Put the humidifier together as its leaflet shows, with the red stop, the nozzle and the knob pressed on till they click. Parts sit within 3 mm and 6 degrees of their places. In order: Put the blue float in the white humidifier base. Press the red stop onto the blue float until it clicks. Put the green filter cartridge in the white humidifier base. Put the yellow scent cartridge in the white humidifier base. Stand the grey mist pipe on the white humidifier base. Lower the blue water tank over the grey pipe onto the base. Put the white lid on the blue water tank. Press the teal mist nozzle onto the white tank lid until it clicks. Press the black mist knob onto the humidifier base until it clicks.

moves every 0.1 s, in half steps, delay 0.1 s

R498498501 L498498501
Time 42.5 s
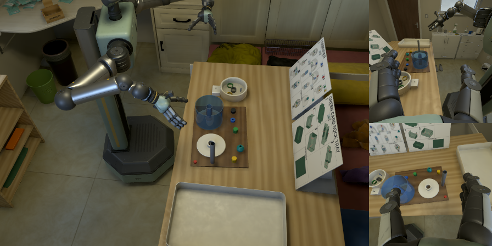C550 R477819526580559491487503401126t500425645i523574647m500574647r477574647e346789526 L506816683482511402402505518126t500576645i523426647m500426647r477426647e446822779

R498494501 L498494501
R498486501e502486499 L497486502e500486500
R497472502e500472500 L497472502e500472500
R497460502e502462499 L497460502e502462499
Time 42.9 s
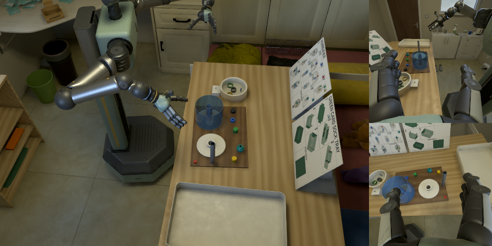C550 R477817526580560491487503401126t500425645i523574647m500574647r477574647e346788526 L506813683482511402402505518126t500576645i523426647m500426647r477426647e446820779

R497450502e503456498 L497450499e503458498
R498448501e503456498 L497450499e503456498
R497454499e503458498 L498454501e502456499
R498456501e502458499 L498458501e500458500
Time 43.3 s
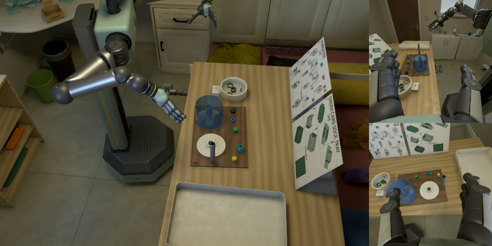C550 R477806526580560491487503401126t500425645i523574647m500574647r477574647e346779526 L506803683482512402402505518126t500576645i523426647m500426647r477426647e446812779

R498462501e502460499 L497462502e500462500
R498462501e502462499 L497460502e502462499
R498460501e502462499 L498460501e502460499
R497458502e502462499 L498460501e502460499
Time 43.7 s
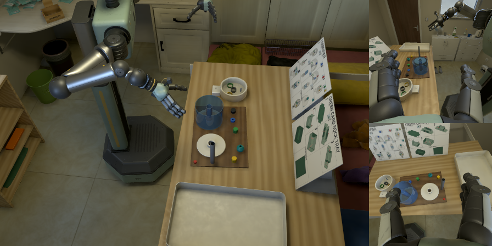C550 R477798526580560491487503401126t500425645i523574647m500574647r477574647e346770526 L506794683482512402402505518126t500576645i523426647m500426647r477426647e446803779

R497460502e502460499 L497460502e502460499
R498458501e502458499 L497458502e502460499
R498458501e502460499 L498460501e502460499
R497462502e502464499 L498464501e502462499
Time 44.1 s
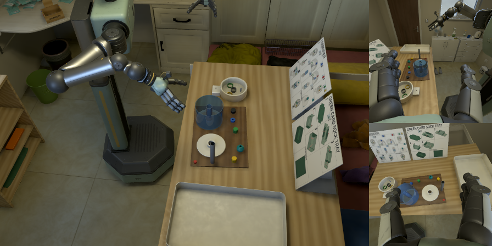C550 R477789526580559491487503401126t500425645i523574647m500574647r477574647e346761526 L506786683482511402402505518126t500576645i523426647m500426647r477426647e446794779

R497466502e502464499 L498466501e500464500
R498472501e500466500 L496472500e500466500
R498484501e500478500 L496484500e499476498
hold
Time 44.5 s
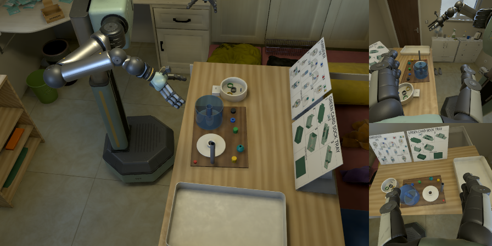C550 R477783526580560491487503401126t500425645i523574647m500574647r477574647e346753526 L506779683482512402402505518126t500576645i523426647m500426647r477426647e446786779

L498498501
hold
hold
hold
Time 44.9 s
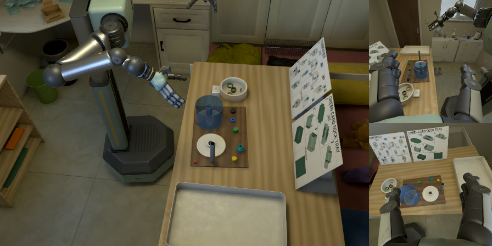C550 R477782526580560491487503401126t500425645i523574647m500574647r477574647e346752526 L506779683482511402402505518126t500576645i523426647m500426647r477426647e446785779

B501497498
B502491493
B504482486
B507472479
B509463473
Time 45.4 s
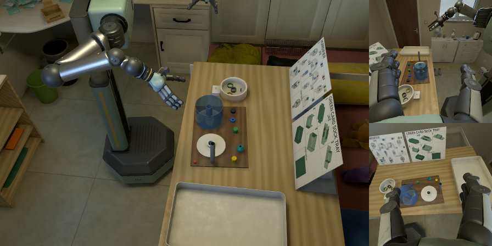C550 R475782522580559489485502401126t500425645i523574647m500574647r477574647e344752523 L507779678480511403402505520126t500576645i523426647m500426647r477426647e449785773

B510455467
B511449463
B512443458
B513440455
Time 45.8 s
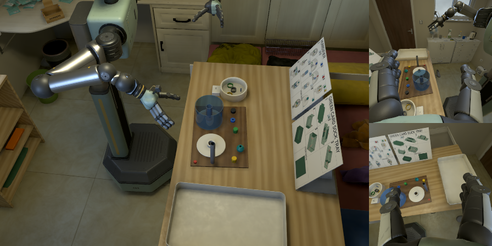C550 R466782492578560482475503403126t500425645i523574647m500574647r477574647e336752508 L513779645471511405405505530126t500576645i523426647m500426647r477426647e465785747

B513437452
B513434451
B513434451
B514435451
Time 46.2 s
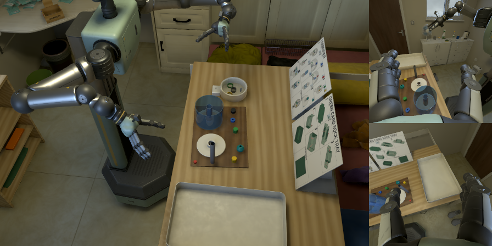C550 R448782454575560471462503408126t500425645i523574647m500574647r477574647e321752488 L516779598457511410410505543126t500576645i523426647m500426647r477426647e483785706

B513437453
B513439455
B512446459
B511451462
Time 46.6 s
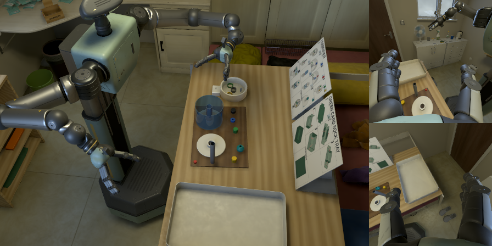C550 R423783417570560461449503414126t500425645i523574647m500574647r477574647e303752470 L512779550445512417417505556126t500576645i523426647m500426647r477426647e495785662

B509458469
B508466475
B506475481
B504484487
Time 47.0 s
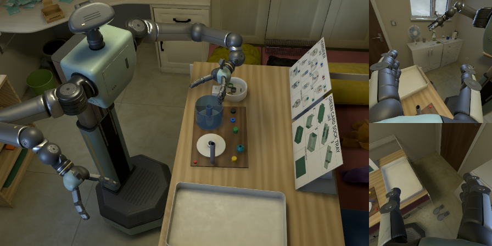C550 R403783395566560454440503420126t500425645i523574647m500574647r477574647e289752459 L505779518437512423423505564126t500576645i523426647m500426647r477426647e499785632

B502493494
hold
hold
hold
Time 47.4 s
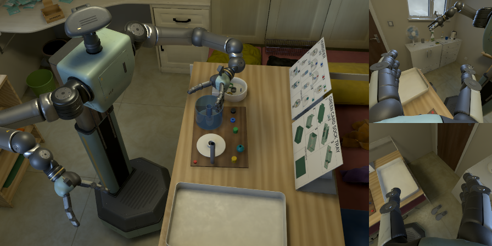C550 R398782390564560452439503421126t500425645i523574647m500574647r477574647e286752457 L503779511435512425425505566126t500576645i523426647m500426647r477426647e500785624

R497500498
hold
hold
hold
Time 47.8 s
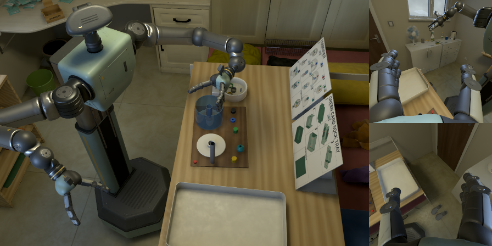C550 R399782391564560452438503421126t500425645i523574647m500574647r477574647e286752457 L503779512435511425425505566126t500576645i523426647m500426647r477426647e500785624

hold
hold
E513500
E540501
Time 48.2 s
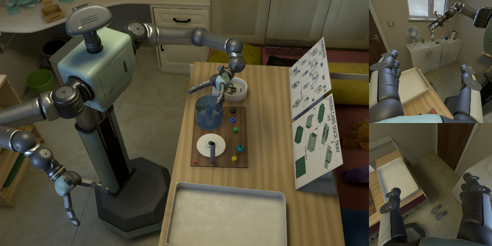C550 R399782391564560452439503421126t500425645i523574647m500574647r477574647e286752457 L503779512435511425425505566126t500576645i523426647m500426647r477426647e500785624

E575501
E605502
E625502
E629502
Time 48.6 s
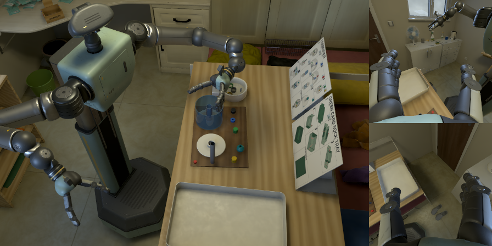C550 R399782390564560452438503421126t500425645i523574647m500574647r477574647e286752457 L503779511435512425425505566126t500576645i523426647m500426647r477426647e500785624

E619502
E592502
E556501
hold
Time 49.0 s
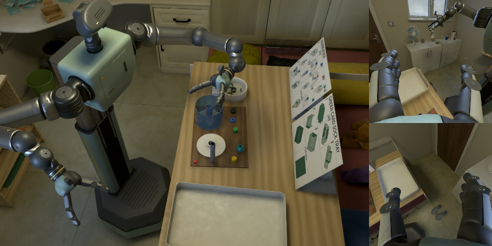C550 R399782391564560452439503421126t500425645i523574647m500574647r477574647e286752457 L503779512435511425425505566126t500576645i523426647m500426647r477426647e500785624

hold
hold
hold
hold
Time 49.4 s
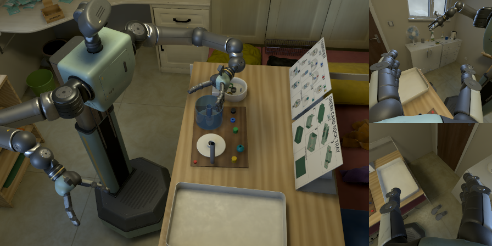C550 R399782391564560452438503421126t500425645i523574647m500574647r477574647e286752457 L503779512435511425425505566126t500576645i523426647m500426647r477426647e500785624

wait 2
Li500495498r500495498
Li500487494r500487494
Li500481490r500481490
Li500484491r500484491
Li500487491r500487491
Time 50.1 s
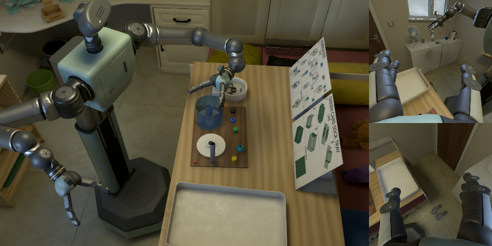C550 R399782391564560452439503421126t500425645i523574647m500574647r477574647e286752457 L503779512435511425425505566126t500576645i523411640m500426647r477411640e500785624

Li500489491r500489491
hold
hold
L501504508504500497500t500499500m500501500
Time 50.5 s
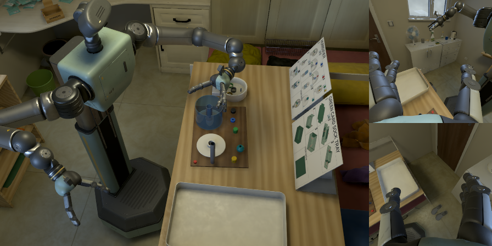C550 R399782391564560452439503421126t500425645i523574647m500574647r477574647e286752457 L503779512435511425425505566126t500576645i523399630m500426647r477399630e500785624

L507512515507500495500t500494502i500500501m500510503r500500501
L514520522509498492500t500499500i500499499m500501500r500499499
L517526527510498490500t500497500m500503500
L520530529514498489500t500497499m500501498
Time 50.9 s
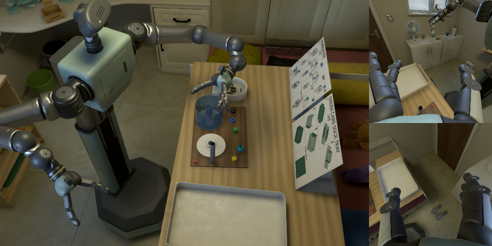C550 R399782390564560452439503421126t500425645i523574647m500574647r477574647e286752457 L505783515436518425424505565125t500573646i523398630m500430648r477398630e500782626

L523532526516498487500m500503499e504464509
L523534526516498487500t500496499m500503499e506458511
L525534526516498487500t500496500m500504500e504454511
L525534526514498487500t500496500m500504500e505460507
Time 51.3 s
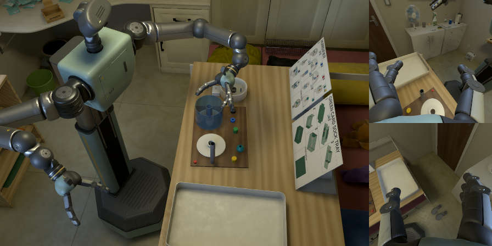C550 R399782391564560452438503421126t500425645i523574647m500574647r477574647e286752457 L511791520440532427424504565117t500569645i523397629m500434647r477397629e501775628

L525532524514498487500t500497500m500505500e505464503
L525534524516498489500t500497500m500505500e506464499
L527536523516498489500t500497500m500505500e505468495
L526534522516498487500t500497500m500504500e507466495
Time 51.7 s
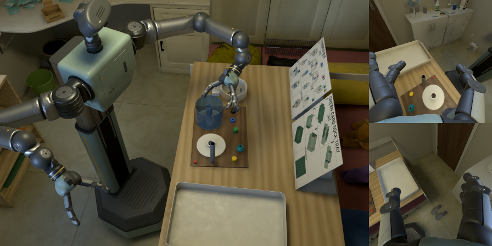C550 R399782391564560452438503421126t500425645i523574647m500574647r477574647e286752457 L517799525444545430423503564107t500565645i523397629m500440647r477397629e502767630

L524536522516498487500t500496500m500505500e505470495
L524536522514498487500m500504500e505480493
L526536522514498489500t500496499m500505500e506478489
L526538522516498489500m500504500e506476487
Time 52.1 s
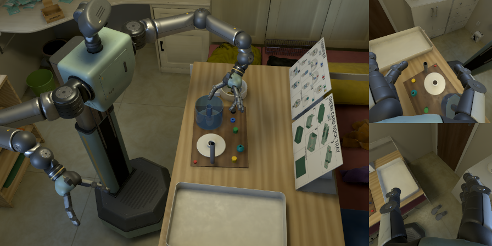C550 R399782391564560452439503421126t500425645i523574647m500574647r477574647e286752457 L523807530450557435423503563098t500561645i523397629m500445646r477397629e503761629

L526538522516498487500t500496500m500505500e504478489
L524538522516498487500t500493500m500505500e504484489
L524538522514498487500t500495500m500505500
L524538522514498489500t500493500m500504500
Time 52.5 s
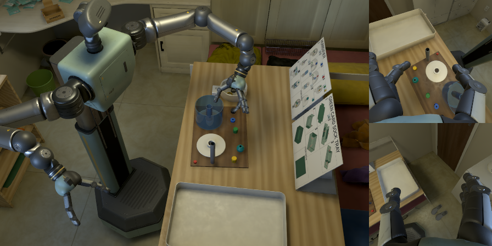C550 R399782391564560452439503421126t500425645i523574647m500574647r477574647e286752457 L530816535456569442422503562088t500556645i523397629m500450646r477397629e504756627

L525538524516498489500t500496500m500505500
L525538524516498487500t500494500m500505500
L523538524516498489500t500492500m500505500
L521540525516498489500t500496500i500501501m500509500r500501501
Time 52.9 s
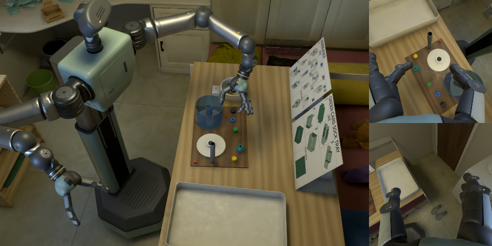C550 R399782391564560452438503421126t500425645i523574647m500574647r477574647e286752457 L536825540464579450421502561077t500550645i523397629m500456646r477397629e505756624

L521538525514498487500t500485499i500503503m500525496r500503503
L519538527514498487500t500501500i500500501m500502500r500500501
L518538529516498489500t500499500m500498501
L516540532516498489500t500499500i500499499m500494502r500499499
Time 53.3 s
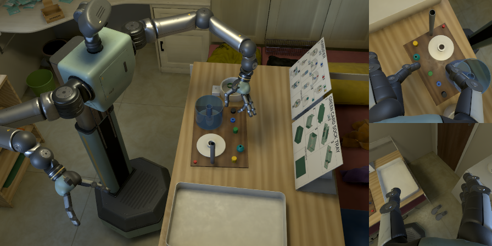C550 R399782391564560452439503421126t500425645i523574647m500574647r477574647e286752457 L541834545471587459420502560057t500543645i523398629m500468646r477398629e506757622

L514540530516498489500t500495500m500501500
L512540530516500489500m500503500
L510540533516500489500t500494500m500504500
L508540533514498487500t500495500m500504500e499498504
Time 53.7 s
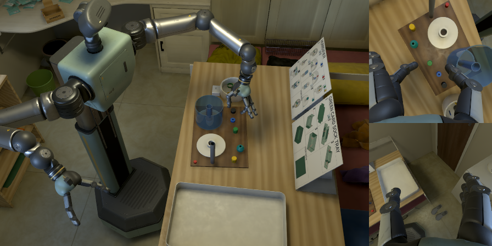C550 R399782391564560452438503421126t500425645i523574647m500574647r477574647e286752457 L544844552478593470420501560056t500540645i523400631m500466647r477400631e506758621

L507542537516498487500t500495500m500504500e499500504
L503554546522498486500t500495500
L498572557525498483500t500495500
L497580558527498481500i500498498m500506499r500498498
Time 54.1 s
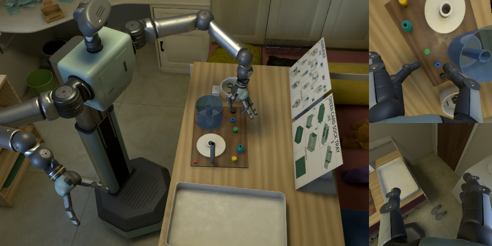C550 R398782391564560452438503421126t500425645i523574647m500574647r477574647e286752457 L546855561488598484419500559047t500535645i523400632m500470647r477400632e506759622

L492586556525498481500t500488497i500501500m500519495r500501500
L488588545520498486500t500499500i500497497m500501500r500497497
L489584530514498489500t500500501i500497498m500494501r500497498
L495566515t500503501i500495495r500495495
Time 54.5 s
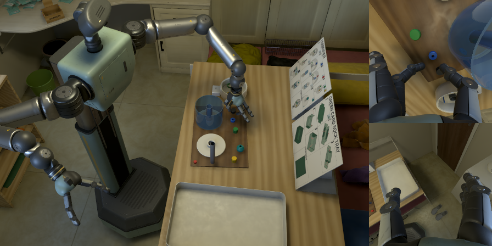C550 R399782391564560452438503421126t500425645i523574647m500574647r477574647e286752457 L544875573500600501418500558032t500529644i523402633m500479645r477402633e505766623

L497546507e503518485
L496524503
hold
hold
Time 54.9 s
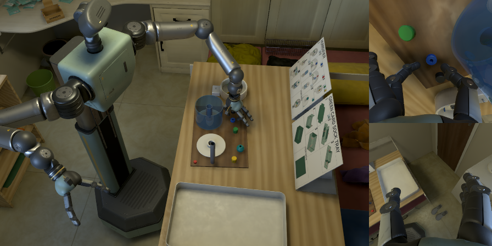C550 R399782391564560452439503421126t500425645i523574647m500574647r477574647e286752457 L544884574502600502418500558042t500531645i523398629m500471646r477398629e505770620

hold
L500498500502500500500
hold
hold
hold
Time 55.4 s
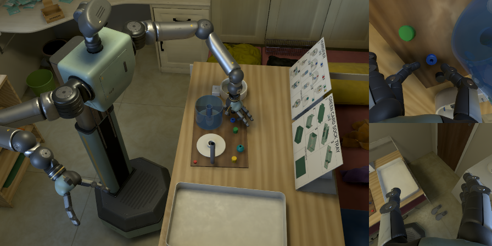C550 R399782391564560452438503421126t500425645i523574647m500574647r477574647e286752457 L544883574502600503418500558042t500531645i523398629m500471646r477398629e505770620

hold
hold
hold
L498498502
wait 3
L498500502m500501500
L498504502
L499508504t500499500
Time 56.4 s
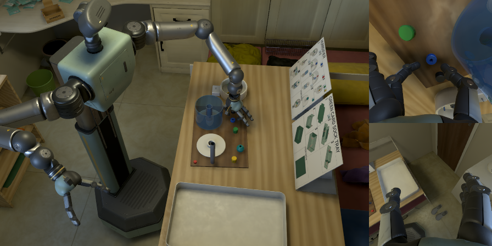C550 R399782391564560452439503421126t500425645i523574647m500574647r477574647e286752457 L544883574502600503418500558042t500531645i523398629m500471646r477398629e505770620

L499510504t500498500i500501501m500502500r500501501
L498510502t500499500i500499500m500501500r500499500
L496508503t500498500i500500501m500502500r500500501
L498508502i500503503m500502500r500503503
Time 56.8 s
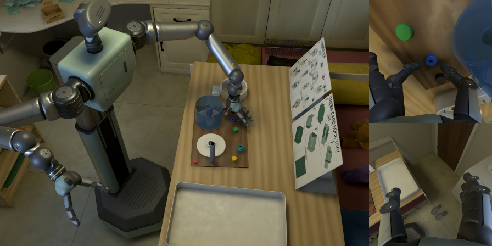C550 R399782391564560452438503421126t500425645i523574647m500574647r477574647e286752457 L544886574502600503418500558040t500530645i523398629m500472646r477398629e505772620

L499508504i500501501r500501501
L498508502m500500501
L498510502m500499500
L498510500i500499499r500499499
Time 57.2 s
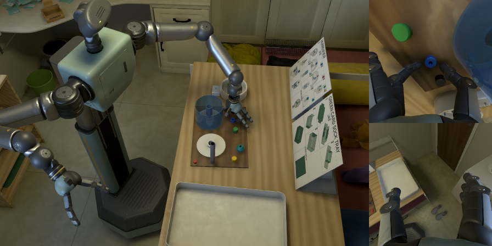C550 R399782391564560452439503421126t500425645i523574647m500574647r477574647e286752457 L544888575502600503418500558037t500529645i523398630m500474646r477398630e505773619

L498508500
L498508500
L498510502
L498510502
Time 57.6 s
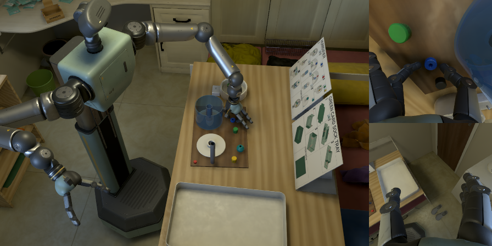C550 R399782391564560452439503421126t500425645i523574647m500574647r477574647e286752457 L544890575502600503418500558038t500529645i523397629m500473646r477397629e505774618

L498510500
L500510500
L498498500
Lm500500501
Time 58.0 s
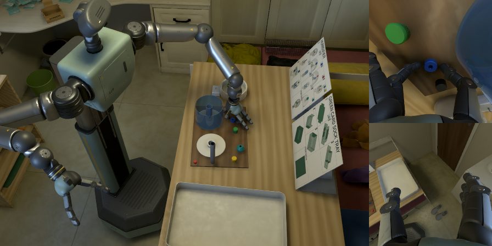C550 R398782391564559452438503421126t500425645i523574647m500574647r477574647e286752457 L544892575502600503418499558038t500529645i523397629m500473646r477397629e505775617

hold
hold
hold
hold
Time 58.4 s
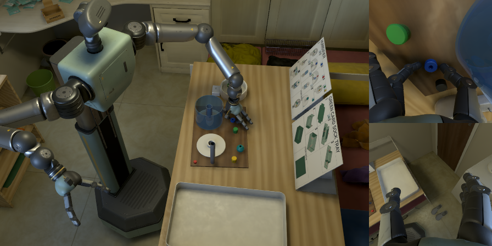C550 R399782390564560452438503421126t500425645i523574647m500574647r477574647e286752457 L544891574502600503418500558037t500529645i523397629m500474647r477397629e505775618

hold
Lt500498500m500502500
Lt500495500m500505500
Lm500505500
Lt500495500m500505500
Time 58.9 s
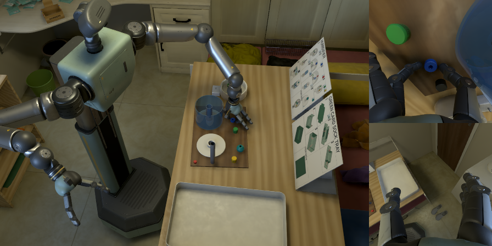C550 R399782391564560452438503421126t500425645i523574647m500574647r477574647e286752457 L544891574502600503418500558033t500526645i523397629m500475647r477397629e505775618

Lt500495500m500505500
Lt500495500m500505500
Lt500495500m500505500
Lt500499500i500501501m500503499r500501501
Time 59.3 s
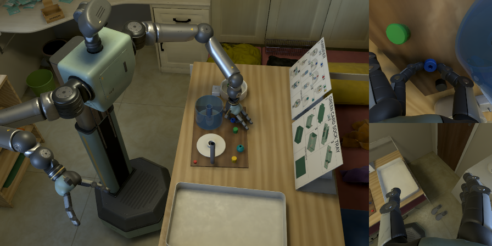C550 R399782391564560452439503421126t500425645i523574647m500574647r477574647e286752457 L544891574502600503418500558025t500522645i523397629m500479647r477397629e505775618

Li500503502r500503502
Li500503503r500503503
Li500503503r500503503
Li500503502r500503502
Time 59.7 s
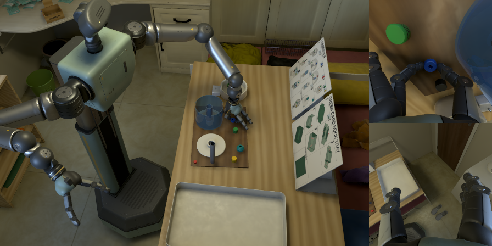C550 R399782391564560452438503421126t500425645i523574647m500574647r477574647e286752457 L544891574502600503418500558024t500522645i523399631m500479647r477399631e505775618

Li500501501r500501501
L500496502
L500480502i500501501r500501501
L501462506498502500500t500499499i500501500r500501500
L504452524500512500500
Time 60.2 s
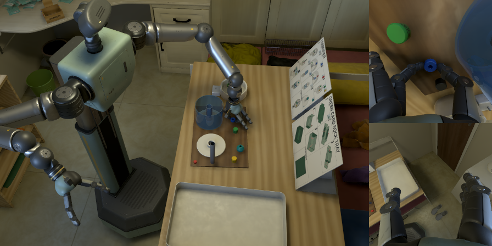C550 R399782391564560452439503421126t500425645i523574647m500574647r477574647e286752457 L544890575502600503418500558025t500522645i523401632m500479647r477401632e505774619

L510452543500524500500i500501500r500501500
L514458554500532500500
L518466562500534500500
L520470563500536500500
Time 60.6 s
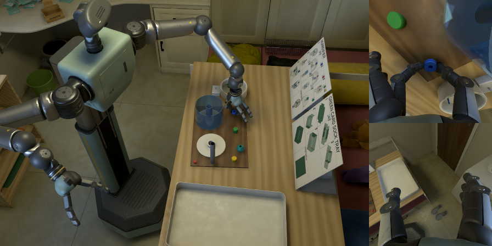C550 R399782391564560452439503421126t500425645i523574647m500574647r477574647e286752457 L546880582502600503428500570025t500522645i523403633m500480647r477403633e503768627

L518474566500536500500
L518476566500536500500e487478531
L518480564500536500500e490478524
L518484564500538500500
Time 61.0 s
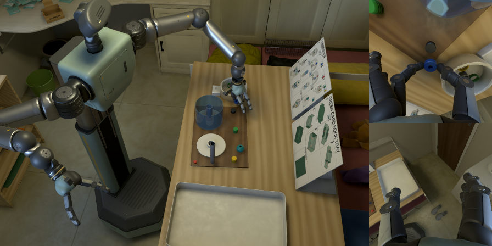C550 R399782391564560452439503421126t500425645i523574647m500574647r477574647e286752457 L551874596503600502450500587025t500522645i523403633m500480647r477403633e500763635

L518490564500538500500
L518494564500536500500
L518496564502536500500
L518498564502536500500
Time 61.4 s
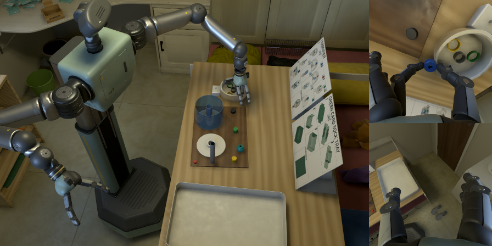C550 R399782391564560452439503421126t500425645i523574647m500574647r477574647e286752457 L555872610503600500476500597025t500522645i523403633m500480647r477403633e497761640

L518500564500536500500
L515502556500534500500
L513504546500528500500
L508512531500518498500
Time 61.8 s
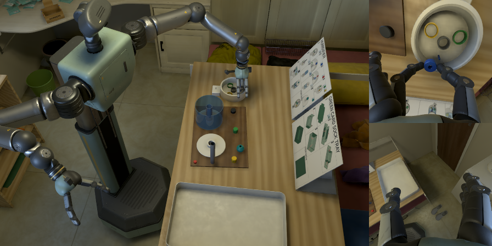C550 R399782391564560452439503421126t500425645i523574647m500574647r477574647e286752457 L559872624503600500503500600025t500522645i523403633m500480647r477403633e496761642

L503516516500508498500
L499512506502504500500
L498506502
L498500500500500500500
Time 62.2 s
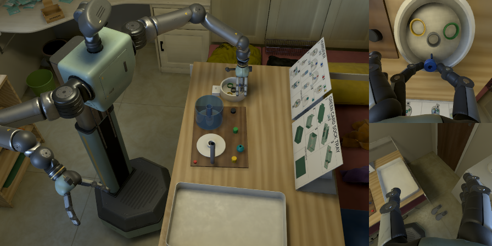C550 R399782391564560452438503421126t500425645i523574647m500574647r477574647e286752457 L560875628503600500512500599025t500522645i523403633m500480647r477403633e496762641

L498498500
hold
hold
hold
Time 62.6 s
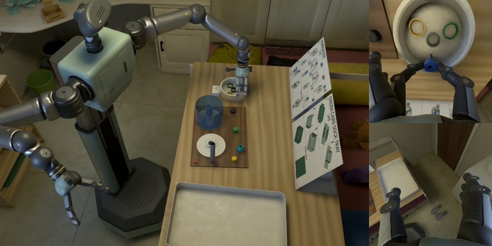C550 R399782391564560452438503421126t500425645i523574647m500574647r477574647e286752457 L560876628503600500512500599025t500522645i523403633m500480647r477403633e497763641

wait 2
L496508503
L495520505
L494526503
L498526500
L498524500
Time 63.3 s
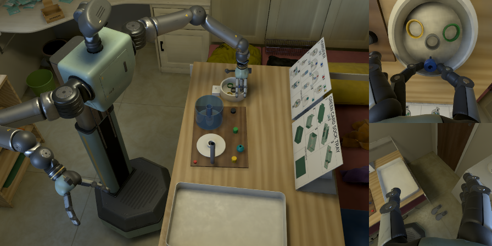C550 R399782391564560452439503421126t500425645i523574647m500574647r477574647e286752457 L560880629503600500512500599025t500522645i523403633m500480647r477403633e497765640

L498518500
L498514500
L498512500
hold
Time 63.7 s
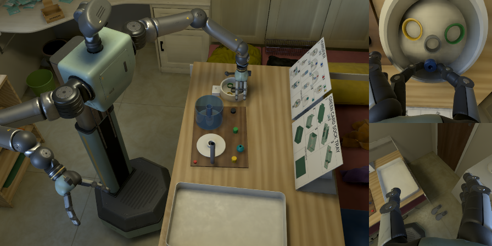C550 R399782391564560452439503421126t500425645i523574647m500574647r477574647e286752457 L560884629503600500512500599025t500522645i523403633m500480647r477403633e498767638

L498500500
hold
hold
Lt500499500
Lm500501500
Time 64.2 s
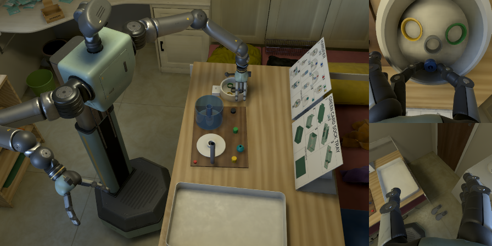C550 R399782391564560452438503421126t500425645i523574647m500574647r477574647e286752457 L560885629503600500512500599025t500522645i523403633m500480647r477403633e498768638

Lt500501500m500499500
hold
Lt500501500m500499500
Lt500502500m500498500
Lt500503500m500497500
Li500498499r500498499
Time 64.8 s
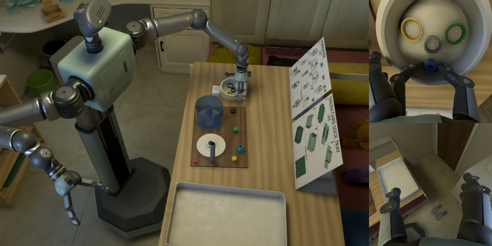C550 R399782391564560452438503421126t500425645i523574647m500574647r477574647e286752457 L560885629503600500512500599027t500523645i523403633m500478647r477403633e498768638

Li500496497r500496497
Li500496497r500496497
L498496500i500497497r500497497
L498478500
L498456498
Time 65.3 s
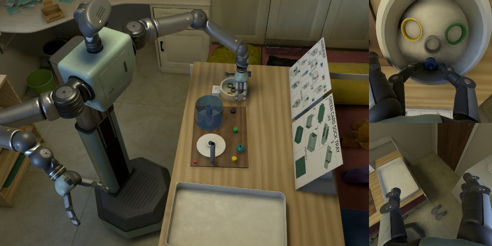C550 R399782391564560452439503421126t500425645i523574647m500574647r477574647e286752457 L560885629503600500512500599032t500526645i523399630m500476647r477399630e498768638

L492444489499500496500i500499499r500499499
L484442481500500492500
L470442461505500483500
L460440440505500473500
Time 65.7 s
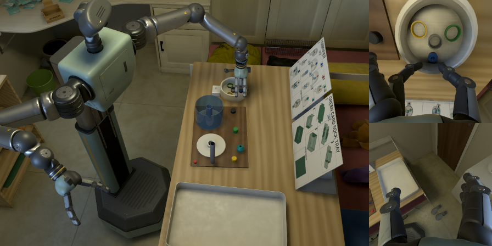C550 R399782391564560452439503421126t500425645i523574647m500574647r477574647e286752457 L559875627506600500512499599033t500526645i523398629m500476647r477398629e494762645

L454438429503500471500
L452440426501502475500
L448448420498502478500
L445456415496502478500
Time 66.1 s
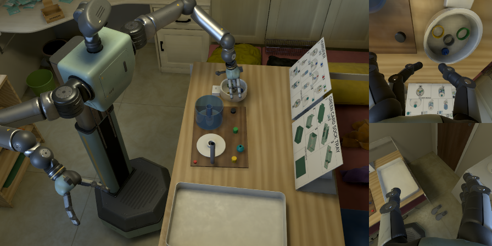C550 R398782391564559452438503421126t500425645i523574647m500574647r477574647e286752457 L550862612526596503512494599033t500526645i523398629m500476647r477398629e485758657

L443470411494502479500
L442482409492502479500
L442490407490502481500e524500477
L440494407488504482500e531500470
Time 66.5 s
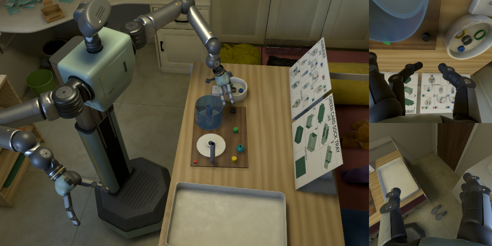C550 R399782391564560452438503421126t500425645i523574647m500574647r477574647e286752457 L539855593542591499512496599033t500526645i523398629m500476647r477398629e484759657

L440496407485504485500e534502465
L442496409484504491500e537508457
L443496411486504499500e545504445
L445498411487504506500e548500430
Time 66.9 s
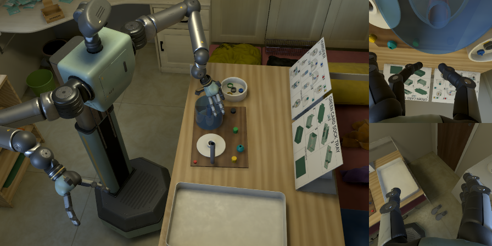C550 R399782391564560452438503421126t500425645i523574647m500574647r477574647e286752457 L526853572552585489514504599033t500526645i523398629m500476647r477398629e492759649

L446498408490504514500
L446500406493506520500
L448502406496504523500
L446504408499504525500e535494396
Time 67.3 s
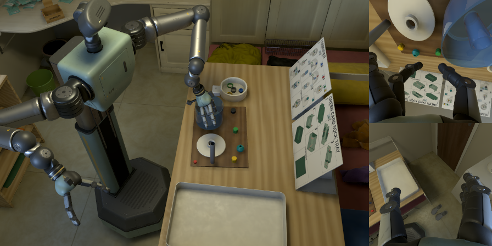C550 R399782391564560452438503421126t500425645i523574647m500574647r477574647e286752457 L514853551543588481517513598033t500526645i523398629m500476647r477398629e502759631

L446510408502502524500e534498388
L449520412504502522500e522506388
L451536413506502521500
L457552421508502521500
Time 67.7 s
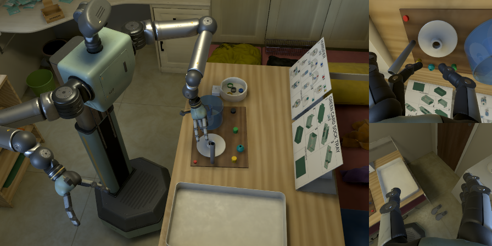C550 R399782390564560452438503421126t500425645i523574647m500574647r477574647e286752457 L503856530527594481516515598033t500526645i523398629m500476647r477398629e509759607

L460566428512502520500
L466572437516502519500
L469574441518500519500
L472570448517500515500e471544402
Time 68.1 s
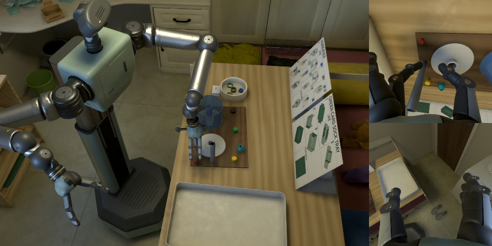C550 R399782390564560452438503421126t500425645i523574647m500574647r477574647e286752457 L494870514512599491515508599033t500526645i523398629m500476647r477398629e508768583

L479558465510500510500e475534429
L491540485503500504500
L498520498
hold
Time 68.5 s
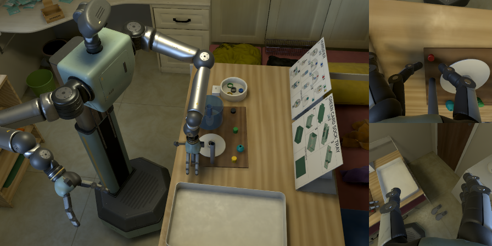C550 R398783390564560452438503421126t500425645i523574647m500574647r477574647e286752457 L489884506503600500515500599033t500526645i523398629m500476647r477398629e503776568

L501498504500500500500
hold
hold
hold
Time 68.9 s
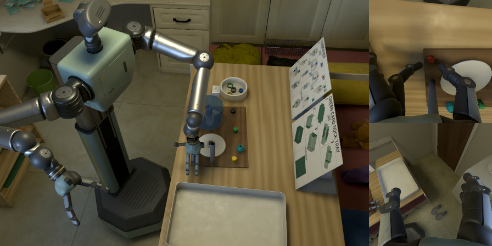C550 R398782391564560452438503421126t500425645i523574647m500574647r477574647e286752457 L489884506503600500515500599033t500526645i523398629m500476647r477398629e503777568

hold
hold
hold
hold
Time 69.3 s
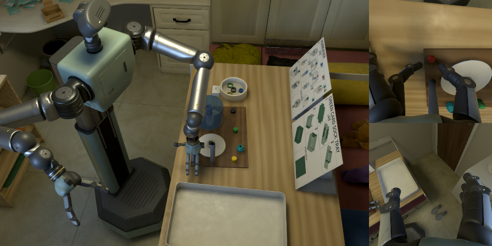C550 R399782390564560452439503421126t500425645i523574647m500574647r477574647e286752457 L489884506503600500515500599033t500526645i523398629m500476647r477398629e503777568

hold
L499500504
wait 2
L500498502
Lt500499500m500501500
L498502502t500498500i500500501m500503499r500500501
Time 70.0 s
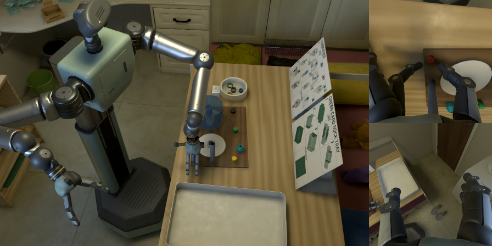C550 R399782390564560452439503421126t500425645i523574647m500574647r477574647e286752457 L489884506503600500515500599033t500526645i523398629m500476647r477398629e503777568

L498506502t500499500i500499500m500502500r500499500
L499508504t500498499i500501501m500503499r500501501
L499510504t500499500i500503502r500503502
L498510502t500501500i500501500m500501500r500501500
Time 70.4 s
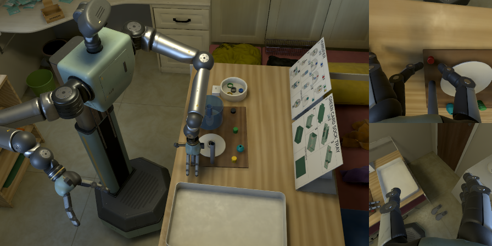C550 R398782390564560452438503421126t500425645i523574647m500574647r477574647e286752457 L489886506503600500515500599028t500524645i523398630m500478646r477398630e503777568

L498506502t500499500i500500501m500501500r500500501
L498506502i500501501m500501500r500501501
L498510502
L498510502i500498499m500500501r500498499
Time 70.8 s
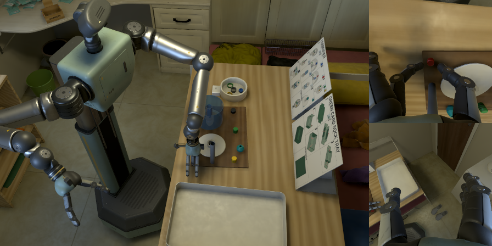C550 R398782390564560452439503421126t500425645i523574647m500574647r477574647e286752457 L489888506503600500515500599027t500524645i523400631m500479646r477400631e503779568

L498510502i500499499m500501500r500499499
L498510502t500499500i500501501m500502500r500501501
L498510502t500500501i500499499m500501500r500499499
L498508502t500499500m500499500
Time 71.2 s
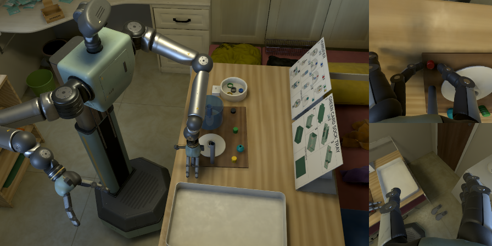C550 R399782390564560452438503421126t500425645i523574647m500574647r477574647e286752457 L489891506503600500515500599025t500523645i523399631m500480646r477399631e502780567

L498508502
L498498502
hold
hold
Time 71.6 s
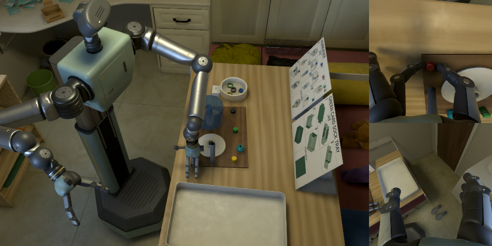C550 R398782390564560452439503421126t500425645i523574647m500574647r477574647e286752457 L489891506503600500515500599026t500523645i523398629m500479646r477398629e502781567

hold
L500498502
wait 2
Lt500496500m500504500
hold
Lt500496500m500504500
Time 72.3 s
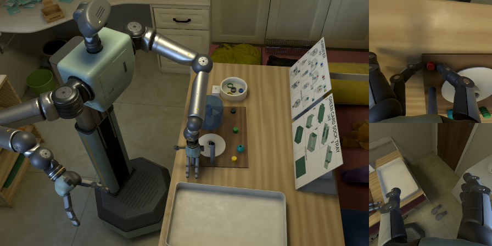C550 R398782390564560452439503421126t500425645i523574647m500574647r477574647e286752457 L489891506503600500515500599025t500522645i523398629m500480646r477398629e502781567

Lt500496500m500504500
Lt500496500m500504500
Lt500496500m500504500
Lt500501500m500501500
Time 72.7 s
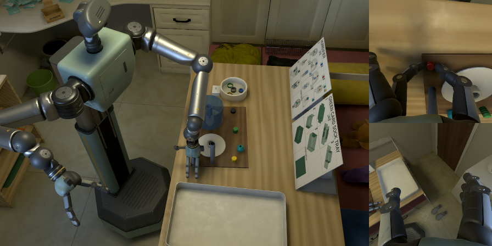C550 R398782390564560452439503421126t500425645i523574647m500574647r477574647e286752457 L489891506503600500515500599015t500518645i523398629m500484646r477398629e502781567

Lt500500499i500502502m500502499r500502502
Li500503503r500503503
Lt500498500i500504503m500503499r500504503
hold
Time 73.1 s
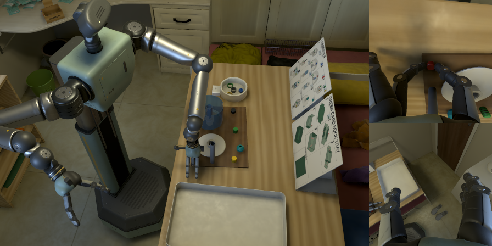C550 R398782390564560452438503421126t500425645i523574647m500574647r477574647e286752457 L489891506503600500515500599015t500518644i523399630m500485646r477399630e502781567

hold
L501478504i500501501r500501501
L501456508498500498500
L510438522493500495500
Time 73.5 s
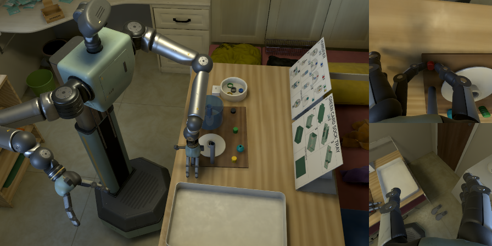C550 R399782390564560452439503421126t500425645i523574647m500574647r477574647e286752457 L489890506503600500515500599014t500517645i523402633m500485646r477402633e502780568

L518426539490500492500
L524416552485500485500
L527414560480500481500e524444597
L530418562483500483500
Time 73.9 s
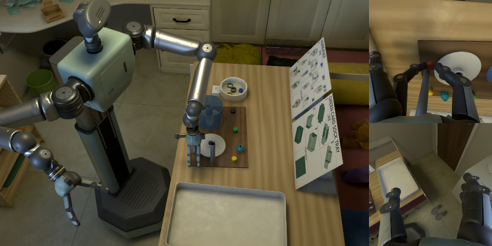C550 R399782390564560452439503421126t500425645i523574647m500574647r477574647e286752457 L493874513511599492515507599014t500517645i523403634m500485646r477403634e508771582

L534424565489500484500
L538440574493498483500
L544454583494498481500
L547474589496498478500e484484601
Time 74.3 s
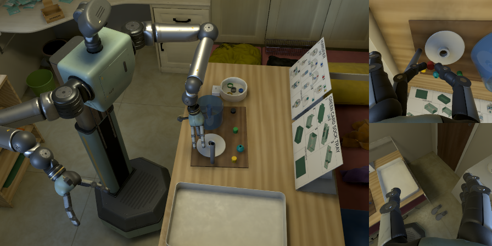C550 R398782390564560452439503421126t500425645i523574647m500574647r477574647e286752457 L501858527524595482516515598014t500517645i523403634m500485646r477403634e510761603

L550486594498498476500e477492604
L550494594500498476500e468500602
L551498596502496477500e460504601
L550498594504496479500e453504596
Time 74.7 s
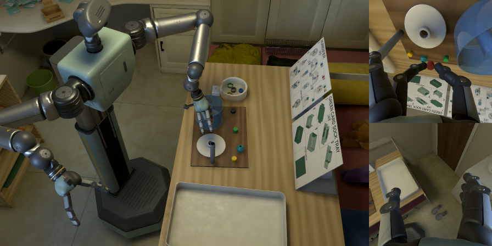C550 R399782391564560452439503421126t500425645i523574647m500574647r477574647e286752457 L512854547540589480517514598014t500517645i523403634m500485646r477403634e504759626

L550498592509496482500e453504586
L550500592512496490500e452502572
L554500592513496495500e455496563
L553500590513498504500e457492555
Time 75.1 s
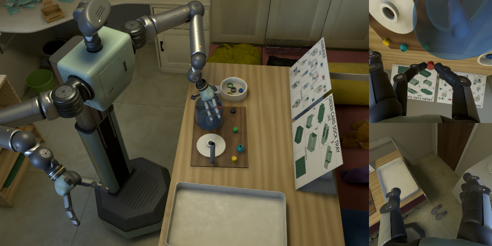C550 R399782391564560452439503421126t500425645i523574647m500574647r477574647e286752457 L524854568551585487516506599014t500517645i523403634m500485646r477403634e494760646

L556498591514496512500e465490539
L556500591513496516500e471492532
L554502592512498518500
L554510592510498521500
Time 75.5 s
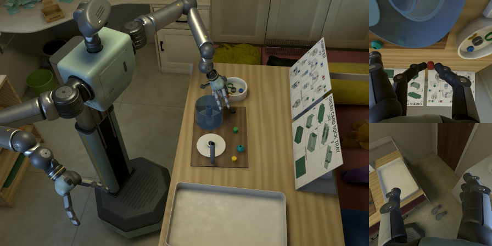C550 R399782391564560452438503421126t500425645i523574647m500574647r477574647e286752457 L536854588545589497513497599014t500517645i523403634m500485646r477403634e485758656

L555518589508498521500
L550530584504498522500
L548542581502498520500
L545548577500500522500
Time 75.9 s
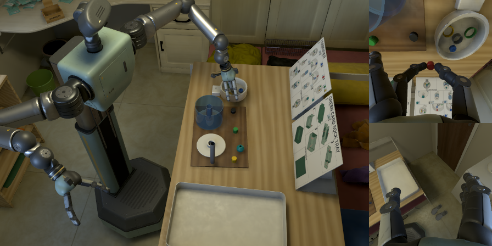C550 R399782391564560452439503421126t500425645i523574647m500574647r477574647e286752457 L547858608530595502513494599014t500517645i523403634m500485646r477403634e483758658

L543548569499500527500
L541548566497500527500e549510444
L535546559497500525500e549512434
L524536540499498514500e537516448
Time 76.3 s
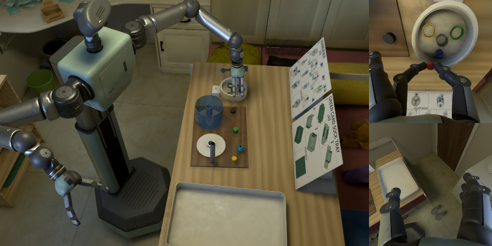C550 R399782391564560452438503421126t500425645i523574647m500574647r477574647e286752457 L557870623511599501514498599014t500517645i523403634m500485646r477403634e491760649

L510528521499498506500e515518471
L501514508
L499506504
hold
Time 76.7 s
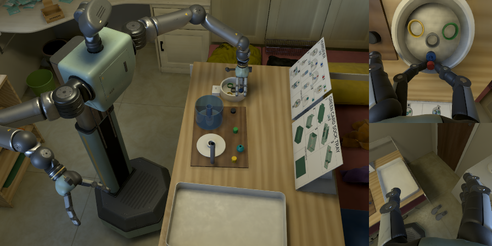C550 R399782391564560452439503421126t500425645i523574647m500574647r477574647e286752457 L560877629503600499514500599014t500517645i523403634m500485646r477403634e496764642

hold
hold
hold
hold
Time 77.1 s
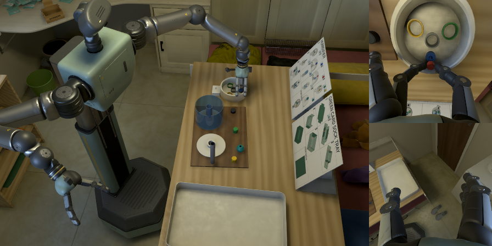C550 R399782391564560452439503421126t500425645i523574647m500574647r477574647e286752457 L560877629503600499514500599014t500517645i523403634m500485646r477403634e496764641

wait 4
L498498498
hold
hold
hold
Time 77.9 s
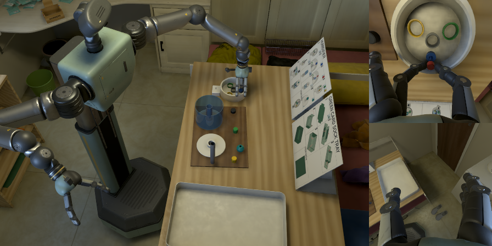C550 R399782391564560452438503421126t500425645i523574647m500574647r477574647e286752457 L560877629503600499514500599014t500517645i523403634m500485646r477403634e496764642

L496508499
L494520499
L496522501
L500518500
L498514500
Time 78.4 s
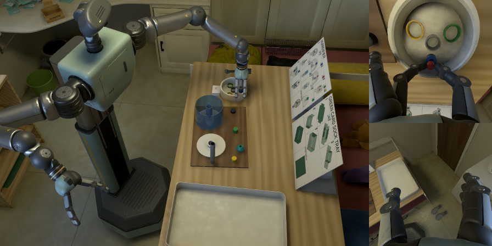C550 R399782391564560452438503421126t500425645i523574647m500574647r477574647e286752457 L560880629503600499514500599014t500517645i523403634m500485646r477403634e497766641

L498512500
hold
Lt500498499m500501500
hold
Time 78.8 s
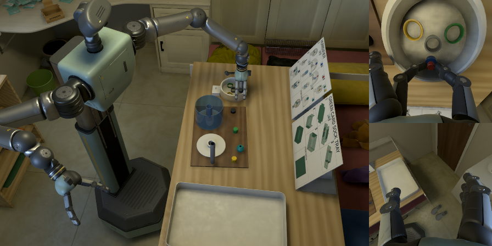C550 R399782391564560452439503421126t500425645i523574647m500574647r477574647e286752457 L560883629503600499514500599014t500517645i523403634m500486646r477403634e497767639

hold
Lt500499500
Lt500500501m500501500
Lt500501500m500499500
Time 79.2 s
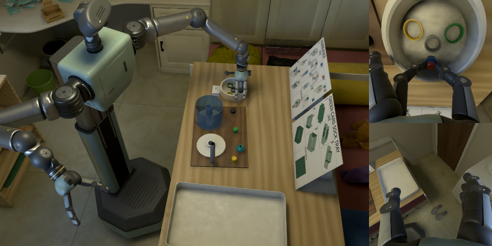C550 R399782391564560452438503421126t500425645i523574647m500574647r477574647e286752457 L560883629503600499514500599015t500518645i523403634m500485647r477403634e497767639

Lt500501500
L498500500t500501500m500498500
Lt500502500m500498500
Lt500503500m500497500
hold
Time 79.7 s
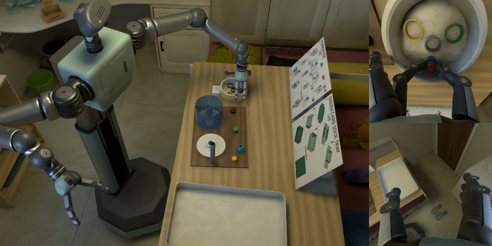C550 R399782391564560452438503421126t500425645i523574647m500574647r477574647e286752457 L560883629503600499514500599018t500520645i523403634m500484647r477403634e497767639

Lt500501500i500498498r500498498
Li500496497m500499500r500496497
L498494500t500499500
L500488500i500497497r500497497
L500486500t500497499m500503499
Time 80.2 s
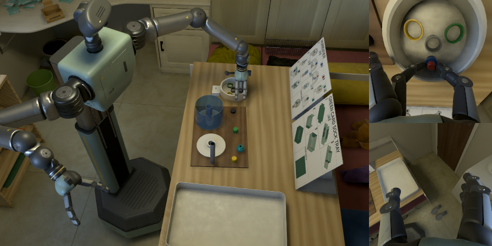C550 R399782391564560452439503421126t500425645i523574647m500574647r477574647e286752457 L560883628503600499514500599022t500521645i523399630m500482647r477399630e497767639

L498490500t500492497i500501501m500511496r500501501
L498492500t500496500i500497497m500503500r500497497
L498490500t500493498i500497497m500509497r500497497
L498490500t500485494i500501500m500520491r500501500
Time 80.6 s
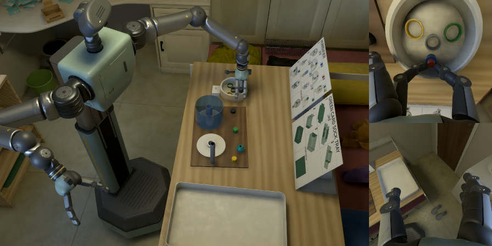C550 R399782391564560452438503421126t500425645i523574647m500574647r477574647e286752457 L560881629503600499514500599011t500516644i523401632m500487645r477401632e497766640

L498492498t500499501i500497497m500499502r500497497
L498492498t500498500i500496497m500501501r500496497
Lt500501502i500498499m500496503r500498499
Lt500503501i500496496m500495502r500496496
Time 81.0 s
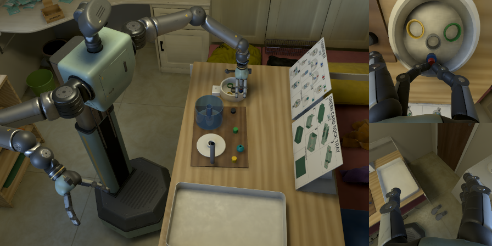C550 R399782391564560452438503421126t500425645i523574647m500574647r477574647e286752457 L560879628503600499514500599001t500511643i523401633m500493645r477401633e497765641

L498498500t500502501i500497497m500497502r500497497
Lt500498501m500502501
hold
Lt500496500m500504500
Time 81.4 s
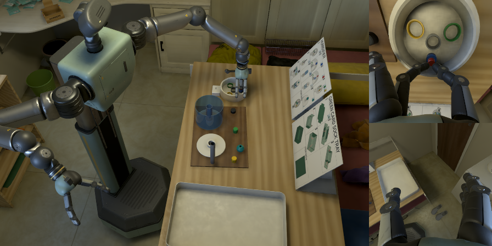C550 R399782391564560452438503421126t500425645i523574647m500574647r477574647e286752457 L560879628503600499514500599003t500512645i523401633m500491646r477401633e497765641

Lt500495500m500504500
L498504500t500497500m500501500
L498510500t500491496i500497498m500514493r500497498
L498514500t500478487i500500499m500533478r500500499
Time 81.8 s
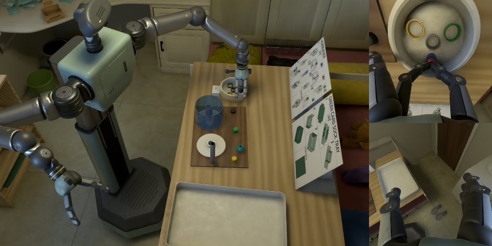C550 R399782391564560452439503421126t500425645i523574647m500574647r477574647e286752457 L560880628503600499514500599000t500509645i523401633m500494647r477401633e497765641

L498516500t500481490i500505504m500528483r500505504
L498520498t500486493i500506505m500521489r500506505
L498524498t500490495i500506505m500515493r500506505
Lt500494498i500502501m500508497r500502501
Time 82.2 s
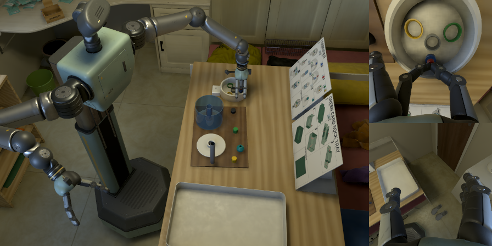C550 R398782391565559452439503421126t500425645i523574647m500574647r477574647e286752457 L560881629504600500513500599000t500508644i523404635m500496645r477404635e497766640

Lt500494498i500497498m500506498r500497498
L498522500t500493498i500497498m500507498r500497498
Lt500492497i500499499m500508497r500499499
L498518500i500499499m500510497r500499499
L498502498t500491497m500511496
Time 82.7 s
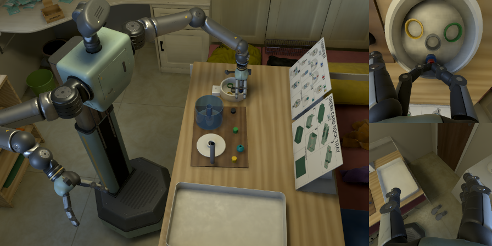C550 R398782390565559452439503421126t500425645i523574647m500574647r477574647e286752457 L560881629504600500513500599000t500509644i523404635m500497644r477404635e497767639

L498482498i500500499r500500499
L497468493500504500500t500493497i500499499m500507497r500499499
L494458481500508500500t500498499i500496497m500501499r500496497
L489464463500512500500t500504500i500494495m500493501r500494495
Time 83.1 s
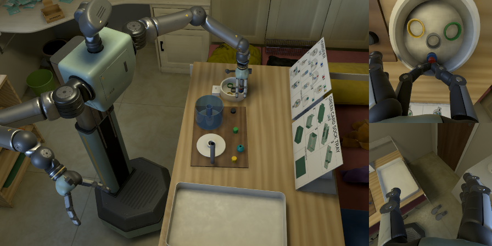C550 R399782391564560452438503421126t500425645i523574647m500574647r477574647e286752457 L560878628503600500515500599000t500509645i523404634m500496646r477404634e496765641

L490474445500518502500t500501500i500495496m500496500r500495496
L493482432500522502500t500504500m500494500
L494486426500524502500t500502500m500498500e519488470
L496490425500524502500t500505500m500495500e520488464
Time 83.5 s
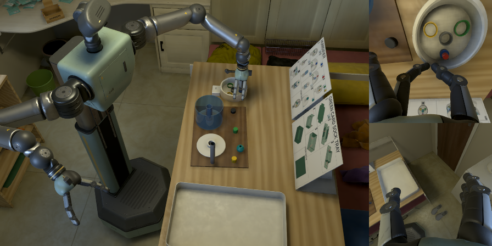C550 R398782391564559452438503421126t500425645i523574647m500574647r477574647e286752457 L558872617503600499527500596002t500511645i523397629m500491646r477397629e497762640

L496490425500524502500t500502500m500498500
L497492427500524502500t500505500m500495500
L497494427500524502500t500502500m500498500
L495498428500524502500t500505500m500495500
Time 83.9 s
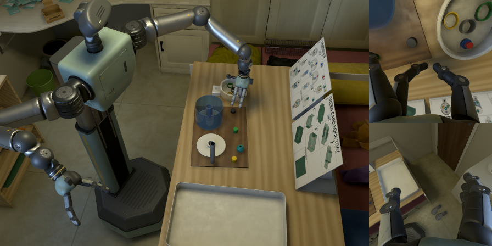C550 R399782391564560452438503421126t500425645i523574647m500574647r477574647e286752457 L558870600501600500545500590010t500514645i523397629m500487646r477397629e502760632

L495500428500524502500t500502500m500498500
L494502426500524502500t500505500m500495500
L490504425500524502500t500502500m500498500
L485508430502522502500t500505500m500495500e512500445
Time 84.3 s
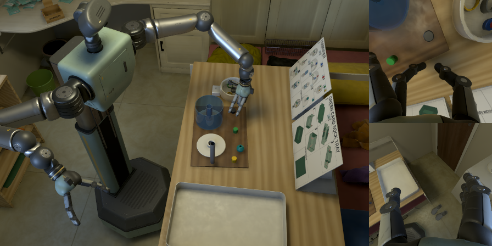C550 R399782391564560452438503421126t500425645i523574647m500574647r477574647e286752457 L557871584499600500561500580017t500518645i523397629m500483646r477397629e506761621

L481510430502524500500t500502500m500498500e514498444
L474512426500526500500t500505500m500495500
L465516423500528502500t500508500m500493500
L459522430502526502500t500509500m500492500
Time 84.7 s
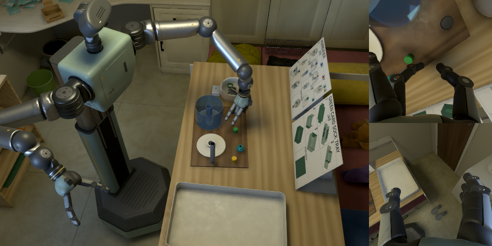C550 R399782391564560452438503421126t500425645i523574647m500574647r477574647e286752457 L553873567499600501574500567025t500522645i523397629m500479646r477397629e509761610

L460522440502524500500
L471524463500516500500
L485524485
L495516497498502500500
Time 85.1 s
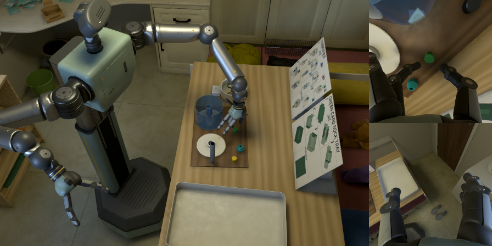C550 R399782390564560452438503421126t500425645i523574647m500574647r477574647e286752457 L546878554498600503585500553041t500530645i523397629m500472646r477397629e510764601

hold
L498498502500500500500
L498498502
hold
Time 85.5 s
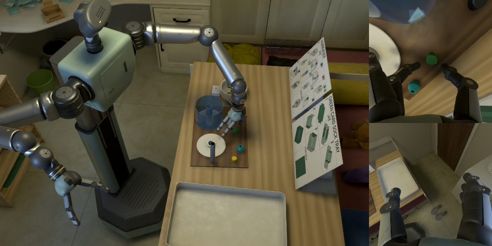C550 R399782391564560452439503421126t500425645i523574647m500574647r477574647e286752457 L545880554498600503585500553042t500531645i523397629m500471646r477397629e510765600

hold
hold
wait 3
L499500504
hold
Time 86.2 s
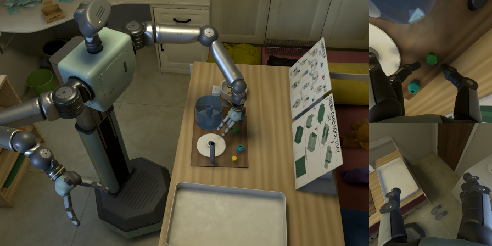C550 R399782390564560452439503421126t500425645i523574647m500574647r477574647e286752457 L545880554498600503585500553042t500531645i523397629m500471646r477397629e510765600

hold
L500498502
hold
L498502502t500499500m500501500
L498510502t500497499i500502502m500504499r500502502
L499518504t500497500i500501500m500502500r500501500
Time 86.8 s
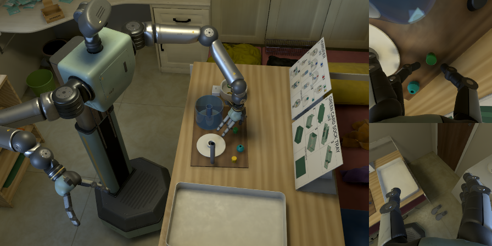C550 R399782390564560452439503421126t500425645i523574647m500574647r477574647e286752457 L545881554498600503585500553042t500531645i523397629m500471646r477397629e509765600

L501524504m500503500
L498526502t500498500i500502502m500503500r500502502
L498522502i500497497m500501500r500497497
L498512502t500497500i500497497m500503500r500497497
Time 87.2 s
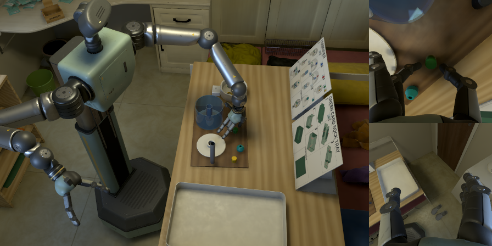C550 R399782390564560452438503421126t500425645i523574647m500574647r477574647e286752457 L545886554498600503585500553036t500528645i523401633m500475646r477401633e509769598

L498504502t500499500i500496496m500500501r500496496
Lt500498500i500497498m500503500r500497498
Li500496496m500501500r500496496
Lt500496500m500504500
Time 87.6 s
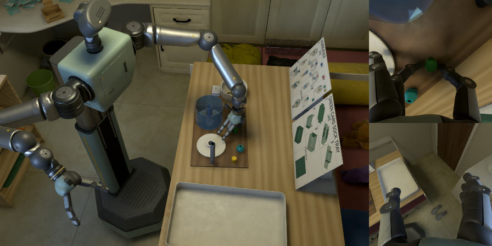C550 R399782390564560452439503421126t500425645i523574647m500574647r477574647e286752457 L545888554498600503585500553033t500526645i523401632m500476647r477401632e509770598

Lt500496500m500504500
Lt500496500m500504500
Lt500496500m500505500
Lt500500501m500501500
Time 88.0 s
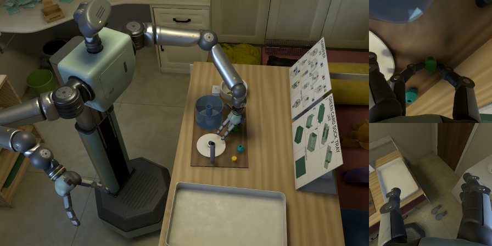C550 R399782390564560452438503421126t500425645i523574647m500574647r477574647e286752457 L545888554498600503585500553025t500523645i523398629m500480646r477398629e509770598

Lt500498500i500502502m500504499r500502502
Lt500498499i500503503r500503503
Lt500496499i500504504m500505499r500504504
Li500505504r500505504
Li500505504r500505504
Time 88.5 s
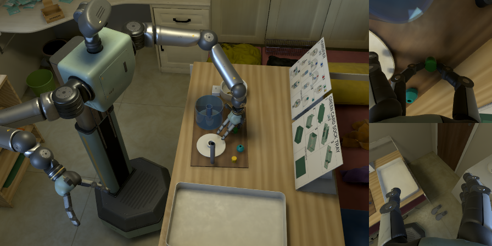C550 R399782390564560452438503421126t500425645i523574647m500574647r477574647e286752457 L545888554498600503585500553024t500522645i523400631m500481647r477400631e509770598

hold
Li500504503r500504503
L498496502
L498476502
L501452504
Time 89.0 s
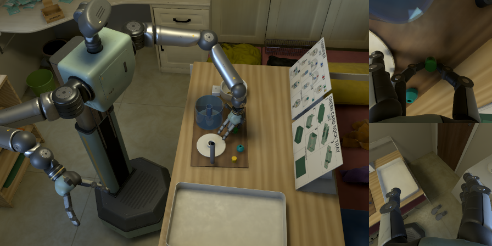C550 R399782390564560452439503421126t500425645i523574647m500574647r477574647e286752457 L545887554498600503585500553023t500522645i523406636m500481647r477406636e509770598

L500428512
L498410523500502500500e501440538
L499406537
L499412549500504502500
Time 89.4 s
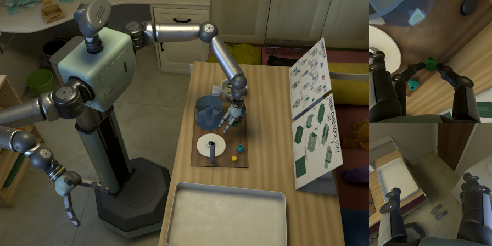C550 R399782390564560452439503421126t500425645i523574647m500574647r477574647e286752457 L546873557499600503585500552023t500522645i523407637m500481647r477407637e509760605

L497434572500506502500
L498454590500506500500
L499474604500506500500
L498488608500508502500
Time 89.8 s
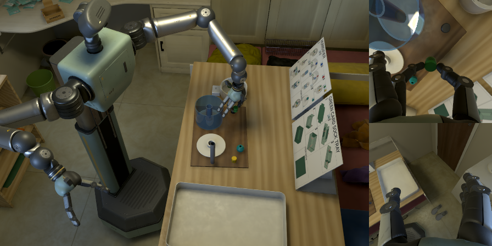C550 R399782390564560452439503421126t500425645i523574647m500574647r477574647e286752457 L545858571499600503587500549023t500522645i523407637m500481647r477407637e506751621

L498496610500508502500e470494569
L500498610500508500500e467496565
L498506608502508500500e464510568
L495512607502508500500e463522562
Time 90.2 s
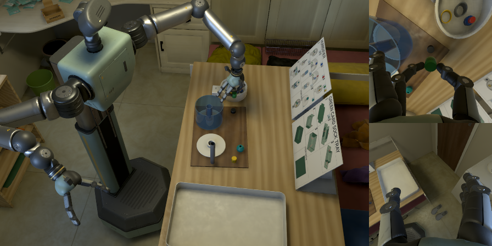C550 R399782391564560452439503421126t500425645i523574647m500574647r477574647e286752457 L545856595498600503590501544023t500522645i523407637m500481647r477407637e499750637

L497518606500506500500
L499526602500506500500
L498536600502508500500
L498542598502508500500
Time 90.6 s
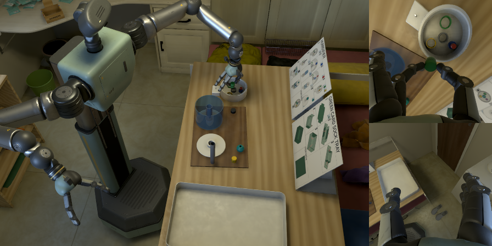C550 R399782391564559452439503421126t500425645i523574647m500574647r477574647e286752457 L545861618498600503592501539023t500522645i523407637m500481647r477407637e491754649

L498540588500506498500
L498536576500504498500e483520517
L497530547e492524510
L496524523500502500500
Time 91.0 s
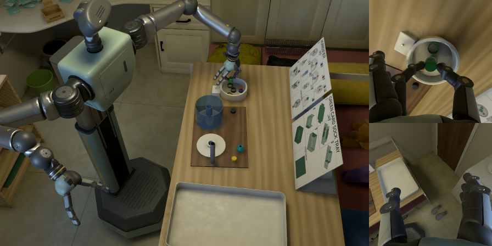C550 R399782391564560452439503421126t500425645i523574647m500574647r477574647e286752457 L545870637499600503594500534023t500522645i523407637m500481647r477407637e487758655

L499514506
L500506500
hold
hold
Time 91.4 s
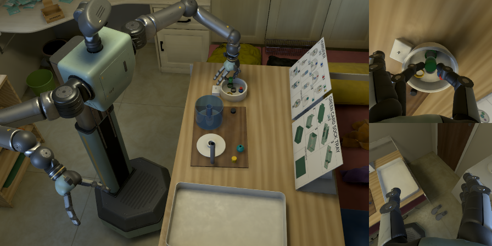C550 R399782391564560452438503421126t500425645i523574647m500574647r477574647e286752457 L545874640499600503594500533023t500522645i523407637m500481647r477407637e487761654

hold
hold
hold
L498498500
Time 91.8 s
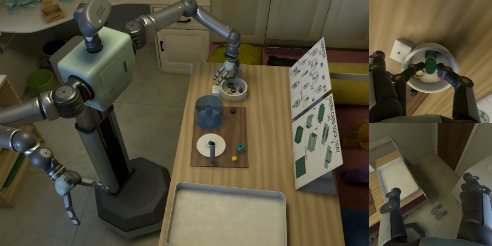C550 R399782391564560452439503421126t500425645i523574647m500574647r477574647e286752457 L545874640499600503594500533023t500522645i523407637m500481647r477407637e486761655

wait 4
L498498498
hold
hold
hold
L498510500
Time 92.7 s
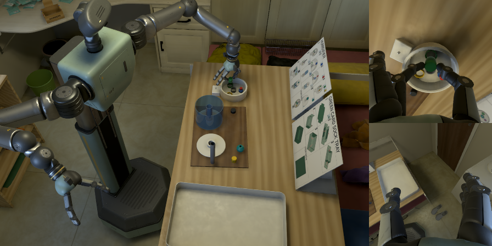C550 R399782391564560452438503421126t500425645i523574647m500574647r477574647e286752457 L545874640499600503594500533023t500522645i523407637m500481647r477407637e486761655

L498520500
L500526500
L500528498
L498524500
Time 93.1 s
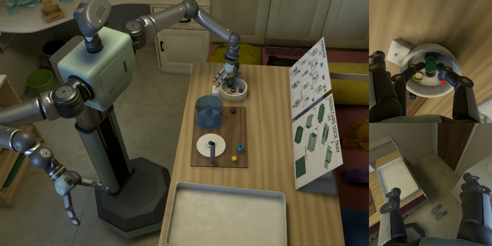C550 R399782391564560452438503421126t500425645i523574647m500574647r477574647e286752457 L545879640499600503594500533023t500522645i523407637m500481647r477407637e488762653

L498518500
L498514500
L498512500
L498506500
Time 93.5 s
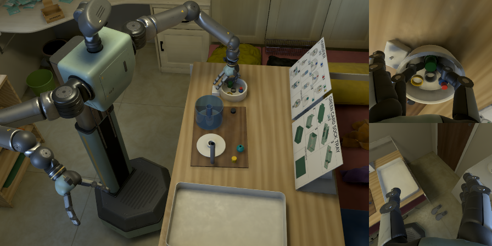C550 R399782391564560452439503421126t500425645i523574647m500574647r477574647e286752457 L545883640499600503594500533023t500522645i523407637m500481647r477407637e489764651

hold
hold
Lt500499500m500503499
Lt500499500m500500501
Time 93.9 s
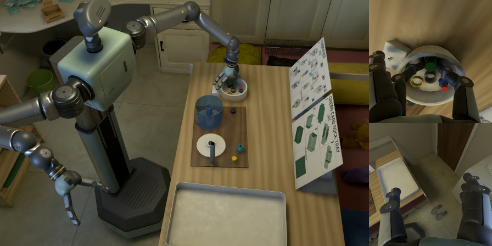C550 R399782391564560452438503421126t500425645i523574647m500574647r477574647e286752457 L545884640499600503594500533023t500522645i523407637m500481647r477407637e489765651

Lt500501500m500499500
Lm500499500
Lt500502500
Lm500498500
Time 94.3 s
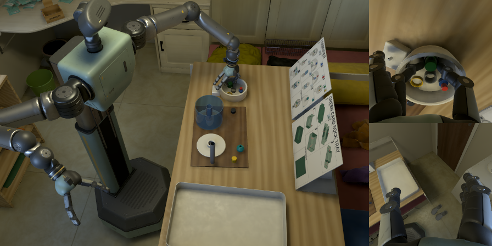C550 R399782391564560452438503421126t500425645i523574647m500574647r477574647e286752457 L545884640499600503594500533026t500523645i523407637m500479647r477407637e489765651

Lt500504500m500497500
Lt500503500i500498498m500496500r500498498
Lt500501500i500494496r500494496
Li500493494m500499499r500493494
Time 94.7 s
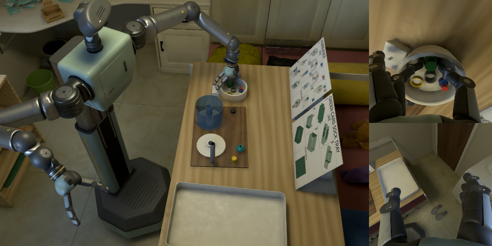C550 R399782391564560452439503421126t500425645i523574647m500574647r477574647e286752457 L545884640499600503594500533032t500526645i523406636m500476647r477406636e489765651

L498488500i500493495r500493495
L498468500
L499454492500502500500i500497497r500497497
L496452478500504500500
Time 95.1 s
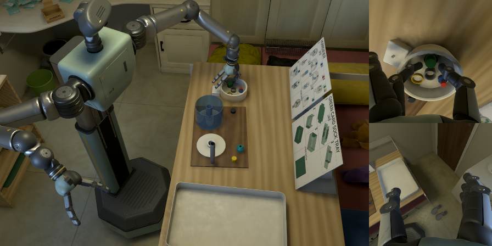C550 R399782391564560452439503421126t500425645i523574647m500574647r477574647e286752457 L545879640499600503594500533032t500526645i523399630m500476646r477399630e488763652

L496452456500508500500t500501499i500499499r500499499
L497450431500514500500
L496448413498518500500t500501500m500499500
L495450407498520500500e519482482
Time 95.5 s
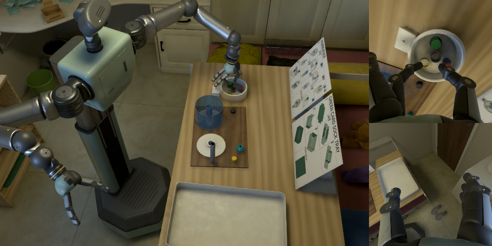C550 R399782391564560452438503421126t500425645i523574647m500574647r477574647e286752457 L545869629499600503597500525033t500526645i523397629m500476646r477397629e487760654

L495452405500520500500t500501500m500499500e521482472
L494458403498522500500m500499500e529480468
L491468400498522500500t500501500m500499500
L493478398498522500500m500499500
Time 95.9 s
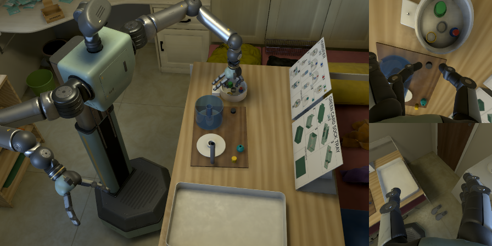C550 R399782391564560452438503421126t500425645i523574647m500574647r477574647e286752457 L544859607500600502600500509034t500527645i523397629m500475646r477397629e492756648

L495486395498522500500t500501500m500499500
L493492396498522500500m500499500
L493494396498522500500t500502500m500499500
L493496398498522500500m500499500
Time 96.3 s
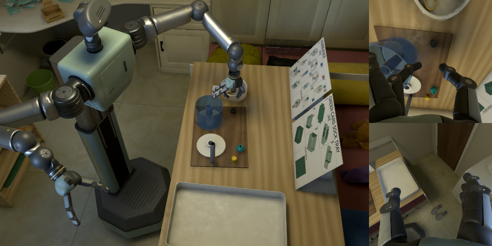C550 R399782391564560452438503421126t500425645i523574647m500574647r477574647e286752457 L543857584500600501600500492036t500528645i523397629m500474647r477397629e500755636

L495498395498522500500m500498500
L494500393496522501500m500499500e527496416
L495504395498522500500t500501500m500499500
L495504395498522498500m500499500
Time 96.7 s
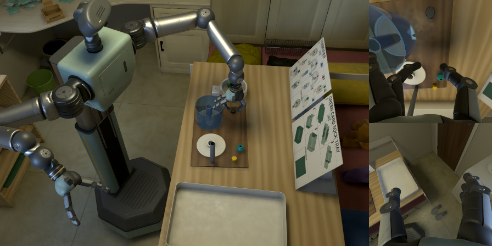C550 R399782391564560452438503421126t500425645i523574647m500574647r477574647e286752457 L542857561499600500597501476039t500529645i523397629m500472647r477397629e506754620

L495510395498522498500t500501500
L493516399498522500500t500501500m500499500
L494526401498522500500
L495538405498522500500
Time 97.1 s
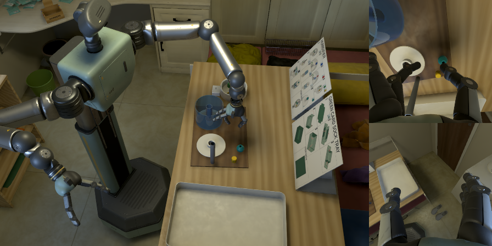C550 R399782390564560452438503421126t500425645i523574647m500574647r477574647e286752457 L541860537499600499592501460041t500530645i523397629m500472647r477397629e510756600

L495546407498520500500
L496550411498518500500
L497550417498518498500
L496546423498518498500
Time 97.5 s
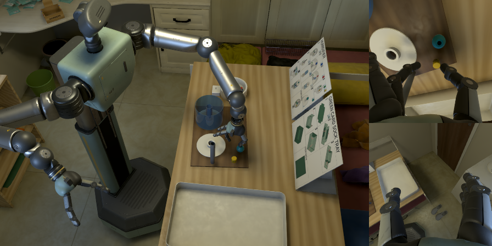C550 R399782390564560452438503421126t500425645i523574647m500574647r477574647e286752457 L540871517498600498584501446041t500530645i523397629m500471647r477397629e508764577

L495540442498514500500
L498534468
L500524490498502498500
L500510500
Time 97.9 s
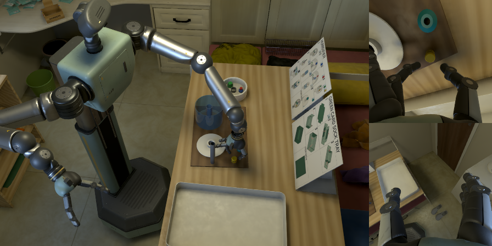C550 R398783390564560452438503421126t500425645i523574647m500574647r477574647e286752457 L540880505497600498580501439041t500530645i523397629m500471647r477397629e501772560

hold
L499498504
hold
hold
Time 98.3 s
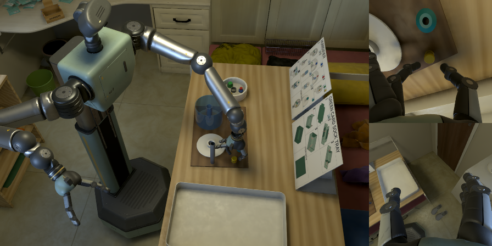C550 R399782391564560452438503421126t500425645i523574647m500574647r477574647e286752457 L540880506498600497579500439041t500530645i523397629m500471647r477397629e501773560

hold
hold
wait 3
L499498504
L499500506
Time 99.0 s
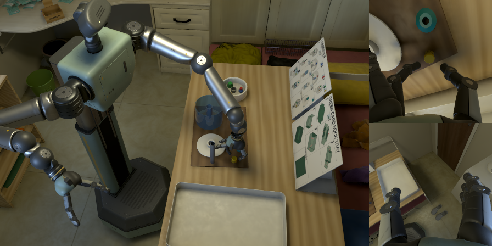C550 R399782390564560452439503421126t500425645i523574647m500574647r477574647e286752457 L540880505498600497579500439041t500530645i523397629m500471647r477397629e501773560

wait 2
L498498502
Lt500499500m500501500
L497504505
L498510509t500498500m500502500
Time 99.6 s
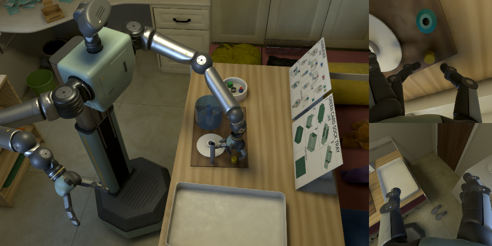C550 R399782390564560452439503421126t500425645i523574647m500574647r477574647e286752457 L540880506498600497579500439041t500530645i523397629m500472647r477397629e501773560

L498520511i500501501m500504499r500501501
L498526509t500497499i500504504m500504499r500504504
L497524505t500499500i500499500m500500501r500499500
L498516502t500497500i500502501m500503500r500502501
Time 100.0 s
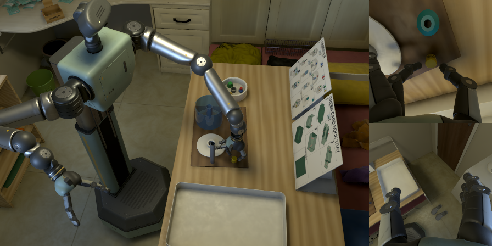C550 R399782390564560452438503421126t500425645i523574647m500574647r477574647e286752457 L540885507498600497580500439036t500528645i523398630m500475646r477398630e500775560

L498508502t500499500i500498498m500500501r500499498
Lt500498500i500499499m500504499r500499499
Lt500500501i500496496m500499500r500496496
Lt500499500i500497497m500502500
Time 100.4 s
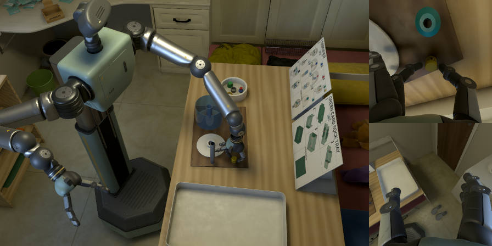C550 R398782390564560452439503421126t500425645i523574647m500574647r477574647e286752457 L539887507498600497579500439032t500526645i523400632m500477646r477402633e499777559

Lt500496500m500504500
Lt500495500
Lt500495500m500505500
Lt500495500m500504500
Lt500499500m500501500
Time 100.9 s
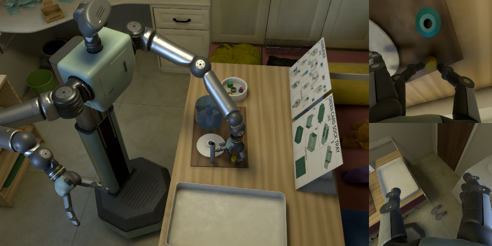C550 R399782390564560452439503421126t500425645i523574647m500574647r477574647e286752457 L539887507498600497579500439025t500523645i523401632m500480646r477402633e499777559

Lt500498499i500498498m500504499r500497498
Li500500499r500499499
Lt500496499i500501500m500505498
Lr500501501
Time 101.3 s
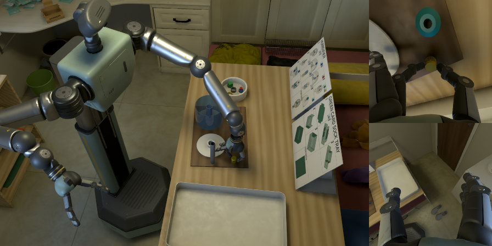C550 R399782390564560452438503421126t500425645i523574647m500574647r477574647e286752457 L539887507498600497579500439024t500522645i523403634m500481647r477401632e499777559

Li500498499r500504503
L498496502
L498484502m500505499r500502502
L498468502r500502502
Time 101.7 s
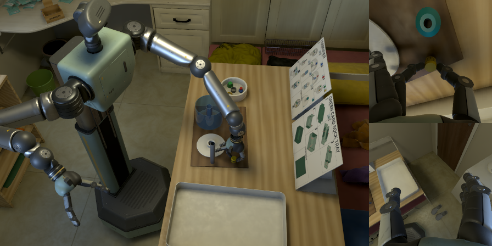C550 R399782390564560452439503421126t500425645i523574647m500574647r477574647e286752457 L539887507498600497579500439023t500522645i523404635m500481646r477405635e499777559

L499450504i500501500
L499436504i500501501r500500499
L499426504i500502502r500498498
L498424502i500503502e514448512
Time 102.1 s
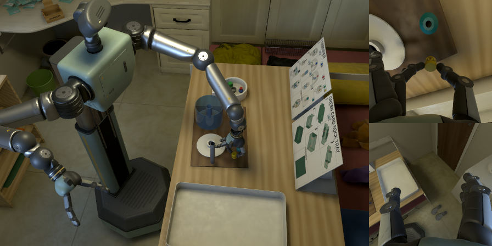C550 R399782390564560452439503421126t500425645i523574647m500574647r477574647e286752457 L540875507498600497579499439023t500522645i523403634m500480647r477406636e503770564

L498428500i500500499
L498434502
L498452502i500501500
L499468504
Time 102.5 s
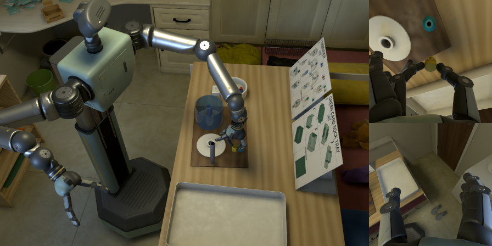C550 R398782390564560452439503421126t500425645i523574647m500574647r477574647e286752457 L539861507498600497579499439023t500522645i523405635m500480647r477407637e506760568

L499484504
hold
hold
B500501501
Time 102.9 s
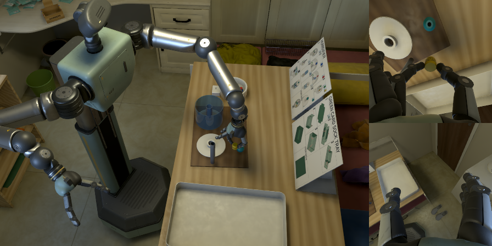C550 R399782390564560452439503421126t500425645i523574647m500574647r477574647e286752457 L539858507498600497579500439023t500522645i523407636m500480647r477407637e506757568

B499504509
B498511524
B496520541
B495527554
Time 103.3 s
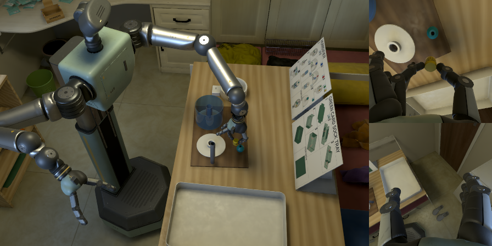C550 R407783393567560455442504418126t500425645i523574647m500574647r477574647e290752456 L542858517498600498582500443023t500522645i523407636m500480647r477407637e506757575

B493531562
B493532565
B493531564
B494527557
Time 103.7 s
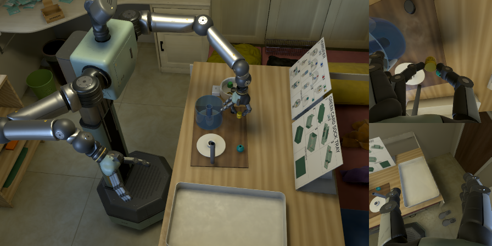C550 R441782417574560469459503409126t500425645i523574647m500574647r477574647e312752454 L550858564499600496592500460023t500522645i523407636m500480647r477407637e503757610

B495521546
B497515532
B498507515
hold
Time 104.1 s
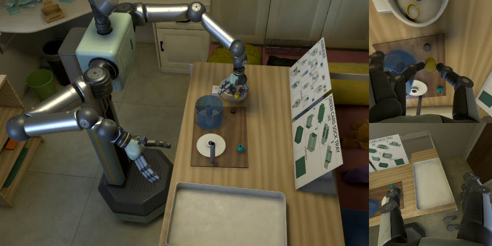C550 R459782434577560478470503405126t500425645i523574647m500574647r477574647e329752456 L549858593499600496596500472023t500522645i523407636m500480647r477407637e496757637

L497498495502500500500
hold
hold
hold
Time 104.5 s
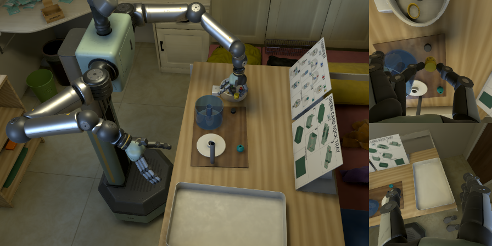C550 R459783432577560478471503404126t500425645i523574647m500574647r477574647e330752455 L549858592499600497596500471023t500522645i523407636m500481647r477407637e496757637

L494500523500506500500
L489504539500512500500
L485512558498518500500
L482522574498522500500
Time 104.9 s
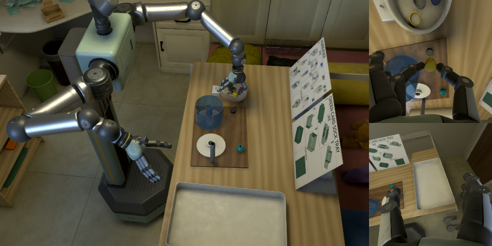C550 R459782433577560478471503404126t500425645i523574647m500574647r477574647e330752455 L548859598499600497594500466023t500522645i523407636m500481647r477407637e496757641

L481532582500526500500
L481538582500526500500
L482540574500524500500
L485538560500518500500
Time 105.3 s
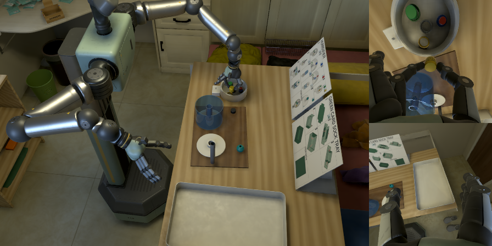C550 R459782433577560478471503404126t500425645i523574647m500574647r477574647e330752456 L544866615498600497586500448023t500522645i523407636m500481647r477407637e493758655

L489532537500512500500
L495526517
L497514506
L498506502
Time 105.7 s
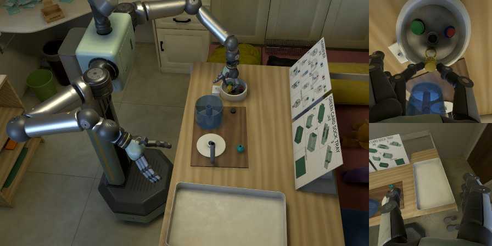C550 R459782433577560478471503404126t500425645i523574647m500574647r477574647e330752455 L542873622498600497581500442023t500522645i523407636m500481647r477407637e492761660

hold
hold
hold
hold
hold
hold
R498498502
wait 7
L500510500
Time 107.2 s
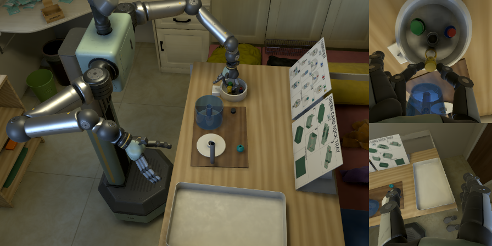C550 R459782433577560478471503404126t500425645i523574647m500574647r477574647e330752455 L542874622498600497582500442023t500522645i523407636m500481647r477407637e492762659

L500522500
L500530502
L500528502
L498524502
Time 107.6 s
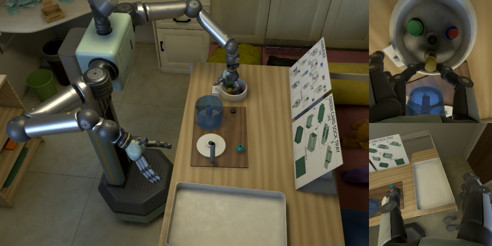C550 R459782433577560478471503404126t500425645i523574647m500574647r477574647e330752455 L543879622498600497582500442023t500522645i523407636m500481647r477407637e492764658

L498520502
L498516502
L498514502
hold
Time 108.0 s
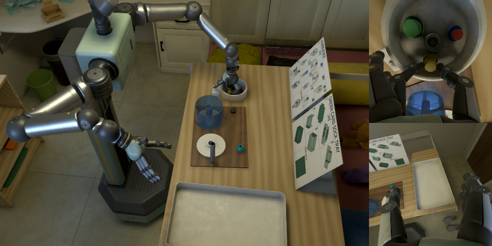C550 R459782433577560478471503404126t500425645i523574647m500574647r477574647e330752455 L543883621498600497582500442023t500521645i523407636m500480647r477407637e492768656

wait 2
L498500502t500498500m500504499r500497497
Lt500499500m500501500r500499499
Lt500501500m500499500r500499500
hold
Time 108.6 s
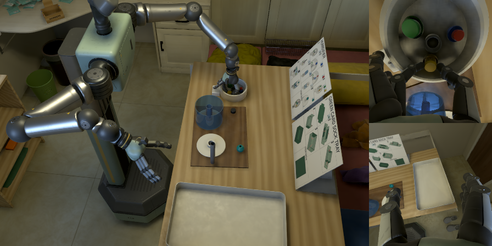C550 R459782433577560478471503404126t500425645i523574647m500574647r477574647e330752455 L543884622498600497582500442024t500522645i523407636m500480647r477409638e492768656

Lt500501500m500499500
Lt500501500m500499500r500499500
Lt500503500m500497500
hold
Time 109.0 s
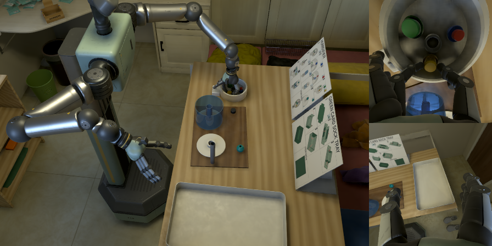C550 R459782433577560478471503404126t500425645i523574647m500574647r477574647e330752455 L543884622498600497582500442027t500523645i523407636m500479647r477406637e492768656

Li500496498r500497498
Li500494496r500494495
L500494502i500493495r500492493
L500478502i500495496r500493494
L498458500500502500500i500496497r500493494
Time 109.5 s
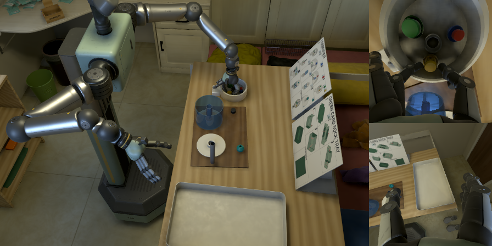C550 R459782433577560478471503404126t500425645i523574647m500574647r477574647e330752455 L543884622498600497582500442032t500526645i523402633m500476647r477405636e492768656

L492446486502506498500
L487444469505512495500m500499500r500494495
L482446444510522492500i500499499r500496496
L478450429512528488500t500501500r500496496
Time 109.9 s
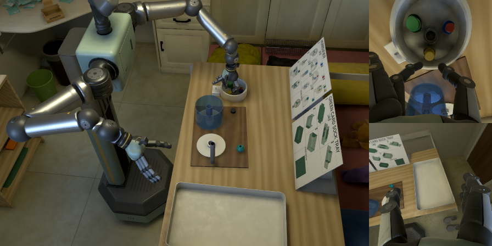C550 R459782433577560478471503404126t500425645i523574647m500574647r477574647e330752456 L542873618500600499579500438032t500526645i523399630m500476647r477401633e492761658

L476450420515530486500e514456448
L474452420513530486500i500498498e511458439
L474454420513532486500
L473460424511532484500
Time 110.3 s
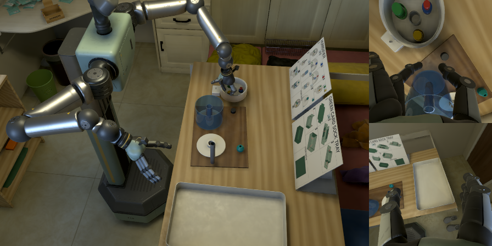C550 R459783433577560478471503404126t500425645i523574647m500574647r477574647e330752455 L537863601511599508563499423033t500526645i523399631m500475647r477398629e495752648

L475464424509530483500
L473470424509530483500t500501500m500499500
L475476424508530481500
L475480424508532481500
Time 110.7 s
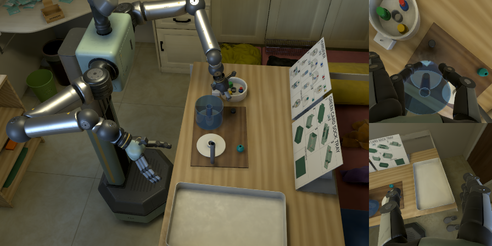C550 R459782433577560478471503404126t500425645i523574647m500574647r477574647e330752455 L532855584525596512543500410034t500526645i523399631m500475647r477397629e495746635

L475484424505530483500
L473486424503530482500m500499500
L473486424504532480500t500501500
L475486426504532480500
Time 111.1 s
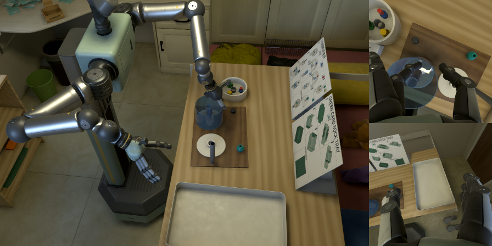C550 R459782433577560478471503404126t500425645i523574647m500574647r477574647e330752455 L527851567541591508521500402035t500527645i523399631m500474647r477397629e494744621

L475486426502530480500e484490440
L475486426500530480500e482490442
L475488426498530479500t500501500m500499500
L475488426497530481500
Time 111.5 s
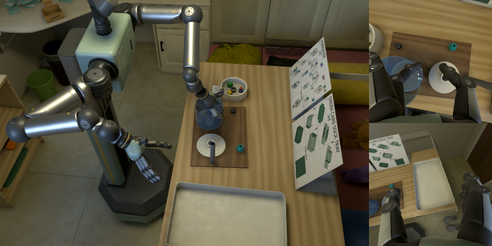C550 R459782433577560478471503404126t500425645i523574647m500574647r477574647e330752455 L522848549555584498497500400036t500528645i523399631m500474647r477397629e491742608

L475488426495532481500e491516470
L476488429493532481500e498528479
L476490429493532481500e499532486
L477490427493530481500e495528485
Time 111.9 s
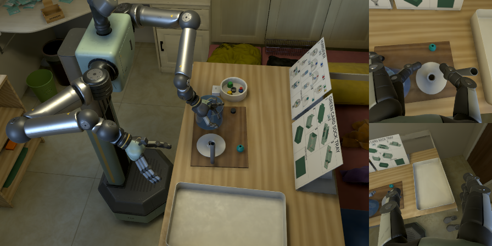C550 R459782433577560478471503404126t500425645i523574647m500574647r477574647e330752455 L518846532564575482473500404038t500528645i523399631m500473647r477397629e489745600

L477494427491530482500e499534492
L476494429491530482500e502538502
L479496437491528484500e501530504
L483500448490524488500e502520502
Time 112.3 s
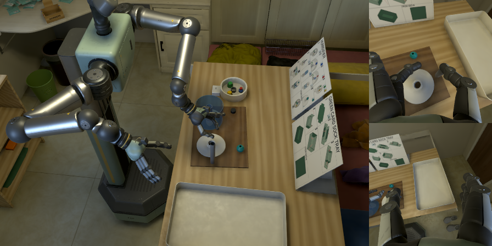C550 R459783433577560478471503404126t500425645i523574647m500574647r477574647e330752455 L513845515568564463452500412038t500529645i523399631m500473647r477397629e489752598

L488510467493518493500e502518500
Re504502499 L493516484497508495500e500520498
L495512495498504498500e500514500
Le498502500
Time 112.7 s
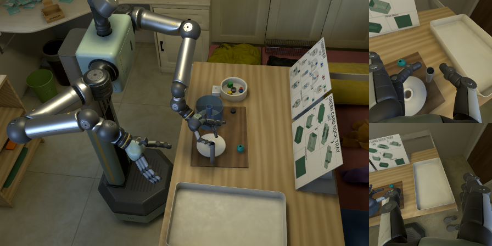C550 R459783433577560478471503404126t500425645i523574647m500574647r477574647e330753455 L511846507566558452441500419038t500529645i523399631m500473647r477397629e489757599

hold
hold
hold
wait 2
L499508504
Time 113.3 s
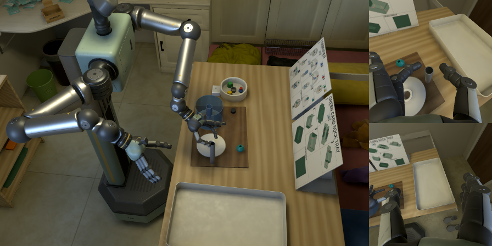C550 R459782433577560478471503404126t500425645i523574647m500574647r477574647e330752455 L510847506566557451441500419038t500529645i523399631m500473647r477397629e489757599

L499520506t500498499i500498498m500501499e501522504
L497528506m500502500e506536511
L499530506t500498500m500502500e504540513
L499532506t500497499i500498498m500504499r500501501e499532504
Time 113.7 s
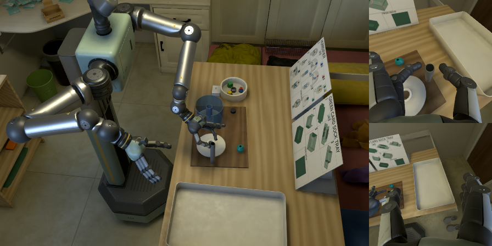C550 R459782433577560478471503404126t500425645i523574647m500574647r477574647e330752455 L510852507566557451441500420035t500527645i523399631m500474647r477397629e489761600

L499530504t500494499i500501500m500509498r500503503e498528502
L498524502t500499500i500498498m500501500r500499500e497528504
L498520502t500497499i500498498m500505499r500501501e497526504
L498512502t500501501m500497501r500499499
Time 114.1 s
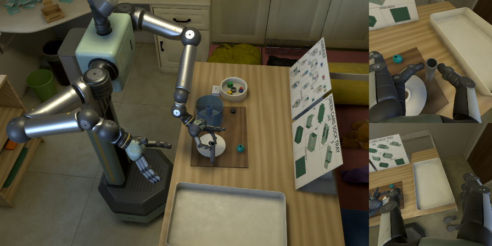C550 R459783433577560478471503404126t500425645i523574647m500574647r477574647e330752455 L511859507566557452441500419027t500524644i523402633m500479646r477397629e489768601

Li500496496r500499499
hold
Lt500499500m500501500r500498498
Lt500495500m500504500r500498498
hold
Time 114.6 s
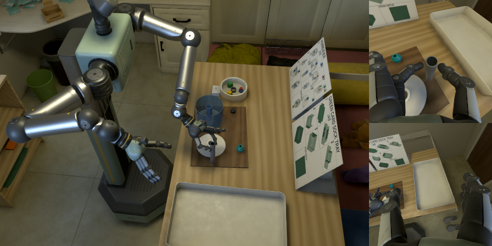C550 R459782433577560478471503404126t500425645i523574647m500574647r477574647e330752455 L511860507566557452441500419029t500525645i523402633m500477646r477399631e489770602

Lt500495500m500504500
Lt500495500m500504500
Lt500499500m500501500
Lt500496499i500496497m500506498r500498499
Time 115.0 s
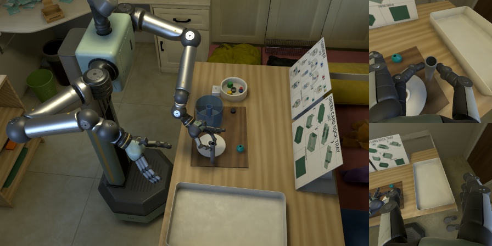C550 R459782433577560478471503404126t500425645i523574647m500574647r477574647e330752455 L511860507566557451441500420021t500520645i523402633m500481647r477400631e489770602

Lt500493497i500499499m500513495r500501501
Lt500490496i500503503m500517494r500505504
Lt500490496i500507505m500515494r500506505
Lt500489496i500506505m500516494r500506505
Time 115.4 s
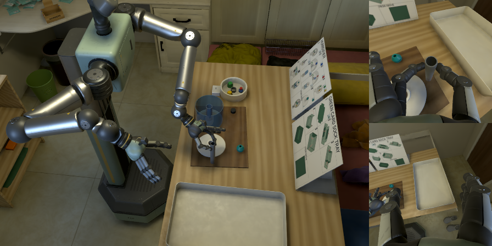C550 R459782433577560478471503404126t500425645i523574647m500574647r477574647e330752455 L511860507566557451441500420019t500519645i523402633m500483646r477401632e489770602

Li500507505r500506505
Li500507504r500506504
L497494504r500505503
L497476504i500506503r500504502
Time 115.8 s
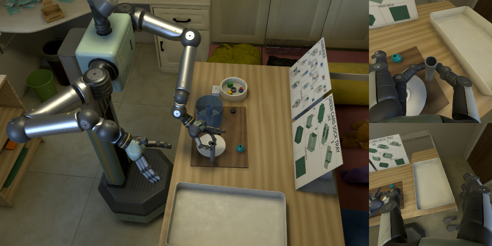C550 R459782433577560478471503404126t500425645i523574647m500574647r477574647e330752455 L511860507566557451441500420018t500519645i523410639m500483646r477408638e489770602

L500456502i500507504r500505503
L499442504i500507504r500506504
L501438508500498500500i500506503r500506503
L505450527500494500500
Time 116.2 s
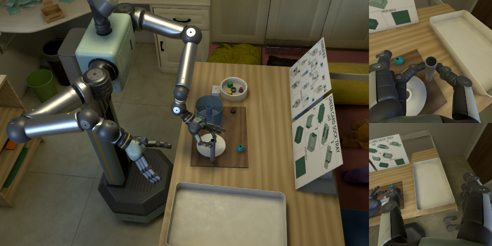C550 R459782433577560478471503404126t500425645i523574647m500574647r477574647e330752455 L511852507566557451441500420018t500519645i523418643m500483646r477414642e490766604

L515464552498490500500
L525472574498484500500i500502501r500503501
L534476592500480500500r500504502
L539480599500478500500
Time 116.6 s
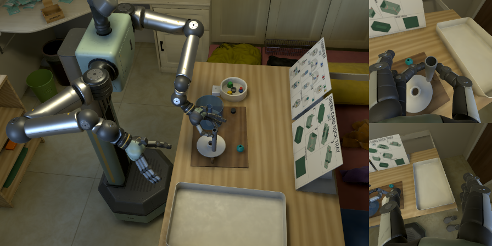C550 R459782433577560478471503404126t500425645i523574647m500574647r477574647e330752455 L514843517569557456447499415018t500519645i523421645m500483646r477419644e493765614

L543480599500478500500
L545484598500478500500e504514568
L548486596500476500500e500516565
L549488598500476500500
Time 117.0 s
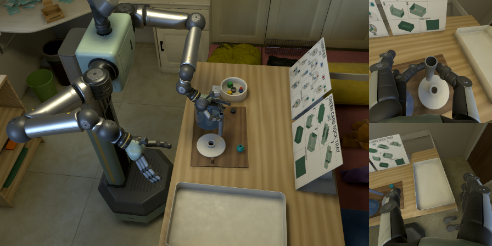C550 R459782433577560478471503404126t500425645i523574647m500574647r477574647e330752455 L524839539575557468461499408018t500519645i523423645m500483646r477422645e495766630

L548490596500478498500
L547494600502476498500
L545494598500476500500
L545498600500478500500
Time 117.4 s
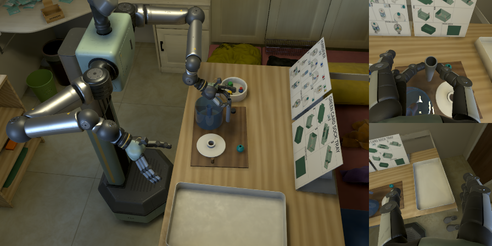C550 R459782433577560478471503404126t500425645i523574647m500574647r477574647e330752455 L535837561580557482478500402018t500519645i523423645m500483646r477422645e495767643

L541500601500478500500
L536502604500476500500
L532504605500476500500
L527506607500478500500
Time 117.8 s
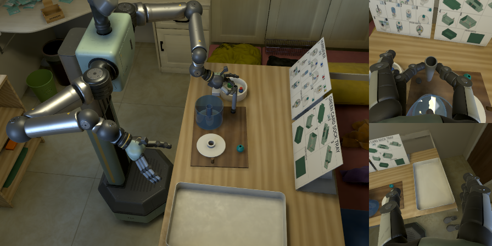C550 R459782433577560478471503404126t500425645i523574647m500574647r477574647e330752455 L544837583582558496495499400018t500519645i523423645m500483646r477423645e492766657

L521508608500478500500
L513510608502478498500
L505512607500478498500
L499514608500478500500
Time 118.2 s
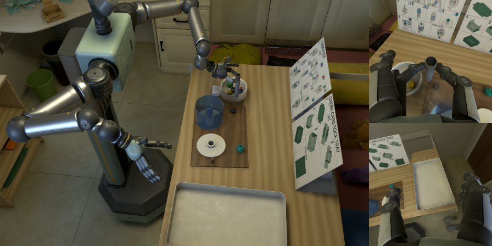C550 R459782433577560478471503404126t500425645i523574647m500574647r477574647e330752455 L549839606581557510512500401018t500519645i523423645m500483646r477423645e487766670

L492516598500478500500
L488522577500482500500
L490528553500488500500
L495530528
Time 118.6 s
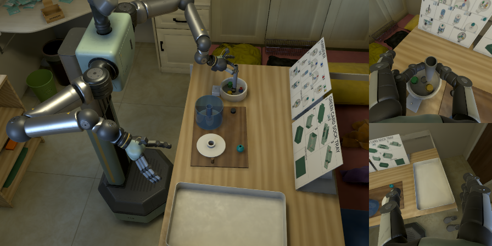C550 R459782433577560478471503404126t500425645i523574647m500574647r477574647e330752455 L548843627579557522527499404018t500519645i523423645m500483646r477423645e482767680

L496530509
L498522502
L498510500
L498502500
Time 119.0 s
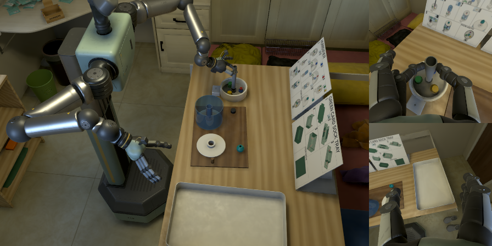C550 R459782433577560478471503404126t500425645i523574647m500574647r477574647e330752455 L548850631578557524530500404018t500519645i523423645m500483646r477423645e481768681

hold
hold
hold
hold
hold
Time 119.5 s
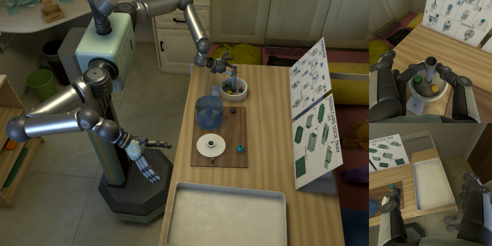C550 R459782433577560478471503404126t500425645i523574647m500574647r477574647e330752455 L548850631578557524529500404018t500519645i523423645m500483646r477423645e481768681

hold
L498500502
L500506502
L500508502
L498508502
L498508502
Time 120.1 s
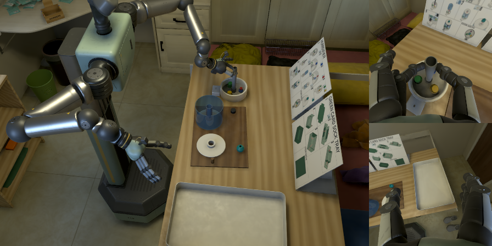C550 R459782433577560478471503404126t500425645i523574647m500574647r477574647e330752455 L548851631578557524529500404018t500519645i523423645m500483646r477423645e481768680

L498508502
L498508502
L498510502
L500510502
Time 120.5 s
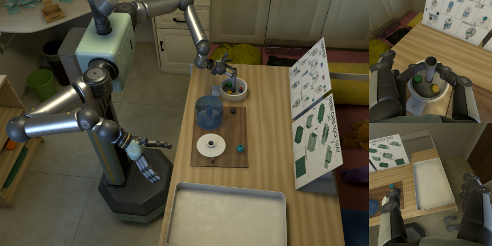C550 R459782433577560478471503404126t500425645i523574647m500574647r477574647e330752455 L548854631578557524529500404018t500519645i523423645m500483646r477423645e481768680

L498508502
L498508502
L498508502
L498508500
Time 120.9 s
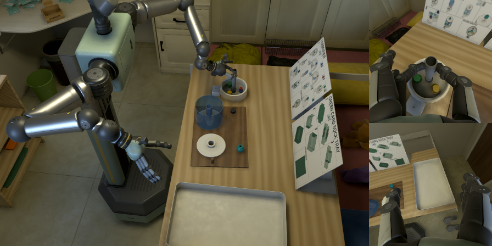C550 R459782433577560478471503404126t500425645i523574647m500574647r477574647e330752455 L548856631578557524529500404018t500519645i523423645m500483646r477423645e482768679

L498512502
L497498504
hold
hold
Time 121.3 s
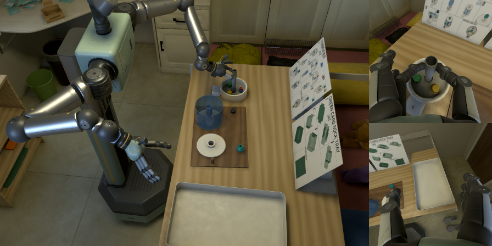C550 R459782433577560478471503404126t500425645i523574647m500574647r477574647e330752455 L548856630579557524529500404018t500519645i523423645m500483646r477423645e482768679

hold
hold
hold
Lt500491497m500511496
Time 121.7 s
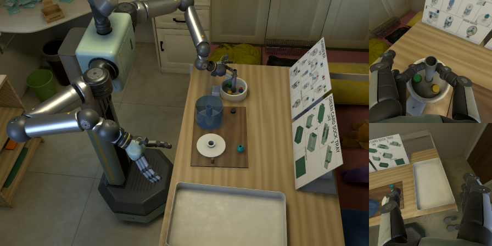C550 R459782433577560478471503404126t500425645i523574647m500574647r477574647e330752455 L548856631578557524529500404018t500519645i523423645m500483646r477423645e482768679

Lt500501502m500502501r500501500
Lt500524507i500502501m500484505r500502501
Lt500544504i500503501m500459505r500503501
Lt500550499i500503501m500450500
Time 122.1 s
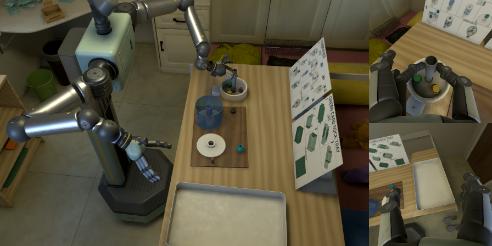C550 R459782433577560478471503404126t500425645i523574647m500574647r477574647e330752455 L548856631578557524529500404025t500523647i523423646m500480648r477423646e482768679

Lt500539495m500467498
Lt500521495m500478494
Lt500512496m500489496
Lt500507497
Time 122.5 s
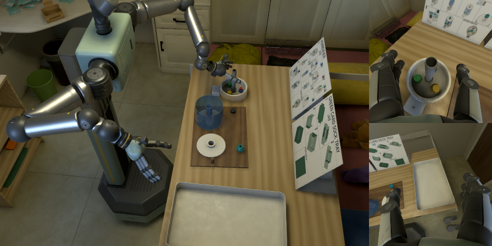C550 R459782433577560478471503404126t500425645i523574647m500574647r477574647e330752455 L548856631578557524529500404118t500570647i523426647m500434649r477426647e482768679

Lt500504498
hold
hold
hold
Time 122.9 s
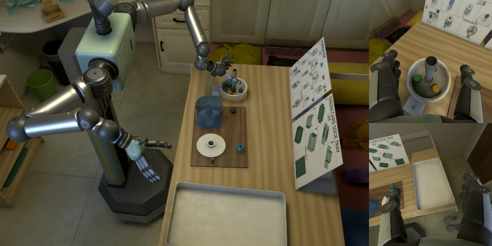C550 R459782433577560478471503404126t500425645i523574647m500574647r477574647e330752455 L548856631578557524529500404126t500575645i523426647m500427647r477426647e482768679

L498478500
L498456500
L498446500
L496450499500500502500t500498500i500502500m500501500r500502500
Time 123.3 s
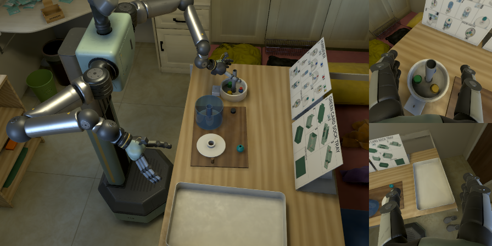C550 R459782433577560478471503404126t500425645i523574647m500574647r477574647e330752455 L548852630578557524529500404126t500576645i523426647m500427647r477426647e481768680

L493464495499500504500t500495502i500503501m500502501r500503501
L490480490499500506500t500499500i500501500m500501500r500501500
L487488481497500508500t500498500i500501500m500501500r500501500
L484490479496500511500t500489503i500506502m500506502r500506502
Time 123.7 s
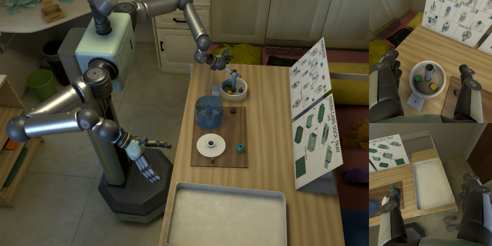C550 R459782433577560478471503404126t500425645i523574647m500574647r477574647e330752455 L546844629577560523529500404126t500573646i523428647m500428647r477428647e481768681

L482492478498500512500t500500499i500501500m500501500r500501500e519488473
L480492476498500512500t500499499i500503499m500503499r500503499e524474470
L482494476496500513500t500500498i500502499m500502499r500502499e519468471
L482496476496500513500t500498499i500503499m500503499r500503499e517464473
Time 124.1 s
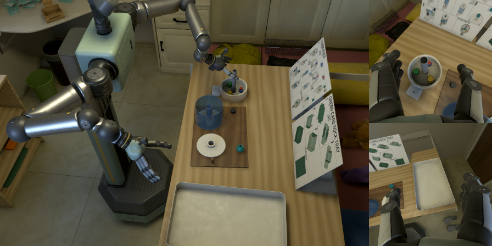C550 R459782433577560478471503404126t500425645i523574647m500574647r477574647e330752455 L543843624571567521529500404121t500569646i523431647m500431647r477431647e484766676

L480496476496500513500t500497500i500504500m500504500r500504500e515466474
L480494476496500513500t500497500i500504500m500504500r500504500e513466474
L480498478497500514500t500497500i500504500m500505500r500504500e515466472
L482496476498500512500t500496500i500504500m500505500r500504500e513468472
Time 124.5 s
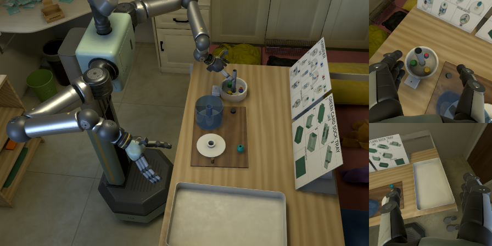C550 R459783433577560478471503404126t500425645i523574647m500574647r477574647e330752455 L539842618564574519529499404113t500567645i523436647m500436647r477436647e488758670

L482496474496500511500i500504500m500504500r500504500e511468474
L482500478496500513500t500496500i500504500m500505500r500504500e508468477
L482498478496500513500t500494500i500504500m500505500r500504500e506468479
L482496476496500513500t500491500i500504500m500505500r500504500e507466475
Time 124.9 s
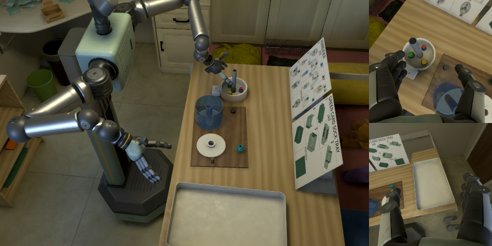C550 R459783433577560478471503404126t500425645i523574647m500574647r477574647e330752455 L535842612557580517529500404104t500563645i523440647m500441647r477440647e490751665

L480500478496500513500t500492500i500504500m500505500r500504500e504464476
L482500478496500513500t500492500i500504500m500505500r500504500e505468474
L482500478496500513500i500505500m500505500r500505500e503482482
L482502476496500511500t500494499i500505500m500505500r500505500
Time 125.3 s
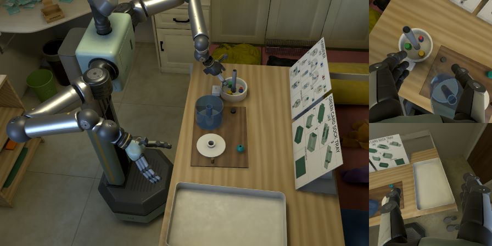C550 R459782433577560478471503404126t500425645i523574647m500574647r477574647e330752455 L531842607549586514529500404089t500554646i523445647m500447647r477445647e491744659

L482502476496502511500t500495499i500505500m500505500r500505500
L482502476496502513500t500499500i500505500m500505500r500505500e503492484
L482504478496500513500t500498500i500505500m500505500r500505500e503490482
L482504478497500514500i500505500m500505500r500505500
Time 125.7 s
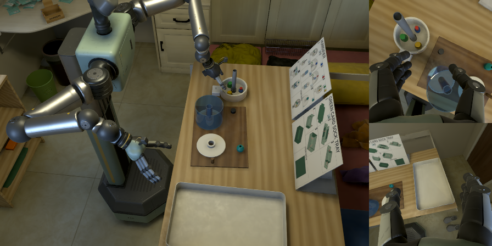C550 R459782433577560478471503404126t500425645i523574647m500574647r477574647e330752455 L527843601540591511528499404078t500549645i523451647m500453647r477451647e492742656

L480504476496500513500t500494500i500505500m500505500r500505500
L480506476496500511500t500496500i500505500m500505500r500505500
L482506478496500511500t500494500i500505500m500505500r500505500
L482506478496500513500t500492500i500505500m500505500r500505500
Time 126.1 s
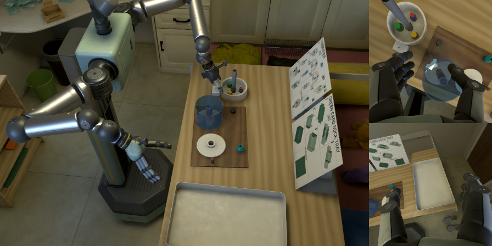C550 R459783433577560478471503404126t500425645i523574647m500574647r477574647e330752455 L523844595531595509528500404070t500546645i523456647m500458647r477456647e493743653

L482506478496500513500t500496500i500505500m500505500r500505500
L480508476496500513500t500496500i500505500m500505500r500505500
L475510467495502517500t500495500i500505500r500505500
L471514460494502521500i500505500r500505500
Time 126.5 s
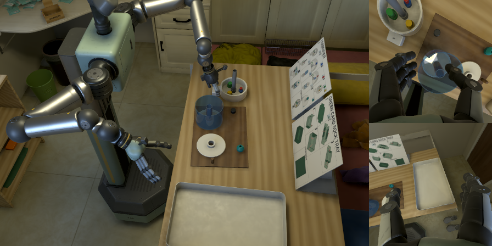C550 R459782433577560478471503404126t500425645i523574647m500574647r477574647e330752455 L519846590522597506528500404059t500541645i523462647m500464647r477462647e494744650

L466522453493500525500t500497500i500502500m500502500r500502500
L466526453491500525500t500488498i500507499m500507499r500507499
L475528467493500517500t500499500i500501500m500501500r500501500
L486526487497500508500t500499500m500499500
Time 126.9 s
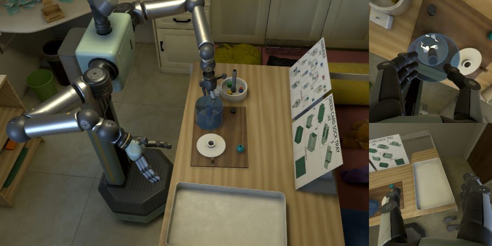C550 R459782433577560478471503404126t500425645i523574647m500574647r477574647e330752455 L512851579504600501528500404050t500535645i523467647m500467646r477467647e495749644

L492516497t500503500
Lt500502500
L497498504500500500500
L499498504
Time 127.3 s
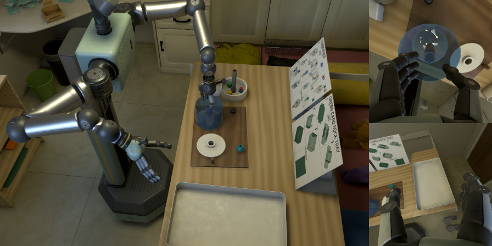C550 R459782433577560478471503404126t500425645i523574647m500574647r477574647e330752455 L510855577500600500528500404050t500535645i523467647m500467646r477467647e495752642

hold
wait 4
L497498504
hold
hold
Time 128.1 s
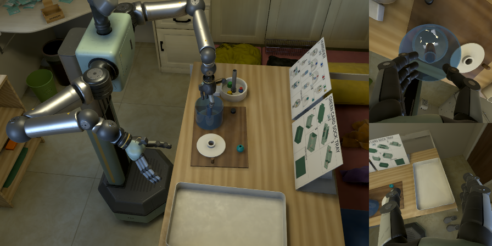C550 R459782433577560478471503404126t500425645i523574647m500574647r477574647e330752455 L510855577500600500528500404050t500535645i523467647m500467646r477467647e495752642

hold
L499510504t500499500i500501500m500501500r500501500
L499522506
L497528506t500497500i500502500r500502500
L499530504t500492498i500504499m500504499r500504499
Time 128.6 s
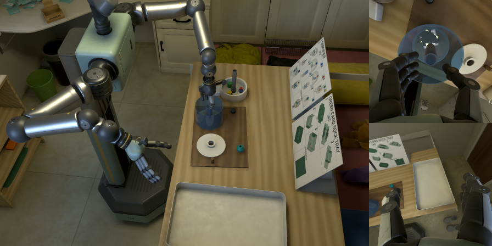C550 R459782433577560478471503404126t500425645i523574647m500574647r477574647e330752455 L510858578500600500528500404049t500535645i523467647m500467646r477468647e496754642

L499530504t500498500i500501500m500501500r500501500
L497530504t500501500i500499500r500499500
L498526502
L498522502
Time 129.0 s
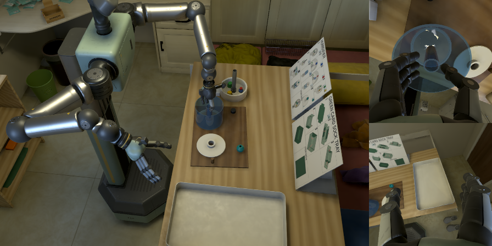C550 R459782433577560478471503404126t500425645i523574647m500574647r477574647e330752455 L510865578500600500528500404045t500532644i523469646m500469646r477469646e496758642

L498512502m500499500
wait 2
Lt500499500i500502500m500502500r500502500
Lt500496500i500505500m500505500r500505500
hold
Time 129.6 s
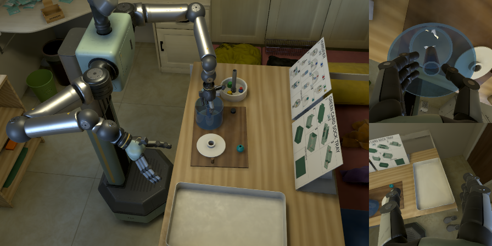C550 R459782433577560478471503404126t500425645i523574647m500574647r477574647e330752455 L510867578500600500528500404046t500533644i523469646m500469646r477469646e496760641

Lt500496500i500505500m500505500r500505500
Lt500496500i500505500m500505500r500505500
Lt500496500i500505500r500505500
Lt500496500i500505500m500504500r500505500
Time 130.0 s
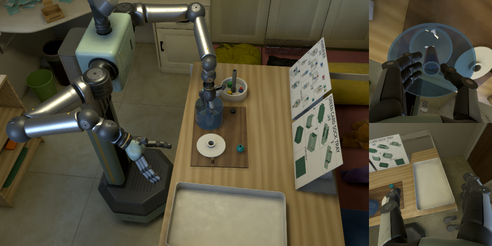C550 R459782433577560478471503404126t500425645i523574647m500574647r477574647e330752455 L510867578500600500528500404036t500528644i523475646m500475646r477475646e496760641

Lt500501500i500505500m500504500r500505500
Li500505500m500504500r500505500
Li500505500m500499500r500505500
Li500505500m500499500r500505500
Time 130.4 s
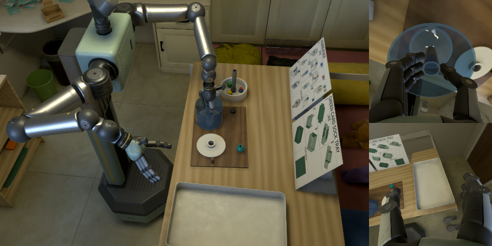C550 R459782433577560478471503404126t500425645i523574647m500574647r477574647e330752455 L510867578500600500528500404033t500528645i523481646m500478647r477481646e496760641

Li500505500r500505500
Li500505500r500505500
Li500505500r500505500
Li500505500r500505500
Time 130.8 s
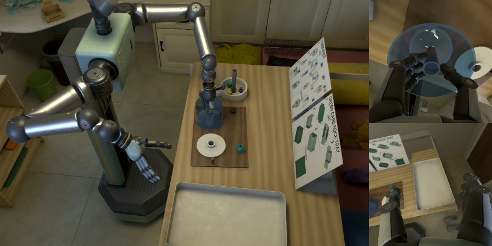C550 R459782433577560478471503404126t500425645i523574647m500574647r477574647e330752455 L510867578500600500528500404035t500529645i523486647m500476647r477486647e496760641

Li500505500r500505500
Li500505500r500505500
Li500505500r500505500
Li500502500r500502500
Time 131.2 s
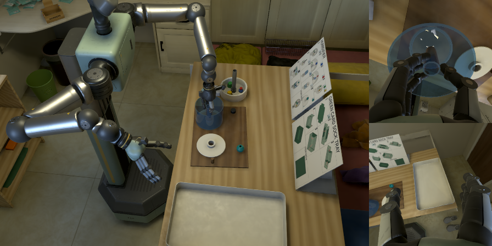C550 R459782433577560478471503404126t500425645i523574647m500574647r477574647e330752455 L510867578500600500528500404035t500529645i523492647m500476647r477492647e496760641

Lt500495499i500502499m500503499r500502499
Lt500492498i500503498m500505499r500502498
hold
Lt500493498i500503498r500503498
Lt500492498i500504498m500505499r500504499
Lt500490498m500506499
Lr500504499
Lt500489497i500505498m500506498r500504498
L498494502t500489497i500506498m500507498r500505498
L499480504m500508498
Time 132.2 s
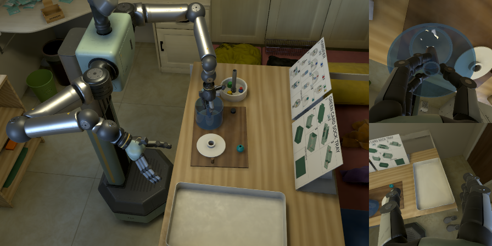C550 R459782433577560478471503404126t500425645i523574647m500574647r477574647e330752455 L510867578500600500528500404030t500526644i523494646m500478646r477495646e496760641

L501460506t500488497
L511442518t500486496i500507497m500509497r500505498
L521432532t500485495m500510497e496452532
L530424546500498500500i500508497m500511497r500505498e493450539
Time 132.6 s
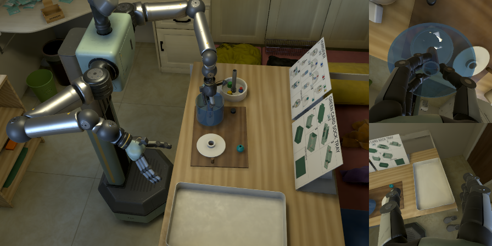C550 R459783433577560478471503404126t500425645i523574647m500574647r477574647e330752455 L512858581500600500528500404030t500525644i523494646m500478647r477496645e495756644

L535422553e489450539
L539420556e485440538
L537422555500498500500e482434531
L539418556500498500500e480438533
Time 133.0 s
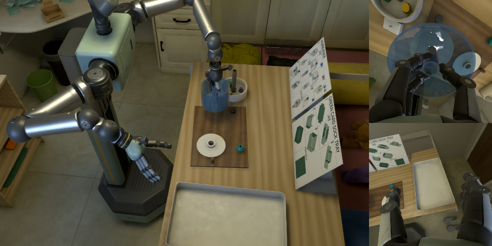C550 R459782433577560478471503404126t500425645i523574647m500574647r477574647e330752455 L520842591500600500529500404030t500525644i523494646m500478647r477497645e493744653

L539420556
L538424558500498500500m500512496r500502499e480450523
L542428562e479446516
L547440567500498500500e481460515
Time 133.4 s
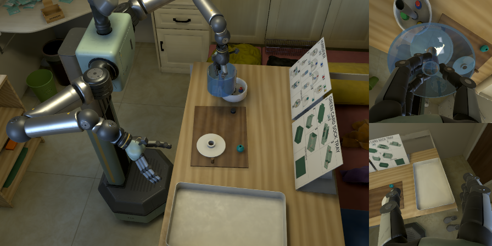C550 R459782433577560478471503404126t500425645i523574647m500574647r477574647e330752455 L529825604500600499530499405030t500525644i523494646m500478647r477497645e488732660

L552454572e485476514
L555470579500498500500
L556484581500496500500
L550496574
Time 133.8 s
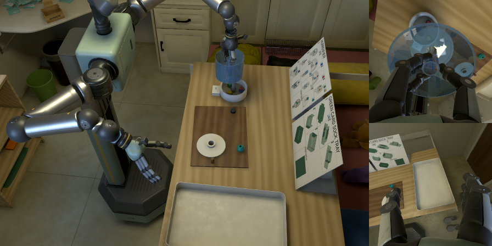C550 R459782433577560478471503404126t500425645i523574647m500574647r477574647e330752455 L541817620500600499531499405030t500525644i523494646m500478647r477497645e485726664

L542502560
L524508537
L509514518
L501510506
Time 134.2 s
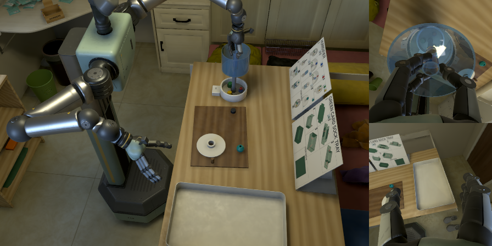C550 R459782433577560478471503404126t500425645i523574647m500574647r477574647e330752455 L549819631500600499532499405030t500525644i523494646m500478647r477497645e485727665

L498504502m500513495r500501500
L498498502
hold
L498496502
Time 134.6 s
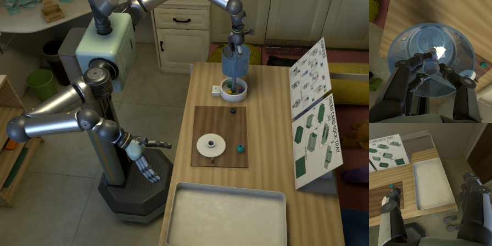C550 R459782433577560478471503404126t500425645i523574647m500574647r477574647e330752456 L549821631500600499532499405029t500525644i523494646m500478646r477497645e485729665

hold
hold
hold
hold
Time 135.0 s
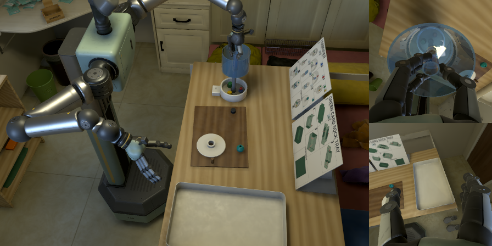C550 R459782433577560478471503404126t500425645i523574647m500574647r477574647e330752456 L549821631500600499532499405030t500525644i523494646m500478646r477497645e485729665

hold
L496504501
L494512501
L496516501
L498514502
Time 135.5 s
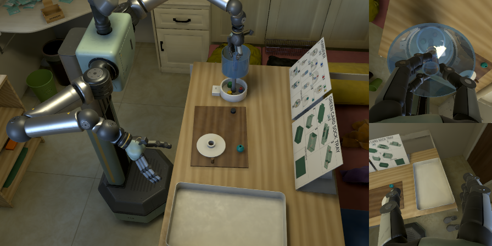C550 R459782433577560478471503404126t500425645i523574647m500574647r477574647e330752455 L549822631500600499532499405030t500525644i523494646m500478646r477497645e486729665

L497506504
hold
hold
hold
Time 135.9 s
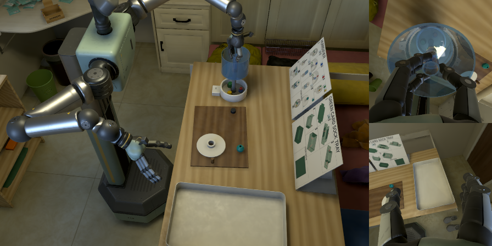C550 R459782433577560478471503404126t500425645i523574647m500574647r477574647e330752455 L549825631500600499532499405030t500525644i523494646m500478646r477497645e486731665

Lr500500501
L498500500
L498514500
L498530500502500500500
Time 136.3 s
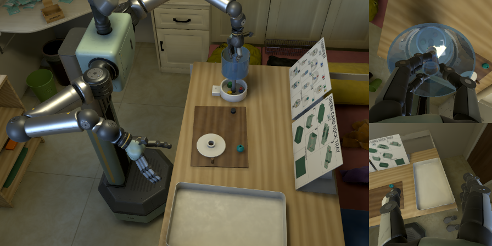C550 R459782433577560478471503404126t500425645i523574647m500574647r477574647e330752456 L549825631500600499532499405030t500525644i523494646m500478646r477496646e486731665

L498544502
L498552500
L496556499
L496556499502500498500
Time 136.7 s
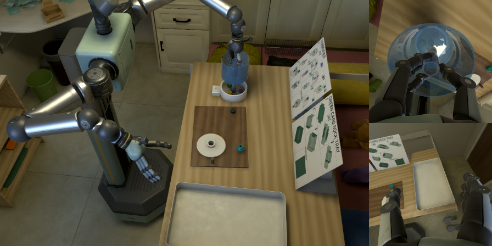C550 R459782433577560478471503404126t500425645i523574647m500574647r477574647e330752455 L549835631499600500532501405030t500525644i523494646m500478646r477497646e488736664

L498554500e512544492
L498552500
L498544502
L498532500
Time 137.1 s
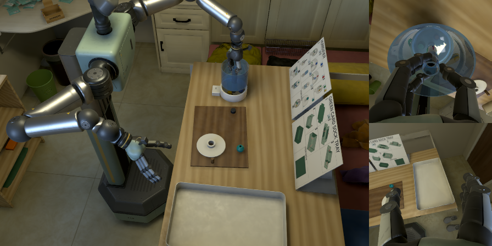C550 R459782433577560478471503404126t500425645i523574647m500574647r477574647e330752456 L549848630500600502532502405030t500525644i523494646m500478646r477497646e490745663

L496524499
L498516502
L498512502
L498510502
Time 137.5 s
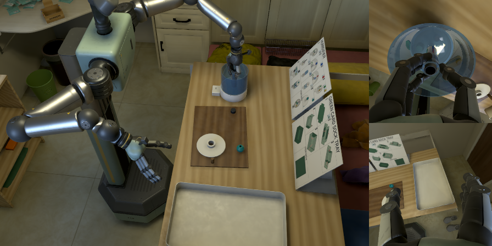C550 R459782433577560478471503404126t500425645i523574647m500574647r477574647e330752456 L549854630500600502532502405030t500525644i523494646m500478646r477497646e491748662

L498504502
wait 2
Lt500476490i500513494m500519493r500506497
L496502501t500477491m500517494r500507497
Lt500492498i500504498m500506498r500502499
Lt500501500i500499500m500499500r500498501
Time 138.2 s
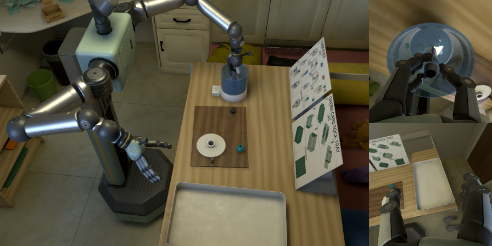C550 R459782433577560478471503404126t500425645i523574647m500574647r477574647e330752455 L549856630500600502532502405029t500524644i523495646m500478646r477498646e491749662

Lt500502500i500499500r500497501
Li500499500m500499500r500497501
Lt500501500i500499500r500497500
Lt500503500i500497500m500497500r500494501
Lt500508501i500490500m500493500r500487501
Lt500511501i500481500m500490500r500479501
L498500502t500510500i500475499r500473499
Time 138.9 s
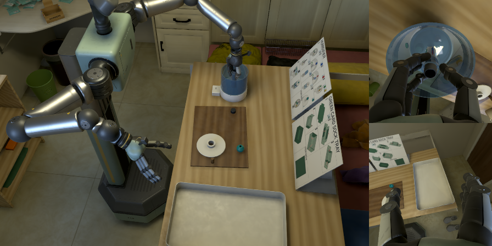C550 R459782433577560478471503404126t500425645i523574647m500574647r477574647e330752455 L549856630500600502532502405038t500529644i523490646m500473647r477493646e491749662

Lt500506500i500481500m500496500r500481500
Lt500502500i500491500m500499500
L498496502t500499500i500499501m500502500r500497501
L498484502t500498500
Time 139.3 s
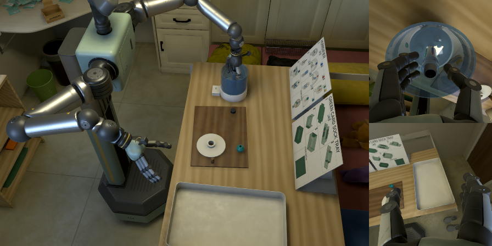C550 R459782433577560478471503404126t500425645i523574647m500574647r477574647e330752455 L549856630500600502532502405054t500538645i523467646m500466647r477469646e491750662

L500470502t500497500m500503500
L500456502t500497500
L497448504t500497500
L498456502t500497500
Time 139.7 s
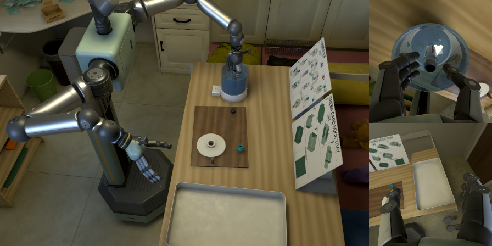C550 R459782433577560478471503404126t500425645i523574647m500574647r477574647e330752455 L549850630500600502532501405049t500535645i523469647m500468647r477469647e490746663

L498470502502500500500
L498484502
hold
hold
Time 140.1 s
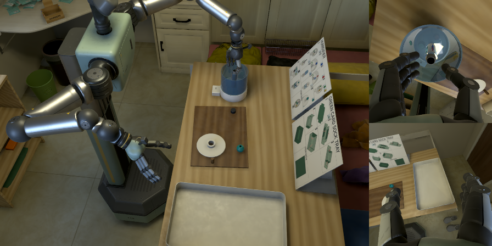C550 R459782433577560478471503404126t500425645i523574647m500574647r477574647e330752455 L549843630500600502532502405047t500533645i523469647m500469647r477469647e490742663

hold
hold
Lt500506502i500490502m500494502r500490502
Lt500520504i500470501m500480503r500470501
Lt500534503i500449494m500466502r500449494
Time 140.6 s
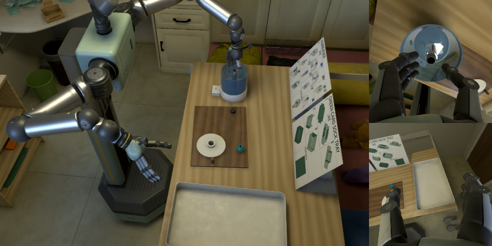C550 R459782433577560478471503404126t500425645i523574647m500574647r477574647e330752455 L549844630500600502532502405052t500535646i523464648m500466648r477464648e490743663

Lt500533499i500442483m500464498r500442483
Lt500527496i500463486r500463486
Li500482489r500482489
Li500490492r500490492
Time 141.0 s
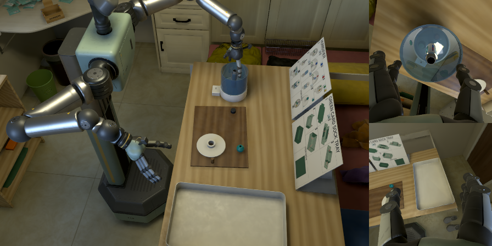C550 R459782433577560478471503404126t500425645i523574647m500574647r477574647e330752455 L549844630500600502532502405123t500570647i523406636m500429648r477406636e490743663

hold
L498498500t500501499
L494496491500502498500m500501500
L489492480501506494500t500499500
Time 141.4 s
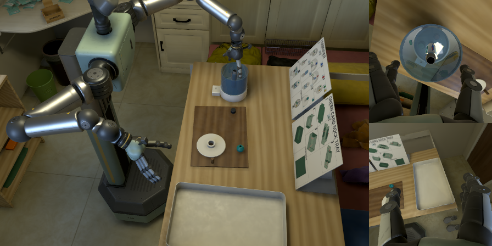C550 R459782433577560478471503404126t500425645i523574647m500574647r477574647e330752455 L549844630500600503532502405126t500574645i523398629m500427647r477398630e490743663

L482494464501510492500
L478496453502512490500t500491503i500502501m500514504r500501501
L477498449502512488500t500499500i500500499m500501500r500500499
L477500449503512486500t500497500i500499499m500502499
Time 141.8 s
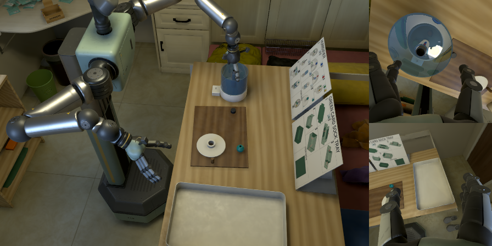C550 R459782433577560478471503404126t500425645i523574647m500574647r477574647e330752455 L545843621507600504525502403120t500571646i523399630m500433649r477398629e489741663

L475502447503514486500t500498499m500498498
L475500447502514488500m500501499
L475500449500514488500t500497499m500503499
L475502449501514486500t500497499m500503499
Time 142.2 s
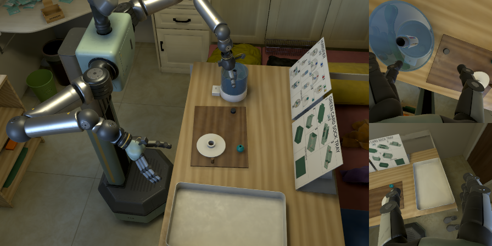C550 R459782433577560478471503404126t500425645i523574647m500574647r477574647e330752455 L541843609517598505515502401117t500568646i523397629m500433647r477402633e490740661

L475504449501514486500t500497499m500504499r500496496e507494475
L477506449500514488500t500497500m500505500
L475510449500514488500t500497500m500505500
L475514449498514487500t500496500m500506500
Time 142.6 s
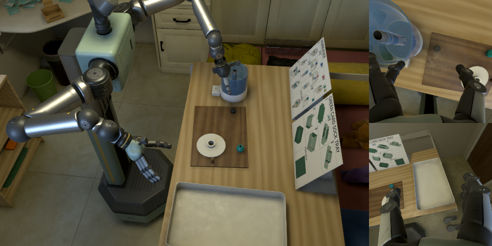C550 R459782433577560478471503404126t500425645i523574647m500574647r477574647e330752455 L536844597527596503505502400108t500565645i523397629m500439646r477402633e491739656

L477516449498514487500t500493500m500505500
L476520451498512487500t500496500m500505500
L474524451498512487500t500494500m500506500
L475524449499514486500t500492500m500506500
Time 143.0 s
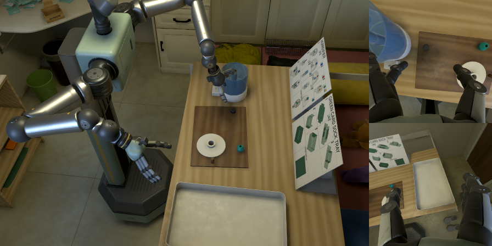C550 R459782433577560478471503404126t500425645i523574647m500574647r477574647e330752455 L531849585536593499495501400097t500559645i523397629m500445646r477402633e493742649

L477524449499514486500t500492500m500503500
L476528451498514487500t500491501i500504503m500519500r500498498
L474528451496514487500t500503500i500501500m500502500r500495496
L474528451496514487500t500502500m500502500
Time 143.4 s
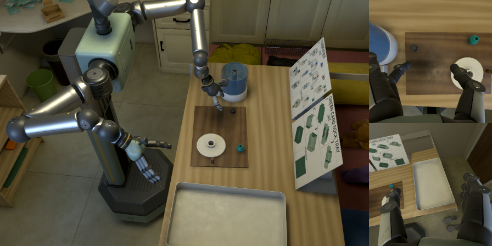C550 R459782433577560478471503404126t500425645i523574647m500574647r477574647e330752455 L526855574545589494484501401077t500551646i523399630m500456647r477403634e495747640

L477526449496514487500t500499499i500498498m500499500e502522454
L476526451496512487500t500494499m500503500r500497497e501522451
L477528449494512487500i500499500m500505500
L477530449494514487500t500493500m500505500
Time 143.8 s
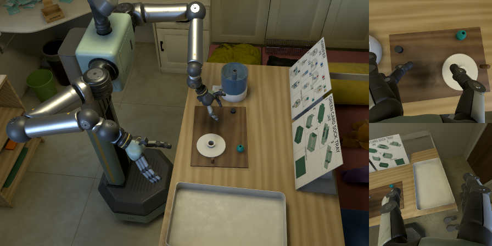C550 R459782433577560478471503404126t500425645i523574647m500574647r477574647e330752455 L521861562553584487475501403076t500550645i523398629m500457647r477399631e496752630

L477528449494514487500t500491500m500504500
L473530446495516485500i500503502m500513499r500498498
L469540435493518482500t500480498i500505504m500532492r500501500
L465546423491520482500t500502500i500499500m500499500r500497497e486562453
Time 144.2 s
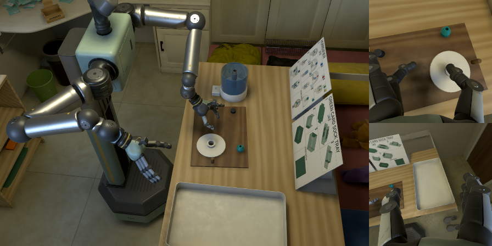C550 R459782433577560478471503404126t500425645i523574647m500574647r477574647e330752455 L517868549559577477463500407058t500542645i523399630m500466646r477401632e495759621

L465546425491520484500t500502500e481564458
L471542438491518484500t500498500m500489503e482556466
L481538460494512489500t500498500m500495501e484544475
L491530484497506495500t500501500m500496500r500498498e490530488
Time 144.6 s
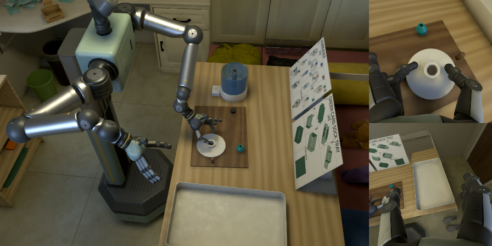C550 R459783433577560478471503404126t500425645i523574647m500574647r477574647e330752455 L510878533564568464451500413055t500538645i523398629m500466646r477402633e492772611

L497516495t500503500r500498498e496516499
Le498506500
Lr500494495
hold
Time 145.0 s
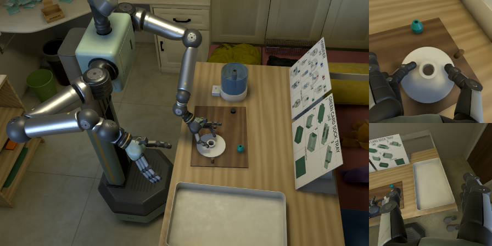C550 R459782433577560478471503404126t500425645i523574647m500574647r477574647e330752455 L510881532564567463450500413060t500540645i523398629m500462646r477403634e490776610

Lr500494494
Lr500497498
hold
hold
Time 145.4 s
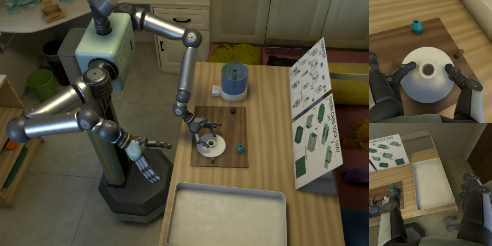C550 R459782433577560478471503404126t500425645i523574647m500574647r477574647e330752455 L510881532564567463450500414061t500540645i523398629m500462646r477399630e490776610

L499504506t500499500m500501500
L498512510t500498500m500502500e499514508
L496520509m500503500e497520508
L499526508t500496500i500504503m500506500r500504503e495524505
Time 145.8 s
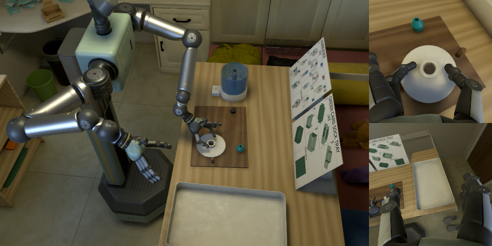C550 R459783433577560478471503404126t500425645i523574647m500574647r477574647e330752455 L510884533564567463450500413059t500539645i523398629m500463646r477398629e490777611

L499522504t500498500i500499500m500502500r500499500e495524505
L497518504t500497500i500500501m500504500r500500501e495522505
L500508502t500499500i500498499m500499500r500498499e497512506
Le498504500
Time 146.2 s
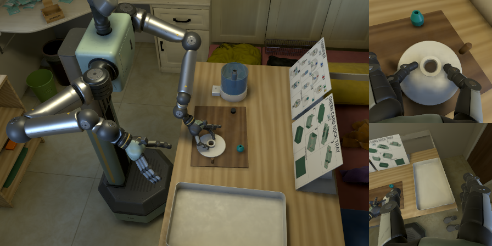C550 R459782433577560478471503404126t500425645i523574647m500574647r477574647e330752455 L510888533564567463450500413053t500537645i523397629m500467647r477397629e489782612

Lm500499500
Lt500499500m500502500
Lt500495500m500505500
hold
Lt500495500m500505500
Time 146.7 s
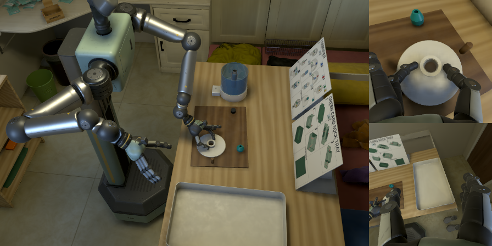C550 R459782433577560478471503404126t500425645i523574647m500574647r477574647e330752455 L510888533564567463450500414051t500536645i523398629m500467647r477398629e489783612

Lt500495500m500505500
Lt500495500m500505500
Lt500498500m500503500
Lt500496499i500503502m500507498r500503502
Li500505504r500505504
Lt500495499i500506505m500508498r500506505
Li500506505r500506505
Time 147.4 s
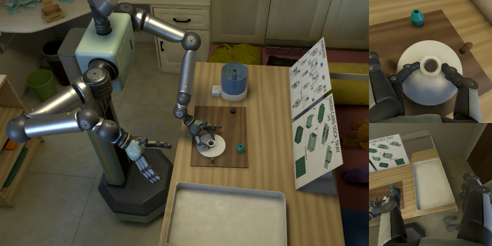C550 R459782433577560478471503404126t500425645i523574647m500574647r477574647e330752455 L510888533564567463450500414042t500531645i523401632m500472647r477401632e489783612

Li500506505r500506505
Li500506504r500506504
L500494502
L499478504
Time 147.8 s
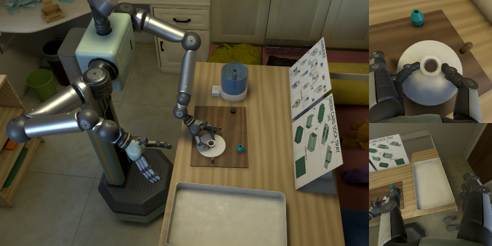C550 R459782433577560478471503404126t500425645i523574647m500574647r477574647e330752455 L510888533564567463450500414042t500531645i523407637m500472646r477407637e489783612

L501460508498498500500i500503502r500503502
L507450528498494500500i500504502r500504502
L515446550500488500500
L524440569500482500500
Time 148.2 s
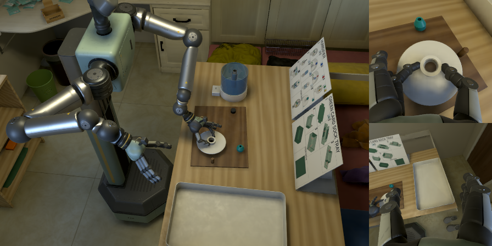C550 R459783433577560478471503404126t500425645i523574647m500574647r477574647e330752455 L511882536565567464451500413042t500531645i523411640m500472646r477411640e491779616

L528434580500480500500
L530434583500480500500
L530434583500480498500
L529436585500480498500e491508586
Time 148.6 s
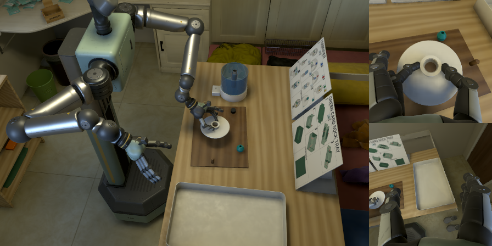C550 R459782433577560478471503404126t500425645i523574647m500574647r477574647e330752455 L517868552569567473464499407042t500531645i523414641m500472646r477414641e494775634

L528436582500480500500
L529436585500478500500
L531436585500478500500
L531440585500478500500e491490541
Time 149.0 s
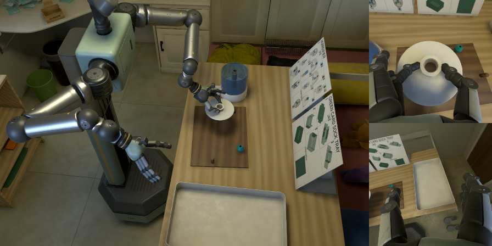C550 R459782433577560478471503404126t500425645i523574647m500574647r477574647e330752455 L523854570572567484479499402042t500531645i523414641m500472646r477414641e491777652

L531444587500478500500e501454531
L534452592502476498500e508424522
L535464596502476498500e502412521
L537478598500476500500e496414532
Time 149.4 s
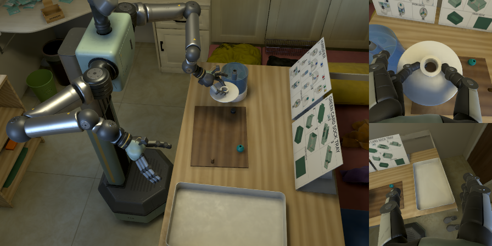C550 R459782433577560478471503404126t500425645i523574647m500574647r477574647e330752455 L531842590574567496495500400042t500531645i523414641m500472646r477414641e491768661

L536486602500474500500e488430532
L538490604500474500500e484454542
L536496602500474500500
L533500596502476500500
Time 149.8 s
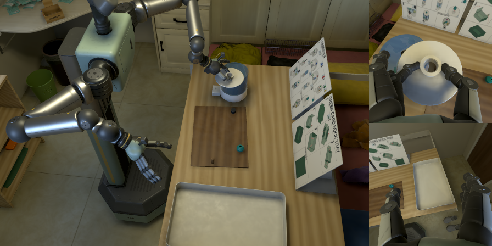C550 R459782433577560478471503404126t500425645i523574647m500574647r477574647e330752455 L539838612574567510514499401042t500531645i523414641m500472646r477414641e488753669

L530500581502480500500
L519508552500488500500
L508514526500494500500e491518515
L500512510
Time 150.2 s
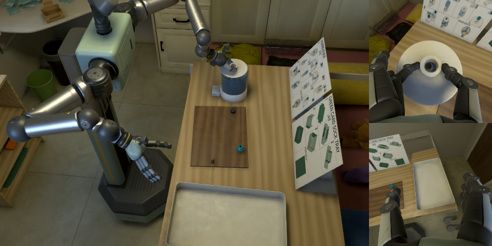C550 R459782433577560478471503404126t500425645i523574647m500574647r477574647e330752455 L545839629571567521528500404042t500531645i523414641m500472646r477414641e484753678

L499506504
L498500502
hold
hold
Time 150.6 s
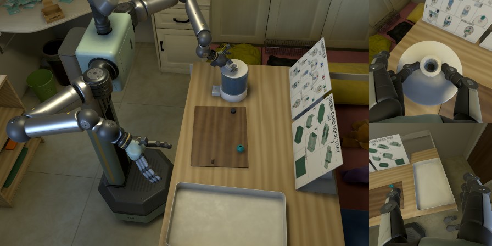C550 R459782433577560478471503404126t500425645i523574647m500574647r477574647e330752455 L546841630571567522529500404042t500531645i523414641m500472646r477414641e483755679

L498498502
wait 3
L500500502
L502502502
L504506501
L504506501
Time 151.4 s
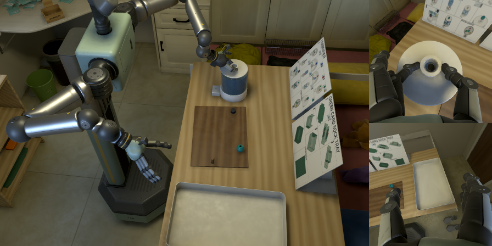C550 R459782433577560478471503404126t500425645i523574647m500574647r477574647e330752455 L546842630571567522529500404042t500531645i523414641m500472646r477414641e483755679

L504506503
L502508502
L500508502
L498508502
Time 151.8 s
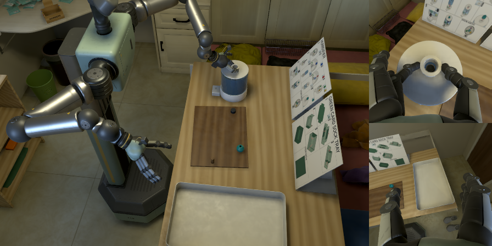C550 R459782433577560478471503404126t500425645i523574647m500574647r477574647e330752455 L547844630571567522529500404042t500531645i523414641m500472646r477414641e483756678

L498508502
L498508502
L498508502
L498508502
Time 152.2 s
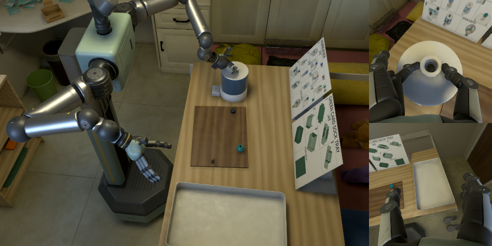C550 R459782433577560478471503404126t500425645i523574647m500574647r477574647e330752455 L547846630571567522529500404042t500531645i523414641m500472646r477414641e483757678

L498506502
L498498502
hold
hold
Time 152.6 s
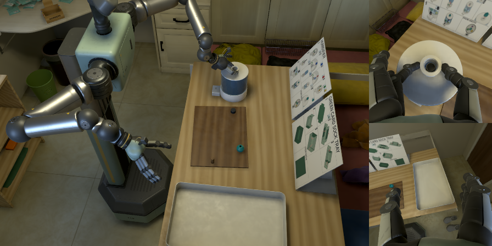C550 R459782433577560478471503404126t500425645i523574647m500574647r477574647e330752455 L547847630571567522529500404042t500531645i523414641m500472646r477414641e483758678

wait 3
Lt500496499m500506499
Lt500498500m500502500
Lt500501500m500499500
hold
Lt500501500m500499500
Lt500501500m500499500
Lt500503500m500497500
Lt500505500m500497500
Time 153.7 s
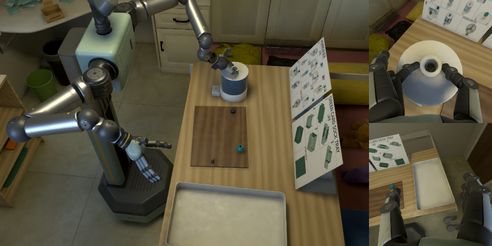C550 R459782433577560478471503404126t500425645i523574647m500574647r477574647e330752455 L547847630571567522529500404046t500533645i523414641m500469647r477414641e483758678

Lt500503500i500498499m500497500r500498499
Li500491494r500491494
L498496502i500488492r500489493
L498482502i500488492m500499500r500490493
L498464498i500492494r500492494
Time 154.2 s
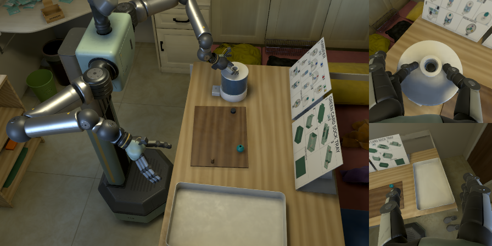C550 R459782433577560478471503404126t500425645i523574647m500574647r477574647e330752455 L547847630571567522529500404051t500536645i523407636m500467647r477407636e483758678

L499458484500502500500i500495496r500494495
L497466463500506500500
L497478436500512502500
L500488413500518502500m500499500
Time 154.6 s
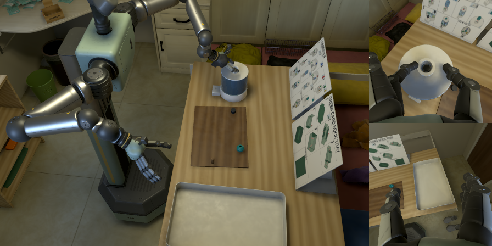C550 R459782433577560478471503404126t500425645i523574647m500574647r477574647e330752455 L547839626572567520527500404051t500536645i523398630m500466647r477399630e485755676

L499496402500520502500
L498500400500520502500
L496504400498518502500e524500435
L496508400498518502500t500501500
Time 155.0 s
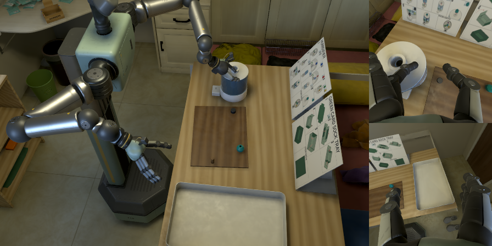C550 R459782433577560478471503404126t500425645i523574647m500574647r477574647e330752455 L548838605572568510513500401052t500536645i523398629m500466647r477398630e490755665

L497514402500520502500
L497524404500520502500
L498532408500518500500
L498540410500518500500t500501500m500499500
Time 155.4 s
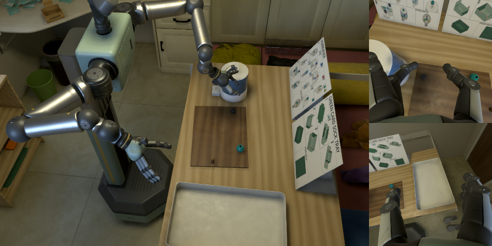C550 R459783433577560478471503404126t500425645i523574647m500574647r477574647e330752455 L547842583572569499499500400053t500536645i523398629m500466647r477398630e494757650

L497548416500518502500
L497552416498518502500
L497554418498518502500
L499556418500516502500
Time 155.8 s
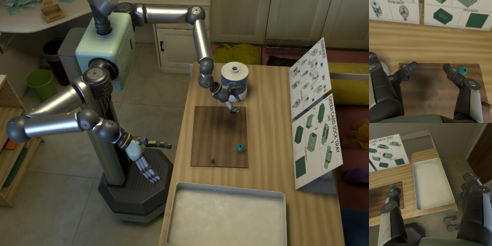C550 R459782433577560478471503404126t500425645i523574647m500574647r477574647e330752455 L548852562570570490486500401054t500537645i523398629m500465647r477398630e496763637

L499556418500516502500
L499556418500518500500
L499556418500518500500
L496554420500516502500
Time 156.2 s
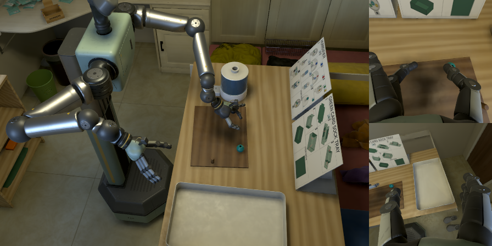C550 R459782433577560478471503404126t500425645i523574647m500574647r477574647e330752455 L548865543568571481473500404054t500537645i523398629m500465647r477398630e494770621

L497552424498514502500
L498546435498514500500
L499538459500510500500
L499532484
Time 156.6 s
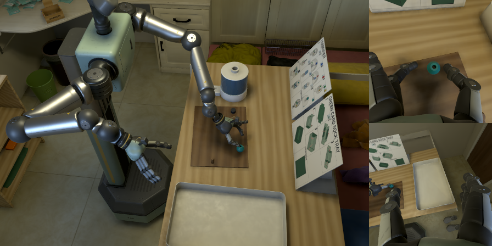C550 R459783433577560478471503404126t500425645i523574647m500574647r477574647e330752455 L548877526565572474463500407054t500537645i523398629m500465647r477398630e489779607

L498518498
hold
hold
hold
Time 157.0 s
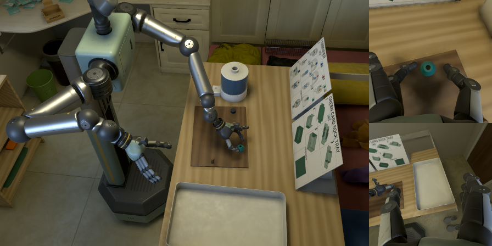C550 R459782433577560478471503404126t500425645i523574647m500574647r477574647e330752455 L548882524564572473461500408054t500537645i523398629m500465647r477398630e486782603

hold
hold
hold
L499502504
L501508506t500498500m500502500
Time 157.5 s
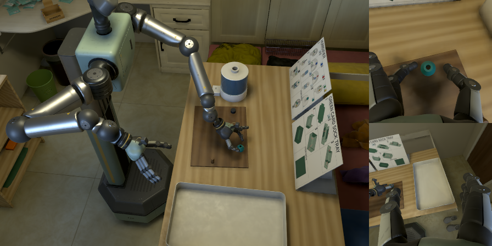C550 R459782433577560478471503404126t500425645i523574647m500574647r477574647e330752455 L548882524564572473461500408054t500537645i523398629m500465647r477398630e486782603

L499514508t500497500i500501501m500505500r500501501
L499518508t500499500i500500499m500501500r500499500e493520503
L499520506t500498500m500502500
L501520504t500496499i500501501m500504499r500503503
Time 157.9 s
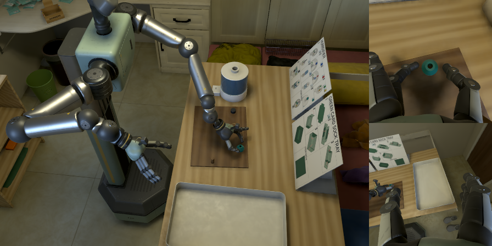C550 R459782433577560478471503404126t500425645i523574647m500574647r477574647e330752455 L548886525564572473461500408050t500535645i523399631m500468647r477397629e485785603

L498518502t500499500i500498498m500502500r500501500
L498510502t500497500i500498498m500504500r500501500
L498504502t500500501i500496497m500499500r500497497
Lr500498498
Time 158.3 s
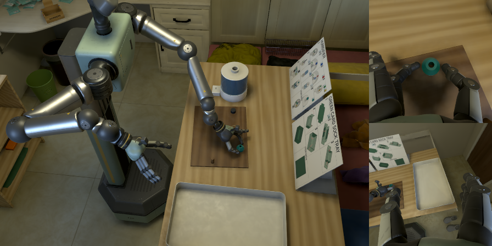C550 R459782433577560478471503404126t500425645i523574647m500574647r477574647e330752455 L548889525564572473461500408044t500533645i523401632m500471646r477402633e484788602

Lr500498498
Lt500498499m500502500r500496496
Lt500494499m500504500
hold
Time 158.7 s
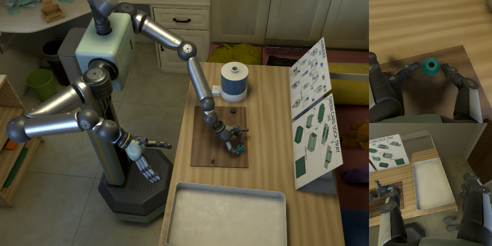C550 R459782433577560478471503404126t500425645i523574647m500574647r477574647e330752455 L548889525564572473461500408045t500532645i523397629m500470646r477403634e483788602

Lt500495500m500504500
Lt500496500m500504500
Lt500499500m500501500
Lt500498499i500502502m500504499r500496497
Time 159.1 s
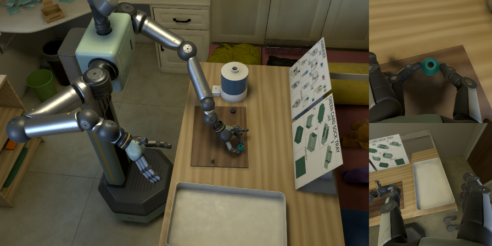C550 R459782433577560478471503404126t500425645i523574647m500574647r477574647e330752455 L548889525564572473461500408037t500528645i523397629m500473647r477402634e483788602

Li500505505r500498498
Li500506505r500499499
Lt500497500i500504503r500501501
Lr500504503
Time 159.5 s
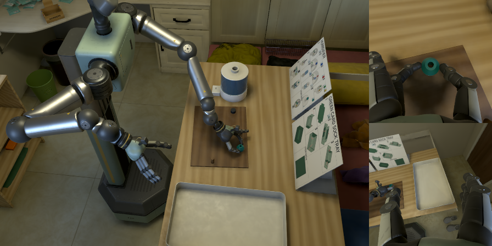C550 R459782433577560478471503404126t500425645i523574647m500574647r477574647e330752455 L548889525564572473461500408036t500528644i523403634m500474646r477401632e483788602

hold
Li500497497r500502502
L497494504r500503502
L497478504
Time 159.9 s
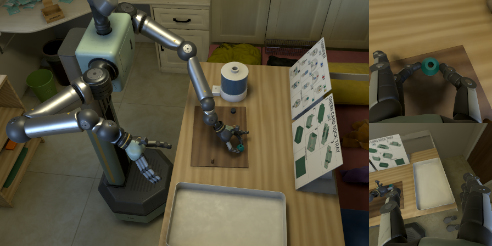C550 R459782433577560478471503404126t500425645i523574647m500574647r477574647e330752455 L548889525564572473461500408036t500527645i523407637m500474646r477404635e483788602

L499462508r500501501
L500452524500496500500r500501500
L500448547500492500500
L498442567500488500500r500500499
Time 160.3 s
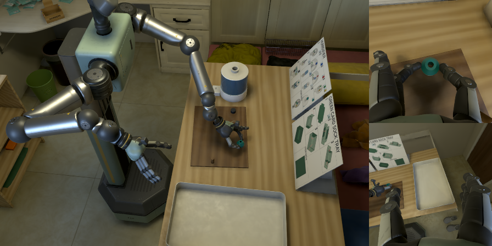C550 R459783433577560478471503404126t500425645i523574647m500574647r477574647e330752455 L548881528565572474463500407036t500527645i523408638m500474646r477407637e487783606

L498438579500486500500r500499500
L499434583500484500500
L499434583500484500500
L499434583500484500500r500499499
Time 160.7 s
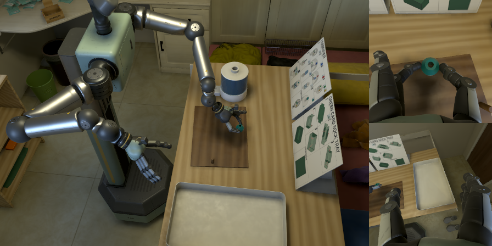C550 R459782433577560478471503404126t500425645i523574647m500574647r477574647e330752455 L548868545567572481473500404036t500527645i523408638m500474646r477405636e493773621

L497436583500484500500r500497498
L497436583500484500500
L499436585500484500500
L499438585500482502500
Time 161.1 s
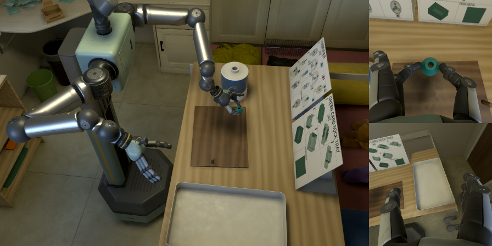C550 R459782433577560478471503404126t500425645i523574647m500574647r477574647e330752455 L548853563569571489484500401036t500527645i523408638m500474646r477405636e495765637

L500442587500482502500
L500448591502482500500
L499456595502482500500
L499464597500480500500
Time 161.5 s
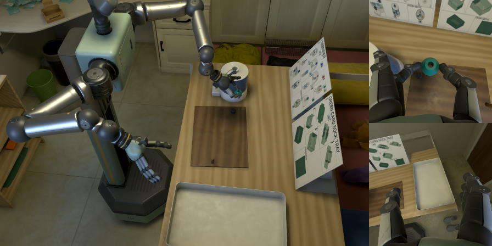C550 R459782433577560478471503404126t500425645i523574647m500574647r477574647e330752455 L548842582570572498497500400036t500527645i523408638m500474646r477405635e494759651

L498474601500480500500
L499480604502480500500
L499484604502480500500
L499488604500480500500
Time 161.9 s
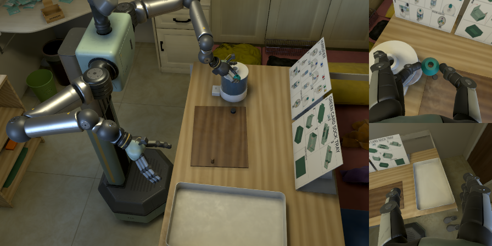C550 R459782433577560478471503404126t500425645i523574647m500574647r477574647e330752455 L548836604569572508512500401036t500527645i523408638m500474646r477404635e490755665

L498492603500480500500
L499498593500482500500
L498504577500484500500
L497512548500490500500
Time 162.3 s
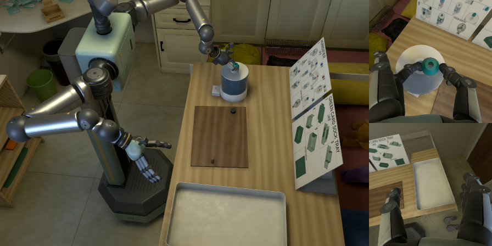C550 R459782433577560478471503404126t500425645i523574647m500574647r477574647e330752455 L548835625567572518526499403036t500527645i523408638m500474646r477404635e484754678

L498518522
L501514508502498500500
L499506504
hold
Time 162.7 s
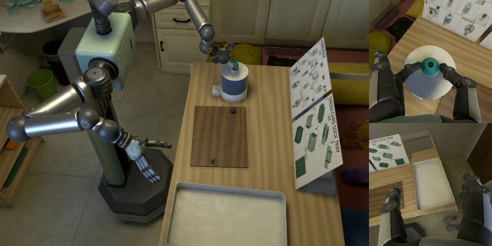C550 R459782433577560478471503404126t500425645i523574647m500574647r477574647e330752455 L548838630566572520529500404036t500527645i523408638m500474646r477404635e482756681

hold
hold
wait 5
L498508500
L498516498
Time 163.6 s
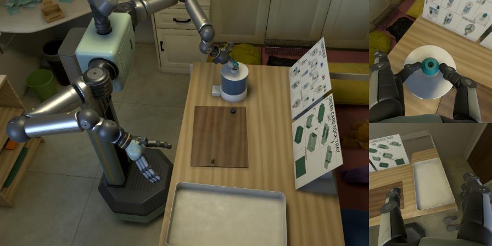C550 R459782433577560478471503404126t500425645i523574647m500574647r477574647e330752455 L548838630566572521529500404036t500527645i523408638m500474646r477404635e482756681

L498518498
L500512500
L498508502
hold
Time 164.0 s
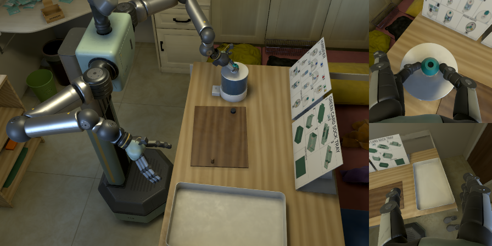C550 R459782433577560478471503404126t500425645i523574647m500574647r477574647e330752455 L548842630566572521529500404036t500527645i523408638m500474646r477404635e482758680

L498498502498500500500
hold
hold
Lt500494498m500509498
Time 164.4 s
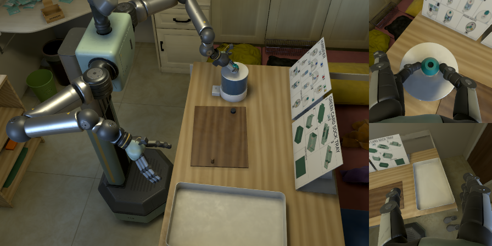C550 R459782433577560478471503404126t500425645i523574647m500574647r477574647e330752455 L548842630566572520529500404036t500527645i523408638m500474646r477404635e482758680

L498500502t500482494m500528490
L498508502t500468486i500497498m500545476r500501500
L498516502t500462479i500499500m500553464r500503502
L498522502i500501501r500504503
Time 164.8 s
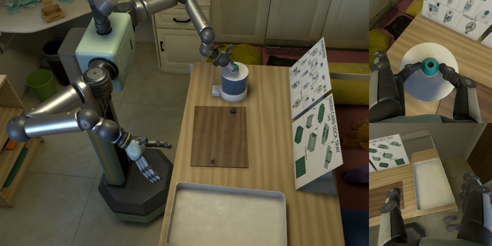C550 R459782433577560478471503404126t500425645i523574647m500574647r477574647e330752455 L548843630567572520529499404032t500525644i523407638m500475646r477405636e482758680

L498528502t500462480i500503502m500554464r500502501
L495534503i500504503r500501500
L495538503t500464481
L495540503
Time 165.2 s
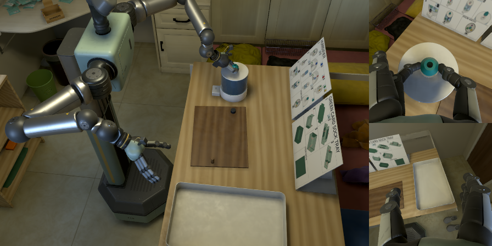C550 R458782433577559478471503404126t500425645i523574647m500574647r477574647e330752455 L548843629568571521530499405031t500523643i523409639m500475645r477413641e482759680

hold
hold
hold
L495528503
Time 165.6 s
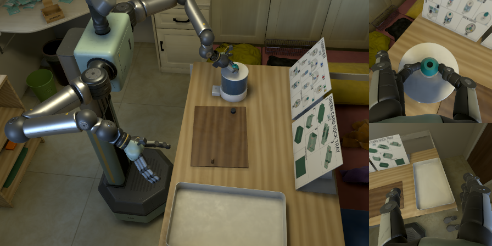C550 R458782433577559478471503404126t500425645i523574647m500574647r477574647e330752455 L548844629568570521530500405031t500523643i523411640m500475645r477416643e483759679

L495516503
L495508503
L496500501t500472487m500545476r500496498
L496500501t500490497m500517495r500499499
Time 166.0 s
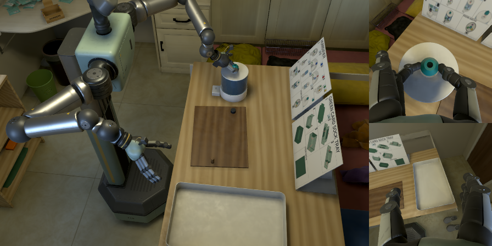C550 R459783433577560478471503404126t500425645i523574647m500574647r477574647e330752455 L548843630567572521530500404031t500524643i523411640m500475646r477416643e482759680

L496500501t500500499m500501500r500501500
Lt500501500m500500501r500501501
Lm500501500
Lt500500499m500500499
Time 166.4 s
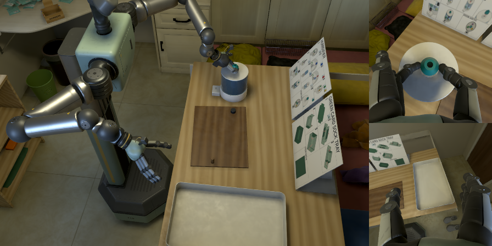C550 R459782433577560478471503404126t500425645i523574647m500574647r477574647e330752455 L548843629566572520529500404036t500526643i523411640m500472647r477415642e482759680

Lt500503500i500498498m500498499r500498499
Lt500503500r500497498
Lt500503501m500498500
Li500495497r500495497
L500494502t500503501i500492494r500494496
L500478502i500486489m500499501r500488491e502482498
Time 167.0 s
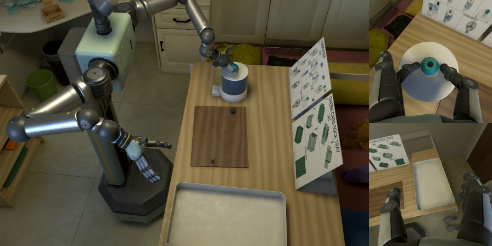C550 R459782433577560478471503404126t500425645i523574647m500574647r477574647e330752455 L548843629566572520529500404041t500529644i523413641m500470646r477414642e482759680

L496460497t500502501i500489491r500492494
L492452478500494502500t500502501i500491493
L487458459499488504500i500495496r500490492e535454433
L481478438499484506500e547440397
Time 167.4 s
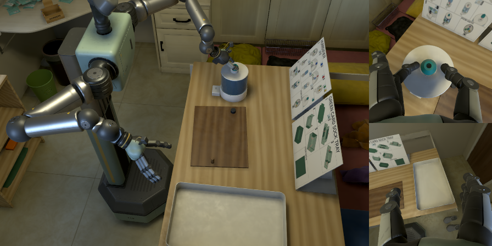C550 R459782434577560478471503404126t500425645i523574647m500574647r477574647e330752455 L547836628566573521531499405045t500532645i523405636m500469647r477407637e484754678

L471502424499480508500i500496497e548446370
L466524419497478508500e538458358
L468540417497476508500i500496497e527472350
L482552420497476508500i500496496e516492355
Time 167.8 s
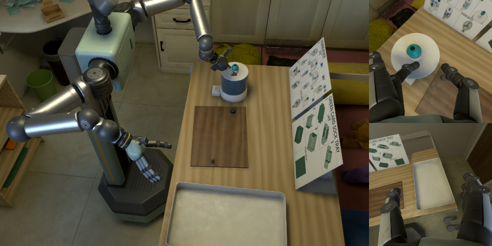C550 R459783433577560478471503404126t500425645i523574647m500574647r477574647e330752455 L542836612559576528544499410046t500532645i523401633m500469647r477399630e493743652

L498560422495478507500e506508365
L514572435495482505500i500497497e501538394
L523582449497486506500i500497498e499566418
L520592469497492504500e499584449
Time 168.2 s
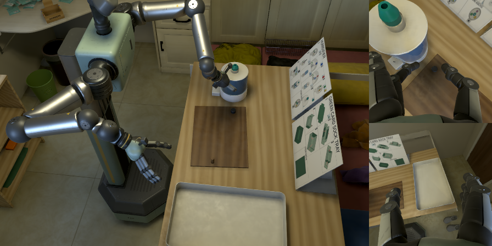C550 R459783433577560478471503404126t500425645i523574647m500574647r477574647e330752455 L541850595550579535558500419046t500532645i523401632m500469647r477398630e495745624

L513598484498496502500i500497497
L505600497
L500592500i500499499e489578484
L496572499e489572496
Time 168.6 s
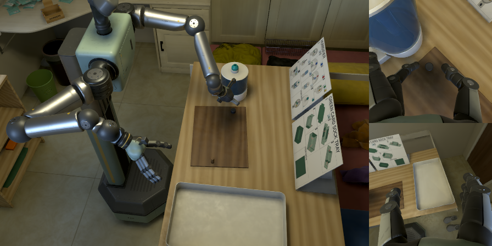C550 R459782433577560478471503404126t500425645i523574647m500574647r477574647e330752455 L545871590546581537562501422046t500532645i523398629m500469647r477398630e494763614

L498546502e491554504
L499524504
hold
hold
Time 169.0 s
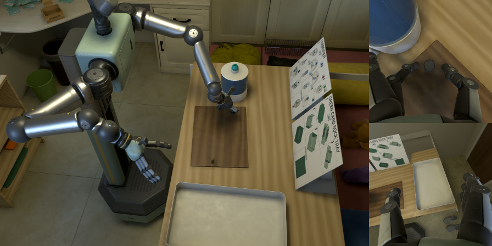C550 R459782433577560478471503404126t500425645i523574647m500574647r477574647e330752455 L544883590546581537562500421046t500532645i523397629m500469647r477398630e492775614

hold
hold
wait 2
L497506506t500498500m500503500
L497514508i500503503m500504499r500501501
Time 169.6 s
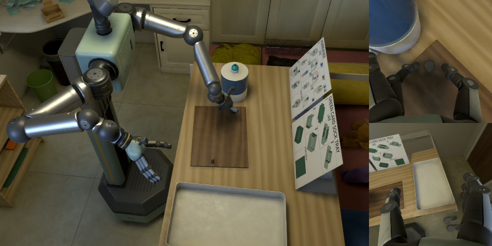C550 R459782433577560478471503404126t500425645i523574647m500574647r477574647e330752455 L545883590546581536562500421046t500532645i523397629m500469647r477398630e492775614

L499522506t500497500i500500501m500503500r500499499e493526503
L499526504i500501501m500504499r500500499e491534504
L499526506i500499499m500501500r500499499
L497518504t500498500i500499499m500502500
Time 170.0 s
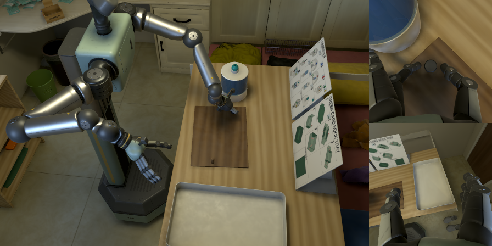C550 R459782433577560478471503404126t500425645i523574647m500574647r477574647e330752455 L544889591546581536562500421039t500530645i523399631m500473646r477400631e491779615

L498508502t500497500i500501500m500503500r500499499
Lt500498500i500498498m500501500r500497497
Lt500499500i500497497m500499500r500496497
Lt500498500i500496496m500501500r500496497
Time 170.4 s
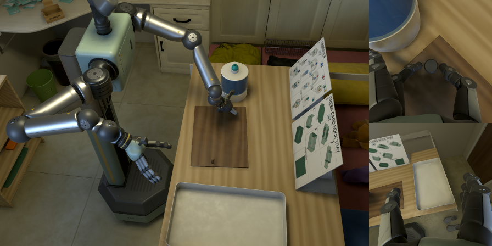C550 R459782433577560478471503404126t500425645i523574647m500574647r477574647e330752455 L544891591546581536562500421035t500528645i523401633m500475646r477401632e490781615

Lt500495500m500504500
Lt500495500
Lt500495500m500504500
Lt500495500m500504500
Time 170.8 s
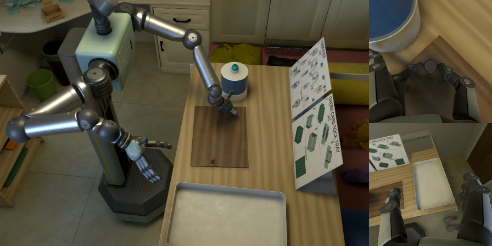C550 R459782433577560478471503404126t500425645i523574647m500574647r477574647e330752455 L545891591546581536562500421029t500524645i523402633m500478646r477399630e490781615

Lt500499500m500501500
Lt500498499i500497497m500503499r500500499
Li500498498r500501501
Lt500497499i500499499m500504499r500501501
hold
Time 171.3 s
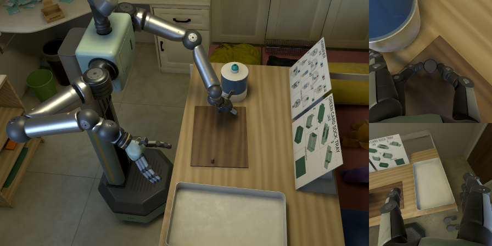C550 R459782433577560478471503404126t500425645i523574647m500574647r477574647e330752455 L544890591546581536562500421027t500523645i523403634m500478646r477401632e490781615

hold
L498476502i500498498r500501501
L498450502
L498422502
L497404504
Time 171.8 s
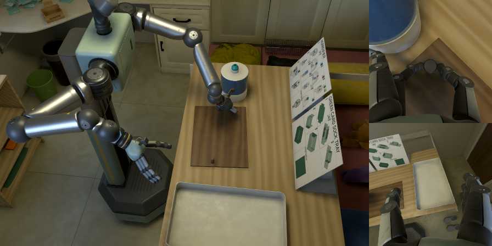C550 R459782433577560478471503404126t500425645i523574647m500574647r477574647e330752455 L544885591546581536562500421026t500522645i523405636m500478646r477401633e492778616

L497392504
L493390505500502500500e513420521
Re505500497 L482392507500506500500e507400516
L471396513500512500500e503400527
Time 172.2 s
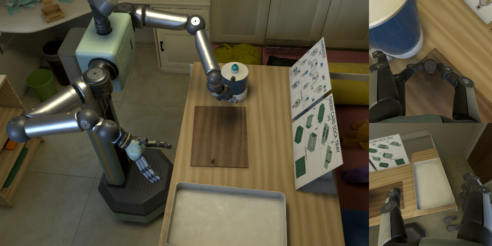C550 R459782433577560478471503404126t500425645i523574647m500574647r477574647e330752455 L544863591547581535561499421026t500522645i523406637m500478646r477402633e495762623

L451412526500520500500
L434434539502530500500
L433454553502534500500
L440468564500536502500
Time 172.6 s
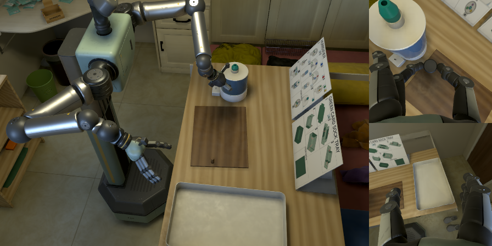C550 R459782433577560478471503404126t500425645i523574647m500574647r477574647e330752455 L534844596552581528548499412026t500522645i523406637m500478646r477402633e495743634

L450478574500536502500
L463482583500536500500
L474486585500536500500
L483494584500536502500
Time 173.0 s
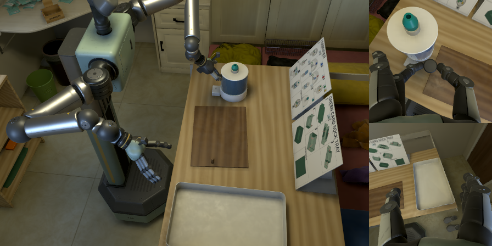C550 R459782433577560478471503404126t500425645i523574647m500574647r477574647e330752455 L524838611558581513522500402026t500522645i523406637m500478646r477402633e490737661

L489508583500536500500e401526663
L494526580500534500500e388548648
L499556561500526500500e405574609
L501586541500518500500e433592569
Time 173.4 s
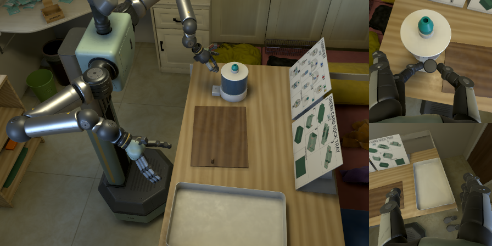C550 R459782433577560478471503404126t500425645i523574647m500574647r477574647e330752455 L521840628559581497496500400026t500522645i523406637m500478646r477402633e469743695

L502602525500510500500e461588536
L500608512500506500500e484576509
L497608504
L496600499
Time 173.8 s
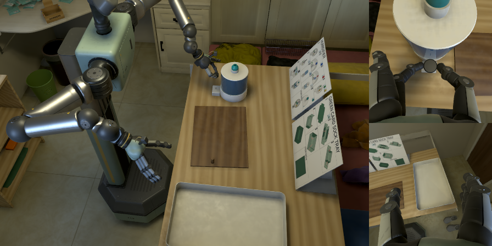C550 R459782433577560478471503404126t500425645i523574647m500574647r477574647e330752455 L522861634558581492487500401026t500522645i523406637m500478646r477402633e460761704

L496580499
L498552500
L496530499
L498514500
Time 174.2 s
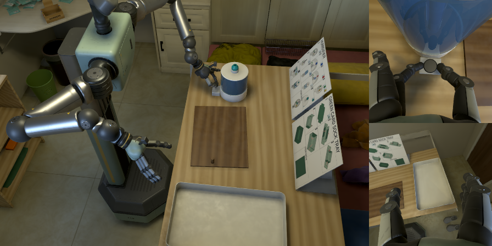C550 R459782433577560478471503404126t500425645i523574647m500574647r477574647e330752455 L522879635558581492486500401026t500522645i523406637m500478646r477402633e463770700

hold
hold
hold
hold
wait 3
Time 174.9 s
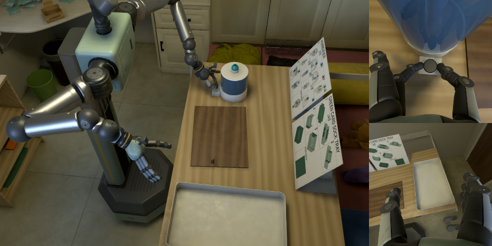C550 R459782433577560478471503404126t500425645i523574647m500574647r477574647e330752455 L522881634558581492486500401026t500522645i523406637m500478646r477402633e464771699

hold
hold
L498500500
L498500498
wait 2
L498506502
L498516500
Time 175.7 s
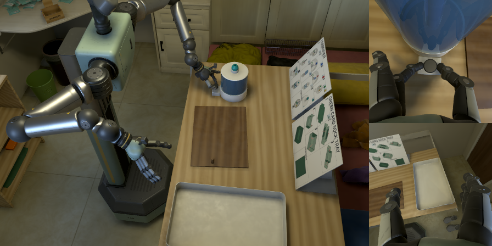C550 R459782433577560478471503404126t500425645i523574647m500574647r477574647e330752455 L522881634558581492486500401026t500522645i523406637m500478646r477402633e464771699

L498518500
L498516502
L498510500
hold
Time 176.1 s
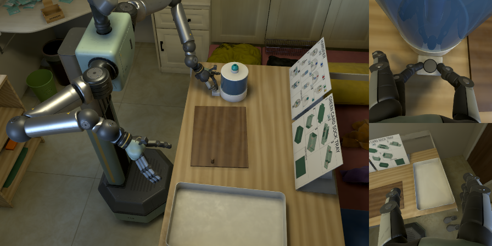C550 R459782433577560478471503404126t500425645i523574647m500574647r477574647e330752455 L522884634558581492486500401026t500522645i523406637m500478646r477402633e465773697

hold
Lt500495499m500510497
L498500500t500483494i500496497m500528488
L498508500t500470485i500498498m500545472r500503502
L496516497t500463478i500501500m500553460r500505504
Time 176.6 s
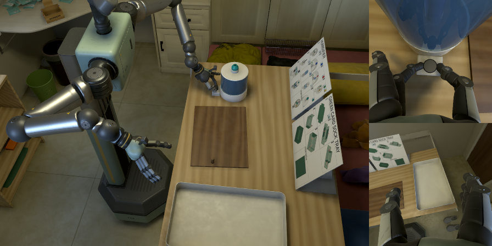C550 R459782433577560478471503404126t500425645i523574647m500574647r477574647e330752455 L522885634558581492486500401023t500521645i523405636m500479646r477402633e465773697

L496522499i500504503r500506505
L496526501t500465480i500507504r500507505
L496526501t500465479i500507504m500553462r500505503
Li500506504r500504502
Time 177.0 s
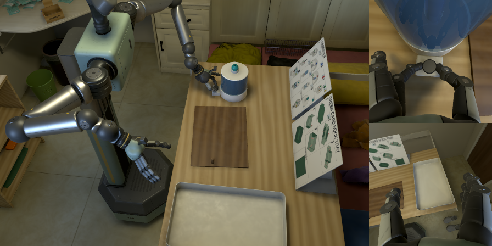C550 R458782433577559478471503404126t500425645i523574647m500574647r477574647e330752455 L522886634559580492487500401022t500518643i523410639m500479645r477409639e466774696

Li500507504r500504502
Li500507504r500506503
L496522501t500466480i500504502r500507504
L496516501i500503501r500506503
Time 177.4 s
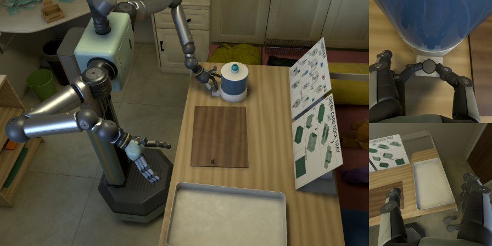C550 R458782433577559478471503404126t500425645i523574647m500574647r477574647e330752455 L522886634559580492487500401022t500518643i523418644m500478645r477415642e466774696

L496508501i500502501r500505502
L496504501
L496500501t500473486i500502501m500544475r500502501
L496498499t500490497i500501500m500517495r500499500
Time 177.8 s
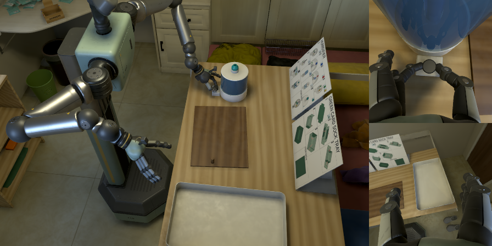C550 R459782433577560478471503404126t500425645i523574647m500574647r477574647e330752455 L522886634559581492486501401022t500518643i523420644m500479645r477421644e466774696

Lt500500499i500499499m500500501r500498499
L496500499t500500499
Lt500501499m500501499
Lm500501499
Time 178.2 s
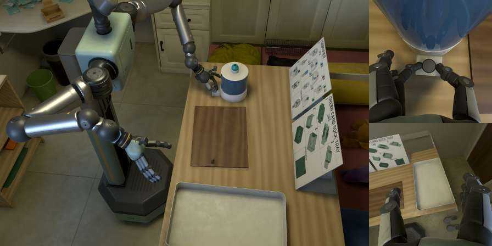C550 R459782433577560478471503404126t500425645i523574647m500574647r477574647e330752455 L522886634558581492486500401027t500520643i523420644m500475646r477419644e466774697

Lt500502500m500500499
Lt500502500
L498496502
L498478502
L497458504t500501500m500499499
L493450515498496498500t500505501i500491495m500497500r500491495e482470523
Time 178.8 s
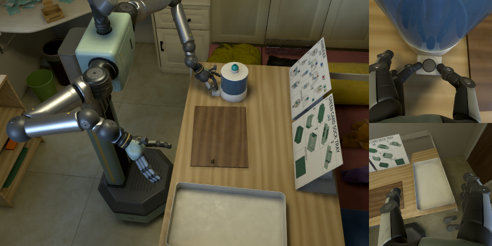C550 R459782433577560478471503404126t500425645i523574647m500574647r477574647e330752455 L521883634558581492486500401029t500522643i523419644m500475646r477419644e465773698

L489452528498492498500i500484491m500498501r500487493e473472528
L487454536501490496500t500509502i500484490m500495501r500486492
L488456543501490496500t500505501i500488491m500498500r500488491
L494460546499488496500t500507501m500495500r500491493
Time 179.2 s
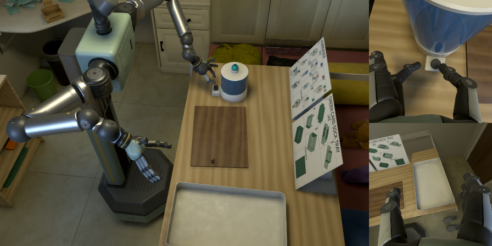C550 R459782433577560478471503404126t500425645i523574647m500574647r477574647e330752455 L519872640560580495492500400039t500528644i523404635m500471646r477405636e459767704

L496462546498488498500t500503500i500493494m500499500r500496496
L500462543501488496500t500506500i500492493m500496500r500496496
L504464543501488496500t500503500i500493494m500499500r500497497
L506466544501490496500t500505500i500497497m500495500
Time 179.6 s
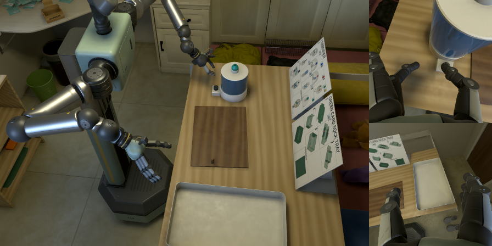C550 R459782433577560478471503404126t500425645i523574647m500574647r477574647e330752455 L519864650563578500501500400047t500533645i523399631m500468646r477400631e449763710

L506466544501490496500t500502500i500499499m500498500
L506468546501488496500t500505500m500495500r500499499
L508470546501488496500t500502500m500498500
L509468552501486496500t500505500m500495500
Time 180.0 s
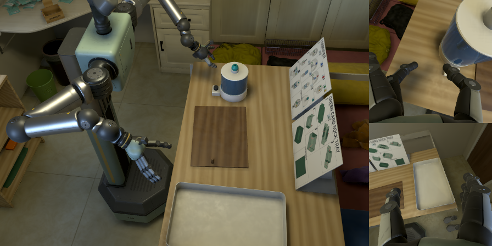C550 R459782433577560478471503404126t500425645i523574647m500574647r477574647e330752455 L521857660565576506510500400054t500537645i523397629m500465646r477398629e441761714

L508470556501484496500t500507500m500493500
L505488542501488496500t500507500
L501506527
L499510514
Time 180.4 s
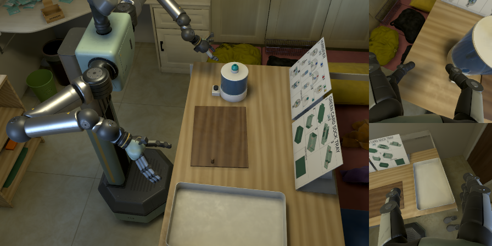C550 R459782433577560478471503404126t500425645i523574647m500574647r477574647e330752455 L523853670566575512519500402066t500543645i523397629m500458646r477398629e434760716

L499502504500498500500
hold
hold
hold
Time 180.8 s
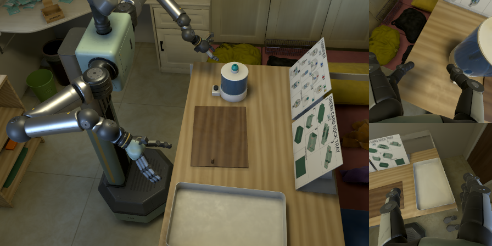C550 R459782433577560478471503404126t500425645i523574647m500574647r477574647e330752455 L523854671565575513520500402069t500544645i523397629m500458646r477398629e434760717

hold
hold
hold
hold
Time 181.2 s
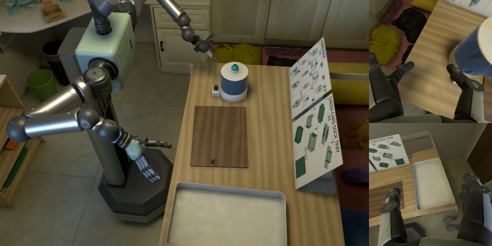C550 R459782433577560478471503404126t500425645i523574647m500574647r477574647e330752455 L523854671565575513520500402069t500544645i523397629m500458646r477398629e434760717

hold
hold
hold
hold
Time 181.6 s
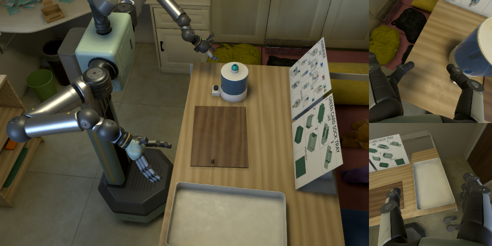C550 R459782433577560478471503404126t500425645i523574647m500574647r477574647e330752455 L523854671565575513520500402069t500544645i523397629m500458646r477398629e434760717

done
